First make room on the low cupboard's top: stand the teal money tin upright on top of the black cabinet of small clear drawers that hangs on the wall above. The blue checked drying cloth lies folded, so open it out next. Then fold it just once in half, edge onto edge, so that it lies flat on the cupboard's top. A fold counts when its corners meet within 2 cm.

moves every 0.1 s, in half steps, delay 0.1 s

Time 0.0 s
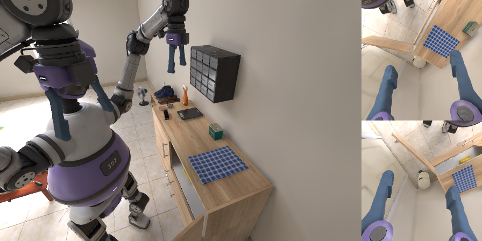C534 R454547326500600500540500592100e385530311 L500547423500600500540500592100e450530473

hold
R500504500 L500504500
R500514500e500514500 L500514500e500514500
R500526500e501530503 L500526500e501530498
R500538500e500540500 L500538500e500540500
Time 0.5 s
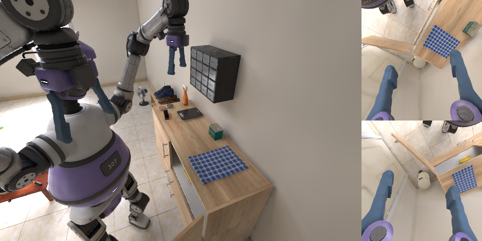C534 R454550326500600500540500592100e385533311 L500551423500600500540500592100e450533473

R500548500e498542495 L500548500e500542504
R500552500e498542495 L500550500e500542506
R500544500e498540499 L500544500e499540502
R500542500e498540499 L500542500e499540502
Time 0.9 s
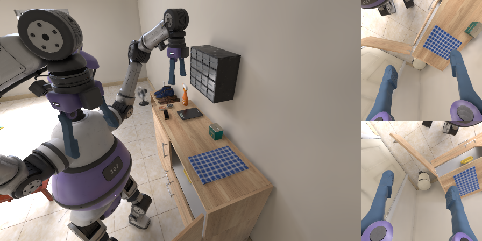C534 R454561326500600500540500592100e384542310 L500561423500600500540500592100e450542474

R500540500e501540498 L500540500e500540500
R500538500e500540500 L500538500e500540500
R500538500e502540501 L500538500e500540500
R500538500e501540503 L500538500e501540498
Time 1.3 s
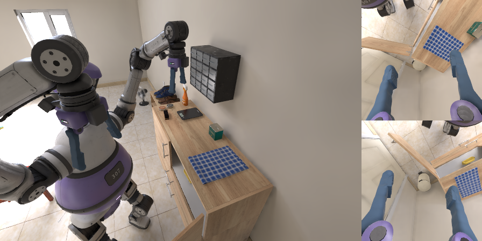C534 R454570326500600500540500592100e384551310 L500570423500600500540500592100e450551475

R501540498e500540500 L500540500e500540500
R500538500e500540500 L500538500e501540498
R500538500e502540501 L500538500e501540498
R500534500e503540503 L500534500e500540496
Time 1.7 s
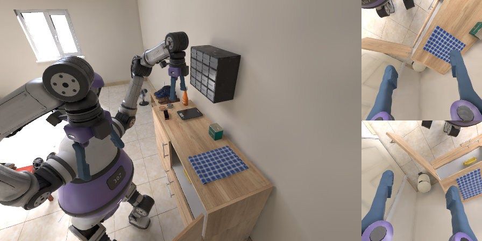C534 R454579326500600500540500592100e385560310 L500579423500600500540500592100e450560474

R500524500e504534506 L500524500e499534491
R500510500 L500510500
hold
hold
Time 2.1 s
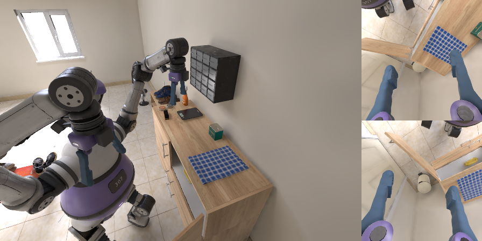C534 R454582326500600500540500592100e385565311 L500582423500600500540500592100e450565473

hold
hold
L504526517494486504500e514516536
L508548533487472510500e527532573
L513556544485468511500e533542581
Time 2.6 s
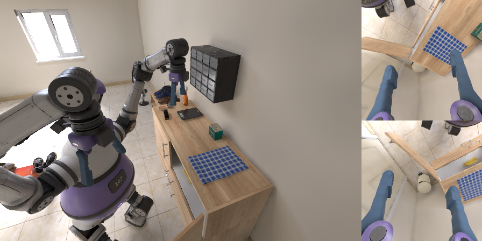C534 R454582325500600500540500592100e385565311 L500586426498600497533503594100e453568481

L512556541485468511500e531548581
L509556538487470512500e530556576
L511554539487470512500e529560574
L513554539485468511500e526566570
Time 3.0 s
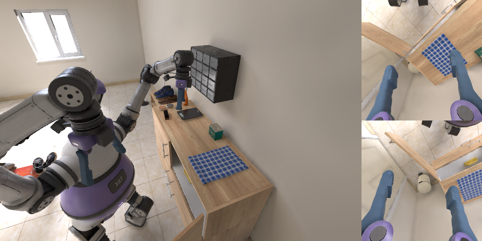C534 R454582326500600500540500592100e385565311 L502597434492599486512515598100e458577494

L513554539485468511500e523572567
L511554539487470510500e521576562
L511554539487470510500e516578558
L513554539487468512500e511582554
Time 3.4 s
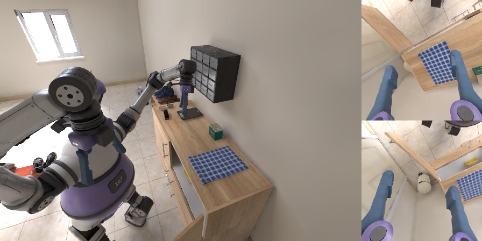C534 R454582326500600500540500592100e385565311 L505610443489595471483526595100e464597513

L513552539487468512500e505582549
L513552539485470511500e495578547
L513554539486470509500e490576543
L513554539487468510500e485574539
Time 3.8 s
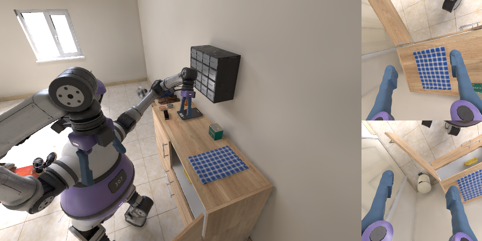C534 R454582326500600500540500592100e385565311 L508622452489590458458534584100e463615524

L513554539487468512500e478566534
L513554539487470512500
L513554539487470510500
L513554539487468510500
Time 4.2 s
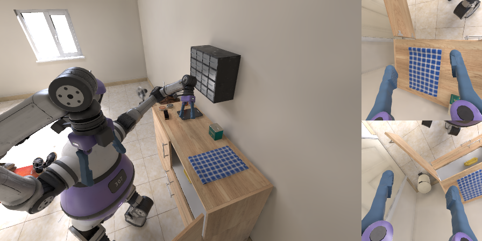C534 R454582326500600500540500592100e385565311 L511633460493585448439537570100e459627530

L513554539485468511500
L513552539487470512500
L515552540487470510500
L515554540487468510500
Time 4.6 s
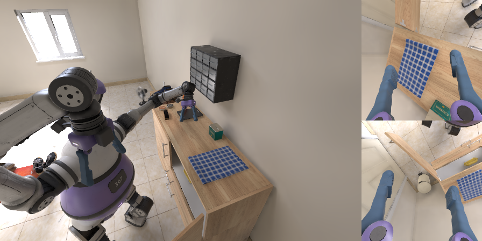C534 R454582326500600500540500592100e385565311 L514646470500578437419537545100e450645535

L515554540487468510500
L515552540487468510500
L515552540485468511500
L518552541485470511500
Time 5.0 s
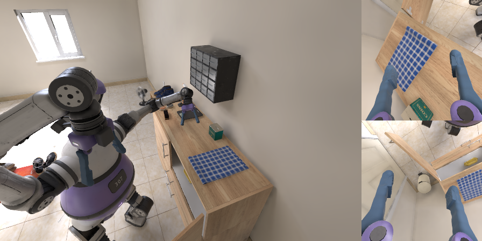C534 R454582326500600500540500592100e385565311 L517658479511571431408533520100e441656537

L522552543487470510500
L528548545487468510500
L531548546487468510500
L538546547487468510500
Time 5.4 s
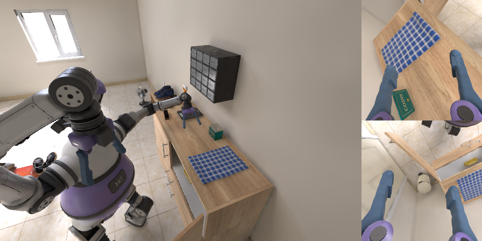C534 R454582326500600500540500592100e385565311 L522668488521565427404527497100e436661537

L545544550487468512500e496508499
L555538551487468512500e510500497
L567534554487468510500e522488498
L578526554488472508500e539462500
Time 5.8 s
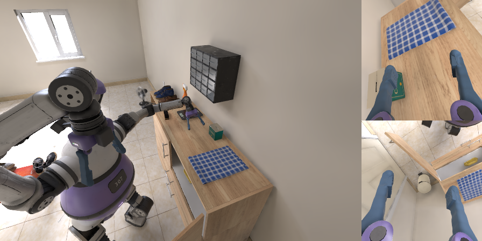C534 R454582326500600500540500592100e385565311 L532678499533560427406517471100e435662537

L587518553488474508500e554428499
L591512553491476507500e572406491
L592508551493478508500
L583506545493480506500
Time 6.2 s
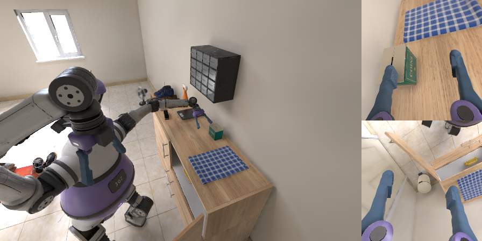C534 R454582326500600500540500592100e385565311 L553683512544556430414505450100e453642534

L575502540494482504500e591448447
L563502531495486502500e580484443
L538504513497492501500
hold
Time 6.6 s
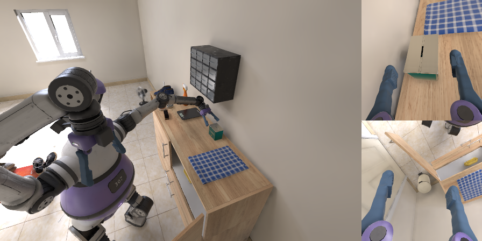C534 R454582326500600500540500592100e385565311 L567684520550555433420500440100e469636524

hold
L500500500
hold
hold
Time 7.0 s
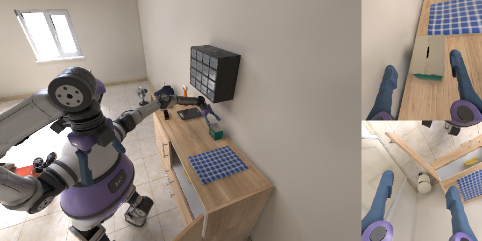C534 R454582326500600500540500592100e385565311 L568684520551554433421500439100e469636523

L504512484504506501500
L510522469505510504500
L513526462507510505500e525510480
Re500500500 L512526464507510503500e522514481
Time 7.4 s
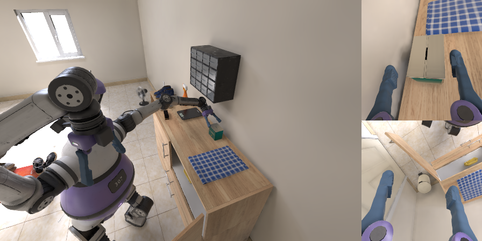C534 R454582326500600500540500592100e385565311 L569687516547557432418500443100e473637520

L510524463507512505500e526516478
L510526463507512505500e530514473
Re498500499 L512526464507512505500e527518470
L510522468505510504500e524522471
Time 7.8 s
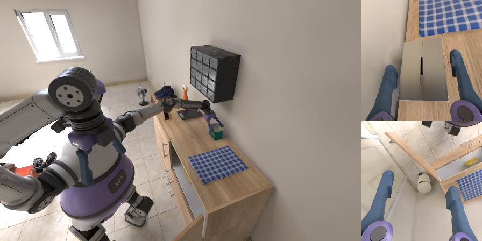C534 R454582326500600500540500592100e385565311 L572693508539562432413500451100e479641514

L505516481504506501500
hold
hold
L500500500500500500460
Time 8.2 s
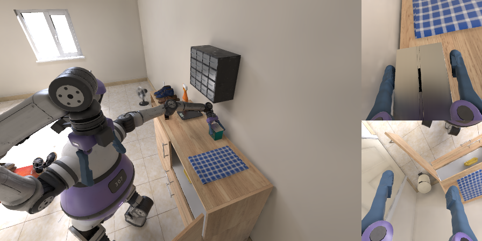C534 R454582326500600500540500592100e385565311 L573695504535564432411500454100e481642512

L500500500500500500460
L500500500500500500460
L500500500500500500460
hold
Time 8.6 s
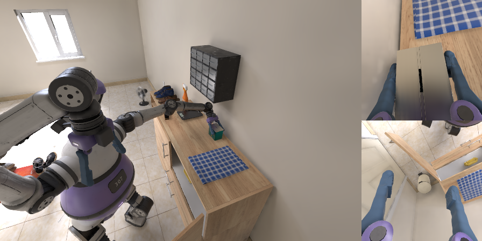C534 R454582326500600500540500592100e385565311 L573695504535564432411501454079e481642512

hold
hold
hold
L487476501499496502500
L470454499499492502500
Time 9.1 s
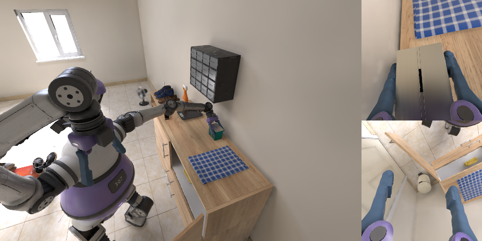C534 R454582326500600500540500592100e385565311 L572694504536565433412500453079e478640515

L450452496500488500500e403480589
L436464492500484500500
L430468492498482499500
L417472487498482499500
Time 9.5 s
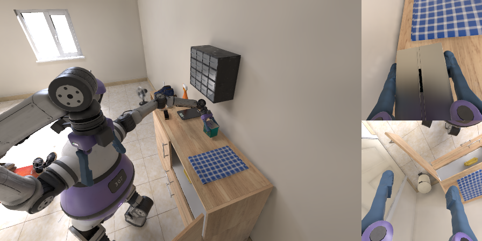C534 R454582326500600500540500592100e385565311 L561686503543565437417500444079e462638529

L405468485500478500500
L400466487499476502500
L397466488499476502500
L397468488499476502500
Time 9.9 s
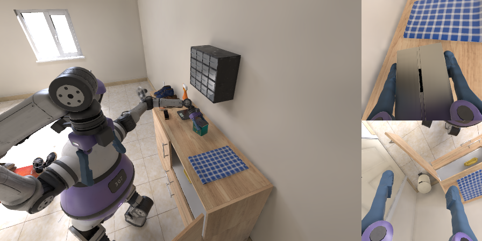C534 R454582326500600500540500592100e385565311 L540679501554564446429500429079e434648540

L404470486499478502500e400516502
L442482490499488502500e441512498
hold
L501502498
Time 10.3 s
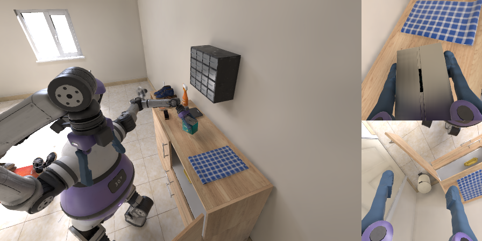C534 R454582326500600500540500592100e385565311 L524674499561564454439500420079e413652541

hold
L498498499502500501500
R498494499e500494500 L498492499e500492500
R500482500e500482500 L500482500e500482500
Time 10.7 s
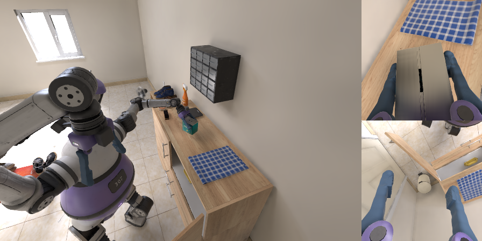C534 R454582326500600500540500592100e385565311 L524674499561564454439500421079e413652541

R500470500e500470500 L500470500e500470500
R500462500e500462500 L498460499e500460500
R500454500e503458503 L498450499e500456500
R500450500e503458503 L500448500e502456501
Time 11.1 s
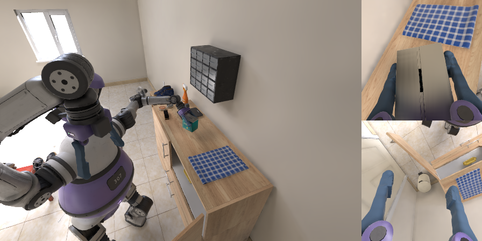C534 R454574326500600500540500592100e385559311 L524667499561564454439500421079e413646541

R498454499e500458504 L500452500e502458501
R499458497e499458504 L500456500e500460500
R498458499e499460502 L498458499e500460500
R500460500e500460500 L500458500e498460499
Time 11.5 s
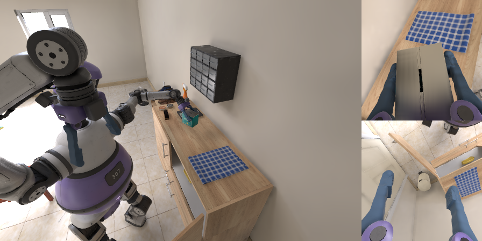C534 R454563326500600500540500592100e386547312 L524655499561564453439500421079e414634541

R500460500e500460500 L499458502e500460500
R500460500e500460500 L500458500e500458500
R498462499e499460497 L498460499e498458499
R498464499e500462496 L498462499e498460499
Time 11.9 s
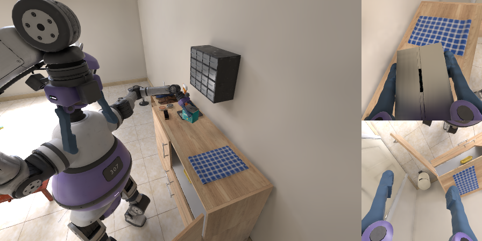C534 R454554326500600500540500592100e386538312 L524646499561564453439500421079e414625541

R500462500e501462498 L500460500e500460500
R500458500e501460503 L500458500e500460500
R500458500e499458502 L500458500e500460500
R498462499e500460496 L497460501e498460499
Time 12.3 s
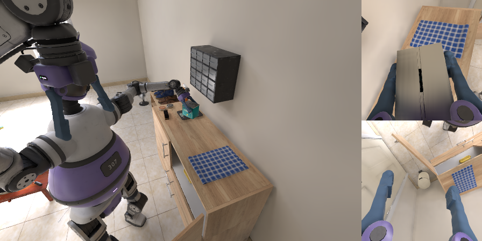C534 R454544326500600500540500592100e386529312 L524637499561564453439500421079e414616541

R499472497e497462492 L498468499e498460499
R501482498e496472494 L500480500e498470499
R500492500
hold
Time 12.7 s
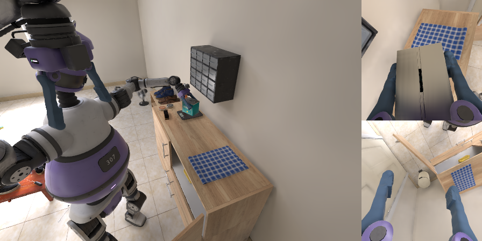C534 R454540326500600500540500592100e385523311 L524633499561565454439500421079e413610541

hold
hold
L498488499500498500500
L500450506500486500500
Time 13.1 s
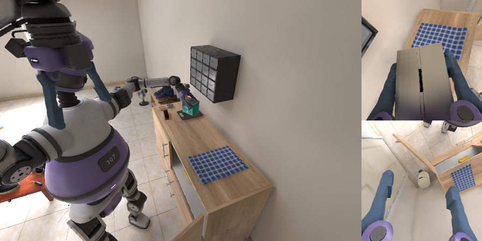C534 R454540326500600500540500592100e385523311 L524632499561564454440500420079e413610541

L499412513500474500500
L497394514502470501500e507486503
L499392514500470500500e521488502
L501392515500470500500e526484504
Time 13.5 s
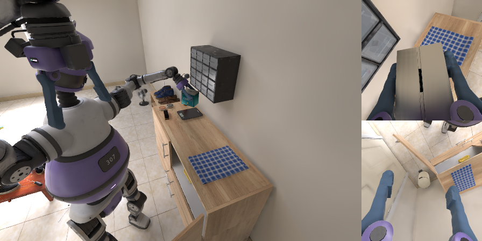C534 R454540326500600500540500592100e385523311 L524611502569565468458500409079e415606541

L500394517500470500500e542480501
L500394517500470500500e554480499
L500392517500470500500e563476497
L500392517500468500500e573474494
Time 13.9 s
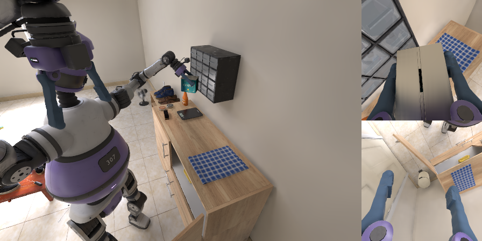C534 R454540326500600500540500592100e385523311 L524587506575565485480500402079e426601541

L501394515500468500500e586472488
L499394514500470500500e600474475
L499398514502472501500
L500430511502480501500
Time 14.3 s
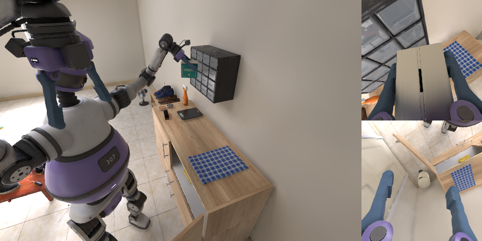C534 R454540326500600500540500592100e385523311 L523564510576565502503500400079e447595536

L502462505500488500500
L500474504501492498500
L499476504500494500500
L499478504500494500500
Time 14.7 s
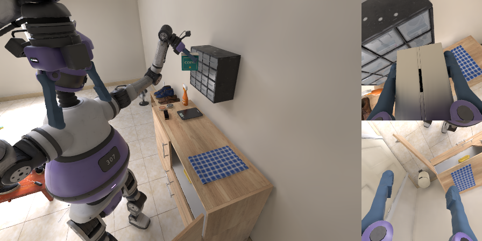C534 R454540326500600500540500592100e385523311 L524557511576565508511500401079e455592533

L499478502500494500500
L499476502502494501500e516484487
L500476500502494501500e510478491
L499474502500492500500e500474496
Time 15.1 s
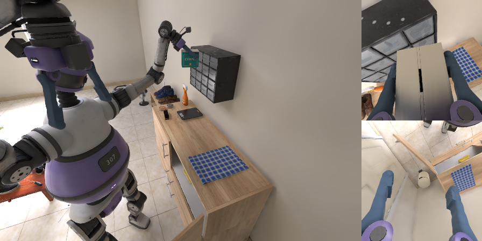C534 R454540326500600500540500592100e385523311 L524552512575565512515500401079e458589531

L505464508500488500500e500462494
L515444517500484500500e506444485
L521432519500482500500e511434476
L536438525501482498500e515440473
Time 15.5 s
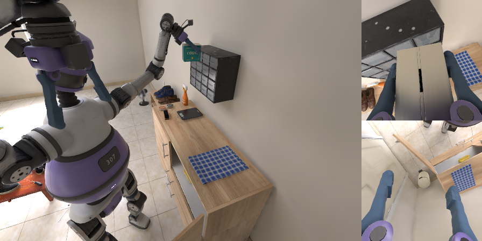C534 R454540326500600500540500592100e385523311 L526544514573565519525500403079e459581529

L557454531501484498500
L573474533500490500500
L579490533500494500500
L580498531
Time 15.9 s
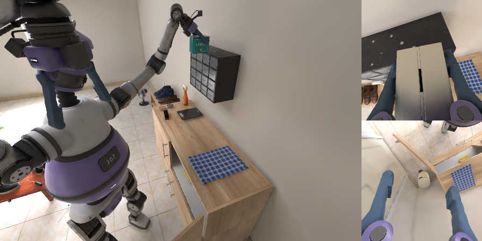C534 R454540326500600500540500592100e385523311 L542535522571566526535500406079e464568521

L581502529
L581502529501500498500
L581502529501498498500
L573502526
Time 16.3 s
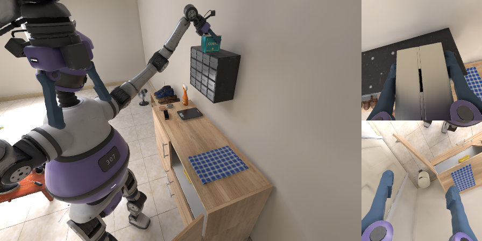C534 R454540326500600500540500592100e385523311 L560536529570566527536500407079e470562512

L564502523
L553500518501500498500
L531500508
hold
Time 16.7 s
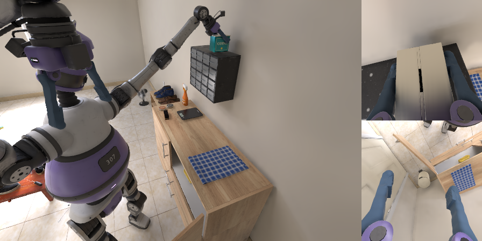C534 R454540326500600500540500592100e385523311 L571537534571565528537500407079e475554500

L503500499
L500500500500500500500
hold
L500504496
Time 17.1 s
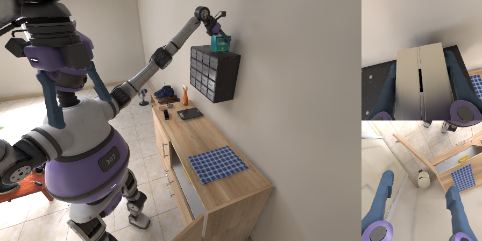C534 R454540326500600500540500592100e385523311 L571537534571565528537500407079e475555500

L497510497
L496512499
L496514499
L495512496
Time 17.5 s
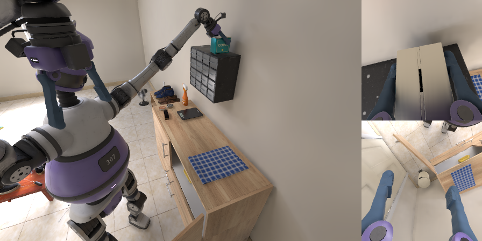C534 R454540326500600500540500592100e385523311 L571540533571565528537500407079e475559505

L495510496
hold
hold
hold
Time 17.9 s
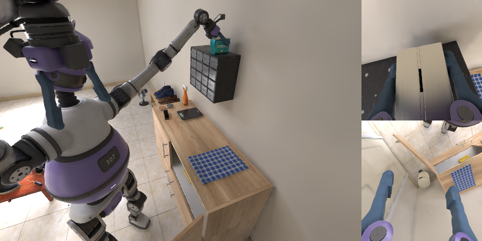C534 R454540326500600500540500592100e385523311 L570540533571565528536501407079e474560506

L503508503498500499521
hold
hold
hold
hold
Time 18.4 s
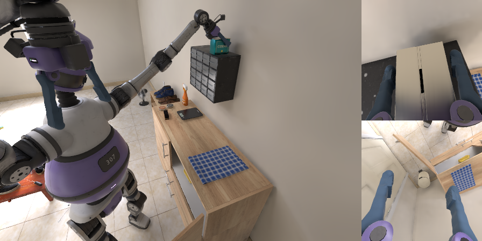C534 R454540326500600500540500592100e385523311 L570541533571565528536500407100e474560507

hold
L496496499
L485486494
L470474488
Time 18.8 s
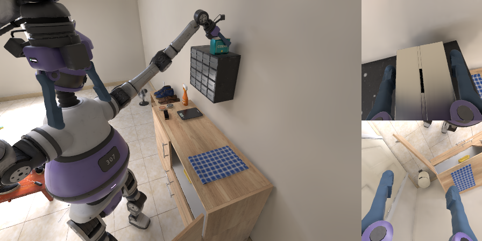C534 R454540326500600500540500592100e385523311 L569540532571565528536500407100e474561507

L456472485
L446474479
L431484473
L418492468
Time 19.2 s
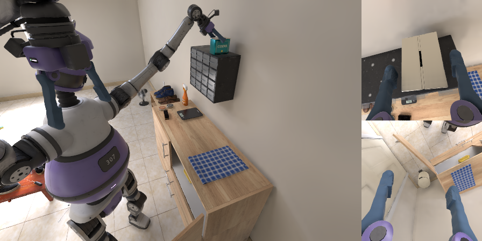C534 R454540326500600500540500592100e385523311 L557535527571564528536500407100e469563514

L412496466e470524540
L416498467e472518532
L448500480
hold
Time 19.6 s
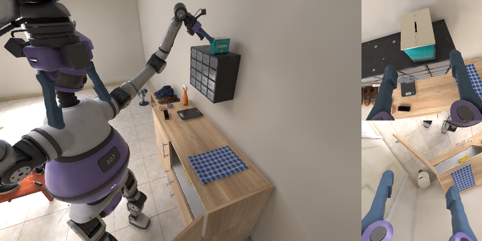C534 R454540326500600500540500592100e385523311 L540534521572564528537500407100e464568521

L501502498
hold
L498504493499500502460
L490526466499500504460
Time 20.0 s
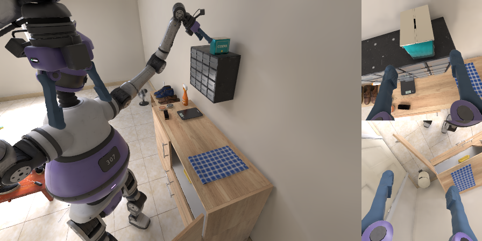C534 R454540326500600500540500592100e385523311 L540534521571565528536500407100e464568521

L482554437499500504460
L480566426498500506500
L480568424496500509460
L480570424496500509480
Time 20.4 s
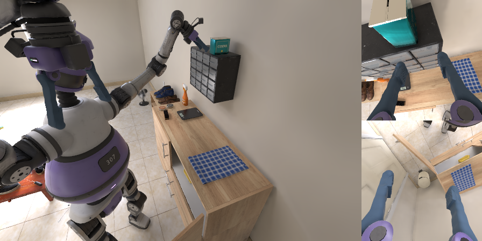C534 R454540326500600500540500592100e385523311 L536548505568568527537500407059e464574524

L484572425495500509500
L489572425494502510500
L490572425496502511500
L492574426496500511500e509500493
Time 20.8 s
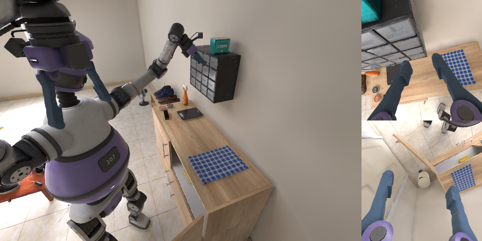C534 R454540326500600500540500592100e385523311 L533564489564573525536500407040e466578524

L495574425496500511500
L497572426494500510500
L498574428496500511500
L500574429496502511500
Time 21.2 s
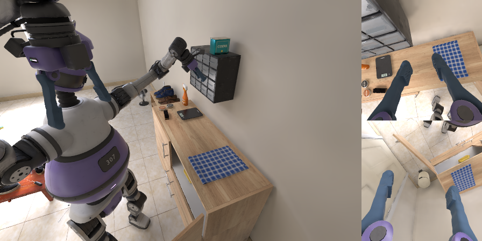C534 R454540326500600500540500592100e385523311 L532580472557578523537500407040e469578521

L499574426494502510500
L498574428494500510500
L500574429496500511500e527492470
L500574427496500511500
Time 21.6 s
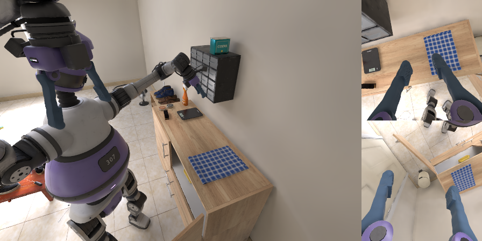C534 R454540326500600500540500592100e385523311 L532595458552583521537500407040e474578517

L499572426494502510500
L500574429494502510500
L500574429496500511500
L500574429496500511500
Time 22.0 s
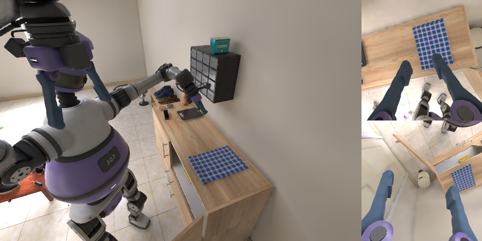C534 R454540326500600500540500592100e385523311 L532612442545588518537500407040e481578508

L499574426496500511500
L499574426494500510500e533510448
L500574429494502510500e530508445
L500574429495502509500e530516441
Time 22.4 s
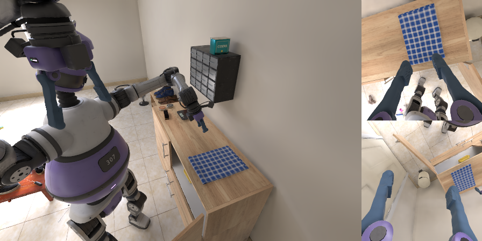C534 R454540326500600500540500592100e385523311 L531631423536592514537500407040e491580493

L498568433495500509500
L499540459
L500512489
L499500502
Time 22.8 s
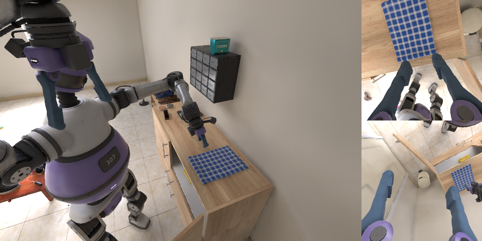C534 R454540326500600500540500592100e385523311 L531640414532594513537500407040e495583485

hold
hold
hold
R500502500 L500502500
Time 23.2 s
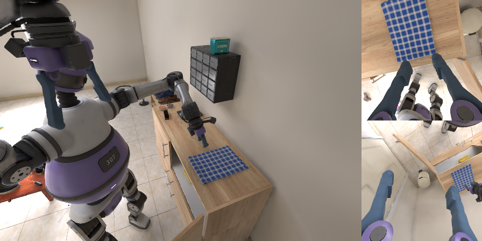C534 R454540326500600500540500592100e385523311 L531640414532594512537500407040e495583485

R500510500e498508499 L500508500e500510500
R500520500e500520500 L500520500e500522500
R500530500e500532500 L500530500e500532500
R500540500e500538500 L500538500e500538500
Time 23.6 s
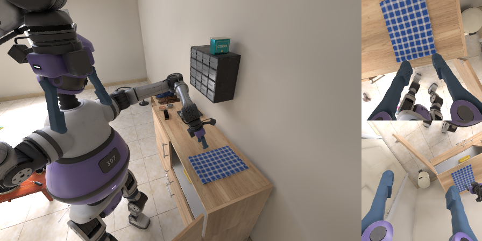C534 R454545326500600500540500592100e385527310 L531645414532594512537500407040e495588485

R500548500e497542497 L500548500e500542500
R500552500e496542494 L500552500e501546498
R500546500e499542497 L500546500e501544498
R500538500e502542501 L500540500e500540500
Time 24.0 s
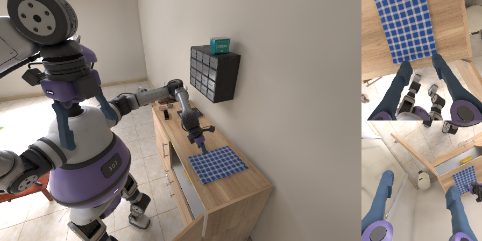C534 R454556326500600500540500592100e384537310 L531655414532594512537500407040e495598485

R500538500e502542501 L500538500e500540500
R500540500e500540500 L500540500e500542500
R500542500e500540500 L500542500e500542500
R500542500e500540500 L500542500e500540500
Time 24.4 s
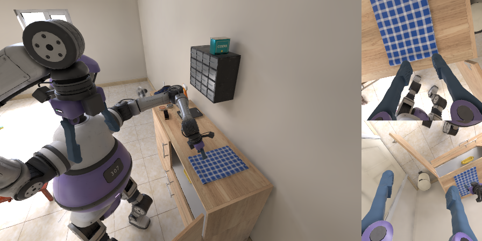C534 R454563326500600500540500592100e385544310 L531663414532594512537500407040e495605485

R500538500e500540500 L500538500e500540500
R500538500e500540500 L500538500e500540500
R500542500e500540500 L500540500e500540500
R500542500e500540500 L500542500e500540500
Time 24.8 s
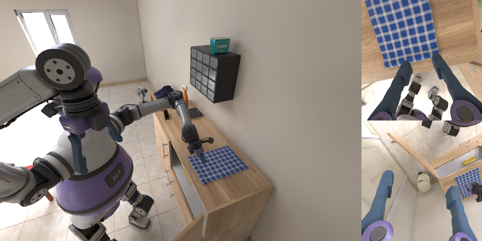C534 R454574326500600500540500592100e384555310 L531674414532594512537500407040e495616485

R500538500e500540500 L500540500e500540500
R500536500e502540501 L500538500e500538500
R500538500e502540501 L500538500e500538500
R500540500e500540500 L500540500e500540500
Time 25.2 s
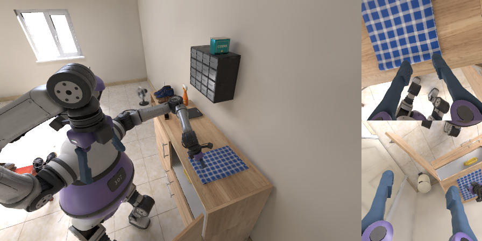C534 R454581326500600500540500592100e384562310 L531681414532594512537500407040e495623485

R500542500e500540500 L500540500e500540500
R500538500e499540502 L500538500e500540500
R500532500e502538505 L500532500e500538500
R500522500e504534506 L500522500e500530500
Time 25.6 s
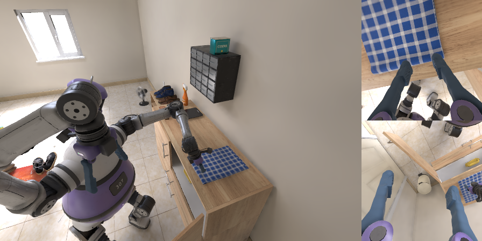C534 R454591326500600500540500592100e385573310 L531691414532594512537500407040e495634485

R500512500e503518503 L500510500
hold
hold
hold
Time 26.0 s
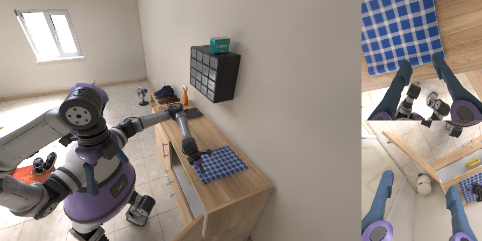C534 R454592326500600500540500592100e385575311 L531692414532594512537499407040e495636485

hold
hold
L504540501
L506574500
L506566500
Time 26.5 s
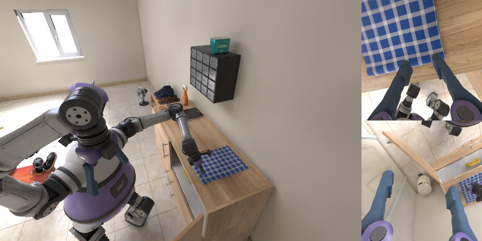C534 R454592326500600500540500592100e385575311 L532698414532594512537500407040e495639485

L502540501
L497526501
L500524500
L500516500
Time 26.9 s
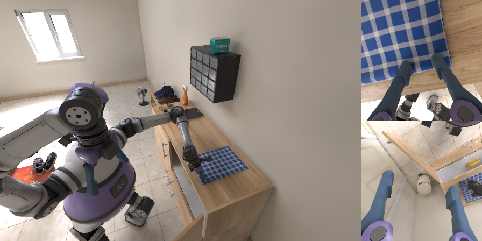C534 R454592326500600500540500592100e385575311 L532707414532594512537499407039e496642484

L497510501501500503490
L502512501
L502512501501500503490
L499510502500500500490
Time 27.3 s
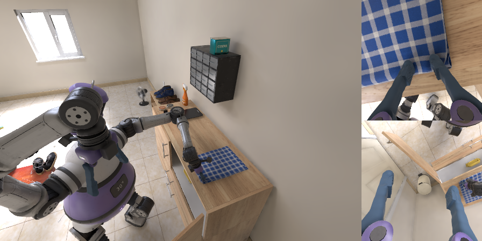C534 R454592326500600500540500592100e385575311 L532707414532594512537500407028e496642484

L497512501500500500490
L498510499500500500490
L498510499500502500491
L498510499500502500495
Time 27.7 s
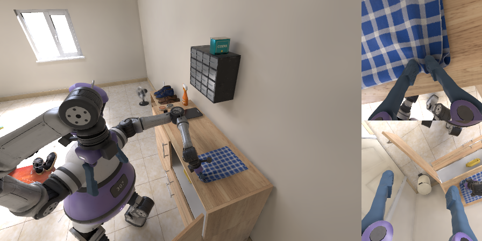C534 R454592326500600500540500592100e385575311 L532708414532594513537500407010e496643484

L496510499499500502495
hold
hold
hold
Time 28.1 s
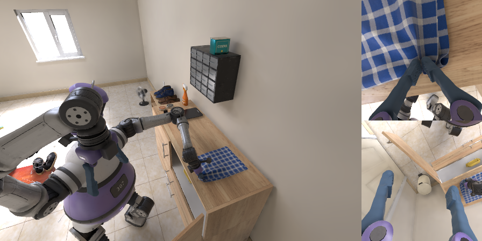C534 R454592326500600500540500592100e385575311 L532708414532594512536500407002e496643484

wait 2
L464502499500510500500
L429498500500522500500e491490524
L417498510502530501500
L420498523502532501500
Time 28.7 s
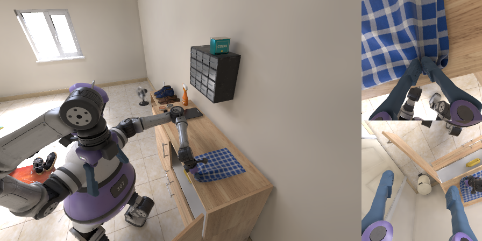C534 R454592326500600500540500592100e385575311 L522708414533594509526500403002e494642489

L432500538499534502500
L442500550499536502500
L453500561500538500500
L466500566500538500500
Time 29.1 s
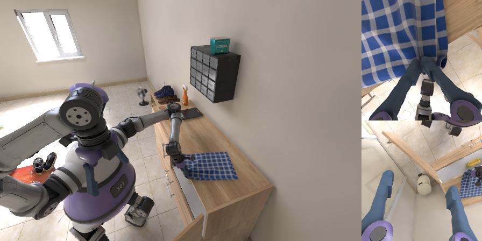C534 R454592326500600500540500592100e385575311 L508708422534594501503500400002e489643501

L477502570501536503500
L485502571502536501500
L493500572500538500500
L499500575500538500500
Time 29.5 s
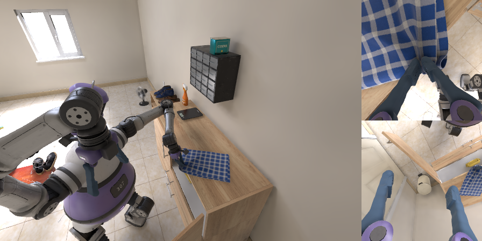C534 R454592326500600500540500592100e385575311 L502708439533594490470500404002e467648526

L505500575502538501500
L512502573502538501500
L519502572500538500500
L524500571500538500500e433520523
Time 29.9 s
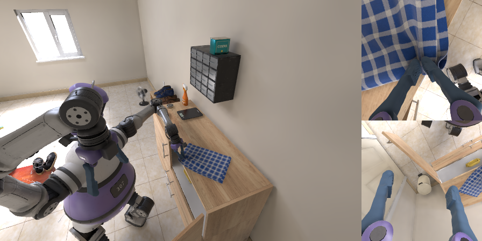C534 R454592326500600500540500592100e385575311 L504708454529594482447500415002e451651535

L529500569502538501500e453518516
L532502566503538499500
L535502565501538498500
L540500563500538500500
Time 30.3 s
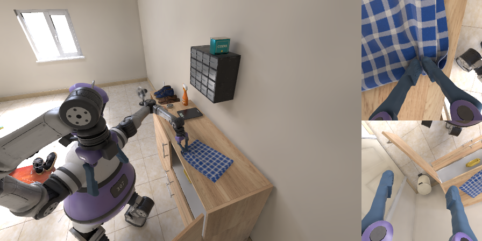C534 R454592326500600500540500592100e385575311 L511708471522594473423500436002e438655539

L546500559502538501500
L550502554503538499500
L553500551501538498500
L554500544501536498538
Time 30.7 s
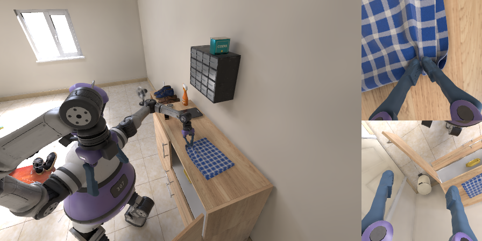C534 R454592326500600500540500592100e385575311 L520708483514594469409499458002e441654538

L533500526501522498500
L510502508
hold
hold
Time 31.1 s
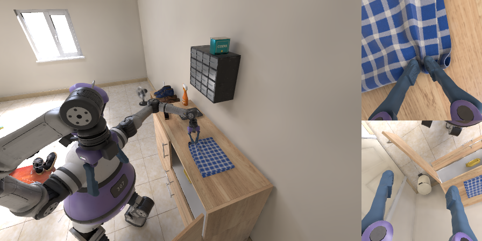C534 R454592326500600500540500592100e385575311 L527708489509594466404500474020e447652536

L500504500
L498496499
L500460496502498501500
L501424492501494503500
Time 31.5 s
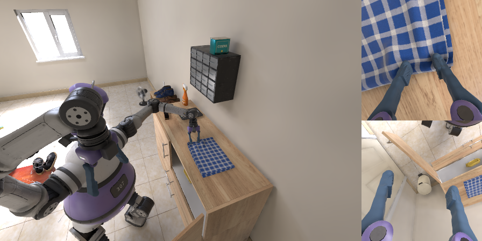C534 R454592326500600500540500592100e385575311 L527706489509594467404500473040e447652536

L502434477502482505500
L506464462504470506500
L509488454503466508500
L507498454503464508500
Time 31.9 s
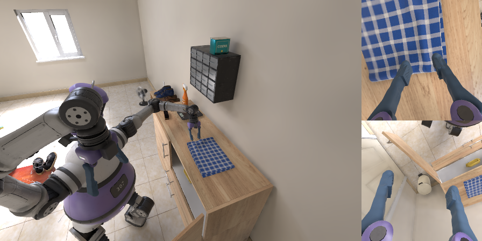C534 R454592326500600500540500592100e385575311 L528694484511595470408498461040e450651535

L507500455503464508500
L507498455503466508500
L507500455503466508500
L507500455504464506500
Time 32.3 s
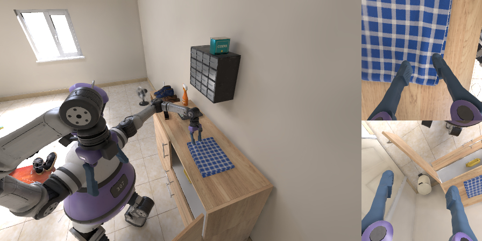C534 R454592326500600500540500592100e385575311 L529694473512596477424494435040e459648531

L507500455504464506500e532484478
L506500457503466508500e533482476
L507498455502466507500e536484473
L507498455503464508500e537486471
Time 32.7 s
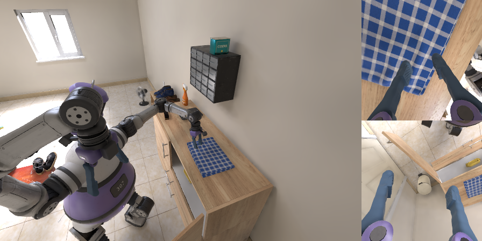C534 R454592326500600500540500592100e385575311 L531694463512598483445492417040e466645526

L506498457503464508500e538484468
L506500457503464508500e536484467
L507500455504466506500
L507500455504466506500
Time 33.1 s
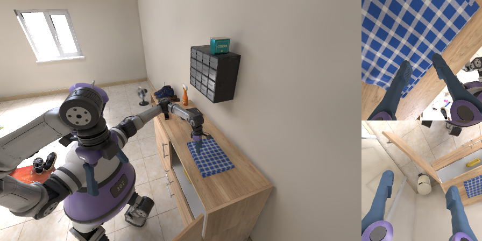C534 R454592326500600500540500592100e385575311 L532693453510599489471493405040e475641518

L507500455503464508500
L505498455502464507500
L504498457503466508500
L504500457503466508500
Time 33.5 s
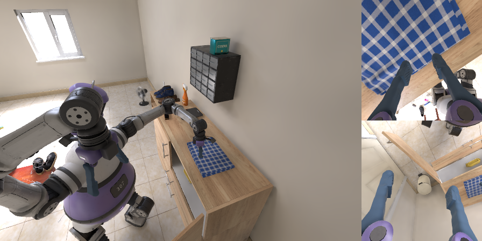C534 R454592326500600500540500592100e385575311 L534693443507600494498494400040e483639509

L507500455503466508500
L507498455503466508500
L505498455504464506500e525484452
L506500457502466505500
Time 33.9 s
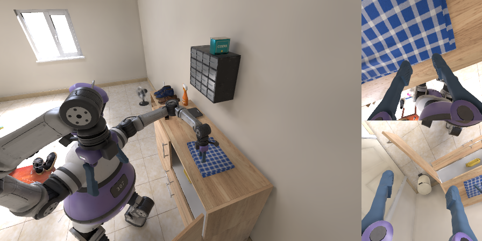C534 R454592326500600500540500592100e385575311 L535693433502600499525498403040e489636498

L504500474501480503500
hold
L499500502500500500500
hold
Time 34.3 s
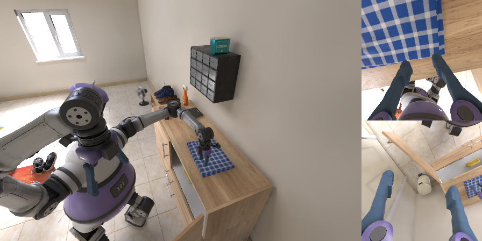C534 R454592326500600500540500592100e385575311 L535693428500600500537500407040e491635494

L501504498500502500497
L503534486500506500500
L504562474500510500500
L502558477500510500500
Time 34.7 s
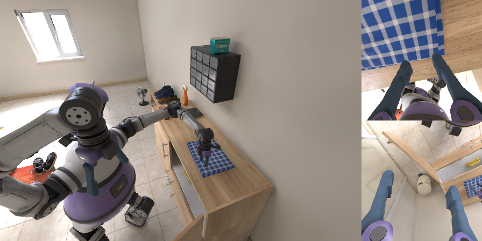C534 R454592326500600500540500592100e385575311 L536696427500600500535500406039e492636493

L500538489
L499528497
L500524500
L501514498
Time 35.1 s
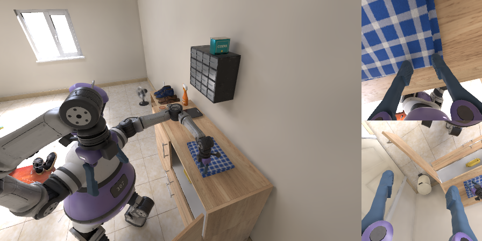C534 R454592326500600500540500592100e385575311 L536707424500600500531500405037e493641490

L501504498500500500493
L502502501
L504502501500500500490
L502502501500500500490
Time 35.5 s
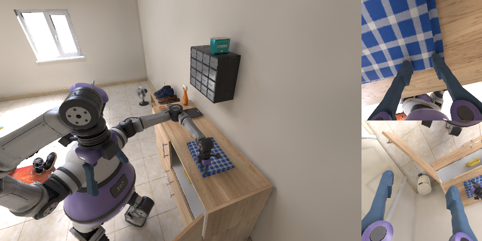C534 R454592326500600500540500592100e385575311 L536708424500600500531500405027e494641490

L500502500500500500490
L498502499
L498502499500500500494
L498502499
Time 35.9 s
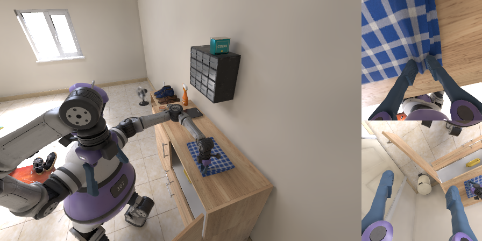C534 R454592326500600500540500592100e385575311 L536708423500600500531500405017e494641490

L498502499500500500496
L496502499
L496502499500500500495
hold
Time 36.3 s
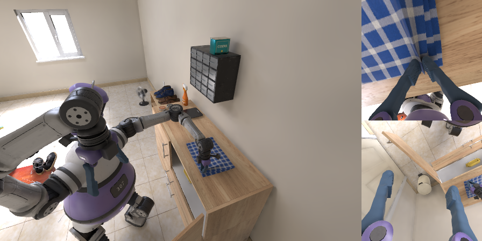C534 R454592326500600500540500592100e385575311 L536708423500600500531500405002e493641490

L498502499
hold
hold
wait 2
R514520514501516503460e515506495 L476468518501510496500
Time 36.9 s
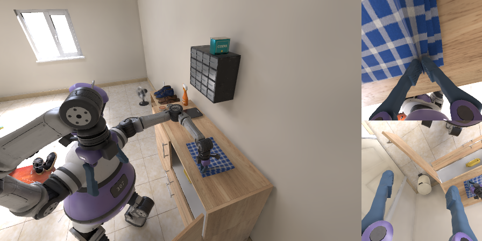C534 R454592326500600500540500592100e385575311 L535708423500600500531500405002e493641491

R529540531503532503460e526510495 L454436536504518491500
R532546538503536503460e532512495 L447426542506522490500
R531546536504536506500e530510499 L447428544508522490500
R532548534505536504500e528506506 L450428547508522490500
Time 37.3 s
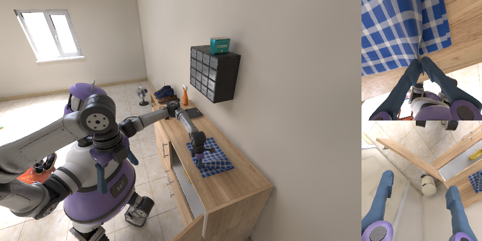C534 R460601332497600502560500580100e392577310 L526696430507600503517501401002e486636503

R531546536505536504500e523504513 L450430551507524492500
R531544536507536505460e526508510 L450434556507526492500
R531544536509534505467e531514497 L452436563509526493500
R531546536509534505500e529516496 L454440568509528493500
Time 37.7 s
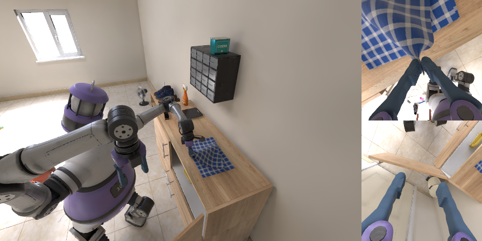C534 R466610339495600506578500563060e396578312 L516682441515599505501505400002e479634512

R532546534509536504500e524510505 L455446571510528495500
R531544536509536504500 L455456577510530495500
R531544536509534504500e525514497 L454466581510532497500
R532544534512534502500e526520489 L452482584510534502500
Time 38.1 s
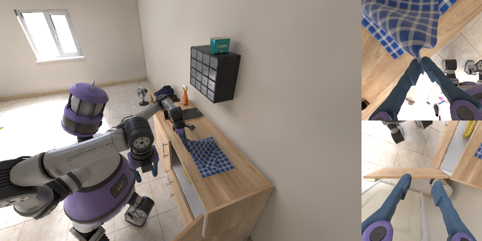C534 R474621348494599516593500537040e404582312 L504670459522597508477513404002e463640528

R532544534513534501500e522518493 L452496584509534504500
R532542534513534501500e518512498 L451512582509534505500
R531542536513534501500e514508501 L449528581507532509500
R532544534513534501500e512508502 L451542577505532510500
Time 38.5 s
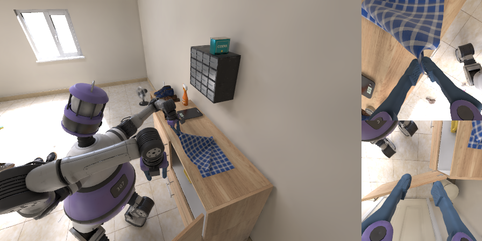C534 R481631356498597526599499511040e409585312 L494670477522597508452518414002e446655537

R532544534515534499500e512508502 L456550575504530512500e397554522
R532542534516534498500 L461556573501528513500e385528520
R530542533514534497500 L464560572501526513500e384508513
R533542532514534497500 L471564570500524511500e388492506
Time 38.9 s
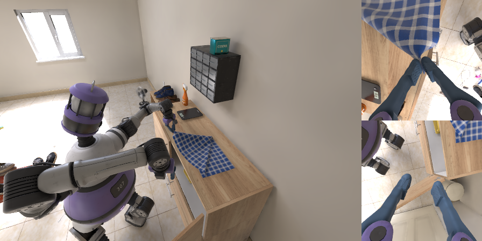C534 R487640363505594535599499487040e411587313 L485680491515599505435514426002e427662540

R534542533515532495500 L479566571500524511500e399468501
R532540534513532494500 L484566569499524513500e423464498
R531540531514534492500 L490566569498524512500
R533542532514534491500 L497564574496526509500
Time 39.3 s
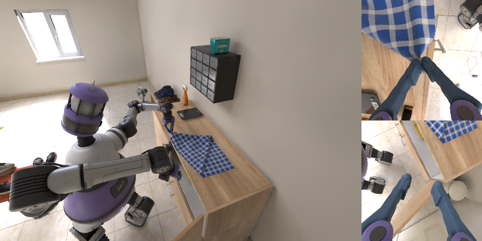C534 R496650371519589542591499459040e413588315 L479697509505600502420505441002e404657541

R533542532514532491500 L502556578499528508500
R533540532514532491500 L510536585500530506500e498498499
R533540530513534490500 L515514588501530503500e506504500
R533540530511534489500 L511504556500518500500
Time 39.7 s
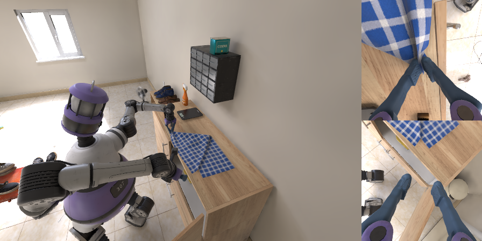C534 R503660378536582545578499437040e416588320 L481707527499600499409499459002e402656540

R533538532511532487500
R531538529512532485500
R531540529512532485500
R531540529510532485500
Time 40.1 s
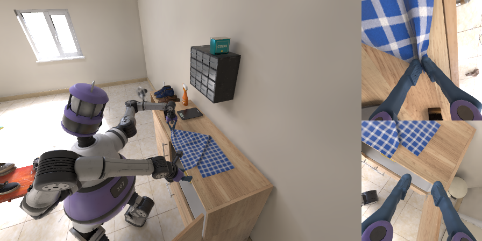C534 R510669385555574540560499420040e419588333 L481707532500600500407500464002e402656540

R530536527510530487500
R518522515505518491500
R507506505501506496500
L500498500
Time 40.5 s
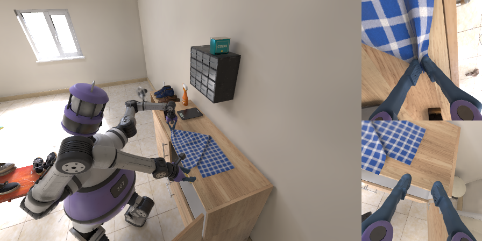C534 R515675389567567533545500411040e421589344 L481707532500600500407500464002e402657540

hold
hold
hold
hold
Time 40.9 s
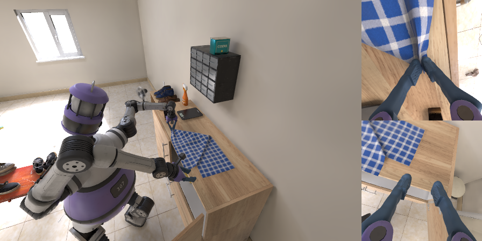C534 R515675390567567533545500410040e421589344 L481707532500600500407500464002e402656540

hold
hold
hold
hold
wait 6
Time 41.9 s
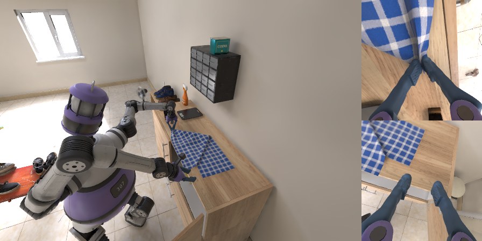C534 R515675390567567533545500411040e421589344 L481707532500600500407500464002e402656540

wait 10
L500500500500502500534
hold
hold
hold
hold
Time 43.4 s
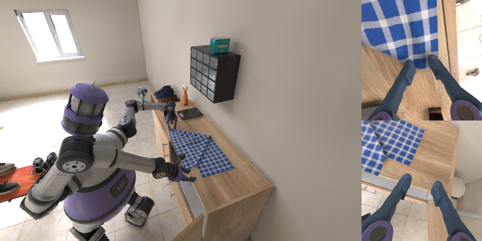C534 R515675390567567533545500411040e421589344 L481707532500600500406500465036e402656540

hold
L501490498
L502452494
L507422483e516476504
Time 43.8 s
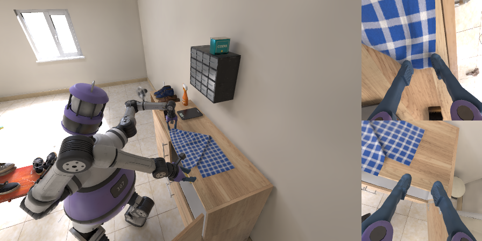C534 R515675390567567533545500411040e421589344 L482702532500600500406500465036e402656540

L517434451e532470506
L527462420
L532486405
R500500500 L534500402
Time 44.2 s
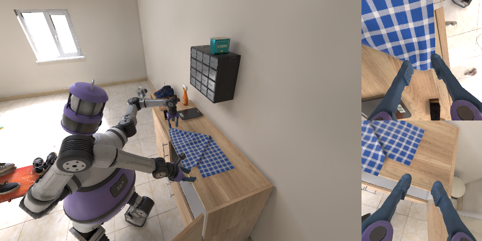C534 R515675390567567533545500411040e422589344 L487693516500600500406500465036e412651542

L532504401500498500500e575498501
L532502401e581502497
L532502401
L532502401
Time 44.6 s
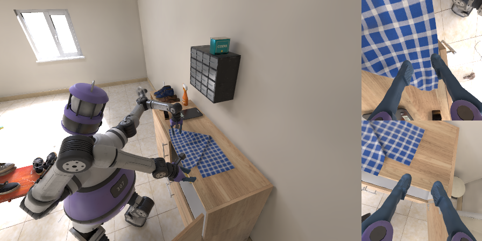C534 R515675389567567533545500411040e421589344 L494693494500600501407500464036e431650541

L531502403
L534502402
L534504402
L534504402
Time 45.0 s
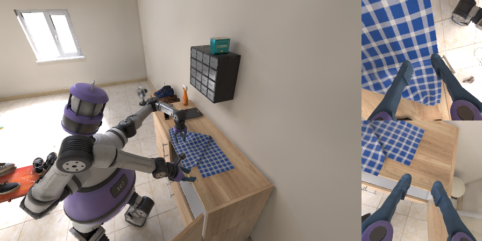C534 R515675389567567533545500410040e421589344 L501694472499600501407500464036e453649534

L532502401
Re500500500 L532502401e587494442
L533502403e581490435
L533502403e578494427
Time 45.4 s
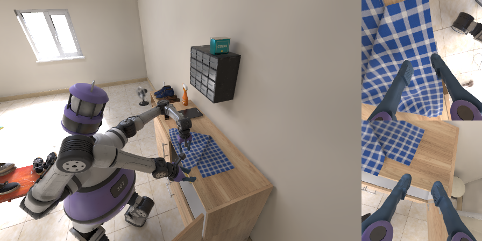C534 R515675389567567533545500411040e421589344 L509694450499600501407500464036e473648520

L532504401e569494426
L528502410e560498429
L516500448e531500458
hold
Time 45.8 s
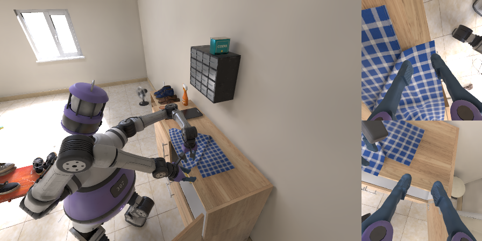C534 R516674389567567533545500411040e421589344 L514695432499600501407499464036e485648507

hold
R500498500
hold
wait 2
L501500503
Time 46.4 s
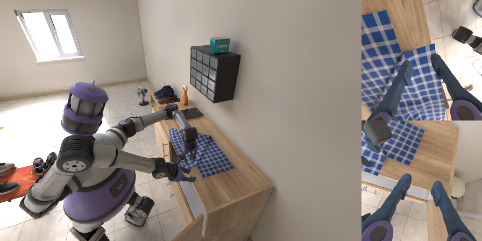C534 R515675389567567533545500411040e421589344 L515695432500600500407500464036e485647506

hold
hold
L498506499
L495534496500498500500
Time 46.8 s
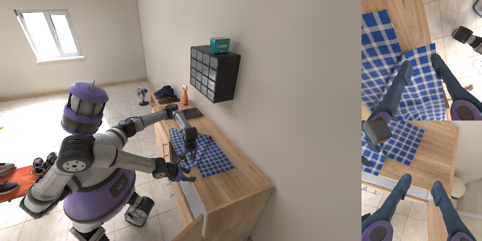C534 R515675389567567533545500411040e421589344 L515695432500600500407500464036e485648506

L492560493
L494554493
L496534499
L498524499
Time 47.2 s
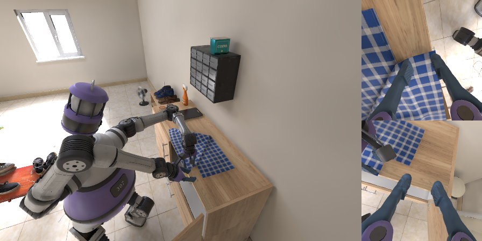C534 R515675389567567533545500411040e421589344 L513706431500600500407500463036e485651506

L500522500
L500514500
L500504500500500500487
hold
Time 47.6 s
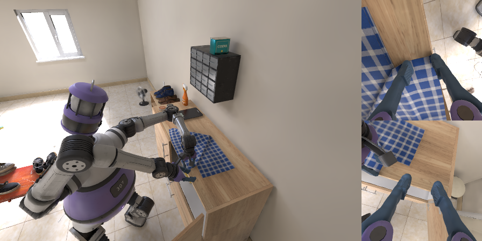C534 R515675389567567533545500411040e421589344 L513709431500600500407500463036e485652506

L503504499500500500490
hold
L499506502500500500490
L499506502500500500490
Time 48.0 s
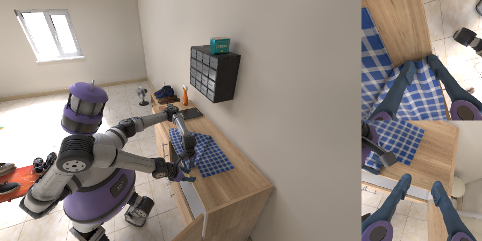C534 R515675389567567533545500411040e421589344 L513709431500600500407500463026e486652506

L499506504500500500490
L499508504
L499506504500500500492
L499508504502500501492
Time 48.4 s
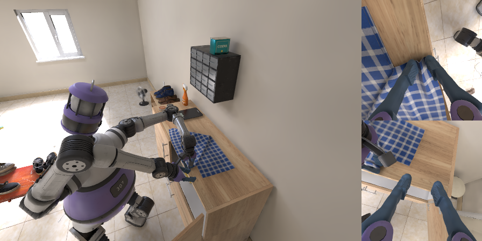C534 R515675389567567533545500411040e421589344 L513709431500600500407500463011e485652506

L501504503500500500495
hold
L499504502
hold
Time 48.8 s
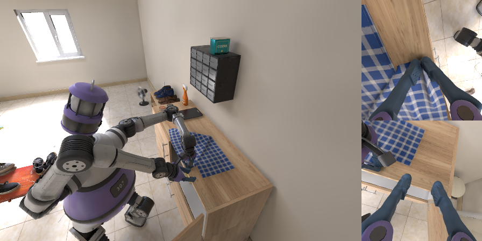C534 R515675389567567533545500411040e421589344 L513709432501600500407500463002e485652507

hold
L501460509
L500418522501502503500
L494412538499512502500
L488432547500522500500
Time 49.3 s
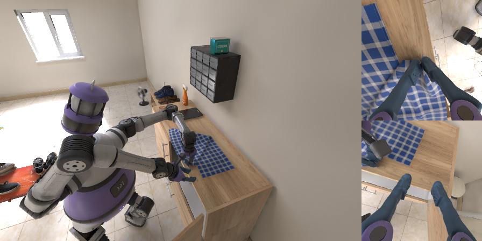C534 R515675389567567533545500411040e421589344 L513701434500600500407500464002e484650508

L491464533502516501500
L498488510
hold
hold
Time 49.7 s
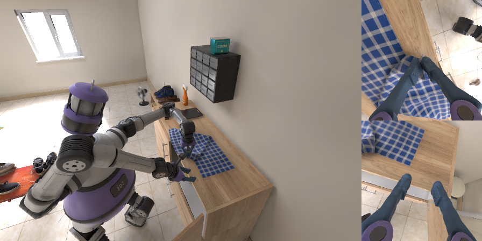C534 R515675389567567533545500411040e421589344 L512691440500600500403500474002e480647513

hold
L500502500
hold
Re499504497
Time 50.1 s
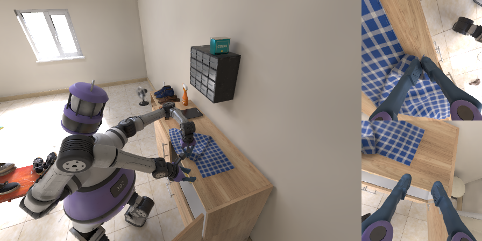C534 R515675389567567533545500411040e421589344 L512691440500600500404500474002e480647513

Re500504494 Le497494501
Re501502492
Re504502491 L500498500
Re505502487
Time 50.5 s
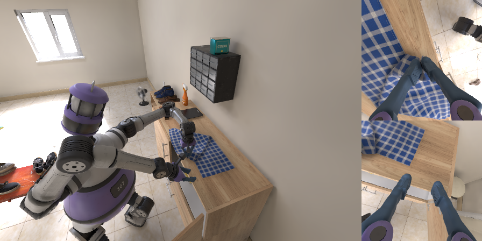C534 R515675389567567533545500411040e421589344 L512691440500600500404500474002e480647513

Re507504481
Re510506469
Re515514450
R503500499e525526424
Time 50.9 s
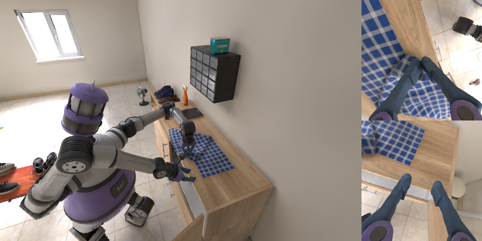C534 R515675390566567534545500411040e421589343 L512691440500600500404500474002e480647513

Re534542397
Re541560379
Re543576373
Re536584390
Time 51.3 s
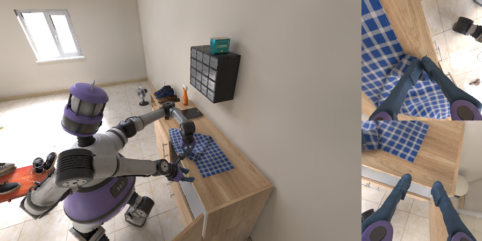C534 R513677391564569534546501411040e426595330 L512691441500600500404500474002e480647513

Re527578425
R499500502498500499497e525578441
R508508512501500498500e526568472 L493496517500510500500
R521522530501498496500e527546513 L484492541500526500500
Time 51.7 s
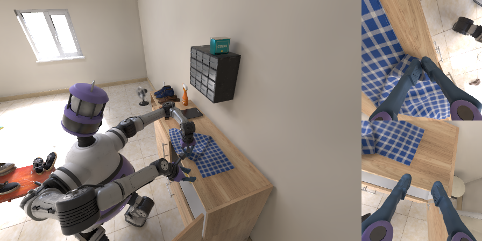C534 R516675390567567533544500410037e434616310 L512691441500600500403500475002e479647514

R527532547501496496500 L478490556498534499500
R530532550501496496500 L477490560500534500500
R529532546 L478492558502536501500
R528532545503498497500 L479492559502536501500
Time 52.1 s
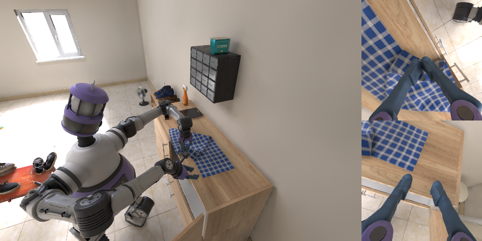C534 R522682399567565535546500411037e441624319 L507689453500600500400500500002e469648524

R529532548503496497500 L478492558500536500500
R529532546501496496500 L478492558500536500500
R529532546502498494500 L478494558500534500500
R528532545502498494500 L478494558502534501500
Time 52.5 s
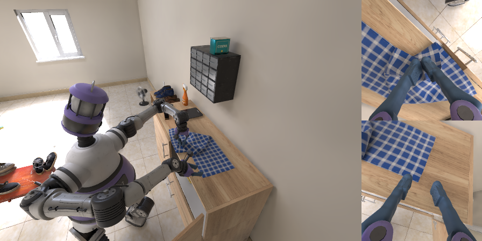C534 R528688408568563537548500412037e444630326 L502687464500600500403500524002e459648530

R528532545501496496500 L478492558502536501500
R529532546501496496500 L478492558500536500500
R521524534 L478492558500536500500
L478492558502536501500
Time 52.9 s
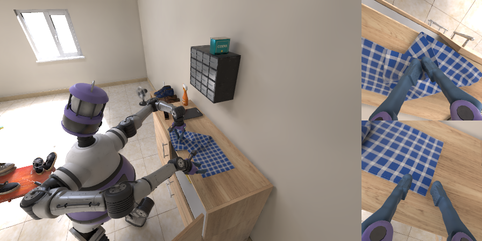C534 R534696419569561540550500414037e447640337 L497686477500600500413501549002e446649537

L478492558502536501500
L478494558500536500500
L483496543500526500500e461512506
R502500501 L493498517
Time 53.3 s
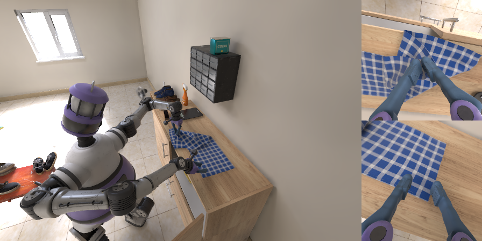C534 R535697420569560540550500414037e448641339 L492684491500600500430501572002e433651540

hold
R500500500 L500500500
hold
hold
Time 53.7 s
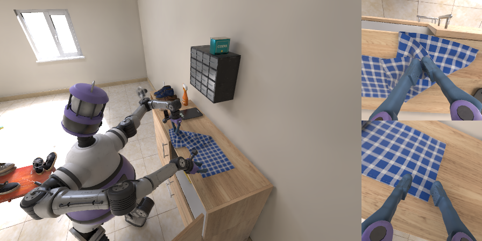C534 R535697421569560540550500414037e448641339 L491684493500600500433500575002e431652541

hold
hold
hold
hold
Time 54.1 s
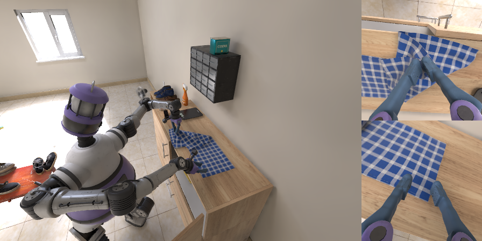C534 R535697421569560540550500414037e448641339 L491684493500600500433500575002e431652541

hold
hold
hold
hold
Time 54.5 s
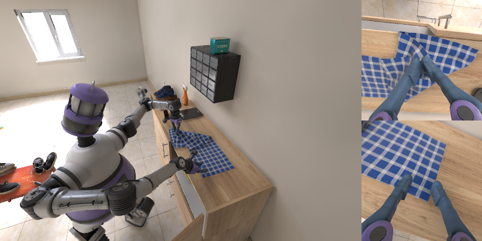C534 R535697420569560540550500414037e448641339 L491684493500600500433500575002e431652541

hold
hold
hold
hold
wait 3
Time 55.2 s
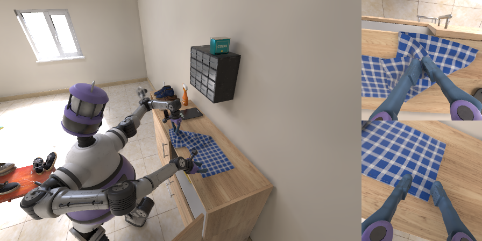C534 R535697420569560540550500414037e448641339 L491684493500600500433500575002e431652541

hold
hold
hold
hold
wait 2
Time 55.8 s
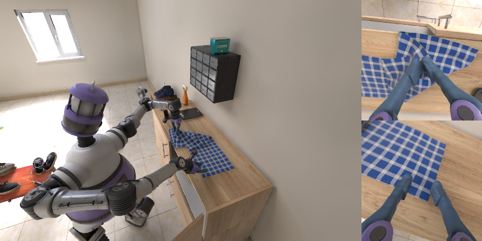C534 R535697420569560540550500414037e448641339 L491684493500600500433500574002e431652541

hold
hold
hold
hold
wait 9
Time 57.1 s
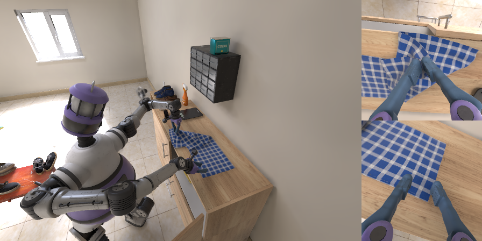C534 R535697420569560540550500414037e448641339 L491684493500600500433500574002e431652541

hold
hold
hold
hold
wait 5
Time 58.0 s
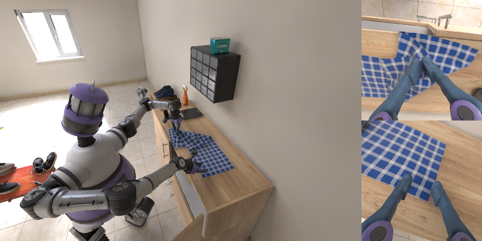C534 R535697420569560540550500414037e448641339 L491684493500600500433500574002e431652541

hold
hold
hold
hold
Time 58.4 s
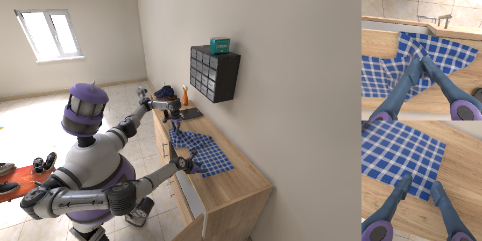C534 R535697420569560540550500414037e448641339 L491684493500600500433500574002e431652541

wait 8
R509516504504510495500e503528508
R519530505506520490500e505552519
R517532507505516491500e502546518
R509528504502510494500
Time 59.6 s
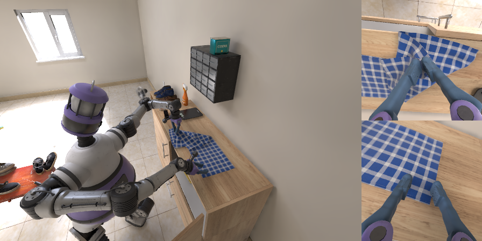C534 R538701421575556535543500409037e448647341 L491684493500600500433500575002e431652541

R502526501501504496500
R500524500
R501516498
R500504500500500500493
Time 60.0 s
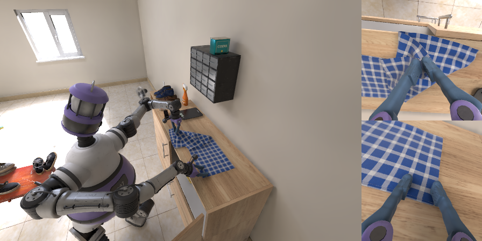C534 R538706422577554534540500408037e448653343 L491684493500600500433500575002e431652541

R502502501
R504502501500502500490
R502502501500500500492
R500502500499500502490
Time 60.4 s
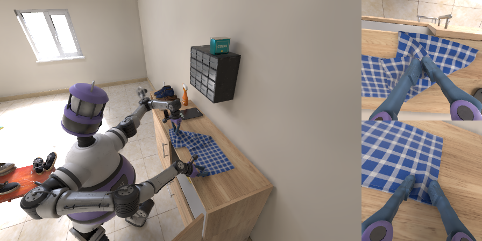C534 R539706422577554534540500408023e448653344 L491684493500600500433500574002e431652541

R499502497
R498502499500500500494
R498502499
R496502499500500500496
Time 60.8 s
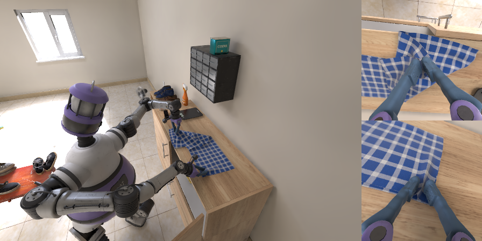C534 R538706422577554534540500408011e448653343 L491684493500600500433500575002e431652541

hold
R499502497500500500495
R498502499
R496500499
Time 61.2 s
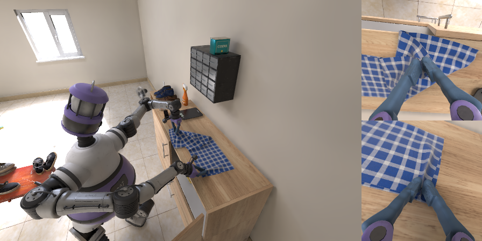C534 R538707421577554533540500408002e448653343 L491684493500600500433500575002e431652541

hold
hold
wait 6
R502460479499502504500 L491486518501508498500
R505420459498502506500 L484472537503516497500e466494506
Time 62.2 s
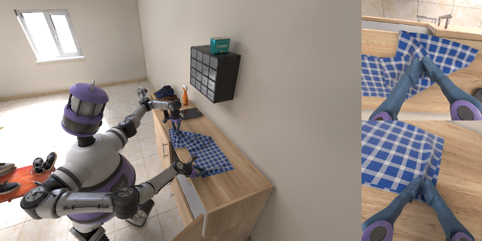C534 R538707421577554533540500408002e448653342 L491684493500600500433500574002e431652541

R504404450498502506500 L480468541504518495500
R504406450498502506500 L480470540504518495500
R504408452498502506500 L482466540505518493500
R501406453498502506500e484440468 L483458538505516491500e449458504
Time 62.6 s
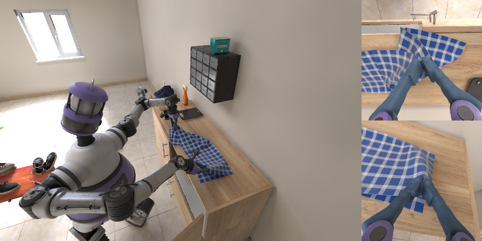C534 R539685410575558531538500407002e446636331 L487676502505600502445501584002e421652542

R497404454498502506500e481440471 L483448534506514490500e445440502
R491402458498502506500 L485434528509514488500e458454497
R488404459 L488426525508512486500e460452493
R485406460499500504500 L487420523508512484500e453442488
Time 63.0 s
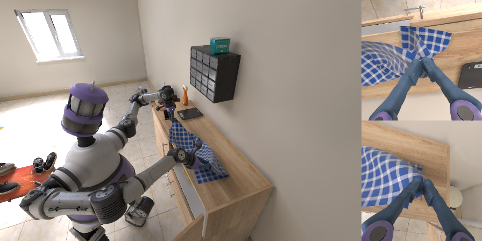C534 R537663400573562529536500407002e442623324 L483664510514599506455500589002e411640541

R480404462 L487410516509510482500e453438484
R476404467499500502500 L489404513508508479500e447434477
R475402471 L488402508508506479500e445430470
R475400475 L484400502508504479500e458448475
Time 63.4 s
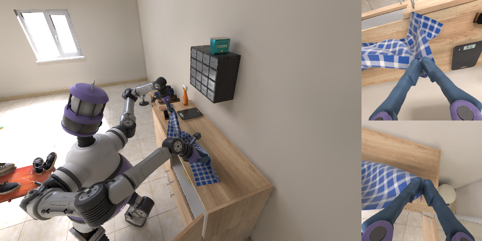C534 R533642392572563529537500407002e437614318 L481643513528595512461500592002e399625536

R476400480501500498500 L481398499509504478500
R478400485501500496500 L481400499508502479500
R477400487501500496500 L481400495508500479500
R475398486502500494500 L478398491508500479500e496474488
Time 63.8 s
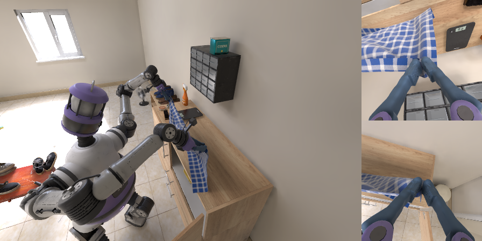C534 R527619388573562529537500407002e431606317 L476620513543589517463500593002e396618533

R474398490502500494500 L478398491508500479500
R475398492501500496500 L477398493508500479500
R476398491501502496500 L478398491508500479500
R478406491502502494500 L479404492508500479500
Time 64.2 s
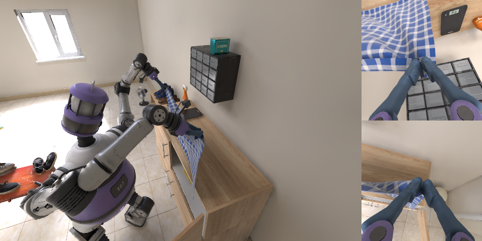C534 R521596385575559530537500407002e426598321 L471597511556580522463500593002e394610528

R487444495 L487442495
R496482499 L496482499501500496500
hold
hold
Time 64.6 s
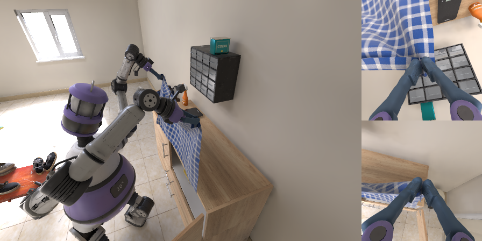C534 R519586384576557530536500407002e425595323 L469586510562575525463500593002e393607526

hold
hold
L502502501
hold
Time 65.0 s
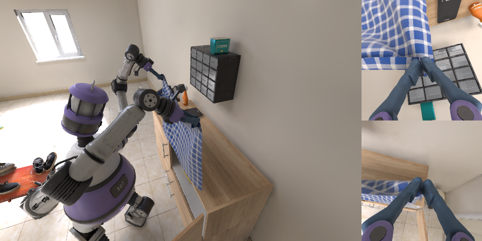C534 R519586384576557530536500407002e425595323 L469586510562574525463500593002e393607526

hold
hold
hold
hold
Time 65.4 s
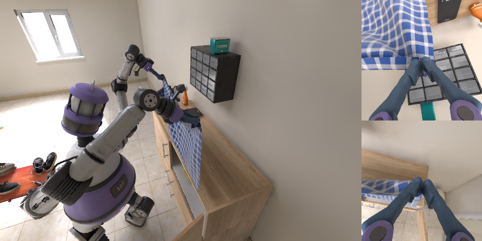C534 R519586384576557530536500407002e425595323 L469587510562575525463500593002e393607526

hold
hold
hold
hold
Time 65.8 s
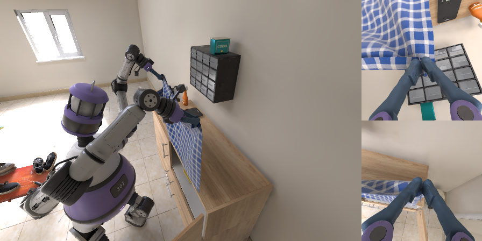C534 R519586384576557530536500407002e425595323 L469587510562575525463500593002e393607526

hold
hold
hold
hold
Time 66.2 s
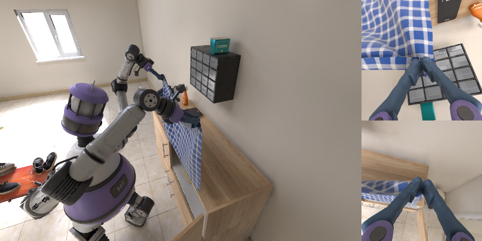C534 R519586384576557530536500407002e425595323 L469587510562575525463500593002e393607526

hold
hold
hold
hold
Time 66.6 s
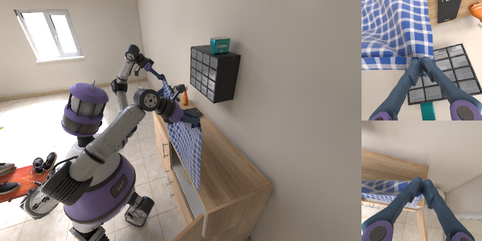C534 R519586384576557530536500407002e425595323 L469587510562575525463500593002e393607526

hold
hold
hold
hold
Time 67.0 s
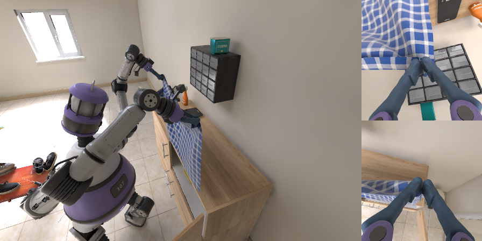C534 R519586384576557530536500407002e425595323 L469587510562575525463500593002e393607526

hold
hold
hold
hold
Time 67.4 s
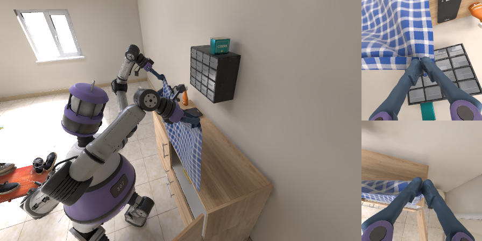C534 R519586384576557530536500407002e425595323 L469587510562575525463500593002e393607526

hold
hold
hold
hold
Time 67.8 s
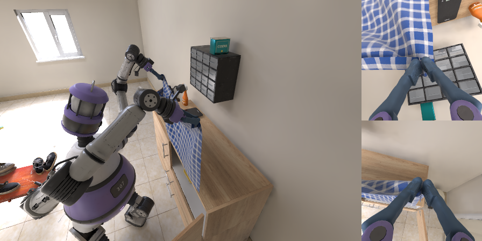C534 R519586384576557530536500407002e425595323 L469587510562575525463500593002e393607526

hold
hold
hold
hold
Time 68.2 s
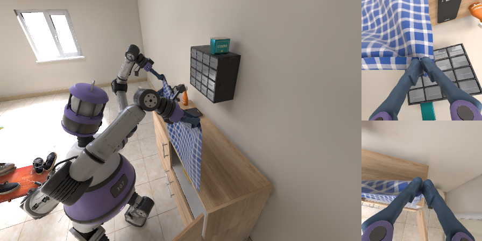C534 R519586384576557530536500407002e425595323 L469587510562575525463500593002e393607526

hold
hold
hold
hold
hold
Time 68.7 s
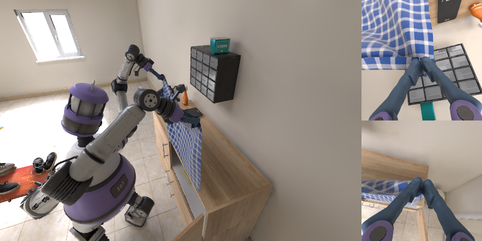C534 R519586384576557530536500407002e425595323 L469587510562575525463500593002e393607526

hold
hold
hold
hold
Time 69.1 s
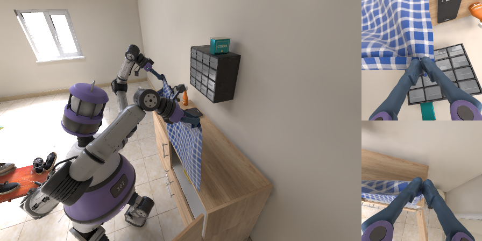C534 R519586384576557530536500407002e425595323 L469587510562575525463500593002e393607526

hold
hold
hold
hold
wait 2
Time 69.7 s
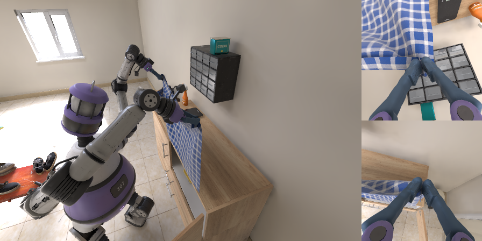C534 R519586384576557530536500407002e425595323 L469587510562575525463500593002e393607526

hold
hold
hold
hold
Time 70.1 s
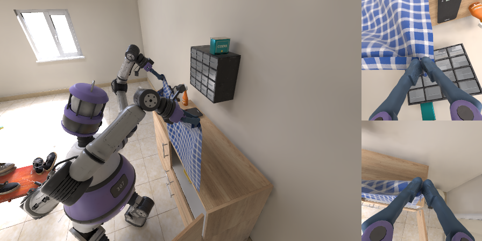C534 R519586384576557530536500407002e425595323 L469587510562575525463500593002e393607526

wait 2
R500542496 L495542502499502502500e490528513
R498584493 L492584503499502504500
R501598492 L496596505498500506500
R506594496501500498500 L502594507497500507500
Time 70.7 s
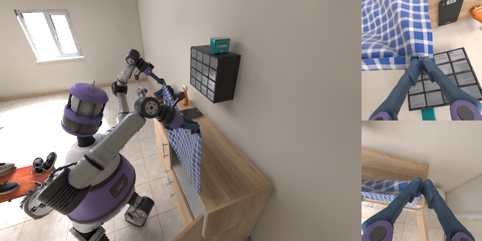C534 R519598383577557530536500407002e425600313 L468599510561575524464500593002e391618531

R520588504502500494500 L516590513497500507500e504556523
R539580511504498491500 L538582519497500507500
R557566518505500487500 L557568524498500506500
R570552525507500483500 L570554529499500504500
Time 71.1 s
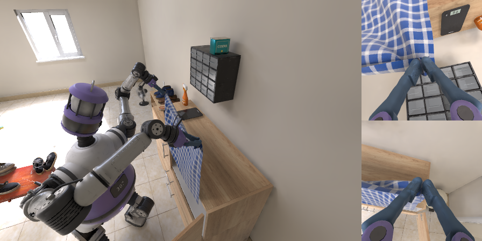C534 R523615384579553531537500407002e428605309 L472616513558579522463500593002e393627535

R575538529508500479500 L579540533
R578528530508500479500 L583530534499500502500
R580520531509500478500 L585522535
R580512531509500476500 L589514537
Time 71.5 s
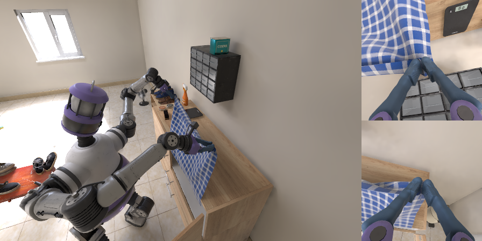C534 R542625391586538534537500407002e438617319 L492627521555581521464500593002e405629538

R581502529510502474500 L589506535
R581494529511502472500 L589498535
R575488529511500472500 L583494534500500500500
R570486525510500474500 L578490532
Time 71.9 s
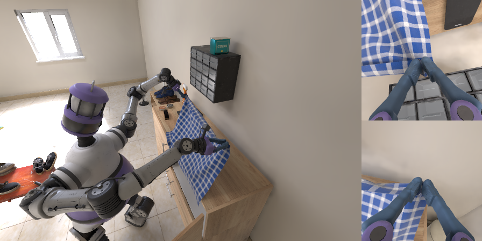C534 R559626399591519536537500407002e445627335 L511628529554581521464500593002e420627539

R550488515507502481500 L555490524
R521492506504502491500 L522496509
L502496501
hold
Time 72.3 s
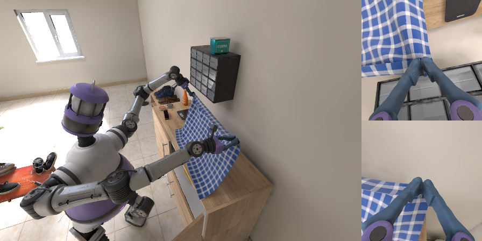C534 R568624402593507537537500407002e446631345 L521627533554581521464500593002e426627538

R503500499
hold
hold
hold
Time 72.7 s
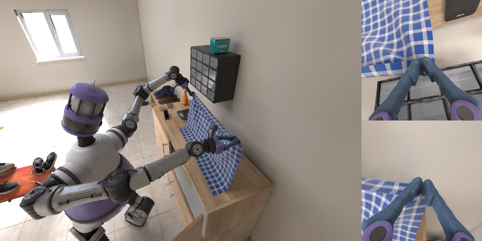C534 R568624402593507537537500407002e446631345 L521627533555581521464500593002e426627538

hold
hold
hold
hold
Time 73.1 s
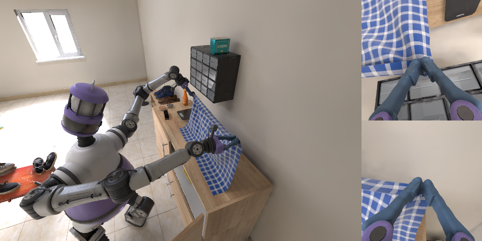C534 R568624402593507537537500407002e446631345 L521627533555581521464500593002e426627538

hold
hold
hold
hold
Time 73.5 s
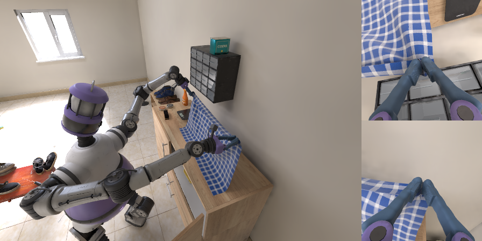C534 R568624402593507537537500407002e446631345 L521627533555581521464500593002e426627538

hold
hold
hold
R474470490496500509500 L470466488501500498500
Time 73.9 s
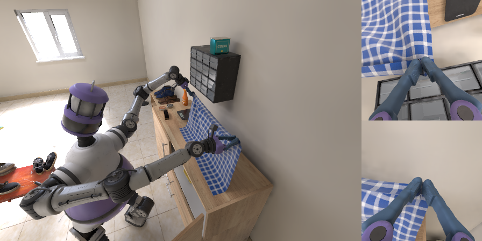C534 R568624402593507537537500407002e446631345 L521627533555581521464500593002e426627538

R447438477492500521500 L440434477501500496500
R428424470491500524500 L424422470
R427436474491498524500e467428446 L424432470501500498500e451462487
R427454474491498524500e465436448 L422452468501500498500e436462484
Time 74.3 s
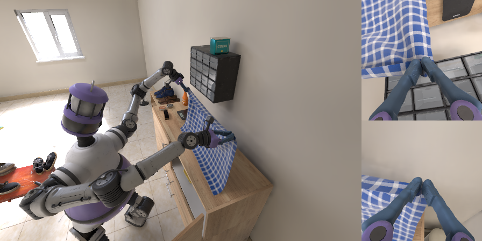C534 R556611397591522535536501407002e440616332 L508614528557580522463500593002e417620536

R420464469491500524500e465448446 L415462465e436478488
R416476467491500522500 L411474465
R418490468491500522500 L412490466
R420498469491500522500 L412498466
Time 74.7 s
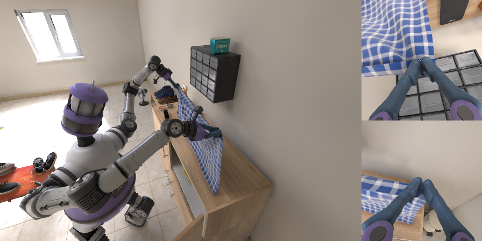C534 R538604390586539533536500407002e432606320 L489606520557579523463500593002e404618535

R418500468491500522500 L411502465
R418502468492500521500 L409502463
R424504470493498519500 L417504466
R453504482495500513500 L450502480
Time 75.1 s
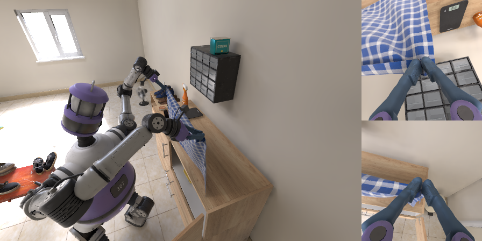C534 R520604383579554531536500407002e424601309 L469607512558579523463500593002e393622533

R487502495
hold
L502502501500500500500
hold
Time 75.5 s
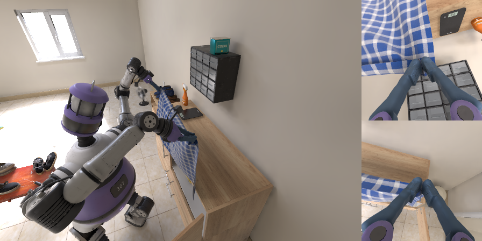C534 R516605381576557529536500407002e424600309 L465607511557579522463500593002e392622533

hold
hold
hold
hold
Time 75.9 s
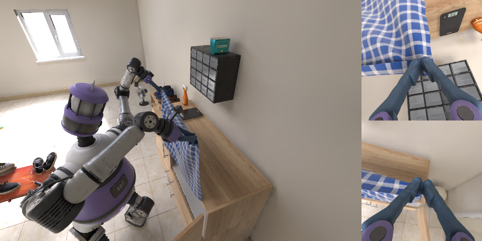C534 R516605381576557530536500407002e424600309 L465607510557579523463500593002e392622533

hold
hold
hold
hold
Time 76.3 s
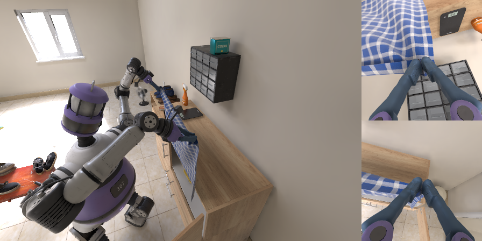C534 R516605381576557530536500407002e424600309 L465607510557579523463500593002e392622533

hold
hold
hold
hold
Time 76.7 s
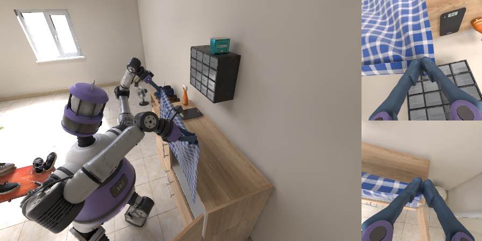C534 R516605381576557530536500407002e424600309 L465607510557579523463500593002e392622533

hold
hold
hold
hold
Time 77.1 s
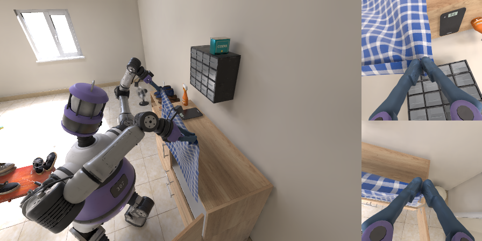C534 R516605381576557530536500407002e424600309 L465607510557579523463500593002e392622533

R500542500 L500540500499500504500
R500584500 L500580500498500506500e494554515
R504598501 L504594501497502507500e490562513
R506594502 L507592503496502509500e494558510
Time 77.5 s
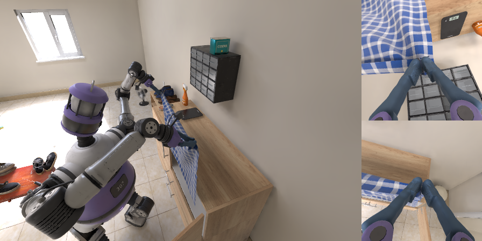C534 R517617381577557530536500407002e425605304 L465618511555581522463500593002e391632536

R519592507501500496500 L521588508e499554508
R536586512503500493500 L537582514499500504500e502546507
R550572520504498491500 L552572520
R562560524505500487500 L565562525503500499500
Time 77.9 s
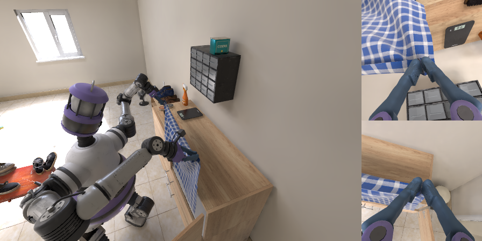C534 R521634383578554530536500407002e428611304 L470636512552583520464500593002e391641537

R569548527506500485500 L574550531503500497500
R575538529507500483500 L579542533502500494500
R576530530507500481500e536542546 L584534533502500494500
R576522530507500481500 L586530533502500494500
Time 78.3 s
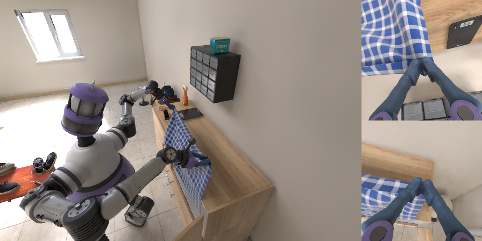C534 R538647390584543533537500407002e439623314 L488649520553582521464500593002e398644539

R571514528507500481500 L581522534502500494500
R567506526508502479500 L576514532502500494500
R566494523509502476500 L575506529502500494500
R566486524509500476500 L576502530502500494500
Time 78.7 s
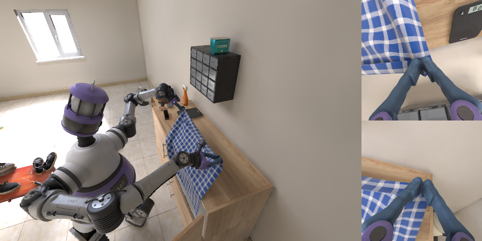C534 R554650396589529535537500407002e445634325 L506654526556580521464500593002e408642541

R566484523509500476500 L576498530e561500504
R560484521509502478500 L570498529501500496500e559504502
R536490512506502485500 L544498519
R512494502 L513498505
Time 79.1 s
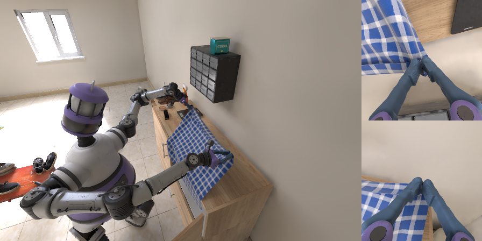C534 R567647402592512537537500407002e448643339 L521654532557579522464500593002e420642542

hold
hold
hold
hold
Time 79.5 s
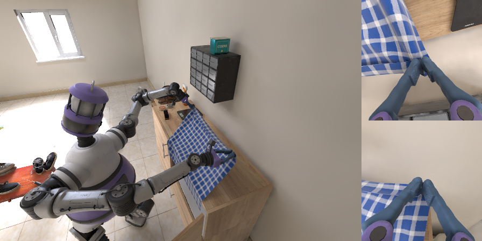C534 R567647401593510536536500407002e448643340 L522654533558578522464500593002e419642542

hold
hold
hold
hold
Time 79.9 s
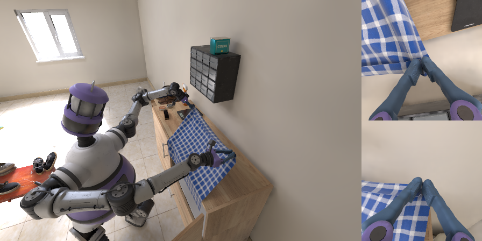C534 R567647401593510536536500407002e448643340 L522654533558579522464500593002e419642542

hold
hold
hold
hold
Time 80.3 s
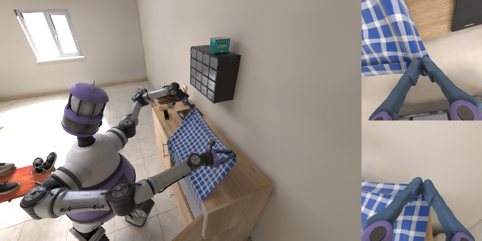C534 R567647401593510536536500407002e448643340 L522654533558579522464500593002e419642542

hold
R500474500 L511478504
R500450500 L522456509
R499442502501500498500 L526448510500498500500
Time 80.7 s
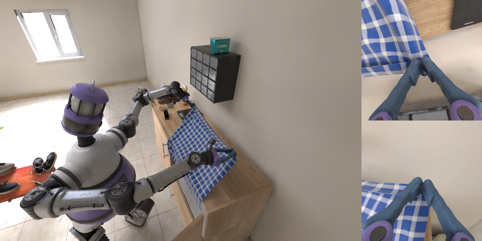C534 R567641401593510536536500407002e447639340 L524649533558579522464500593002e424642541

R499442502e492456514 L526448510
R501442498 L526450510
R498444499501500498500 L524454509
R499466502 L515472506
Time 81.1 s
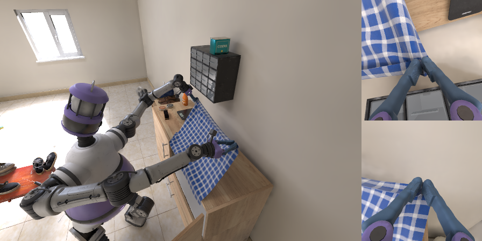C534 R567628402593509536536500407002e446630343 L530638536557579522463500593002e436642539

hold
L500498500
hold
hold
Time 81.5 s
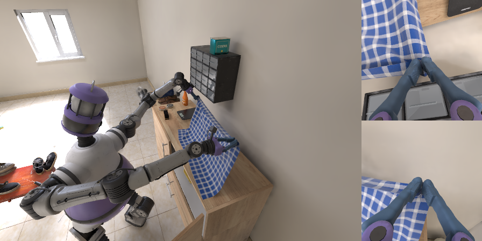C534 R567627402593508536536500407002e445629344 L530637536557579523463500593002e437643539

hold
hold
L501500498
hold
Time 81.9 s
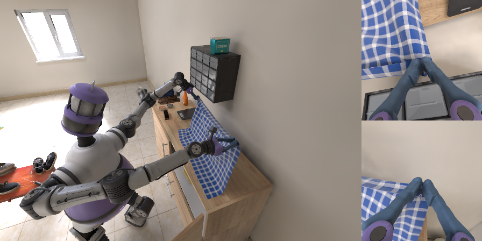C534 R567627402593508536536500407002e445629344 L530637536558579523463500593002e437643539

hold
hold
hold
hold
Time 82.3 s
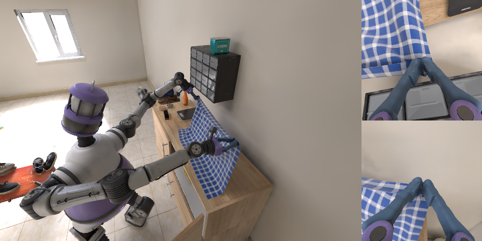C534 R567627402593508536536500407002e445629344 L531637536558579523463500593002e438643539

hold
hold
hold
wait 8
R486472492498500506500 L473466492499500502500
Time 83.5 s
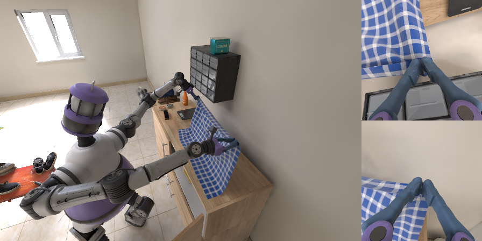C534 R567627402593508536536500407002e445629344 L531637536557579523463500593002e438643539

R471446487496500511500 L451434483
R465444486496500511500 L450432480499500502500e527498491
R474458490496500509500 L461448485e530496490
R482466491497500507500 L468458490e521490491
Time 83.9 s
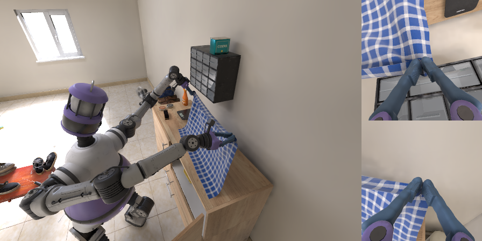C534 R562617399592515536536500407002e443622340 L521624532557579522463500593002e441642538

R472460489496498509500 L458454486499500504500e490466498
R455452483496500511500 L440446477e447434505
R444454478494500515500 L426442469499500502500e419420505
R437462475493500517500 L418450468499500504500e410428499
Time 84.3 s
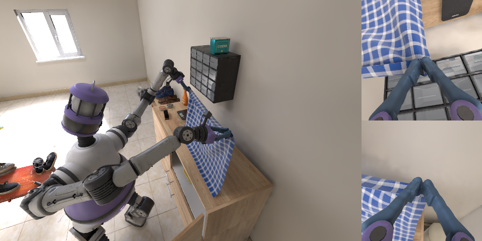C534 R552607395590526535536501407002e438612332 L508612527555581523463499593002e433630538

R433474474493500517500 L416466467496502505500e406438493
R429484472493500517500 L412478466496502505500e399450489
R425490471493498519500 L409486464496500505500e394454480
R424496470493498519500 L409492465496500505500e392460473
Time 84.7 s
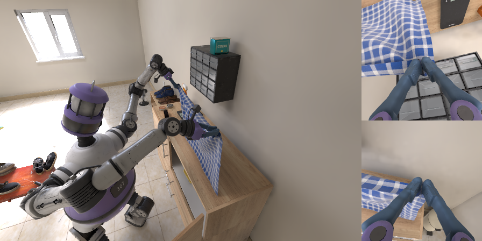C534 R536603389586539534536500407002e430603320 L489606520552583521463500593002e411618535

R424498468493500519500 L411496465498500506500e405476474
R424498470493500519500 L411498465497500507500e430494481
R424500470493500519500 L411498465495500507500e447506488
R424500470493500519500 L411498465496500505500
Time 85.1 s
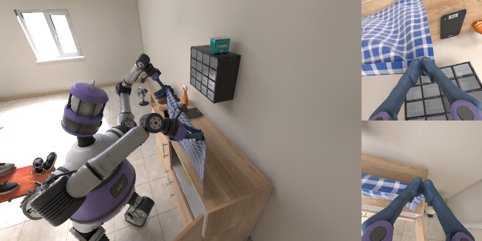C534 R519602382580552531536500407002e422597310 L469606512549585520463500593002e394615531

R440500477495500513500 L431498473498500506500
R472500489497500507500 L468498488
R499502497 L496502499
R506502502
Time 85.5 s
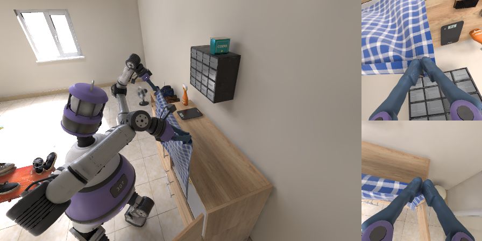C534 R511602379576558530537500407002e418596306 L460606508546587519463500593002e389616529

hold
hold
hold
hold
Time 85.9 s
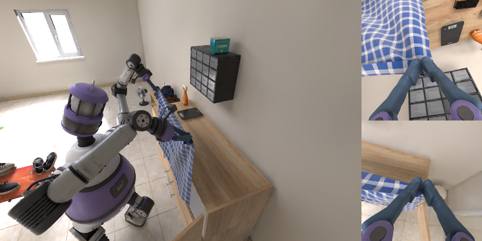C534 R511602379576557530537500407002e418596306 L460606508546587519463500593002e389616529

hold
hold
hold
hold
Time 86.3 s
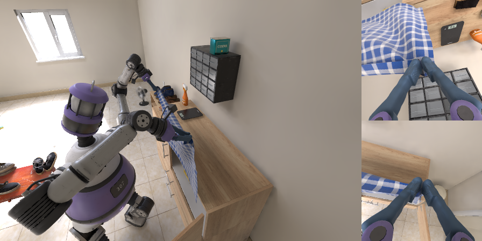C534 R511602379576557530537500407002e418596306 L460606508546587519463500593002e389616530

hold
hold
hold
hold
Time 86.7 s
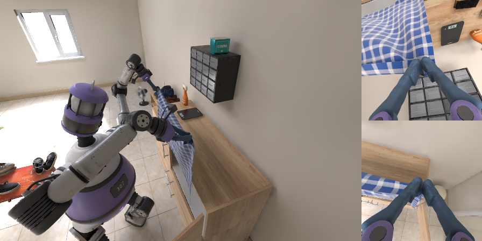C534 R511602379576557530537500407002e418596306 L460606508546587519463500593002e389616530

hold
hold
hold
hold
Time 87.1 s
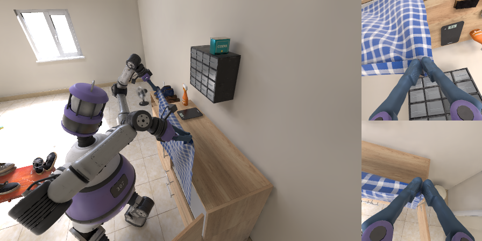C534 R511602379576557530537500407002e418596306 L460606508546587519463500593002e389616530

hold
hold
hold
hold
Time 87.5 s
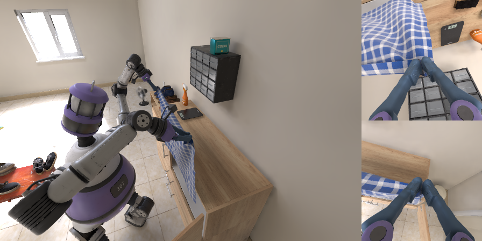C534 R511602379576557530537500407002e418596306 L460606508546587519463500593002e389616530

hold
hold
hold
hold
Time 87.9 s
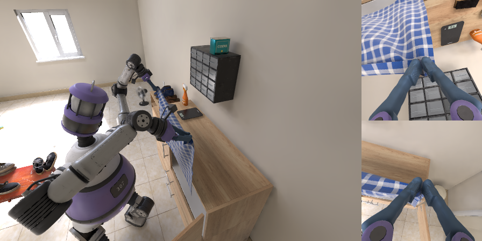C534 R511602379576557530537500407002e418596306 L460606508546587519463500593002e389616530

hold
hold
hold
hold
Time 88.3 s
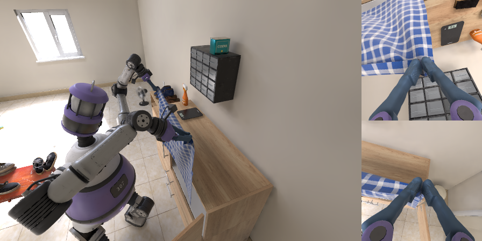C534 R511602379576557530537500407002e418596306 L460606508546587519463500593002e389616530

hold
hold
hold
hold
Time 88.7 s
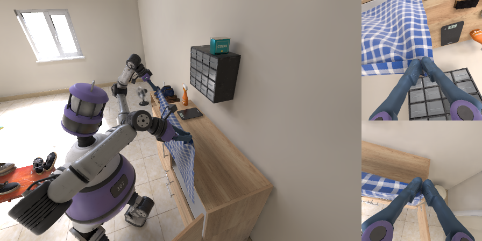C534 R511602379576557530537500407002e418596306 L460606508546587519463500593002e389616530

hold
hold
hold
hold
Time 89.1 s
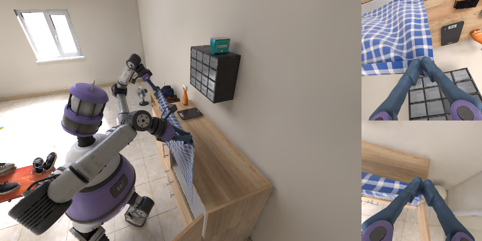C534 R511602379576557530537500407002e418596306 L460606508546587519463500593002e389616530

hold
hold
hold
hold
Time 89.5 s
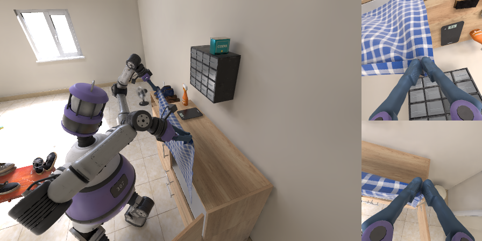C534 R511602379576557530537500407002e418596306 L460606508546587519463500593002e389616530

hold
hold
hold
hold
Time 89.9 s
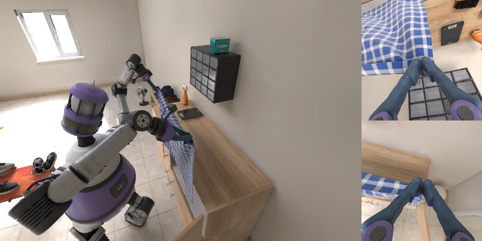C534 R511602379576557530537500407002e418596306 L460606508546587519463500593002e389616530

hold
hold
hold
hold
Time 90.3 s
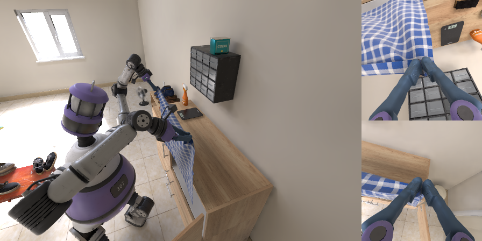C534 R511602379576557530537500407002e418596306 L460606508546587519463500593002e389616530

hold
hold
hold
hold
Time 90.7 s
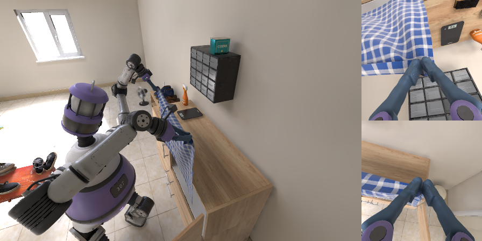C534 R511602379576557530537500407002e418596306 L460606508546587519463500593002e389616530

hold
hold
hold
R500544500e497506486 L499544502499502504500
R500590500e499516474 L499590502496502509500
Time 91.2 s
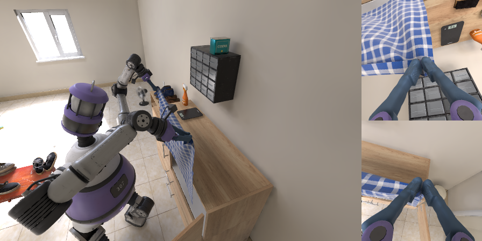C534 R511603379576557530537500407002e418596305 L460607508546587519463500593002e389619531

R502606501e504522474 L501606503496500511500
R504602501e508524479 L502604501496500511500
R513598505501500498500e516526491 L513600505496500509500
R528588511502500494500e525528501 L529596513
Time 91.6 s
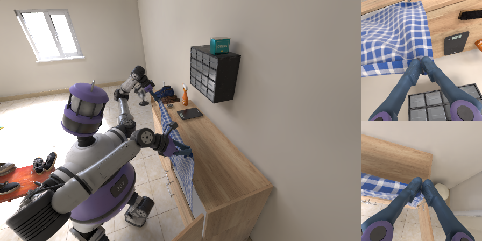C534 R512626380577557530537500407002e420602301 L460630508540591516464500593002e389634535

R548572519503500493500e537530516 L550584520501500498500
R563554525504500489500e544534530 L567568526503500493500
R575540529505500487500e546536537 L578556530504500489500
R578530530506500485500 L586550531505500487500
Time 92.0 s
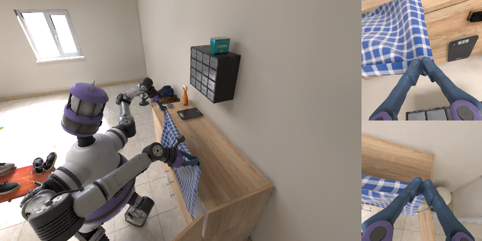C534 R524641384580551532537500407002e429609307 L473648513541590516463500593002e392642537

R580520531507500483500 L590546533505500487500
R580516531507500483500 L589544535506500485500
R580510531507502481500 L589542535506500485500
R580502531509502478500 L590540533506500485500
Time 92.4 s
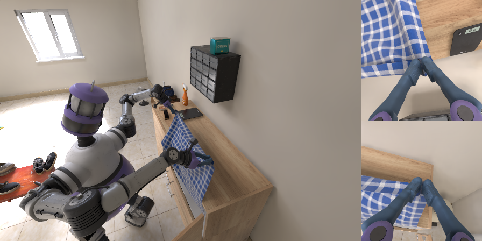C534 R542646391585540534537500407002e439620318 L492659520549585519464500593002e398644540

R580490531509500476500 L592540534505500487500e546504509
R578480532510500474500 L592540534505500487500e553506508
R571476532511500472500 L593538532505500487500e555504507
R562484528510502474500 L593538532504500489500
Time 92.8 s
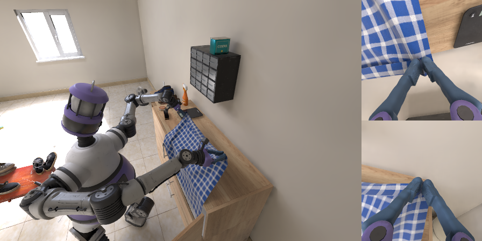C534 R559644399591521536537500407002e446632332 L513669527557580522464500593002e410645541

R536518525 L588540532503498493500
R507554522501502498500 L584542533
R486576518498500506500e505544498 L579542533
R478586517496500509500e500534489 L575542533
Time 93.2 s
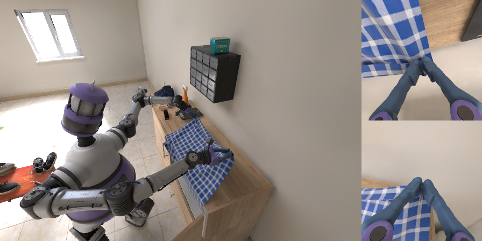C534 R564651405592514536536500407002e448644338 L532678533559577523464500593002e424645542

R471588519495500513500 L571540532501500498500
R466586521494502515500 L565540532
R465578519494502515500 L555536530
R463572518493502517500e501510498 L547534529
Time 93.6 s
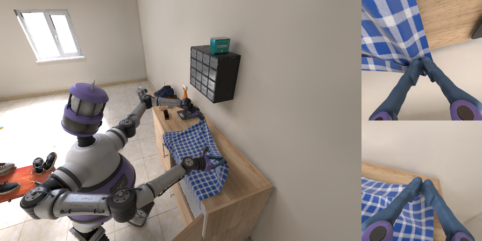C534 R557671409591524535536500407002e448651336 L547688540560577523464500593002e436646540

R461568517493502517500e500500500 L541534527
R459564518493502517500e500506500 L537532525
R459566518495502519500e499512502 L536532525
R459566518493502519500e501510509 L536532525
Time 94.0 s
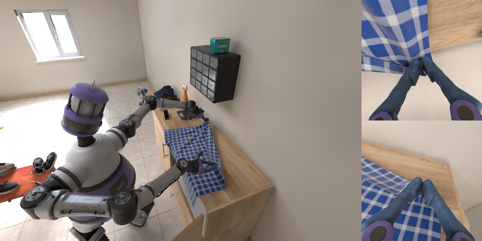C534 R548686413587537532534500406002e448653336 L556695545560577523464500593002e444648537

R456566519493500519500e501508509 L536532523
R459562518493500517500 L534530522
R477538510496502511500 L520518514
hold
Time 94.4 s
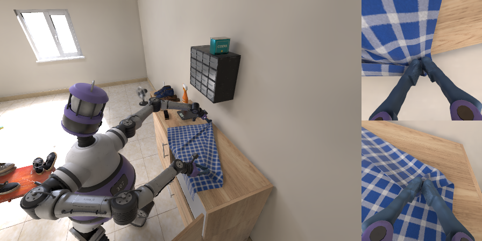C534 R539700417582549529534500406002e448655338 L564702550560577523464500593002e451650535

R498498499
hold
hold
hold
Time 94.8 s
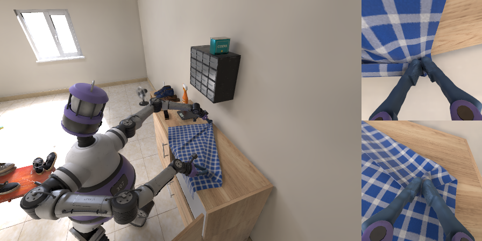C534 R539700417582550529533500406002e448655338 L564702550560577523464500593002e451650535

L500500500
R501500498
hold
hold
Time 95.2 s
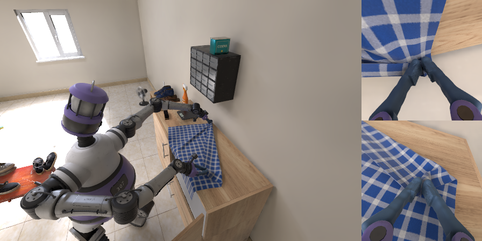C534 R539700417582550529533500406002e448655338 L564702550560577523464500593002e451650535

hold
hold
hold
hold
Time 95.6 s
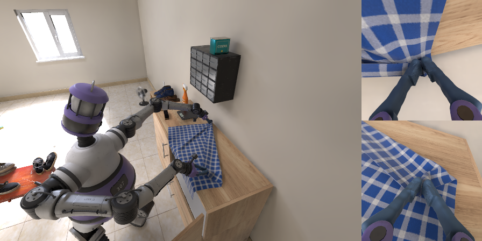C534 R539700417582550529533500406002e448655338 L564702550560577523464500593002e451650535

hold
R500514500 L492510499499500504500
R500526500 L486522499497498507500
R500530500 L483526500497498507500
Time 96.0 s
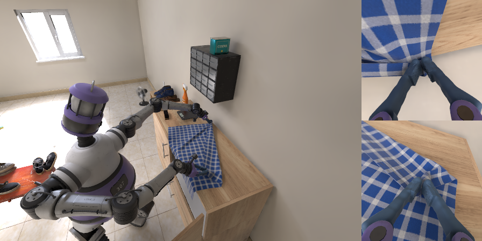C534 R539702417582550529533500406002e448657338 L563704550559578523464500593002e451650535

R498528499500500500510 L483522500497500507510
R496518500500500500508 L487512499498500506508
R496506499500500500520 L494504498499500502520
R498500499 L497498497
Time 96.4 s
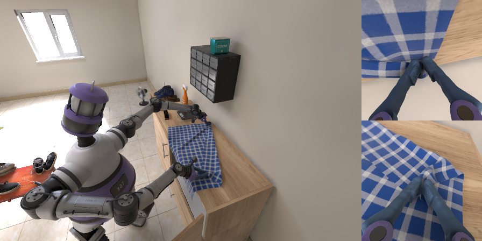C534 R539707417582550529533500406005e447659339 L560708550555581522463500593012e450649535

R498500499500500500525 L498498499500500500523
L498498499
R498502499
R496502499 L498500499
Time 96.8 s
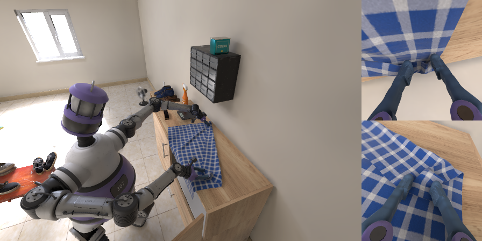C534 R538706417582550529533500406034e447659338 L559707550555581522463500593034e450649535

R496498499 L496496499
R494480498 L494480498
R493460497499498502500 L494462498499500502500
R490446492498496506500e504450484 L488454491498500506500
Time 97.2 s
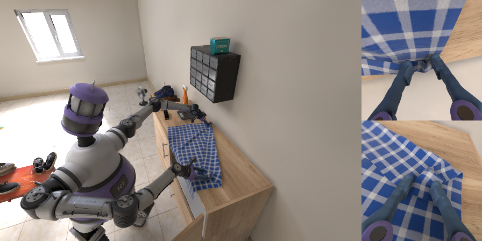C534 R537703416582550529533500406034e448656336 L558704550555581522463500593034e448649536

R489442483496496509500e501440477 L484454481496500509500e495502502
R487440473494492515500e496434471 L477456472494500515500e499496502
R484442470493490519500 L473460466493500519500e505496498
R488464480495492513500 L482478476495500513500
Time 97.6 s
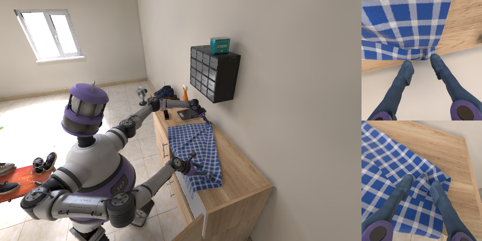C534 R535690412576558531537500407034e447642330 L554694545547586519463500593034e447648536

L495496492
R502500501
hold
R500500496 L496498494498498499503
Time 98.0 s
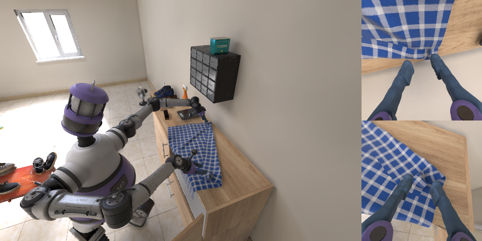C534 R534687410573561532540500408034e447641329 L552692543544588518463500593034e448648536

R498498467499498502500 L474496468491486496503
R497496437499494504500 L450492440484472492503
R498492422499492504500 L444486424478464489500
R498492422499492504500 L448490420476460489500
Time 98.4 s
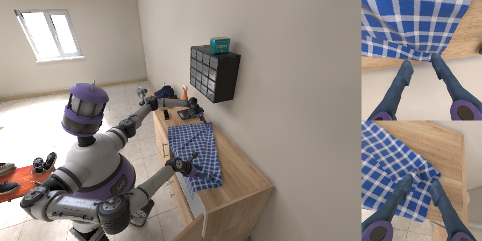C534 R533687403571562533542500409034e445640322 L546691535545588517453507588037e442647538

R497494424499494504500 L460494416473454487500
R497494424499494504500 L468492410471450487500e492506503
R498494422499492504500 L475492409468450488500e507510498
R497494424499492504500 L480494408468450488500
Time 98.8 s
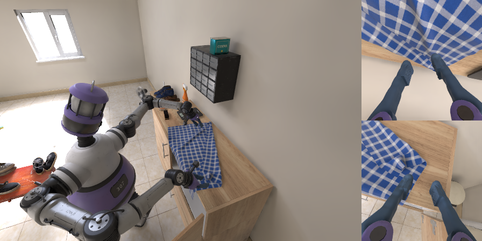C534 R533685383567565536547500412034e439639305 L536689514549586516426531559037e437647539

R497494424499494504500 L484496410469450486500
R498494428499494504500 L488496409467450485500
R498498456e487496478 L490498410465450486500
R501500487499498502500e494494493 L492500411465452486500
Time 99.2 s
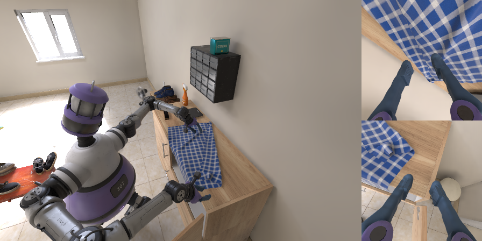C534 R532684369564566539551500414034e435640297 L533688496552584515416548524037e442648538

L494500412465452486500
L496500411464450488500
L498500411464452488500
L499502414465452486500
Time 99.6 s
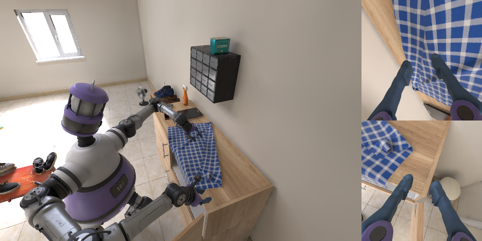C534 R532684367563567539552501415034e434639296 L531688474556582513423557472037e457650532

R500500500 L499502414464452488500
L501502415462454487500
L501502415462454487500e565504450
L501504415461454489500
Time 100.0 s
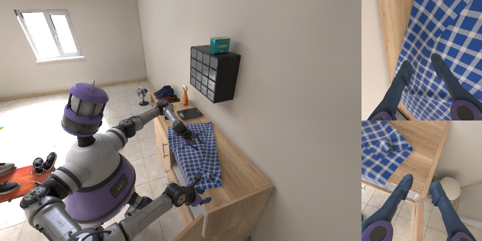C534 R532684367563567539552501415034e434639296 L531688454560579511446550433037e472651521

L503504415459454489500
L503506415459454489500
L504508413459456489500
L505510410459456489500
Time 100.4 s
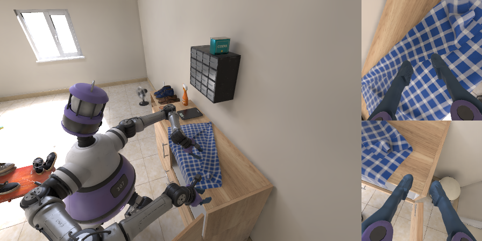C534 R532684367563567539552501415034e434639296 L532689435563577509478529407037e485655507

L508512409459456490500
L508516413461460491500
L506510446477476493500
L502502484493492497500
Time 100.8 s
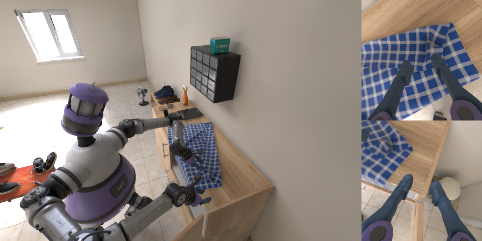C534 R532684367563567539552501415034e435639296 L533692416566575507509501400037e493661491

hold
hold
L513534499500498500500
L524564499500494500500
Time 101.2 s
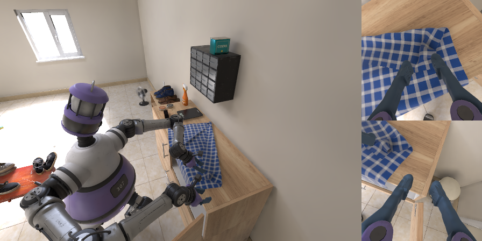C534 R532684367563567539552501415034e434639296 L534693415566574507511499401037e493662491

R500502500 L517560500
L506538500
L502526501501500498500
L502524501e500500500
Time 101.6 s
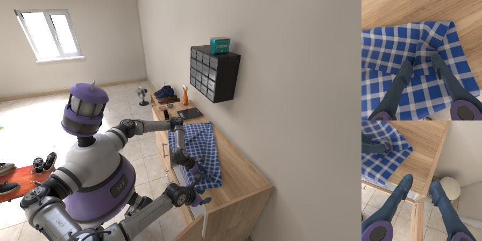C534 R532684367563567539552501415034e434639296 L537704415566574509514500401037e492666490

L500514500e500498500
L500502500500500500490
L502502501499500502490
L504502501500500500490
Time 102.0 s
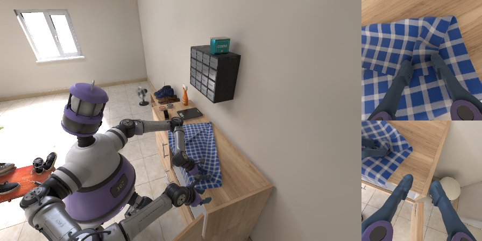C534 R532684367563567539552501415034e434639296 L537707415567574509514500401036e492666490

L502500501500500500493
L498500499500500500490
L498502499
L498502499500500500490
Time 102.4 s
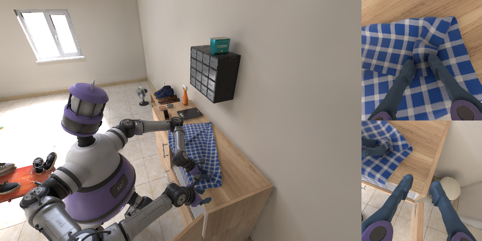C534 R532684367563567539552501415034e434639296 L537707415567574509514500401027e492666490

L498502499
L496502499
L498502499500500500492
L498502499500500500492
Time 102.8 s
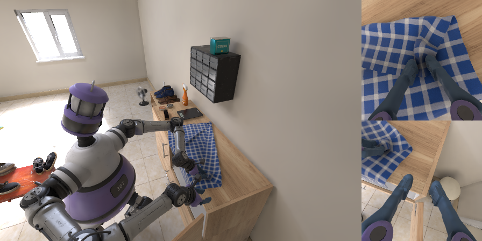C534 R532684367563567539552501415034e434639296 L537707415567574509514500401017e492666490

L497502501500500500492
L496502500500500500493
L498500499
L500500500500500500495
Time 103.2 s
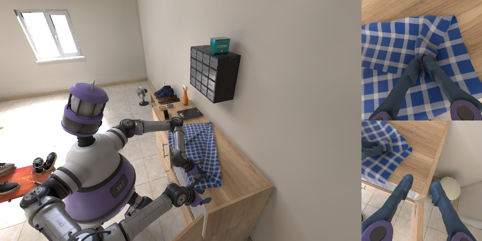C534 R532684367563567539552501415034e434639296 L536707415567574509514500401004e492666490

hold
hold
hold
hold
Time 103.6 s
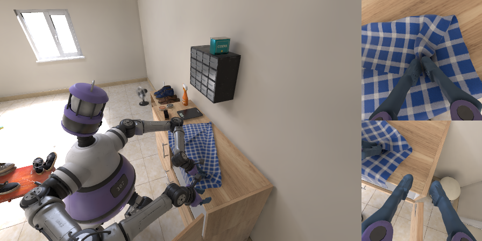C534 R532684367563567539552501415034e434639296 L536707415567574509514500401002e492666490

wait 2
L512464496501500498500
L524428492501502496500
L533416492500502494500
L542422491501504492500
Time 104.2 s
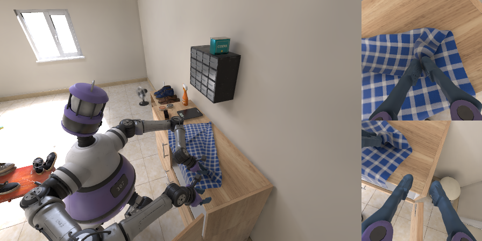C534 R532684367563567539552501415034e434639296 L541695414569572509513500401002e494662488

L559432491501506492500
L576444491500506489500
L589460492501506487500
L598472491501508486500e507488483
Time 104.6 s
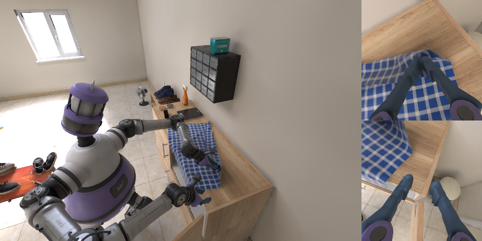C534 R532684367563567539552501415034e434639296 L557682412574567507509500400002e496657485

L602486492499510485500e506488485
L602494497499510485500e504500484
L596506501501508487500e506506479
L591516503500508489500
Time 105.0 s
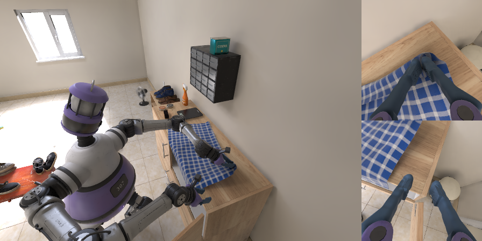C534 R532684367563567539552501415034e434639296 L579681411580560502503500400002e497656480

L586524505500508489500
L580528510500506489500
L575536510500506489500
L575540512499508491500
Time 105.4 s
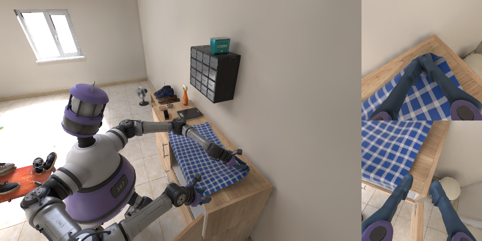C534 R532684367563567539552501415034e434640296 L596685413584555499499500400002e498658476

L572542513499508491500
L570542512499506491500
L567540511499504491500
L563538509498504493500
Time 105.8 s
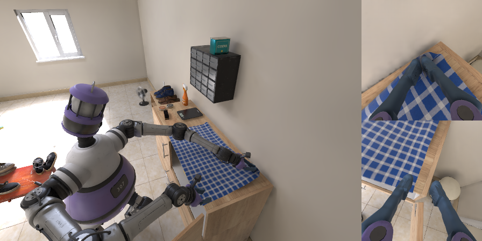C534 R532684367563567539552501415034e434640296 L612694415587549495494500400002e499662467

L543528506500504496500
L516514502
hold
L500502500
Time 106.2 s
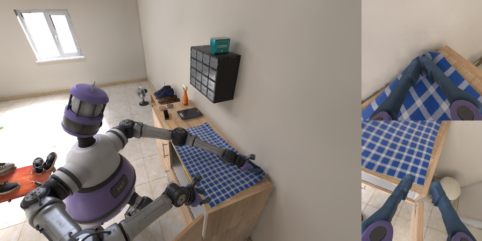C534 R532684367563567539552501415034e434640296 L619698417588547493492500400002e499664455

hold
hold
hold
hold
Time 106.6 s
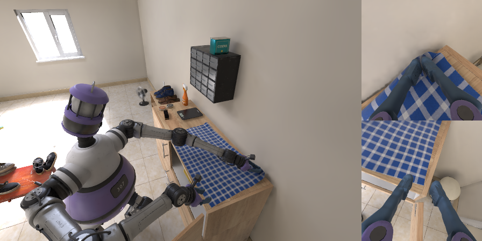C534 R532684367563567539552501415034e434640296 L619699417588547493492500400002e499664455

hold
hold
hold
hold
hold
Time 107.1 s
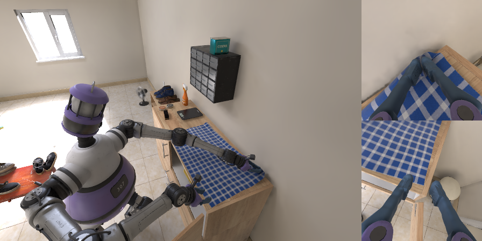C534 R532684367563567539552501415034e434640296 L619699417588547493492500400002e499664455

hold
hold
hold
hold
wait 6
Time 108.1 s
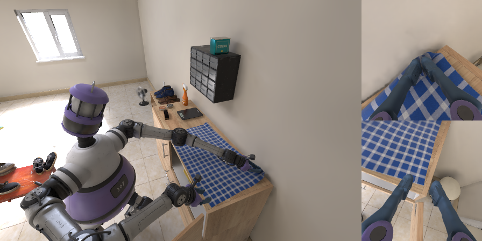C534 R532684367563567539552501415034e434640296 L619699417588547493492500400002e499664455

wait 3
R504488463501494498500 L501508503
R510476425501490498500 L505518504500502500500
R512474408501488496500 L506522502
R510476414501488496500 L505522504
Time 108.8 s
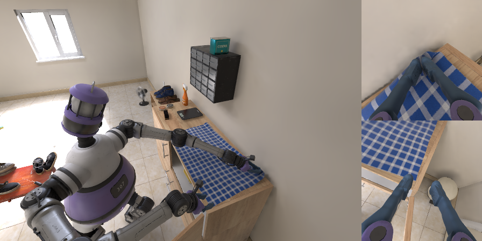C534 R534680354562566543557500418034e430643290 L620702417588547492491500400002e498665453

R510474414501488498500 L506522507
R510476418501488498500 L505520504500502500500
R506486451501492498500 L503512503e496500481
R501496486 Le498498489
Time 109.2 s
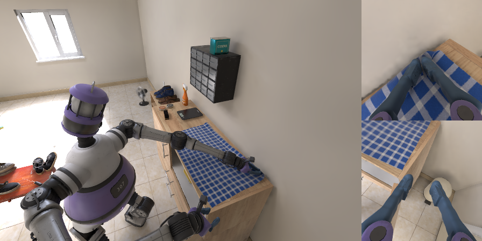C534 R535675338559564549564500423034e427647285 L621705418588547491490500401002e498666448

hold
L500502500
hold
hold
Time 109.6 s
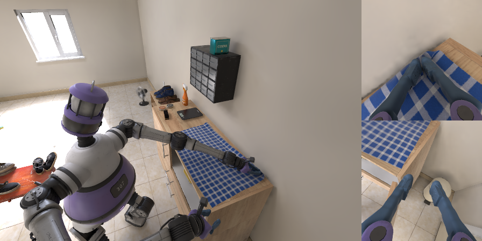C534 R535675338559564548564500423034e427647285 L621706418588547491490500401002e498666448

hold
R502500501
hold
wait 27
L496506499502498501500
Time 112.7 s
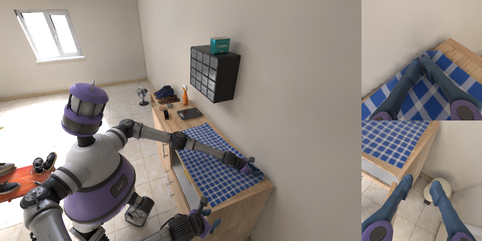C534 R536675338559564548564500423034e427646286 L621706418588547491490500401002e498666448

L491508496501496503510
L492506499501496503508
L495504502502498501520
R500500500 L498500499500500500500
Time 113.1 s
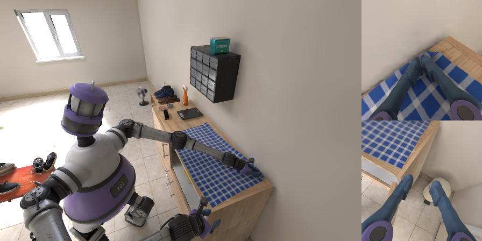C534 R536675338559564548564500423034e427646286 L620706418587548494492501400012e498667451

L498500499500500500522
hold
L497500501
L496500500
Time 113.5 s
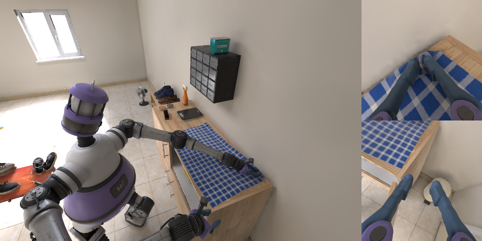C534 R536675338559564548564500423034e427646285 L619706418588548494492501400016e498667452

L496496500
L492472499
L484444502499500502500
L468434522500496506500
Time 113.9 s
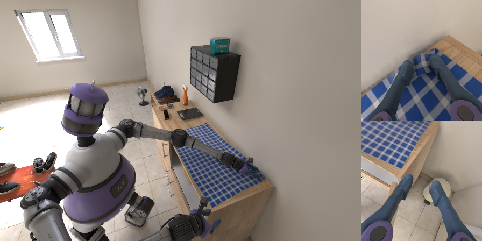C534 R536675338559564548564500423034e427646285 L618704418587548494492501400034e498666456

L451442548500494511500
L443454568499492513500e489472605
L441466580499490513500e480476602
L440480588499490513500e473484597
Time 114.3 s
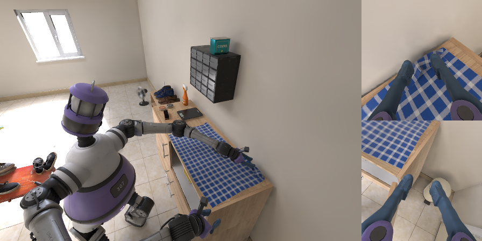C534 R536675338559564549564500423034e427646285 L607690429584554498498500400034e496659482

L444490594499490513500e466486592
L447498597498490512500
L449502598498488510500
L451504599498488510500
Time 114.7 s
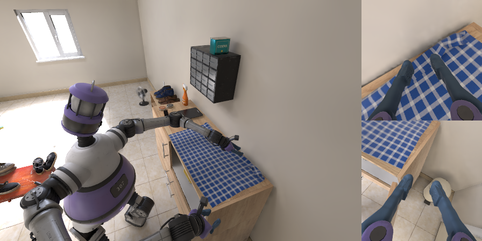C534 R536675338559564549564500423034e427646285 L594688450579561504506499400034e488657502

L451504599498490510500
L450506601498490510500
L451506599498488510500
L452504597500488511500
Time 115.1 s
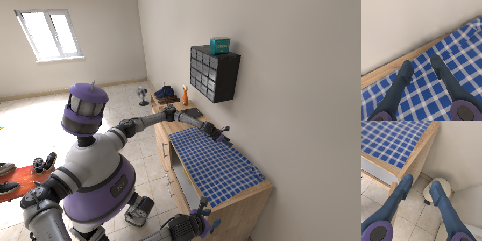C534 R536675338559564549564500423034e427646285 L583689472574566510514499401034e476655517

L451504599500490511500
L451504599498490510500
L452504597498490510500
R500500500 L452506597499490508500
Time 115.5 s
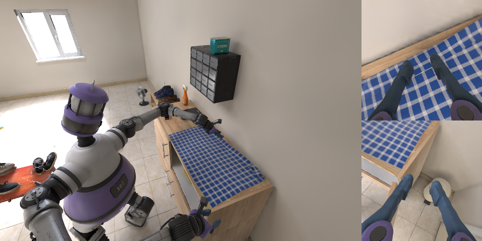C534 R536675338559564549564500423034e427646285 L571690494568572515522499402034e463652528

L453506600499490508503
L455508600498490510500
L457510599498490510500
L461512601499490508500
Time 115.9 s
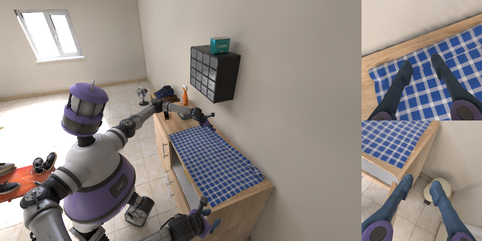C534 R535675338559564549564500423034e427646285 L562691514563576519529500404037e453649534

L465514602497492507500e456492519
L466516603497492507500e463496513
L471514596498492506500e470496510
L482510557
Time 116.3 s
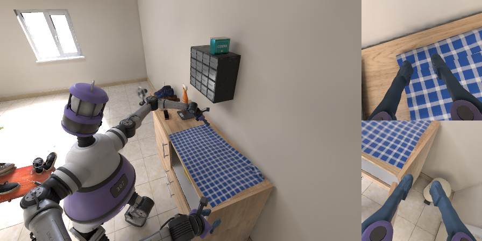C534 R535675338559564548564500423034e427646285 L553694539556580521536500407037e442647538

L495502518
hold
hold
hold
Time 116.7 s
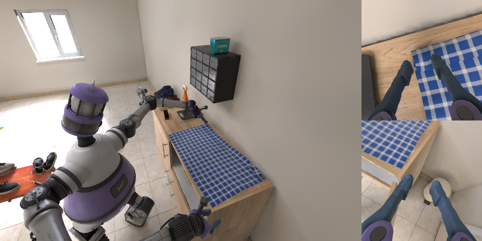C534 R536675338559564548564500423034e427646285 L552695544555580522537500407037e441647538

L500500500
L504516500499498502500
L512544496499494502500
L515552495501494503500
L510536497
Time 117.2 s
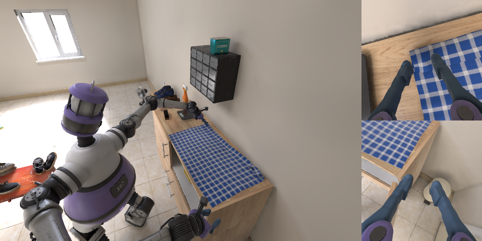C534 R535675338559564548564500423034e427646285 L553700544554581523539500408037e444647538

L502524501
L500520500
L500516500
L500508500
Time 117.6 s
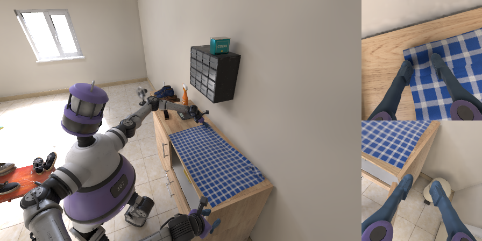C534 R536675338559564548564500423034e427646285 L554707543553581524540501408037e446648537

L500502500500500500490
L504502501500500500490
L504502501500500500490
L500502500
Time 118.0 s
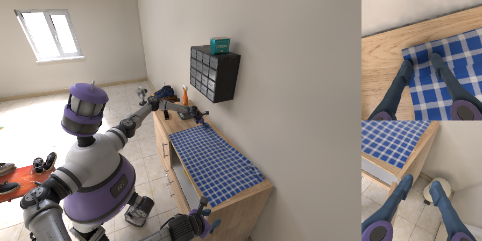C534 R535675338559564548564500423034e427646285 L555707544553581524540501408031e446648537

L498502499500500500490
L498502499
L498502499500500500494
hold
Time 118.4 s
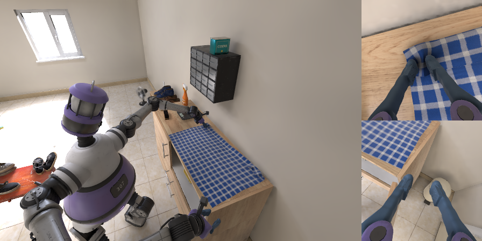C534 R535675338559564548564500423034e427646285 L554707543553581524540501408017e446648537

L497502501500500500497
L496502499
L496500499500500500495
hold
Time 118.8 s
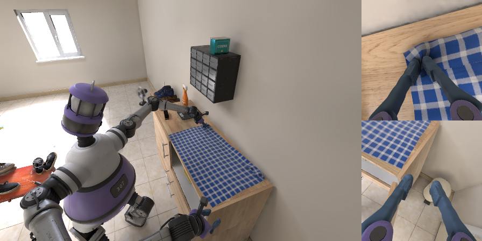C534 R535675338559564548564500423034e427646285 L553708543554581524540501408002e445647537

hold
hold
hold
L520478510501498496500
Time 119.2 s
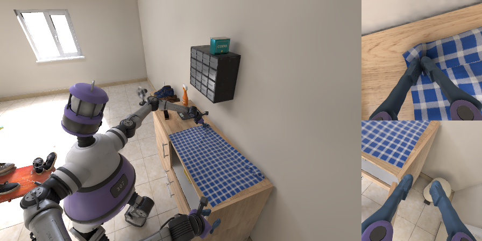C534 R536675338559564548564500423034e427646285 L553708543553581524540501408002e445647537

L541458522503496493500
L550470530503496493500
L556490533504496491500
L558504533504498491500
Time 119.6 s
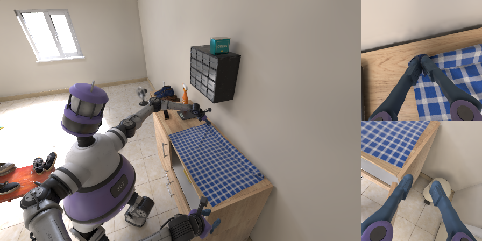C534 R535675338559564548564500423034e427646285 L564702549557578527542500409002e453650534

L552508531505498491500
L531506519
hold
L499500502
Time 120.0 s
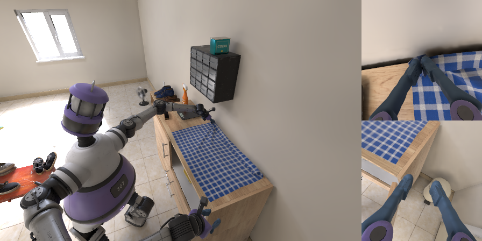C534 R536675338559564548564500423034e427646285 L571703553560575529543501410002e459652531

hold
hold
hold
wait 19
L468474488499500502500
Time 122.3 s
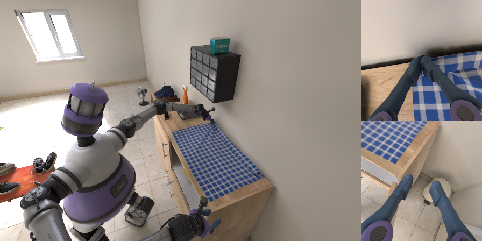C534 R536675338559564548564500423034e427646285 L571703553560575529543501410002e459652531

L437450475498502506500
L424440470495502507500
R500500500 L422446468495502507500
L419454466496502509500e433488523
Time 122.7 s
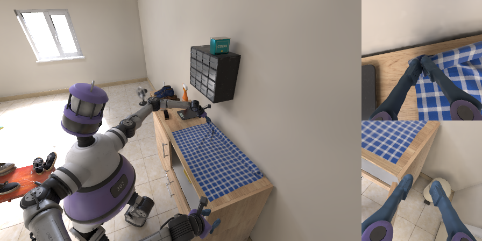C534 R535675338559564548564500423034e427646285 L558693548558577527542501409002e448648536

L412456466496502511500e433494519
L409464465494502510500
L408474462494502510500
L406486461496502511500
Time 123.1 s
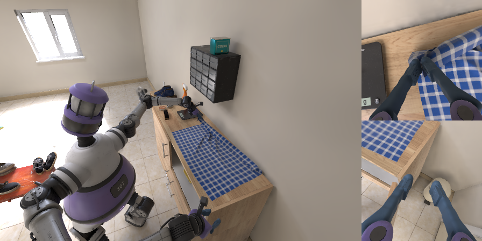C534 R536675338559564549564500423034e427646286 L536683539552582524541500409002e429645541

L404496460496504511500
L404506460494502510500
L404516460493502512500e430496498
L408526462495502513500e435504496
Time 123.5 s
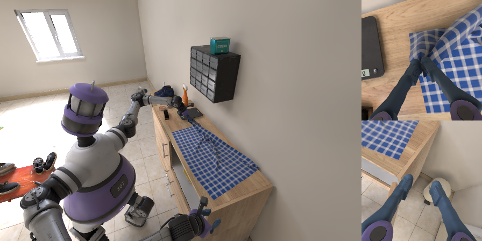C534 R536675338559564549564500423034e427647286 L515684530546586520539501408002e412642541

L413532464496502511500e434500494
L421538467496502509500
L429542468495502509500
L432546469495502509500
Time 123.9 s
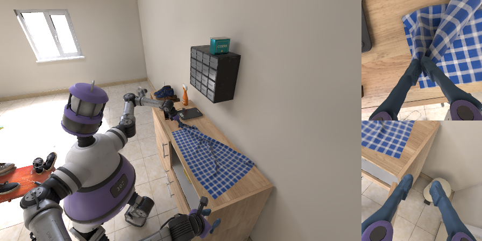C534 R536675338559564548564500423034e427646286 L497692523540590517538501407001e399642539

L439546474497502507500
L463528486
hold
L500500500499500502500
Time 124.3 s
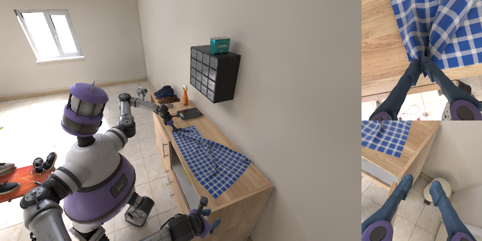C534 R536675338559564548564500423034e427646286 L489699519538591515537501407001e393641538

hold
L500500500
hold
hold
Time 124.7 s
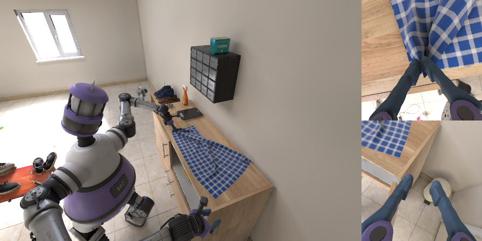C534 R536675338559564548564500423034e427646286 L489699519537592515537501407002e393641538

hold
hold
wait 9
L498512499501500498500
L496524500501502496500
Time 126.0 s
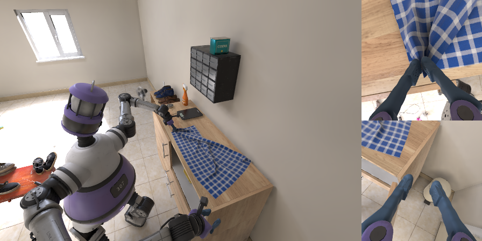C534 R536675338559564548564500423034e427646286 L489699519538591515537501407002e393641538

L496526500502502494500e484514498
L496526500502502494500e484512498
L496526500502502494500
L494524500502502494510
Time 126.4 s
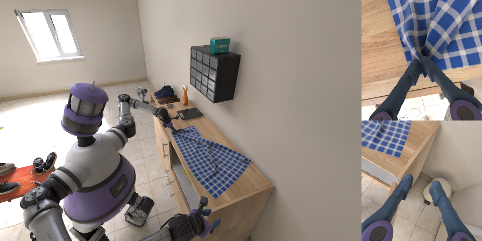C534 R536675338559564548564500423034e427646286 L488704519541590516535501407002e391643537

L494514498501500496508
L496504499501500498520
L498498499
L498498499500500500523
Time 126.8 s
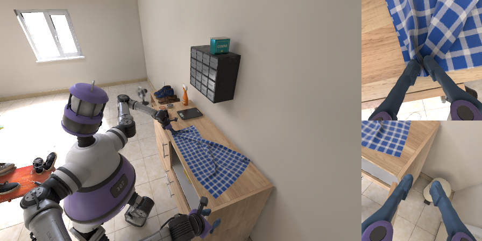C534 R536675338559564548564500423034e427646286 L487707519544588517535501406019e388643536

L498500499
L496498499
hold
L500496500
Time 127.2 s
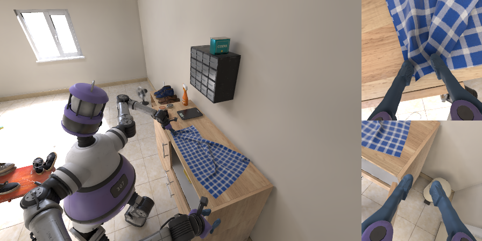C534 R536675338559564548564500423034e427646286 L486707519544588517535501406034e388643536

L511472500499500502500
L522444500499500504500
L527432498498500506500
L525436497e533498509
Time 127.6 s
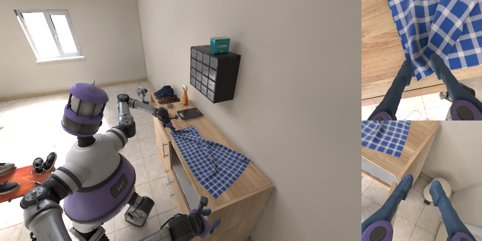C534 R536675338559564548564500423034e427646286 L489699519542589516535501406034e392641537

L515462499499500502500
L504488500
hold
hold
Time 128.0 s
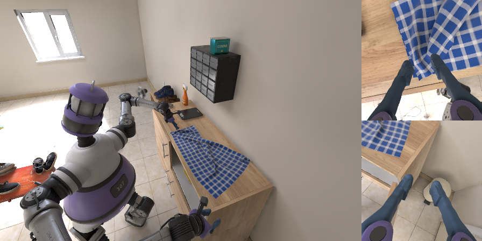C534 R536675338559564548564500423034e427646286 L492692518541590516535501406034e394641538

L537494476501498496500
L573488449503496493500
L587488437504496491500e618510518
L584486438504496489500e617516509
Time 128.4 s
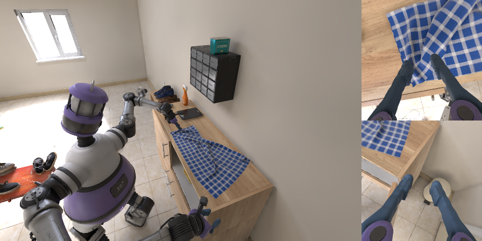C534 R536675338559564548564500423034e427646285 L500690513543589517536501407034e405641541

L583484440504496489500e618518499
L584486438504496491500
L584488438504496489500
L583490440504496489500
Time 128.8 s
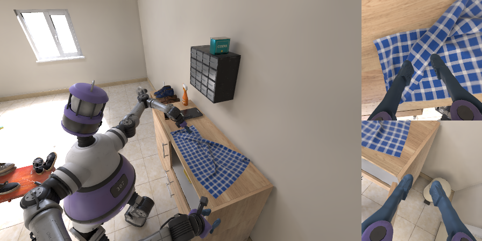C534 R536675338559564548564500423034e427646285 L519687499548585521539501408034e432645540

L583492442504496489500
L584496443505496491500
L586498443505496491500
L586502443504496489500
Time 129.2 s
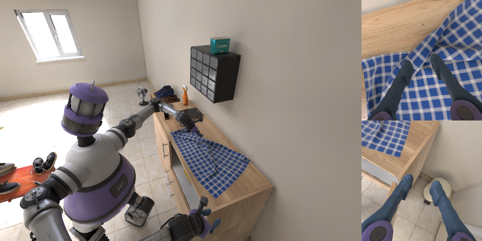C534 R536675338559565548564500423034e427646285 L540685484554580527543501410034e462651529

L586504443504496489500
L586506443504496491500e575518435
L587508446504496491500e571510429
L588510446506496490500
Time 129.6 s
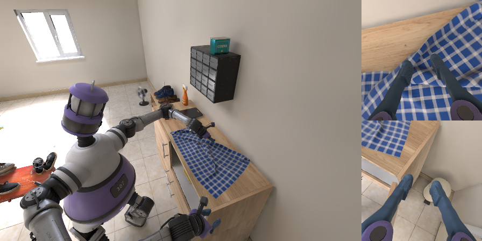C534 R536675338559565548564500423034e427646286 L560687471558575531546501411034e479655514

L587512448506496490500
L587514448504496491500
L587514448504498491500
L589514449506498490500
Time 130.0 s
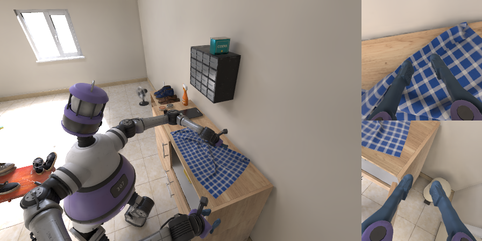C534 R536675338559565548564500423034e427646286 L577689461561571536550501413034e489658500

L589514449506496490500
L583512453504496491500
L549506472
L516500493
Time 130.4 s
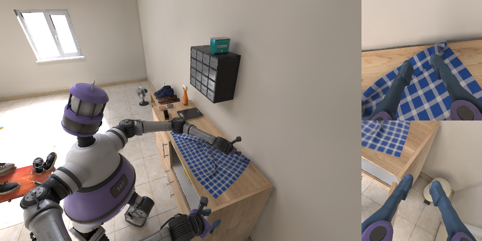C534 R536675338559565548564500423034e427646286 L597693448564565540553501415034e498659474

hold
R500500500
L502500501
hold
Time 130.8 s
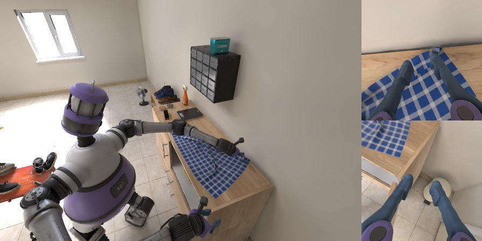C534 R536675338559564548564500423034e427646285 L598693448565565540552500415034e498659474

L505508504501494496504
L513524511505484493500e506498468
L519534516507476492500e510494442
L521534517508472490500e506498423
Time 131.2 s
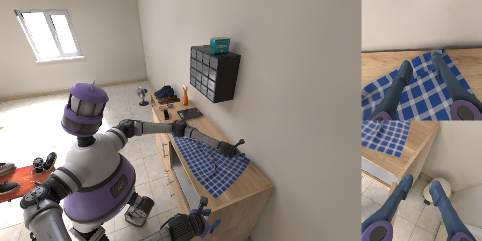C534 R536675338559565548564500423034e427646286 L600697450562561549561501421038e499659467

L516532513506478490500e504504429
L510530508505486493500e498508444
L504528506501492496500e497510463
L502526501
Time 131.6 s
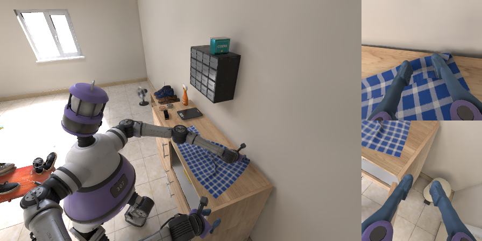C534 R536675338559564548564500423034e427646286 L603703452559556559571500429038e499660456

L500520500
L500510500500500500500
L501502503500500500491
L503502503
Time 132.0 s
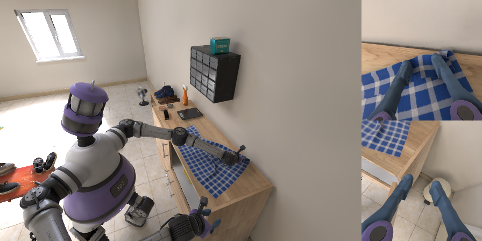C534 R535675338559564548564500423034e427646285 L603706453559556559571500430038e499662453

L503502503500500500490
L500502500500500500490
L499502497500500500490
L499502497
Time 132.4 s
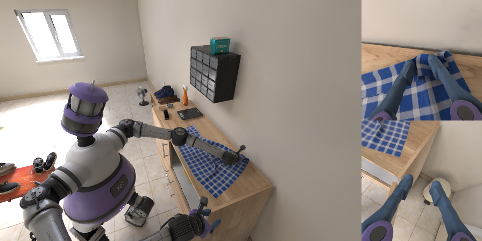C534 R536675338559564548564500423034e427646285 L603707453559556559571500430018e499662452

L499502497500500500492
L497502497
L498502499500500500497
L498502499
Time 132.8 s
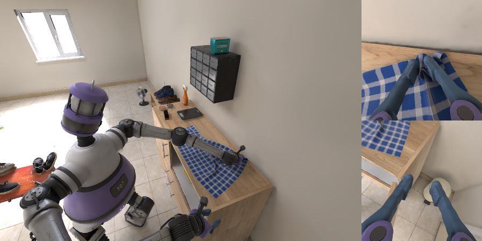C534 R535675338559564548564500423034e427646285 L603707452559555559571500430005e499662453

L499500497500500500495
L499500497
hold
hold
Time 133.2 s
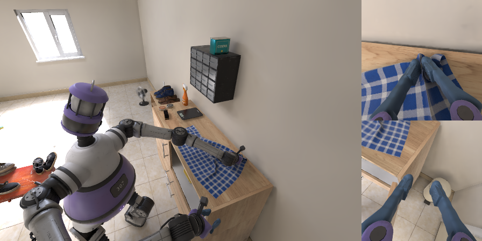C534 R536675338559564548564500423034e427646285 L602707452559555559571500430002e499662453

L498478493499502502500
L496454483499504502500
L492444477497506503500
L488448470497510503500
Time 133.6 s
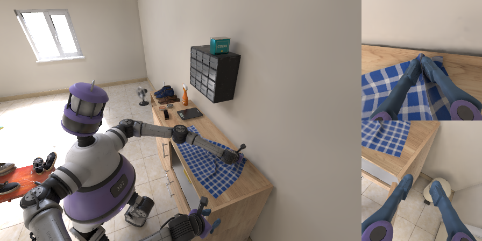C534 R536675338559564548564500423034e427646285 L601699449560557557569500428002e500657457

L485454462497512503500
L481458454496514505500
L479460449496514505500
L478464453496514505500
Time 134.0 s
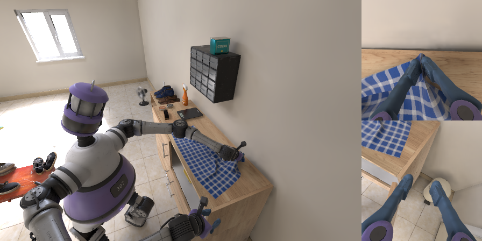C534 R536675338559564548564500423034e427646285 L598690440563560550562500422002e500653462

L487478472
L497494492
hold
hold
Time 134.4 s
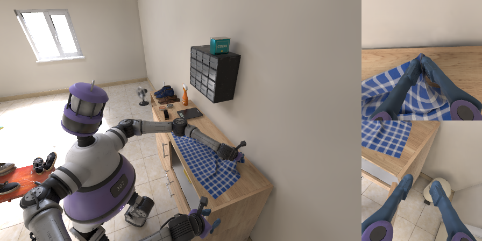C534 R536675338559565548564500423034e427646285 L596686435564561546558500419002e500651463

L500500500500502500500
hold
hold
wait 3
L518530509503498497500
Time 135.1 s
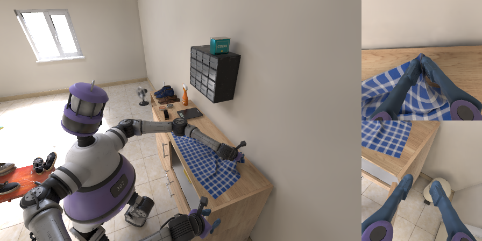C534 R536675338559564548564500423034e427646285 L596686435564561545558500418002e500651463

L533558519504496495500
L534566524505494493500
L528560528502492494500
L520552531501490496500
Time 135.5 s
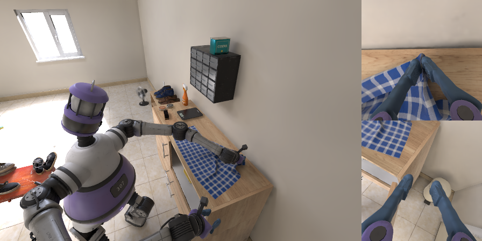C534 R536675338559565548564500423034e427646285 L602698440564558550561500421002e500658455

L512544535501490498500
L504532534501494498500
L499518530500498500510
L497508518500500500509
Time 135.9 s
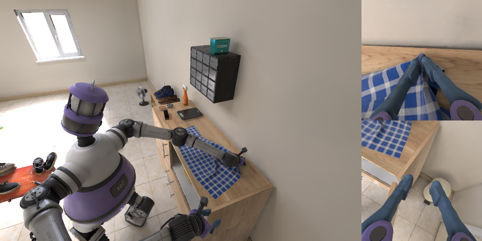C534 R536675338559564548564500423034e427646285 L604706447562557554566500425002e499661453

L496502505500500500519
hold
L499500497500500500526
L497500497
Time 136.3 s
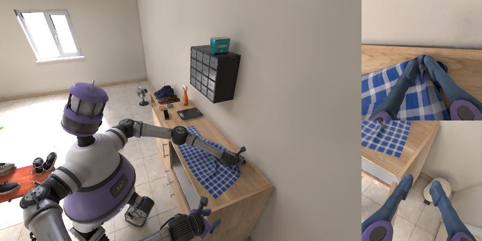C534 R536675338559564548564500423034e427646285 L603707448562557554566500425025e499661455

hold
L498500499
L499496497
L499476497499500502500
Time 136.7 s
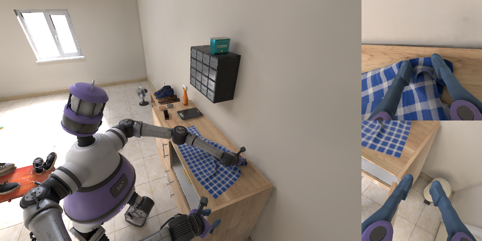C534 R536675338559564548564500423034e427646285 L603706448562557554566500425037e499661456

L497452497497504503500
L493438495493512508500
L490440492491518512500
L494464493495514509500
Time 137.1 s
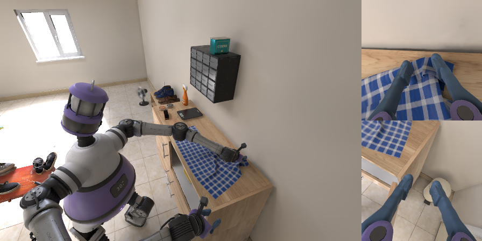C534 R536675338559564548564500423034e427646285 L602696447563561548561500421037e500654465

L499490497
hold
hold
L504502484497504501506
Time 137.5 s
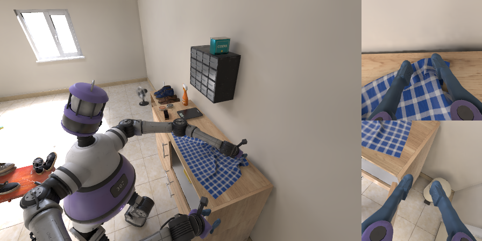C534 R536675338559564548564500423034e427646285 L601693446563564545558500418037e500654466

L508506469497510503500
L509508465498514506500
L509508467499514504500
L505504481
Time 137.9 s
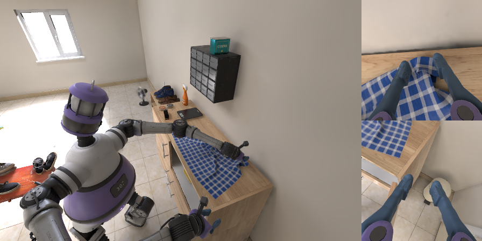C534 R536675338559564548564500423034e427646285 L603694440564566538551500414043e500654462

L501502492
hold
hold
hold
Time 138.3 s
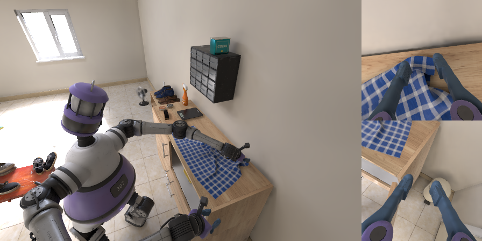C534 R536675338559564548564500423034e427646285 L603695438565566537549500413043e500654461

hold
L508512495501512496470
L518524488504522491500
L519530484505526487500
L517530483505526487500
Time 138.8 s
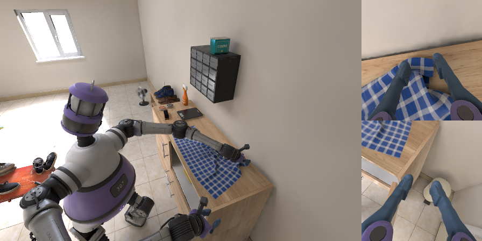C534 R536675338559564548564500423034e427646285 L606698436572562531540500408039e500657465

L514528486504520491500
L510530491502514494500
L506528496500508496500
L502522501
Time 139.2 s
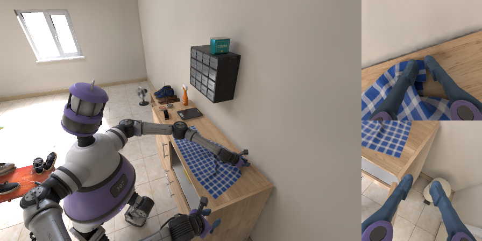C534 R536675338559564548564500423034e427646285 L608705434579557522527500404013e499661466

L500512500
L500504496
L507504483
L515502467
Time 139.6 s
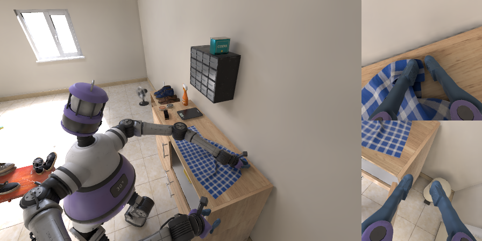C534 R535675338559564548564500423034e427646285 L609707433580556522526499404014e499662464

L517502457
L515498461500500500524
L506478479
L496456499499498502500
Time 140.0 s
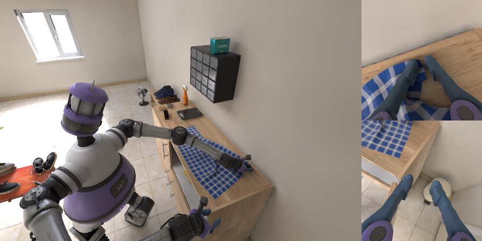C534 R536675338559564548564500423034e427646286 L612706426580556522526500403013e499661453

L480444518498496506500
L470448527496494509500
L479470522
hold
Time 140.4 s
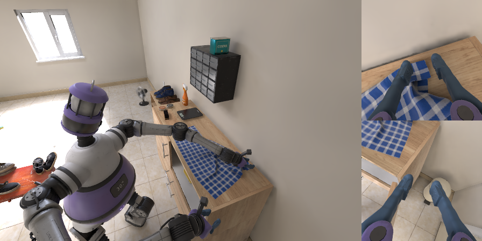C534 R535675338559564548564500423034e427646285 L608696429577560523529500404038e500656461

L500500500
L500500500
L499504502
L505528510502496501500
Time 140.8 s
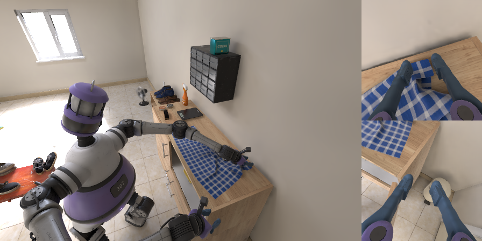C534 R536675338559564548564500423034e427646286 L607695430576560523529499404038e500656463

L510550519502492501500
L508546512
L502530505
L500520500
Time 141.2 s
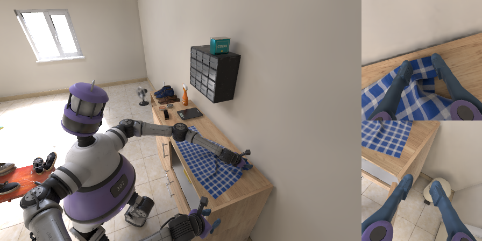C534 R536675338559565548564500423034e427646285 L609703432575560526533500406038e499660460

L500520500
hold
L500504500500500500490
L502502501500500500490
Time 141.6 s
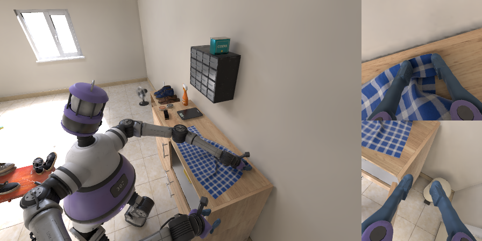C534 R536675338559564548564500423034e427646285 L608706433575560526533500406038e499661459

L504502501500500500490
L502502501
L498502499497500501490
L498502499500500500490
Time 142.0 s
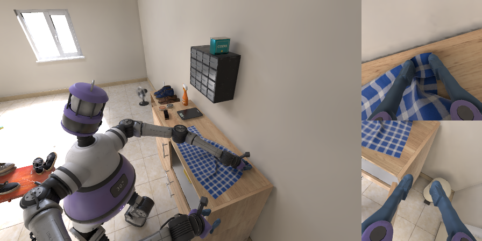C534 R536675338559564548564500423034e427646285 L609707433575560526533500406023e499661459

L497502501500500500491
L498502499
L498502499500500500497
hold
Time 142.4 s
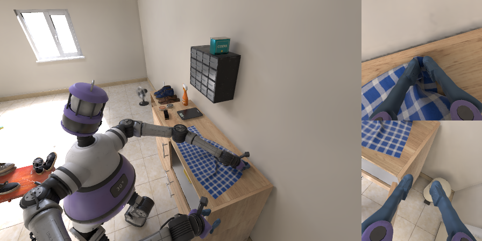C534 R535675338559564548564500423034e427646285 L608706432575561526533500406005e499661460

L498504499
hold
L498504499
L498504499
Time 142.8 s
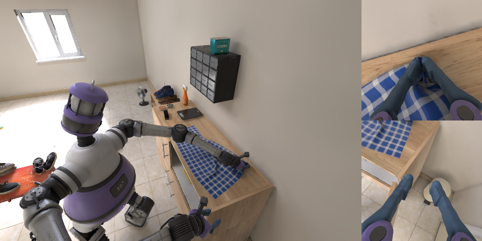C534 R535675338559564548564500423034e427646285 L608706432575560526533500406004e499661460

hold
hold
L500504500501496498505
L501504498501492496513
L501504496501492496500
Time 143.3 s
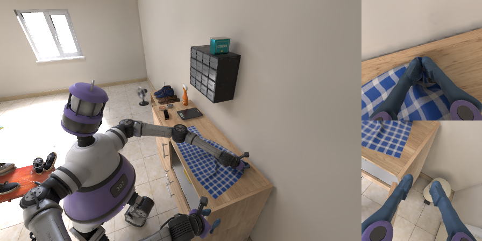C534 R535675338559564548564500423034e427646285 L608707432576559528536499407012e499662459

L503500497502492494515
L505500498503490493500
L505502498505490493511
L504502495504490495500
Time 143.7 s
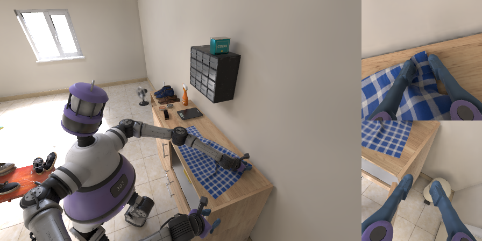C534 R535675338559564548564500423034e427646285 L609706431576555535542500409038e499662452

L503502497502490494500
Le499496480
L498496499
L491470501500498500500
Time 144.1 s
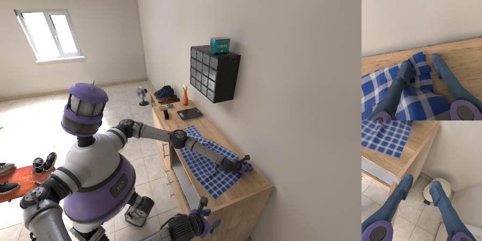C534 R536675338559565548564500423034e427647286 L609706431576552539546500411038e498662448

L482444508497494503500
L466444532492486510500
L453462555489476517500
L447472565488470519500
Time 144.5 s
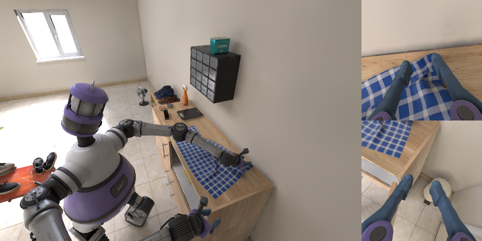C534 R536675338559564548564500423034e427647286 L602696437568559544555499417038e500654460

L448476561488472519500
L468486537491482512500
hold
hold
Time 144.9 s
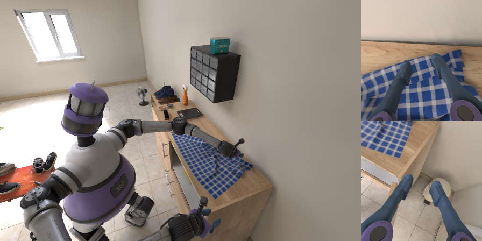C534 R536675338559564548564500423034e427647286 L595692446556567549566499425038e500651467

hold
L510534491501492503496
L520564482501484503500
L515558484502486501500
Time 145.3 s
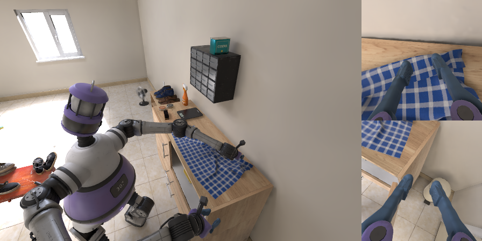C534 R536675338559564548564500423034e427646285 L597699444552568552570501429035e500655456

L505536493
L503526499501498498500
R500500500 L501526498
hold
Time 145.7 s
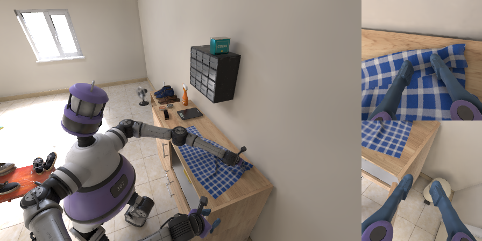C534 R536675338559564548564500423034e427646286 L598706443551567554573501431034e499659449

L499504502500500500494
L501502503
L503502503500500500490
L501502503500500500492
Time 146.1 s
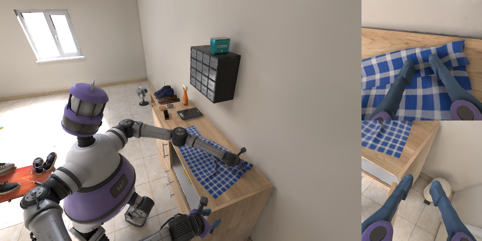C534 R536675338559564548564500423034e427646286 L598707443551567554573501431024e499659449

L500502500500500500490
hold
L499502497500500500496
L497502497
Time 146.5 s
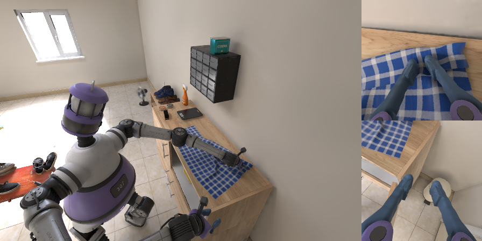C534 R536675338559564548564500423034e427647286 L598707443551567554573501431011e499659449

L498502499500500500497
L498502499
L499500497500500500495
L499500497
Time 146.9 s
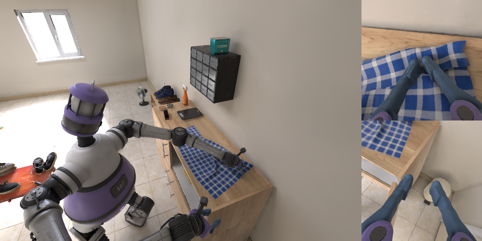C534 R536675338559564548564500423034e427647286 L597707443551567554573501431001e499659449

L499500497
L498500499
hold
hold
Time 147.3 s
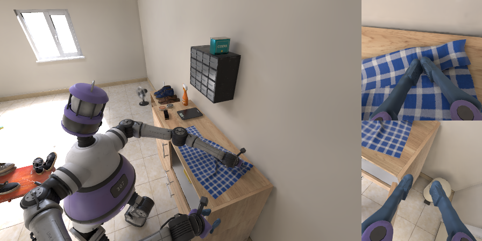C534 R536675338559564548564500423034e427647286 L597707442551567554573501431000e499659450

L505478493503506499534
L510460485504514495500
L529470475508522490500
L546492471510528487500
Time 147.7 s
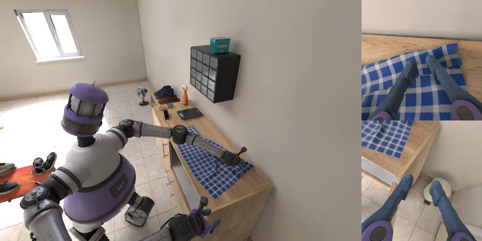C534 R535675338559564548564500423034e427646286 L600701439559563551565500424034e499657451

L547510467510530487500
R500500500 L541516473509526488500
L524522483505516493500
L508526495
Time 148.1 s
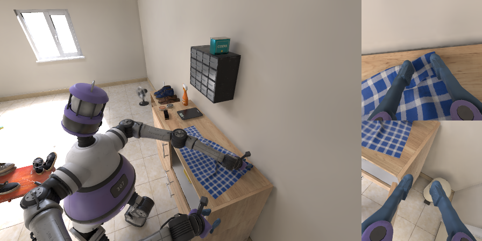C534 R536675338559564548564500423034e427646286 L608704434571555543552501414034e498660446

L502518501
L501506498500500500493
L502504501
L502504501500500500490
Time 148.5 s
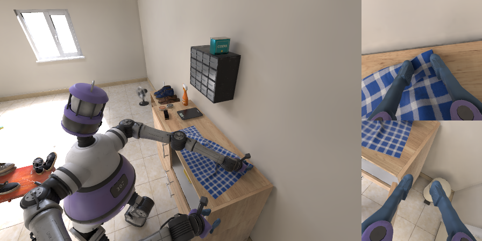C534 R535675338559564548564500423034e427646286 L609706433572555543551501414034e497662443

hold
L499504502500500500490
L497504501500500500490
L497502501500500500497
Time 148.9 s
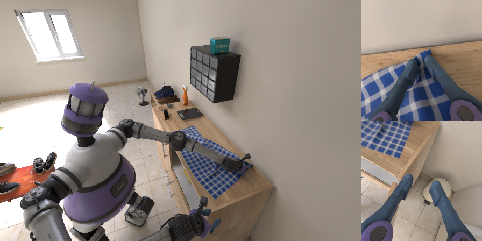C534 R536675338559564548564500423034e427647286 L609707433572555542550500414014e497662443

L498502499
L498502499499500502496
L498502499
L498502499500500500495
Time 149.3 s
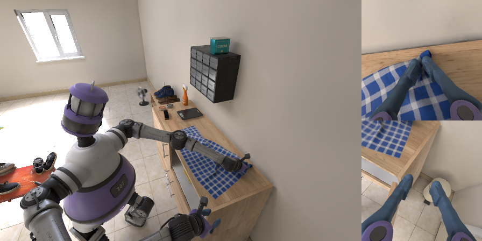C534 R536675338559564548564500423034e427647286 L608707433572555542550500414005e498662445

L497502497
hold
hold
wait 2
L492470493499500504500
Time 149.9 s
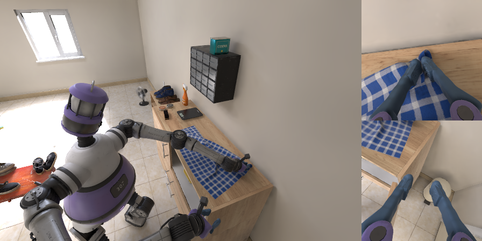C534 R535675338559564548564500423034e427647286 L608707433572555542550500414001e498662445

L485436483498502506500
L473420475495502507500
L461424463495502509500
L453428454496500511500
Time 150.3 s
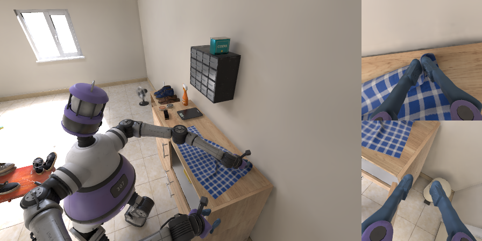C534 R536675338559564548564500423034e427647286 L603693428570559540549500413001e500652454

L447432447496498511500
L443432442494500510500
L447438447494500510500
L467462468
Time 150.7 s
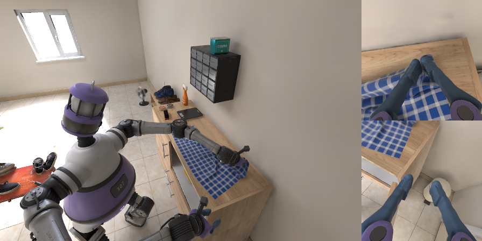C534 R536675338559564548564500423034e427647286 L592678417566566537549500413001e500644454

hold
L500500500
hold
hold
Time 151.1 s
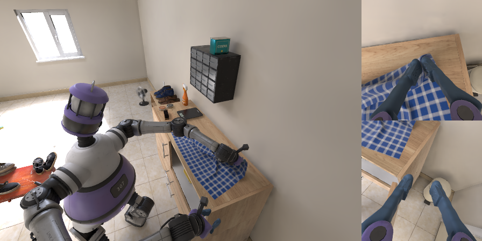C534 R536675338559565548564500423034e427647286 L589675414564567537549501413001e500643453

hold
hold
hold
hold
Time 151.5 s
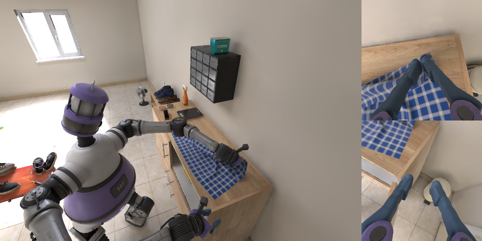C534 R536675338559564548564500423034e427646286 L589675414564567537549501413001e500643453

hold
hold
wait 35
R515516540503502497490
R527534579505504493500
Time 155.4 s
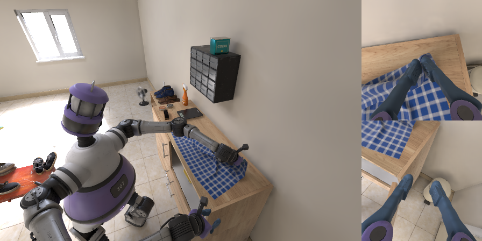C534 R536675339560564548563500423034e429647287 L589675414564567537549501413001e500643453

R532542594505506493500
R533538592505506491500
R532538590505506491500
R532540590507506494500
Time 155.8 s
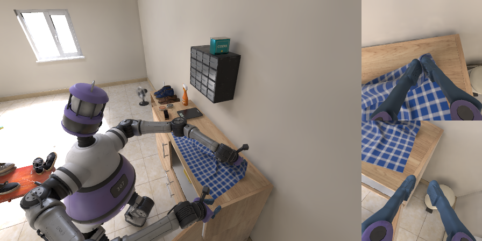C534 R543684359565559549560500420024e437651298 L589675414564567537549501413001e500643453

R534540590507506494500
R534542588505506493500
R538544585505506493500
R542546581505504493500
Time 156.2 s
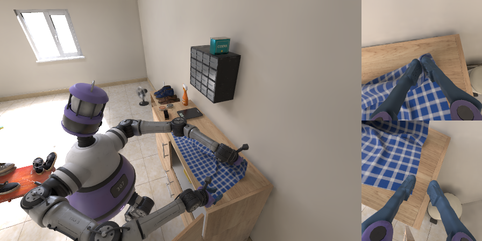C534 R551693379569554548557501418024e444657316 L589675414564567537549501413001e500643453

R540548569502504494500
R533548554501504496500
R519540529
R507532509
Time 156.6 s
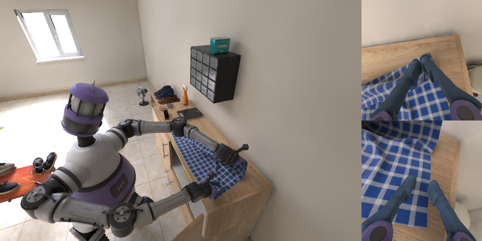C534 R558702393572550548555501417024e446664332 L589675414564567537549501413001e500643453

R503518499
R499506497 L499500497
R495502490500508500500 L494498489499502502500
R492502482499516502500 L486496475499504502500
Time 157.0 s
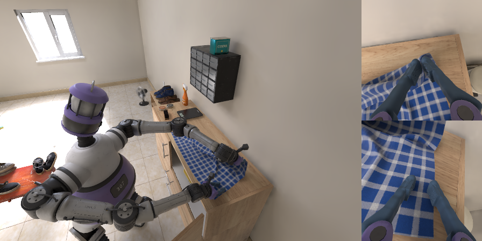C534 R558706394573550547554500416024e446665334 L589675414564567537549501413001e499643453

R489502479499518502500 L483494472500504500500
R487502478499518502500e501452475 L483494472499504502500
R485504477499518504500e500460478 L483494472499504502500
R487498478501518503500e499474480 L485494473499504502500
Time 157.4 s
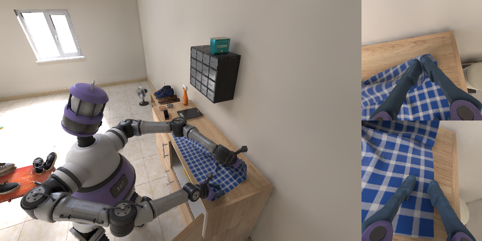C534 R556707389578551537543499410024e447656328 L585674408565568534546501411001e499642451

R493474474e499468476 L491498484
R496446466499500502500e496454466 L497500497e501498496
R487444446499492504500e488446444 Le499498504
R477454422499486504500e478450423 L494502498500502500500
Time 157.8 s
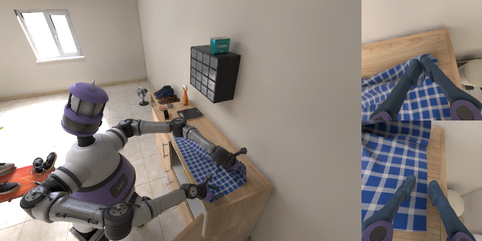C534 R554699382579552533539500408024e445647319 L583673405565569533545501411001e499641450

R473460410498484506500e466474410 L466512478499502504500
R471460409498484506500e464496411 L434524461496502505500
R470462411498482506500 L421532454497504507500
R471460409498482506500 L421536454496504509500
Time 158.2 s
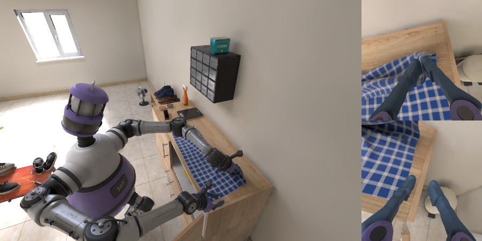C534 R549691365574555539547500412024e440644305 L575676400564570531543500410001e499642452

R471462409498482506500 L426542458496504509500
R472466416499484504500 L431546462497502507500
R484480449499490502500 L436552466497502507500
R496494483 L439554470496504509500
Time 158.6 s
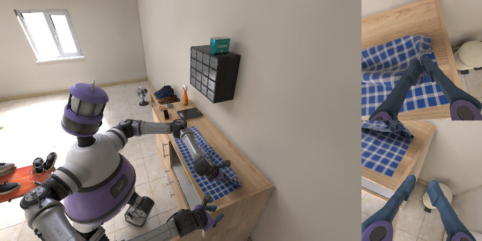C534 R542683345566558547558500419024e431648290 L559685391561574528541501409001e500646452

L442558473496504509500
L447554475497502507500
L468532483
L491510496499500502500
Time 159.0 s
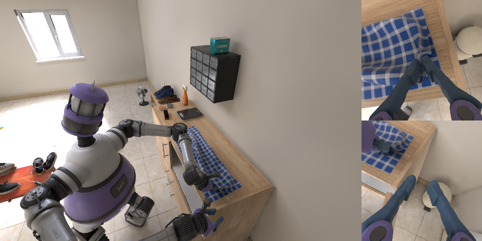C534 R542682343565558549559500420024e430648289 L546697385557578524538501408001e499652450

hold
hold
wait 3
R501502498
hold
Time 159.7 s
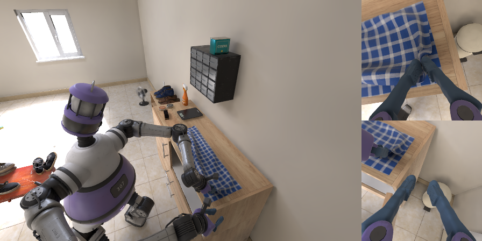C534 R542682343565558548559500420024e430648289 L545698384556579524538501408001e499653450

hold
hold
L499506485501502496500
L500516468503502493500
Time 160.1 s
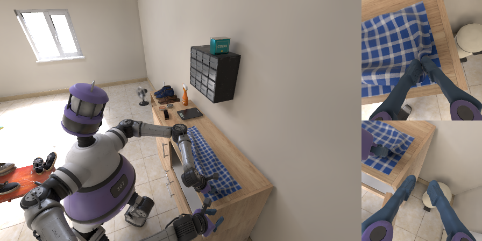C534 R542682343565558548559500420024e430648289 L545699383557578524538501407001e499653449

L496520462503502493500
L496518466503502493500
L495522485502502490500
L493524506502502490500
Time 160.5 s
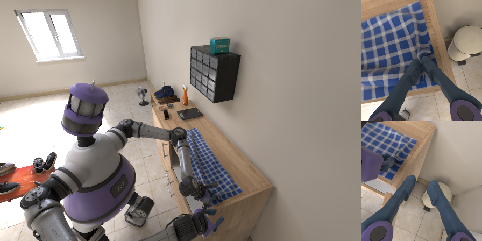C534 R542682343565558548559500420024e430648289 L544703377562575525537501407001e498655442

L492522516
L492516516500500500510
L495510509502500501509
L497504501502500501521
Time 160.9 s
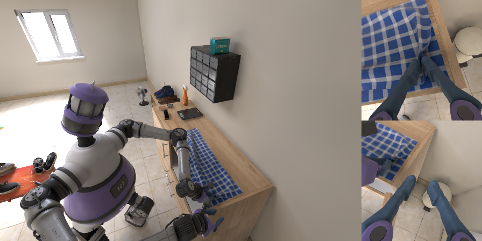C534 R542682343565558548559500420024e430648289 L542707380564572525536500407008e498657445

L496500499
L496498499500498500525
hold
R500500500 L498500499
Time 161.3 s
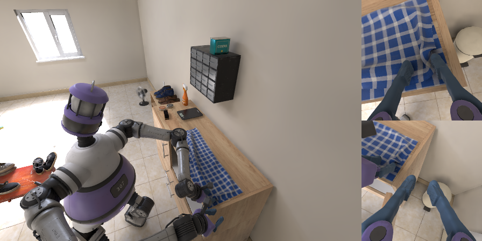C534 R542682343565558548559500420024e430648289 L542707379564572526537501407036e498658444

L496500499
L499494497499502502500
L509472499498500506500
L520446504496500511500
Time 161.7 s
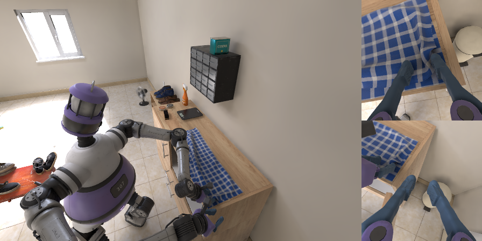C534 R542682343565558548559500420024e430648289 L542704379563574525537501407036e498656444

L525434503495500513500
L523438502496500511500
L514462501497500507500
hold
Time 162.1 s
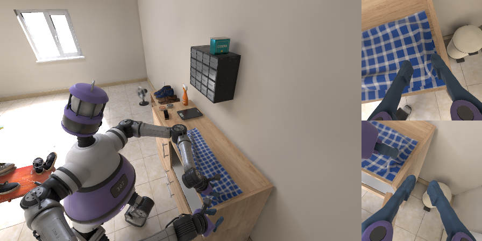C534 R542682343565558548559500420024e430648289 L547692380556579523537501407036e499650446

hold
hold
hold
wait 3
L490486543499500502500
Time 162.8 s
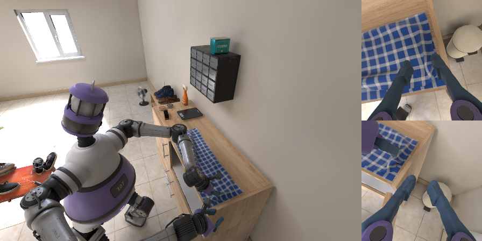C534 R542682343565558548559500420024e430648289 L547692380556579523537501407036e499650446

L483472588499500504500e509482594
L481466604496500505500
L477468603498500506500
L477472603500500506500
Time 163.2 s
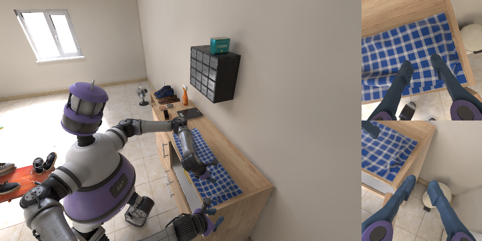C534 R542682343565558548559500420024e430648289 L542685400554581521536500407036e500647468

L474476606499498508500
L471480607497498507500
R499500504500500500516 L468486605498500506500
R501508524497502501500 L466492605500500506500
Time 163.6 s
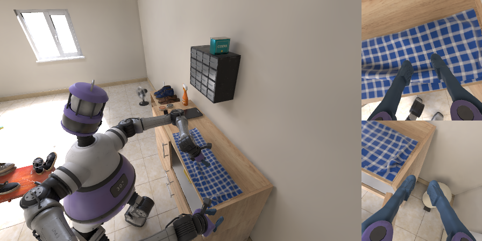C534 R542682343565558549559500420024e430648289 L537681421551584519536500407036e496646485

R505516547496504505500 L464496604500498506500
R507518560496504505500 L463498606500498506500
R505518558497506503500 L463500606500500506500
R505520558498506506500 L462500603498500506500
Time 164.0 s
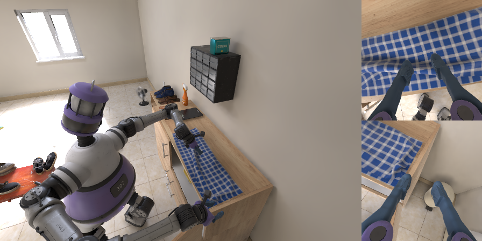C534 R543686355565562545557500418040e435645296 L528680447547586519536500407036e481647512

R505520558498504506500 L462500603498498506500
R505520558496504505500 L462500603500498506500
R506518556497504503500 L463500601500500506500
R505518558497504503500 L461502601498500506500
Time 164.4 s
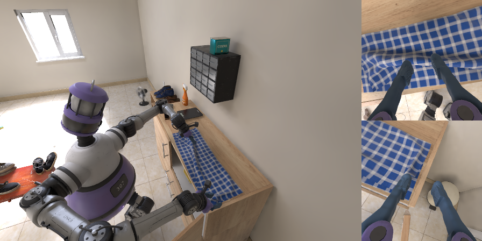C534 R544690368564565541554500416040e440643306 L520680470544588517537500407036e460648530

R505518553497504503500 L459506600498500506500e391508554
R502508533499504502500 L459510600500500506500e391514543
Re505492510 L455514598498500506500e388514534
R500498500 L452520595499500504500e379512524
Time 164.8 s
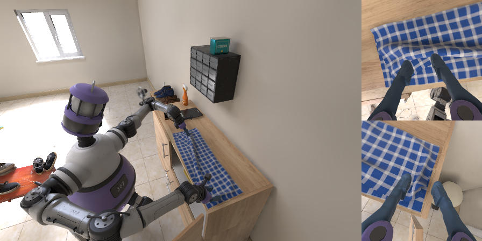C534 R545693375564567539552500414040e443642312 L510683492540590516536500407036e434650540

L449526592499500504500e381510514
L447532591500498504500e385510503
L453530583500498504500e403512496
L470518549e444508495
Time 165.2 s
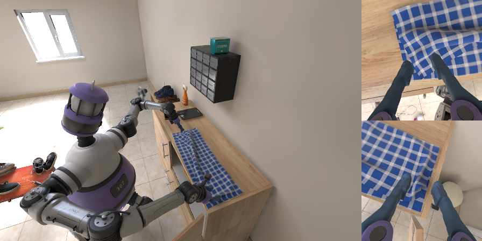C534 R545693375564566539552500415040e443642312 L499689512538591515537500407036e409653541

L490506515e479502498
hold
L500500500500500500500
hold
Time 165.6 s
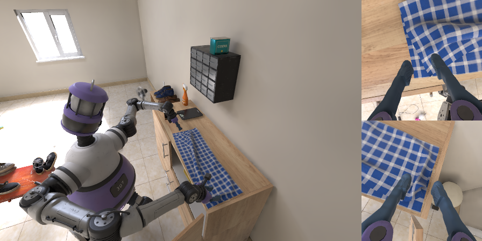C534 R545693375564566539552500415040e443641312 L497690514537592515537500407036e406653541

R499504502500498500493 L501502498500498500497
R493522508501486498500 L497518486500486500500
R487542510504472495500 L492536476500472500500
R488548508507472494500 L492542471500466500500
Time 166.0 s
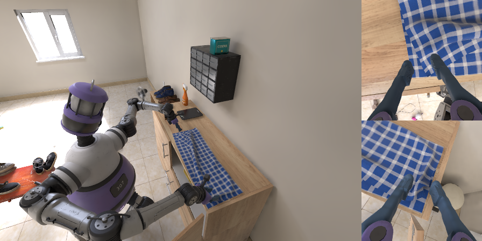C534 R543698377560565547561500421033e442648310 L497694511535592519547500412033e409652541

R491544507505480493500 L490544470500466500500
R495538507501488496500 L492544477500472500500
R499530504 L494540483500478500500e527502502
R499516502 L495536490500488500500
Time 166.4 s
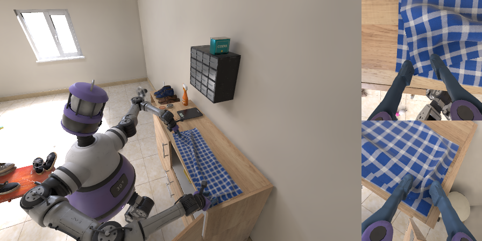C534 R542705378557562554569500427033e442657310 L495703507531592526563501423033e414650542

L499528497
R498502499500500500500 L500516500
R500504500500500500492 L500506500500500500495
R502504501 L502500501
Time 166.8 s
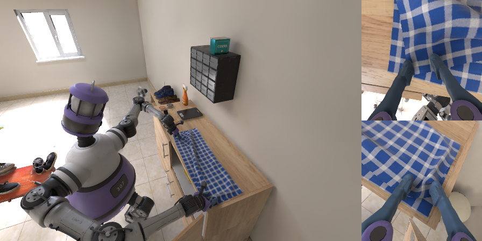C534 R542706378557562554569500427033e442659310 L495707506530591527566500425033e417650542

R503504503500500500490 L504502501500500500490
R501504503500500500493
R498502499500500500490 L500502500500500500492
R499502497499500502494 L498502499
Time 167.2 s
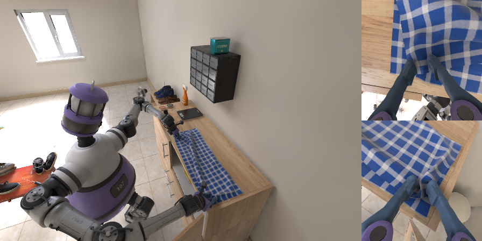C534 R542707378557562554569500427014e442659310 L495708506530591527566500425015e417650542

R499502497499500502497 L499500497500500500496
R499502497500500500500 L499500497
R499502497500500500493 L499502497500500500496
R499502497 L498502499
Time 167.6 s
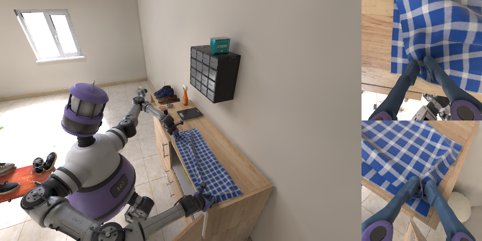C534 R542707378557562554569500427006e442659309 L495708505530591527566501425004e417650542

R499502497500500500495 L498500499500500500495
R497502497 L498500499
L499500497
hold
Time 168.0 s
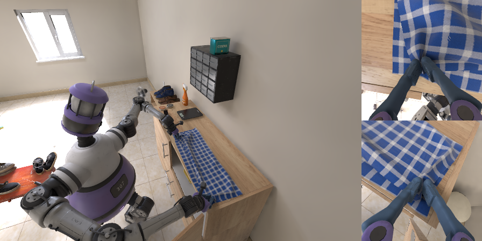C534 R541707378557562554569500428002e441659309 L494708505530591527566500425002e417650542

hold
hold
R509470505500510500500 L512470509501510498500
R521438512501522498500 L523438518502522494500
R526422516501524496500 L527426524502524494500e481510499
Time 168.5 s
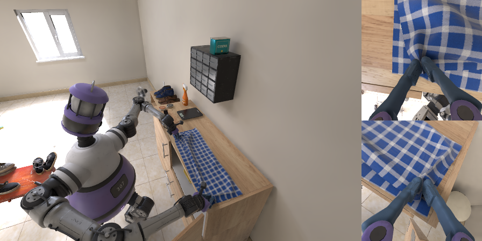C534 R542705378559562552567500425002e442656309 L495705506532591527564500423002e416650542

R530424518504524495500 L533424526505524493500e492512499
R536424518505524493500 L537424525505524491500e498506499
R536424518504524491500 L539426526506522490500e504502500
R536424518504524491500 L541426527506522490500e513508501
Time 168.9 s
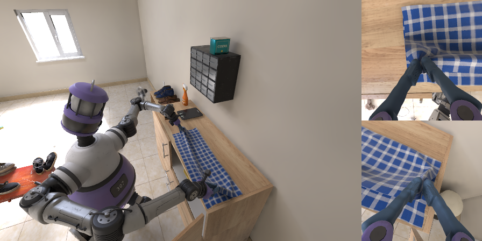C534 R550685382571558541550500413002e444638319 L503686512542588522546500411002e414652542

R537428516505522493500 L538432523504522491500
R522456511503514497500 L523458513502514494500
R507484503501506498500
L500498500
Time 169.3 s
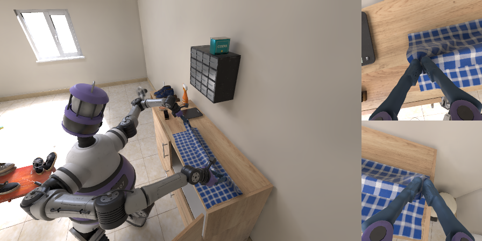C534 R555673386578554532538500408002e445633326 L510674516549585518535500406002e416653542

hold
hold
hold
hold
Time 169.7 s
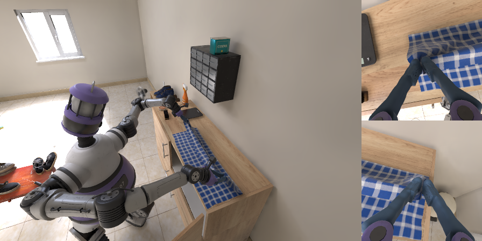C534 R556673385578554532538500407002e445633326 L510674516549585518535500406002e416653542

hold
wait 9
R494502498 L494502498500502500500
R467512485499498504500e488472470 L465514486498508506500
R437526473496496509500 L433526474495514513500
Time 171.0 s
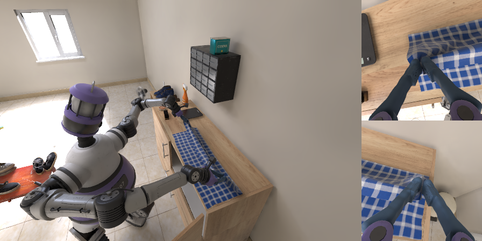C534 R554674385578554532538500408002e444630323 L508675515549585518534500406002e413653542

R432544471496496511500 L430542471494512515500e448512495
R447562477496498511500 L444560478497506514500e457514494
R465570486496500511500 L463570486498502510500
R474570490496500509500 L474568490498502506500
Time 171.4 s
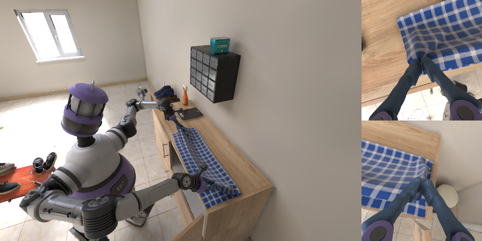C534 R543683380574560532540500408002e441627315 L496684510542590512527500404002e404655541

R481568493497500507500 L483566493499502504500
R489564496498500506500e507522503 L490562498499500504500
R496540499 L496538499e492506499
L498512499e501508498
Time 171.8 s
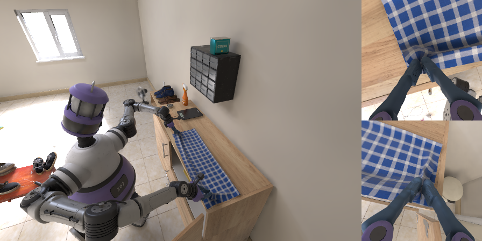C534 R538699378570565530540500408002e442632315 L491700509539592511527500404002e399655540

hold
hold
R500500500
hold
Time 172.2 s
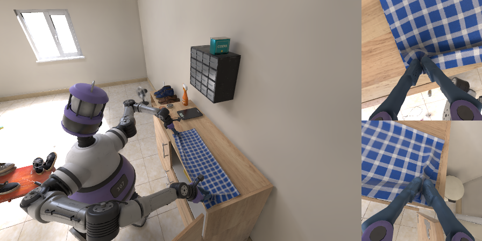C534 R538700378570565530540500408002e442633315 L491700509539592511527500404002e399655540

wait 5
R524464511504500489500 L526464510503498493500
R547428523508498479500 L550430520504498484500
R554416525511498476500 L559420521505498482500
R555416524511498476500e505496521 L558420522507496483500e544504508
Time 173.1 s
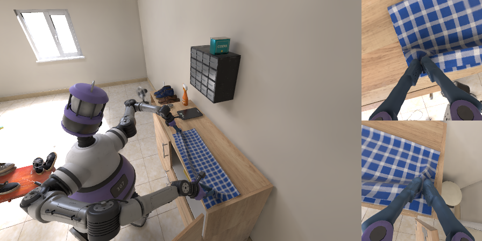C534 R543692380574558533541500409002e442632316 L497693511544589512528500404002e402655540

R553418523511498476500e508496529 L560418523507498481500e545504505
R553418523511500476500 L562420524505498481500e548498504
R551420524511500478500 L562422524505498482500e548496504
R551420522509498478500e511510539 L562424524505500482500e549494502
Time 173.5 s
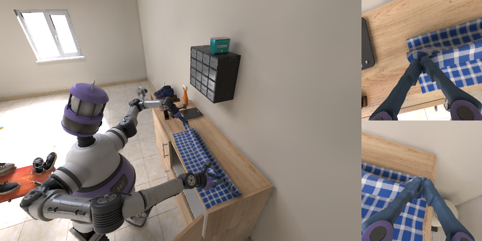C534 R556671386584539538541500409002e444632325 L512672516556581517530500405002e415655542

R551418522509498478500e513528539 L561424526507500481500e546492497
R550424521510498480500e513540544 L559426525507500481500e548492499
R543440517509500482500 L551440522504500484500e542496497
R535452514507500483500 L542454519502500488500e533496498
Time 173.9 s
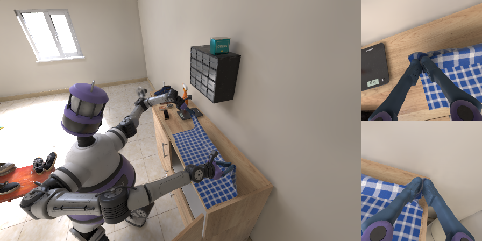C534 R566656391587526541543500410002e446636331 L524657521565573520530500405002e424653542

R531456514506500485500 L537460514504500489500
R525492508504500491500 L528492511503500493500
R514546503 L517542507501500496500
R506578500497500501500e502538511 L507576503
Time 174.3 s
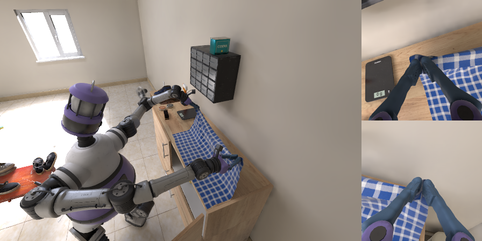C534 R572648394589515543543501410002e448645343 L532651525570568522530500405002e429652541

R501584498496500505500e500532504 L500584500499500502500
R496584499495500507500 L493582497499500504500
R493584497496500511500 L490582494498500506500
R487574495495500513500 L481576493497500507500e476504501
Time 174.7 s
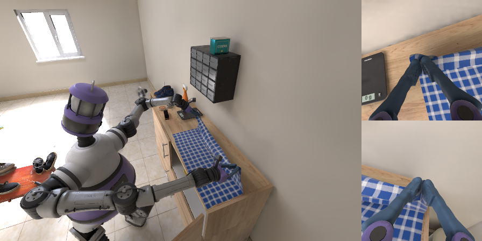C534 R573669393589520542543500410002e448655345 L532671525569569522530500405002e421652542

R478564491492500514500 L470566488496500511500e480504501
R470560488492500516500 L465558486495500513500e482500502
R465556484491500518500 L457554483496500516500e480500503
R460552480492502521500 L452548479495500518500
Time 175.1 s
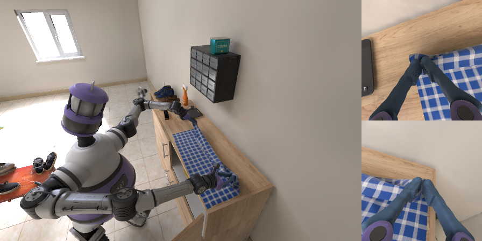C534 R568683391586531540543500410002e448647338 L525685522563575520530500405002e417653542

R454550474491504522500e496450471 L447546477493502519500
R445550470489504524500e493476441 L437546475492502521500
R435544468491504524500e487484422 L429540472494500521500
R432534471492502521500e487492424 L425532471495500519500
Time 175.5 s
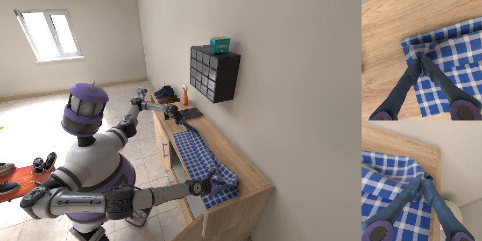C534 R557694386580548536541500409002e446640328 L512696517552584516530500404002e410652542

R431528473493500519500e485486434 L425528471495500518500
R429528472493500519500e484478447 L425526471495500518500
R446520479494500515500e486478464 L442518478494500515500
R474510490496500509500e493490484 L474508490
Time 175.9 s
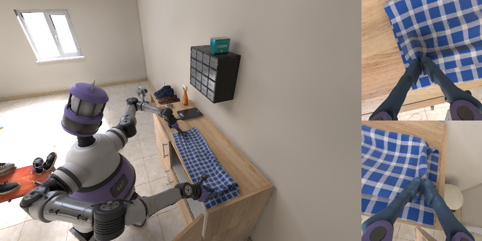C534 R544700380574559532540500408002e444637317 L498701511542590513530500405002e404651541

Re499498497 L496502499
hold
hold
hold
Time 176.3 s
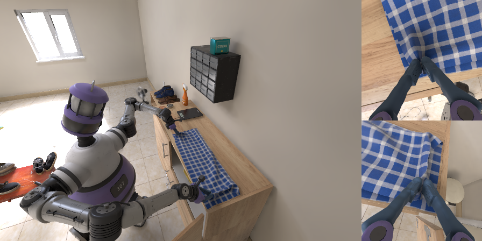C534 R541701379572562531540500408002e443636315 L494702510539591512530500405002e402651540

hold
L502498501
hold
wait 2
R519472505489498489500 L516482504501500496500
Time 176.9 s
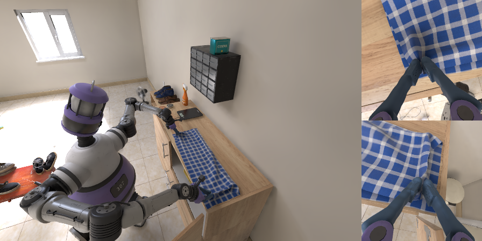C534 R541701379572562531540500408002e443636316 L494702510539591512530500405002e402651541

R539444511478498479500 L531464508503500493500
R544434513475496477500 L538458508503500493500
R546434509475496475500e505476543 L538458508503500493500
R548432508478494474500e503482537 L536456506504500491500
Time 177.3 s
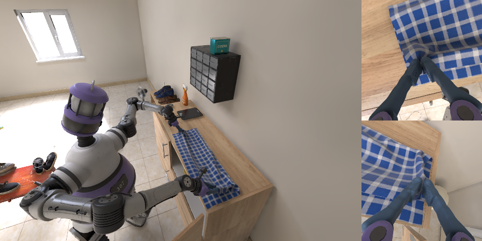C534 R550688381581554523541477412002e444631324 L502693511544589514530500405002e408651541

R546428509480492475500e504500523 L535456505504500491500
R546426507482492474500 L535456505504500491500
R545434505485492477500 L533460502502500490500
R526458504491496486500 L521478502
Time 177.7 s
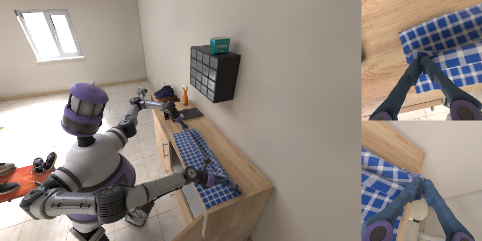C534 R559674383588543522540460418002e445631328 L509684512549586515530500405002e412651542

L506494500
R501498498501500498500 L500498500
hold
hold
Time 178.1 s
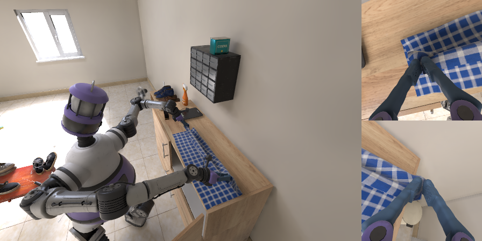C534 R561670383589540522539456419002e445631330 L511682512550585515530500405002e414651542

hold
hold
L499502502
hold
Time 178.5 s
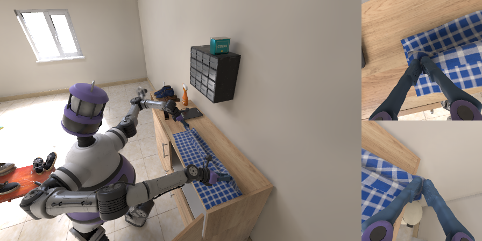C534 R561670383589540522539456419002e445631330 L511683512550585515530500405002e414651542

hold
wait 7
R491530496497502503500 L494516500501500503500
R481562495495504507500 L487532499500500504500
R474570494496504509500 L485538501498500506500e486506499
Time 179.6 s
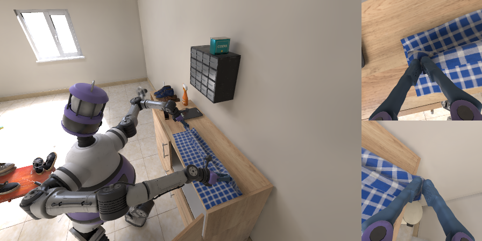C534 R560673383589541521539456419002e445631330 L510684512550585516530500405002e413651542

R470566495498506510500 L480538501498500506500
R467562491498508512500e500508489 L475538499498500506500
R463558490499508513500e500502489 L469538497497500507500
R457554490501508513500 L464536494499500508500e475502497
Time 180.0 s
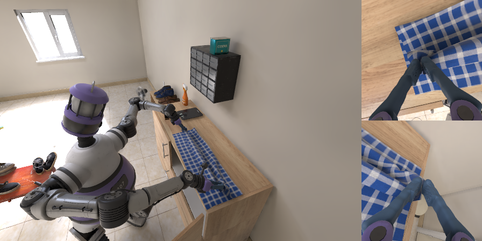C534 R554688382586548516539458418002e446636327 L506693512546587514530500405002e409651542

R455550489506508517500 L462534494499500508500
R455540489512506518500 L461530491496500509500
R457534490515506517500 L458526492496500509500
R472520494508504512500 L474516494
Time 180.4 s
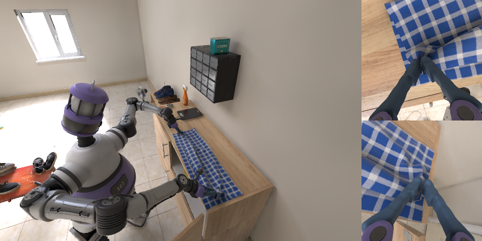C534 R544698379581557514539467414002e445637321 L497700511541590513530500405002e404651541

L492506499
hold
hold
R500500500
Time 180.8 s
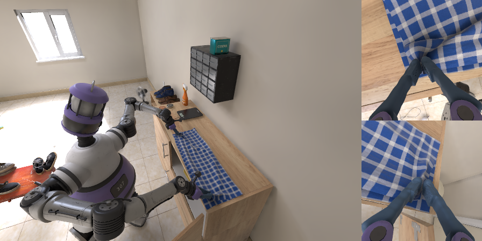C534 R540701378578561515539472412002e444637319 L494702510539591512530500405002e401650540

hold
hold
hold
hold
R508494501501502498500 L530468505508506495500
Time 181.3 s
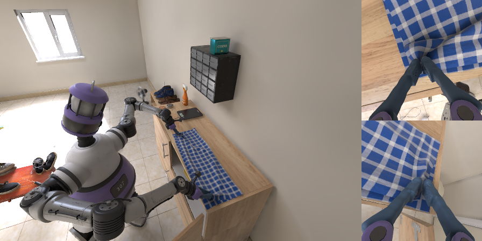C534 R540701379578561515539472412002e444637319 L494702510539591512530500405002e401650540

R514488501500504494500 L562436511516510491500e552500510
R519486501498506493500 L573426511519510490500e565502510
R518484503498506495500 L573426511518510488500
R517482500498506495500 L573426511518512486500
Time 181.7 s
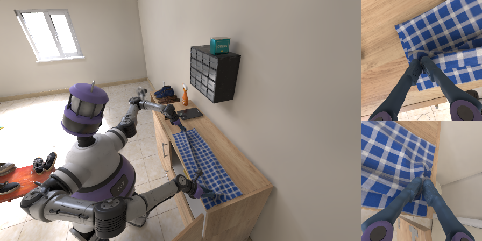C534 R543699379581558512535470411002e445637320 L507689512545587519524509403002e411650542

R517484500498504493500 L574428509518514486500
R516486502500504494500 L576432508518514486500
R516488502498506493500 L579434507517514485500
R516486502498506493500 L580434505515516484500
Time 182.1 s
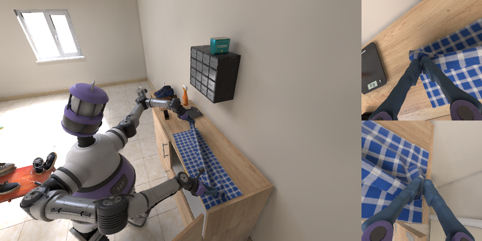C534 R547695379584554509530468410002e445638323 L524673514556579525515520403002e425649542

R516486502498506493500 L580440505515516484500
R513488501498504495500 L568470507514514486500
R509494499499502497500 L551504511511510489500
R504500500 L523542513506504496500
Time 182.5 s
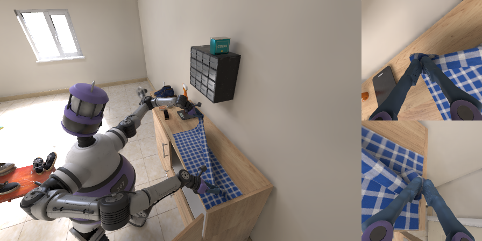C534 R550692380586551505525466409002e446638327 L541665515567570525506529404002e437648540

R498510499 L495570513501498503500e483504504
R494514498499498502500 L475582510499494508500e476502506
R491516496499498504500 L463580507496490511500e476500506
R486516497502496507500 L447572503493488512500
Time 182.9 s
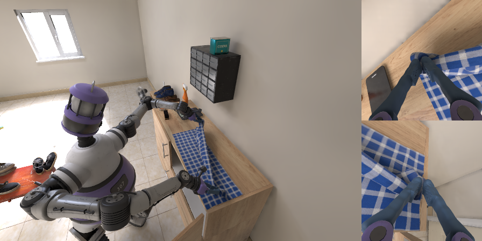C534 R549695380585552506527466410002e446639326 L537681517563573527508529405002e433648541

R484518498503496508500 L434564498490486513500
R482516495503496508500 L426558493488484515500
R480514496505494508500 L422552491487484516500
R482512497506494507500 L421544489488484515500
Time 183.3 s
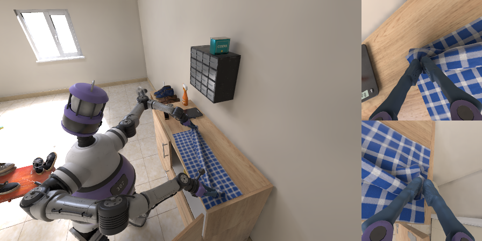C534 R545698379582557511532471410002e445639322 L522694516552581527516522404002e424647542

R484510498504494506500e495492485 L420536486487486512500e452502503
R484510498504494506500 L420528484486488509500
R484508498504496506500 L420524484486488509500
R486508497506496507500 L421520482486488509500
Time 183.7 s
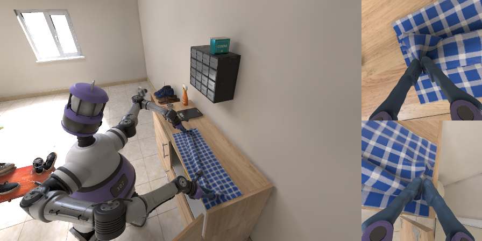C534 R542701379579560516537476410002e444638318 L504700513543587524525514404002e412647542

R488506498505496504500 L427516483486488508500
R492504499503498503500 L455510489492492505500
hold
hold
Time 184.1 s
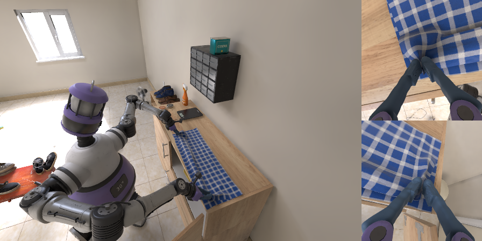C534 R540702378577561519539479410002e444638316 L494702510539590520530509405002e405646541

hold
L500500500
R498502499502500501500 L498502499
R492512499511502504500 L493510495496498500500e491510501
R486520497520506510500 L488518493490496498500
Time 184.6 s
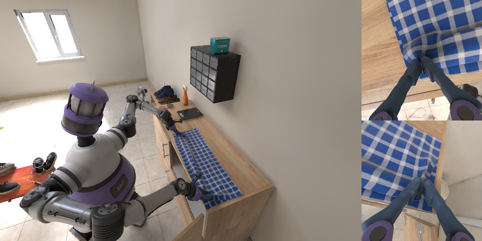C534 R540702378577561519539480410002e444638316 L494703510539590520530509405002e405646541

R486524499524506511500 L488524491488496498500
R487524499524506511510 L492526493490498498510
R492516499515504506509 L496514494494498498509
R496504499506502502520 L496502499498498499519
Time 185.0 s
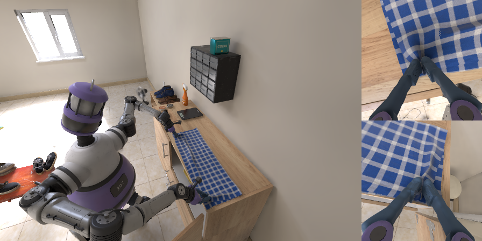C534 R537707378573563526535499406005e443643311 L492708509540591514532501405008e401648540

R499502497 L497500503
R503502493498500499521 L496500509500500500521
R504502489 L496500511
R505504487500500500505 L496502511499500502505
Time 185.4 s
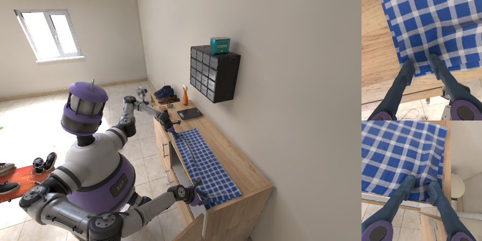C534 R537706377573563527535500406032e442643311 L491707509540591514533500405032e400648540

R506504485 L498500512
R505504487 L498500512500500500500
R504504489 L498502512
R504500489 L497498507
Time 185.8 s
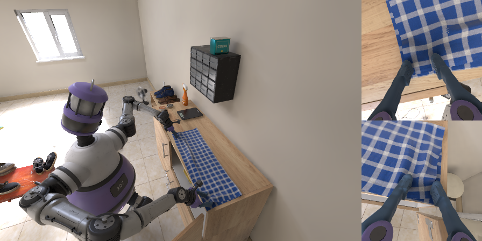C534 R538706375573563527535500406037e442643309 L490707512540591514533500405037e397647539

R503480493 L499476504
R503454497e495460502 L503450503
R506426496 L509428514
R512418492 L517422524
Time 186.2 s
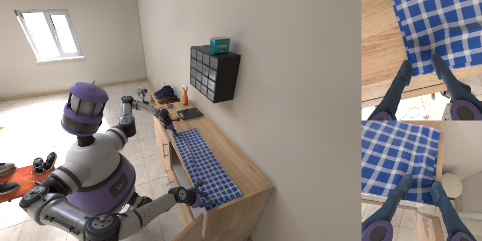C534 R538700373573563527535500406037e441636309 L490700513540591514532500405037e396648539

R509446493 L513450516
hold
L502500501
L500500500
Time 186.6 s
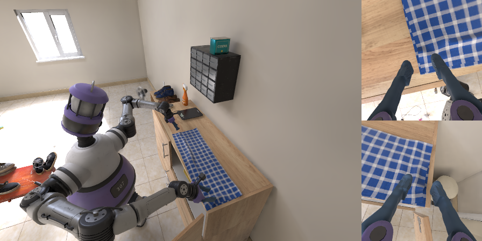C534 R540690372573563527535500406037e440632309 L492691516540591514532500405037e397647539

R497496497500500500540 L497496501500500500540
R485470483500500500540 L492470505499500502540
R472440468500500500540 L487442510499500504540
R463426462500500500540e461446457 L482430512499500504540e498500499
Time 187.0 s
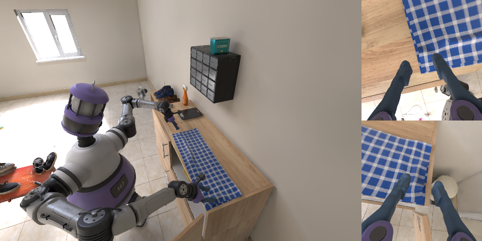C534 R538688371573563527535500406053e438630307 L492688517539591513532500405051e396647539

R463428462499500502523e458448460 L482430512499498504524e502500501
R463430462e458456460 L484430513499498504500e508494501
R466434465e459466463 L487434512499500504500e510492502
R481460478e475482477 L491460507
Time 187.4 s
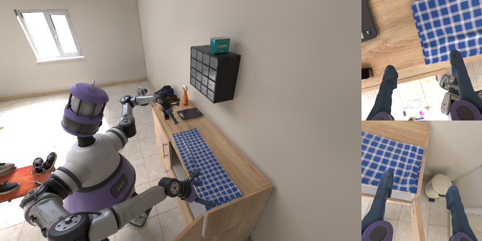C534 R529669361573563526534500406100e427618296 L488670520536592512533500406100e397645539

R494488493e492496493 L497490503501500503500
Re498498499
hold
hold
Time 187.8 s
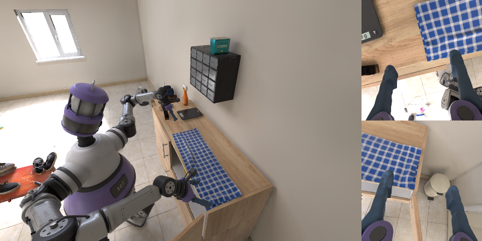C534 R528666359572564527535500406100e426617295 L487667520535593513533500406100e397645539

hold
hold
hold
hold
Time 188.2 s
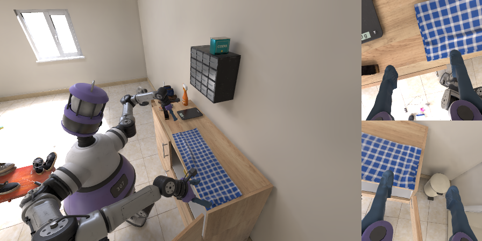C534 R528666359573564527535500406100e426617295 L487667520535593513533500406100e397645539

hold
hold
L500500500
hold
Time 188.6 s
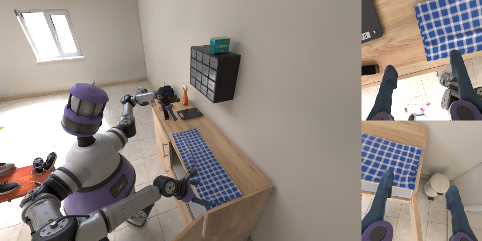C534 R528666359573564527535500406100e426617295 L487667520535593513533500406100e397645539

done
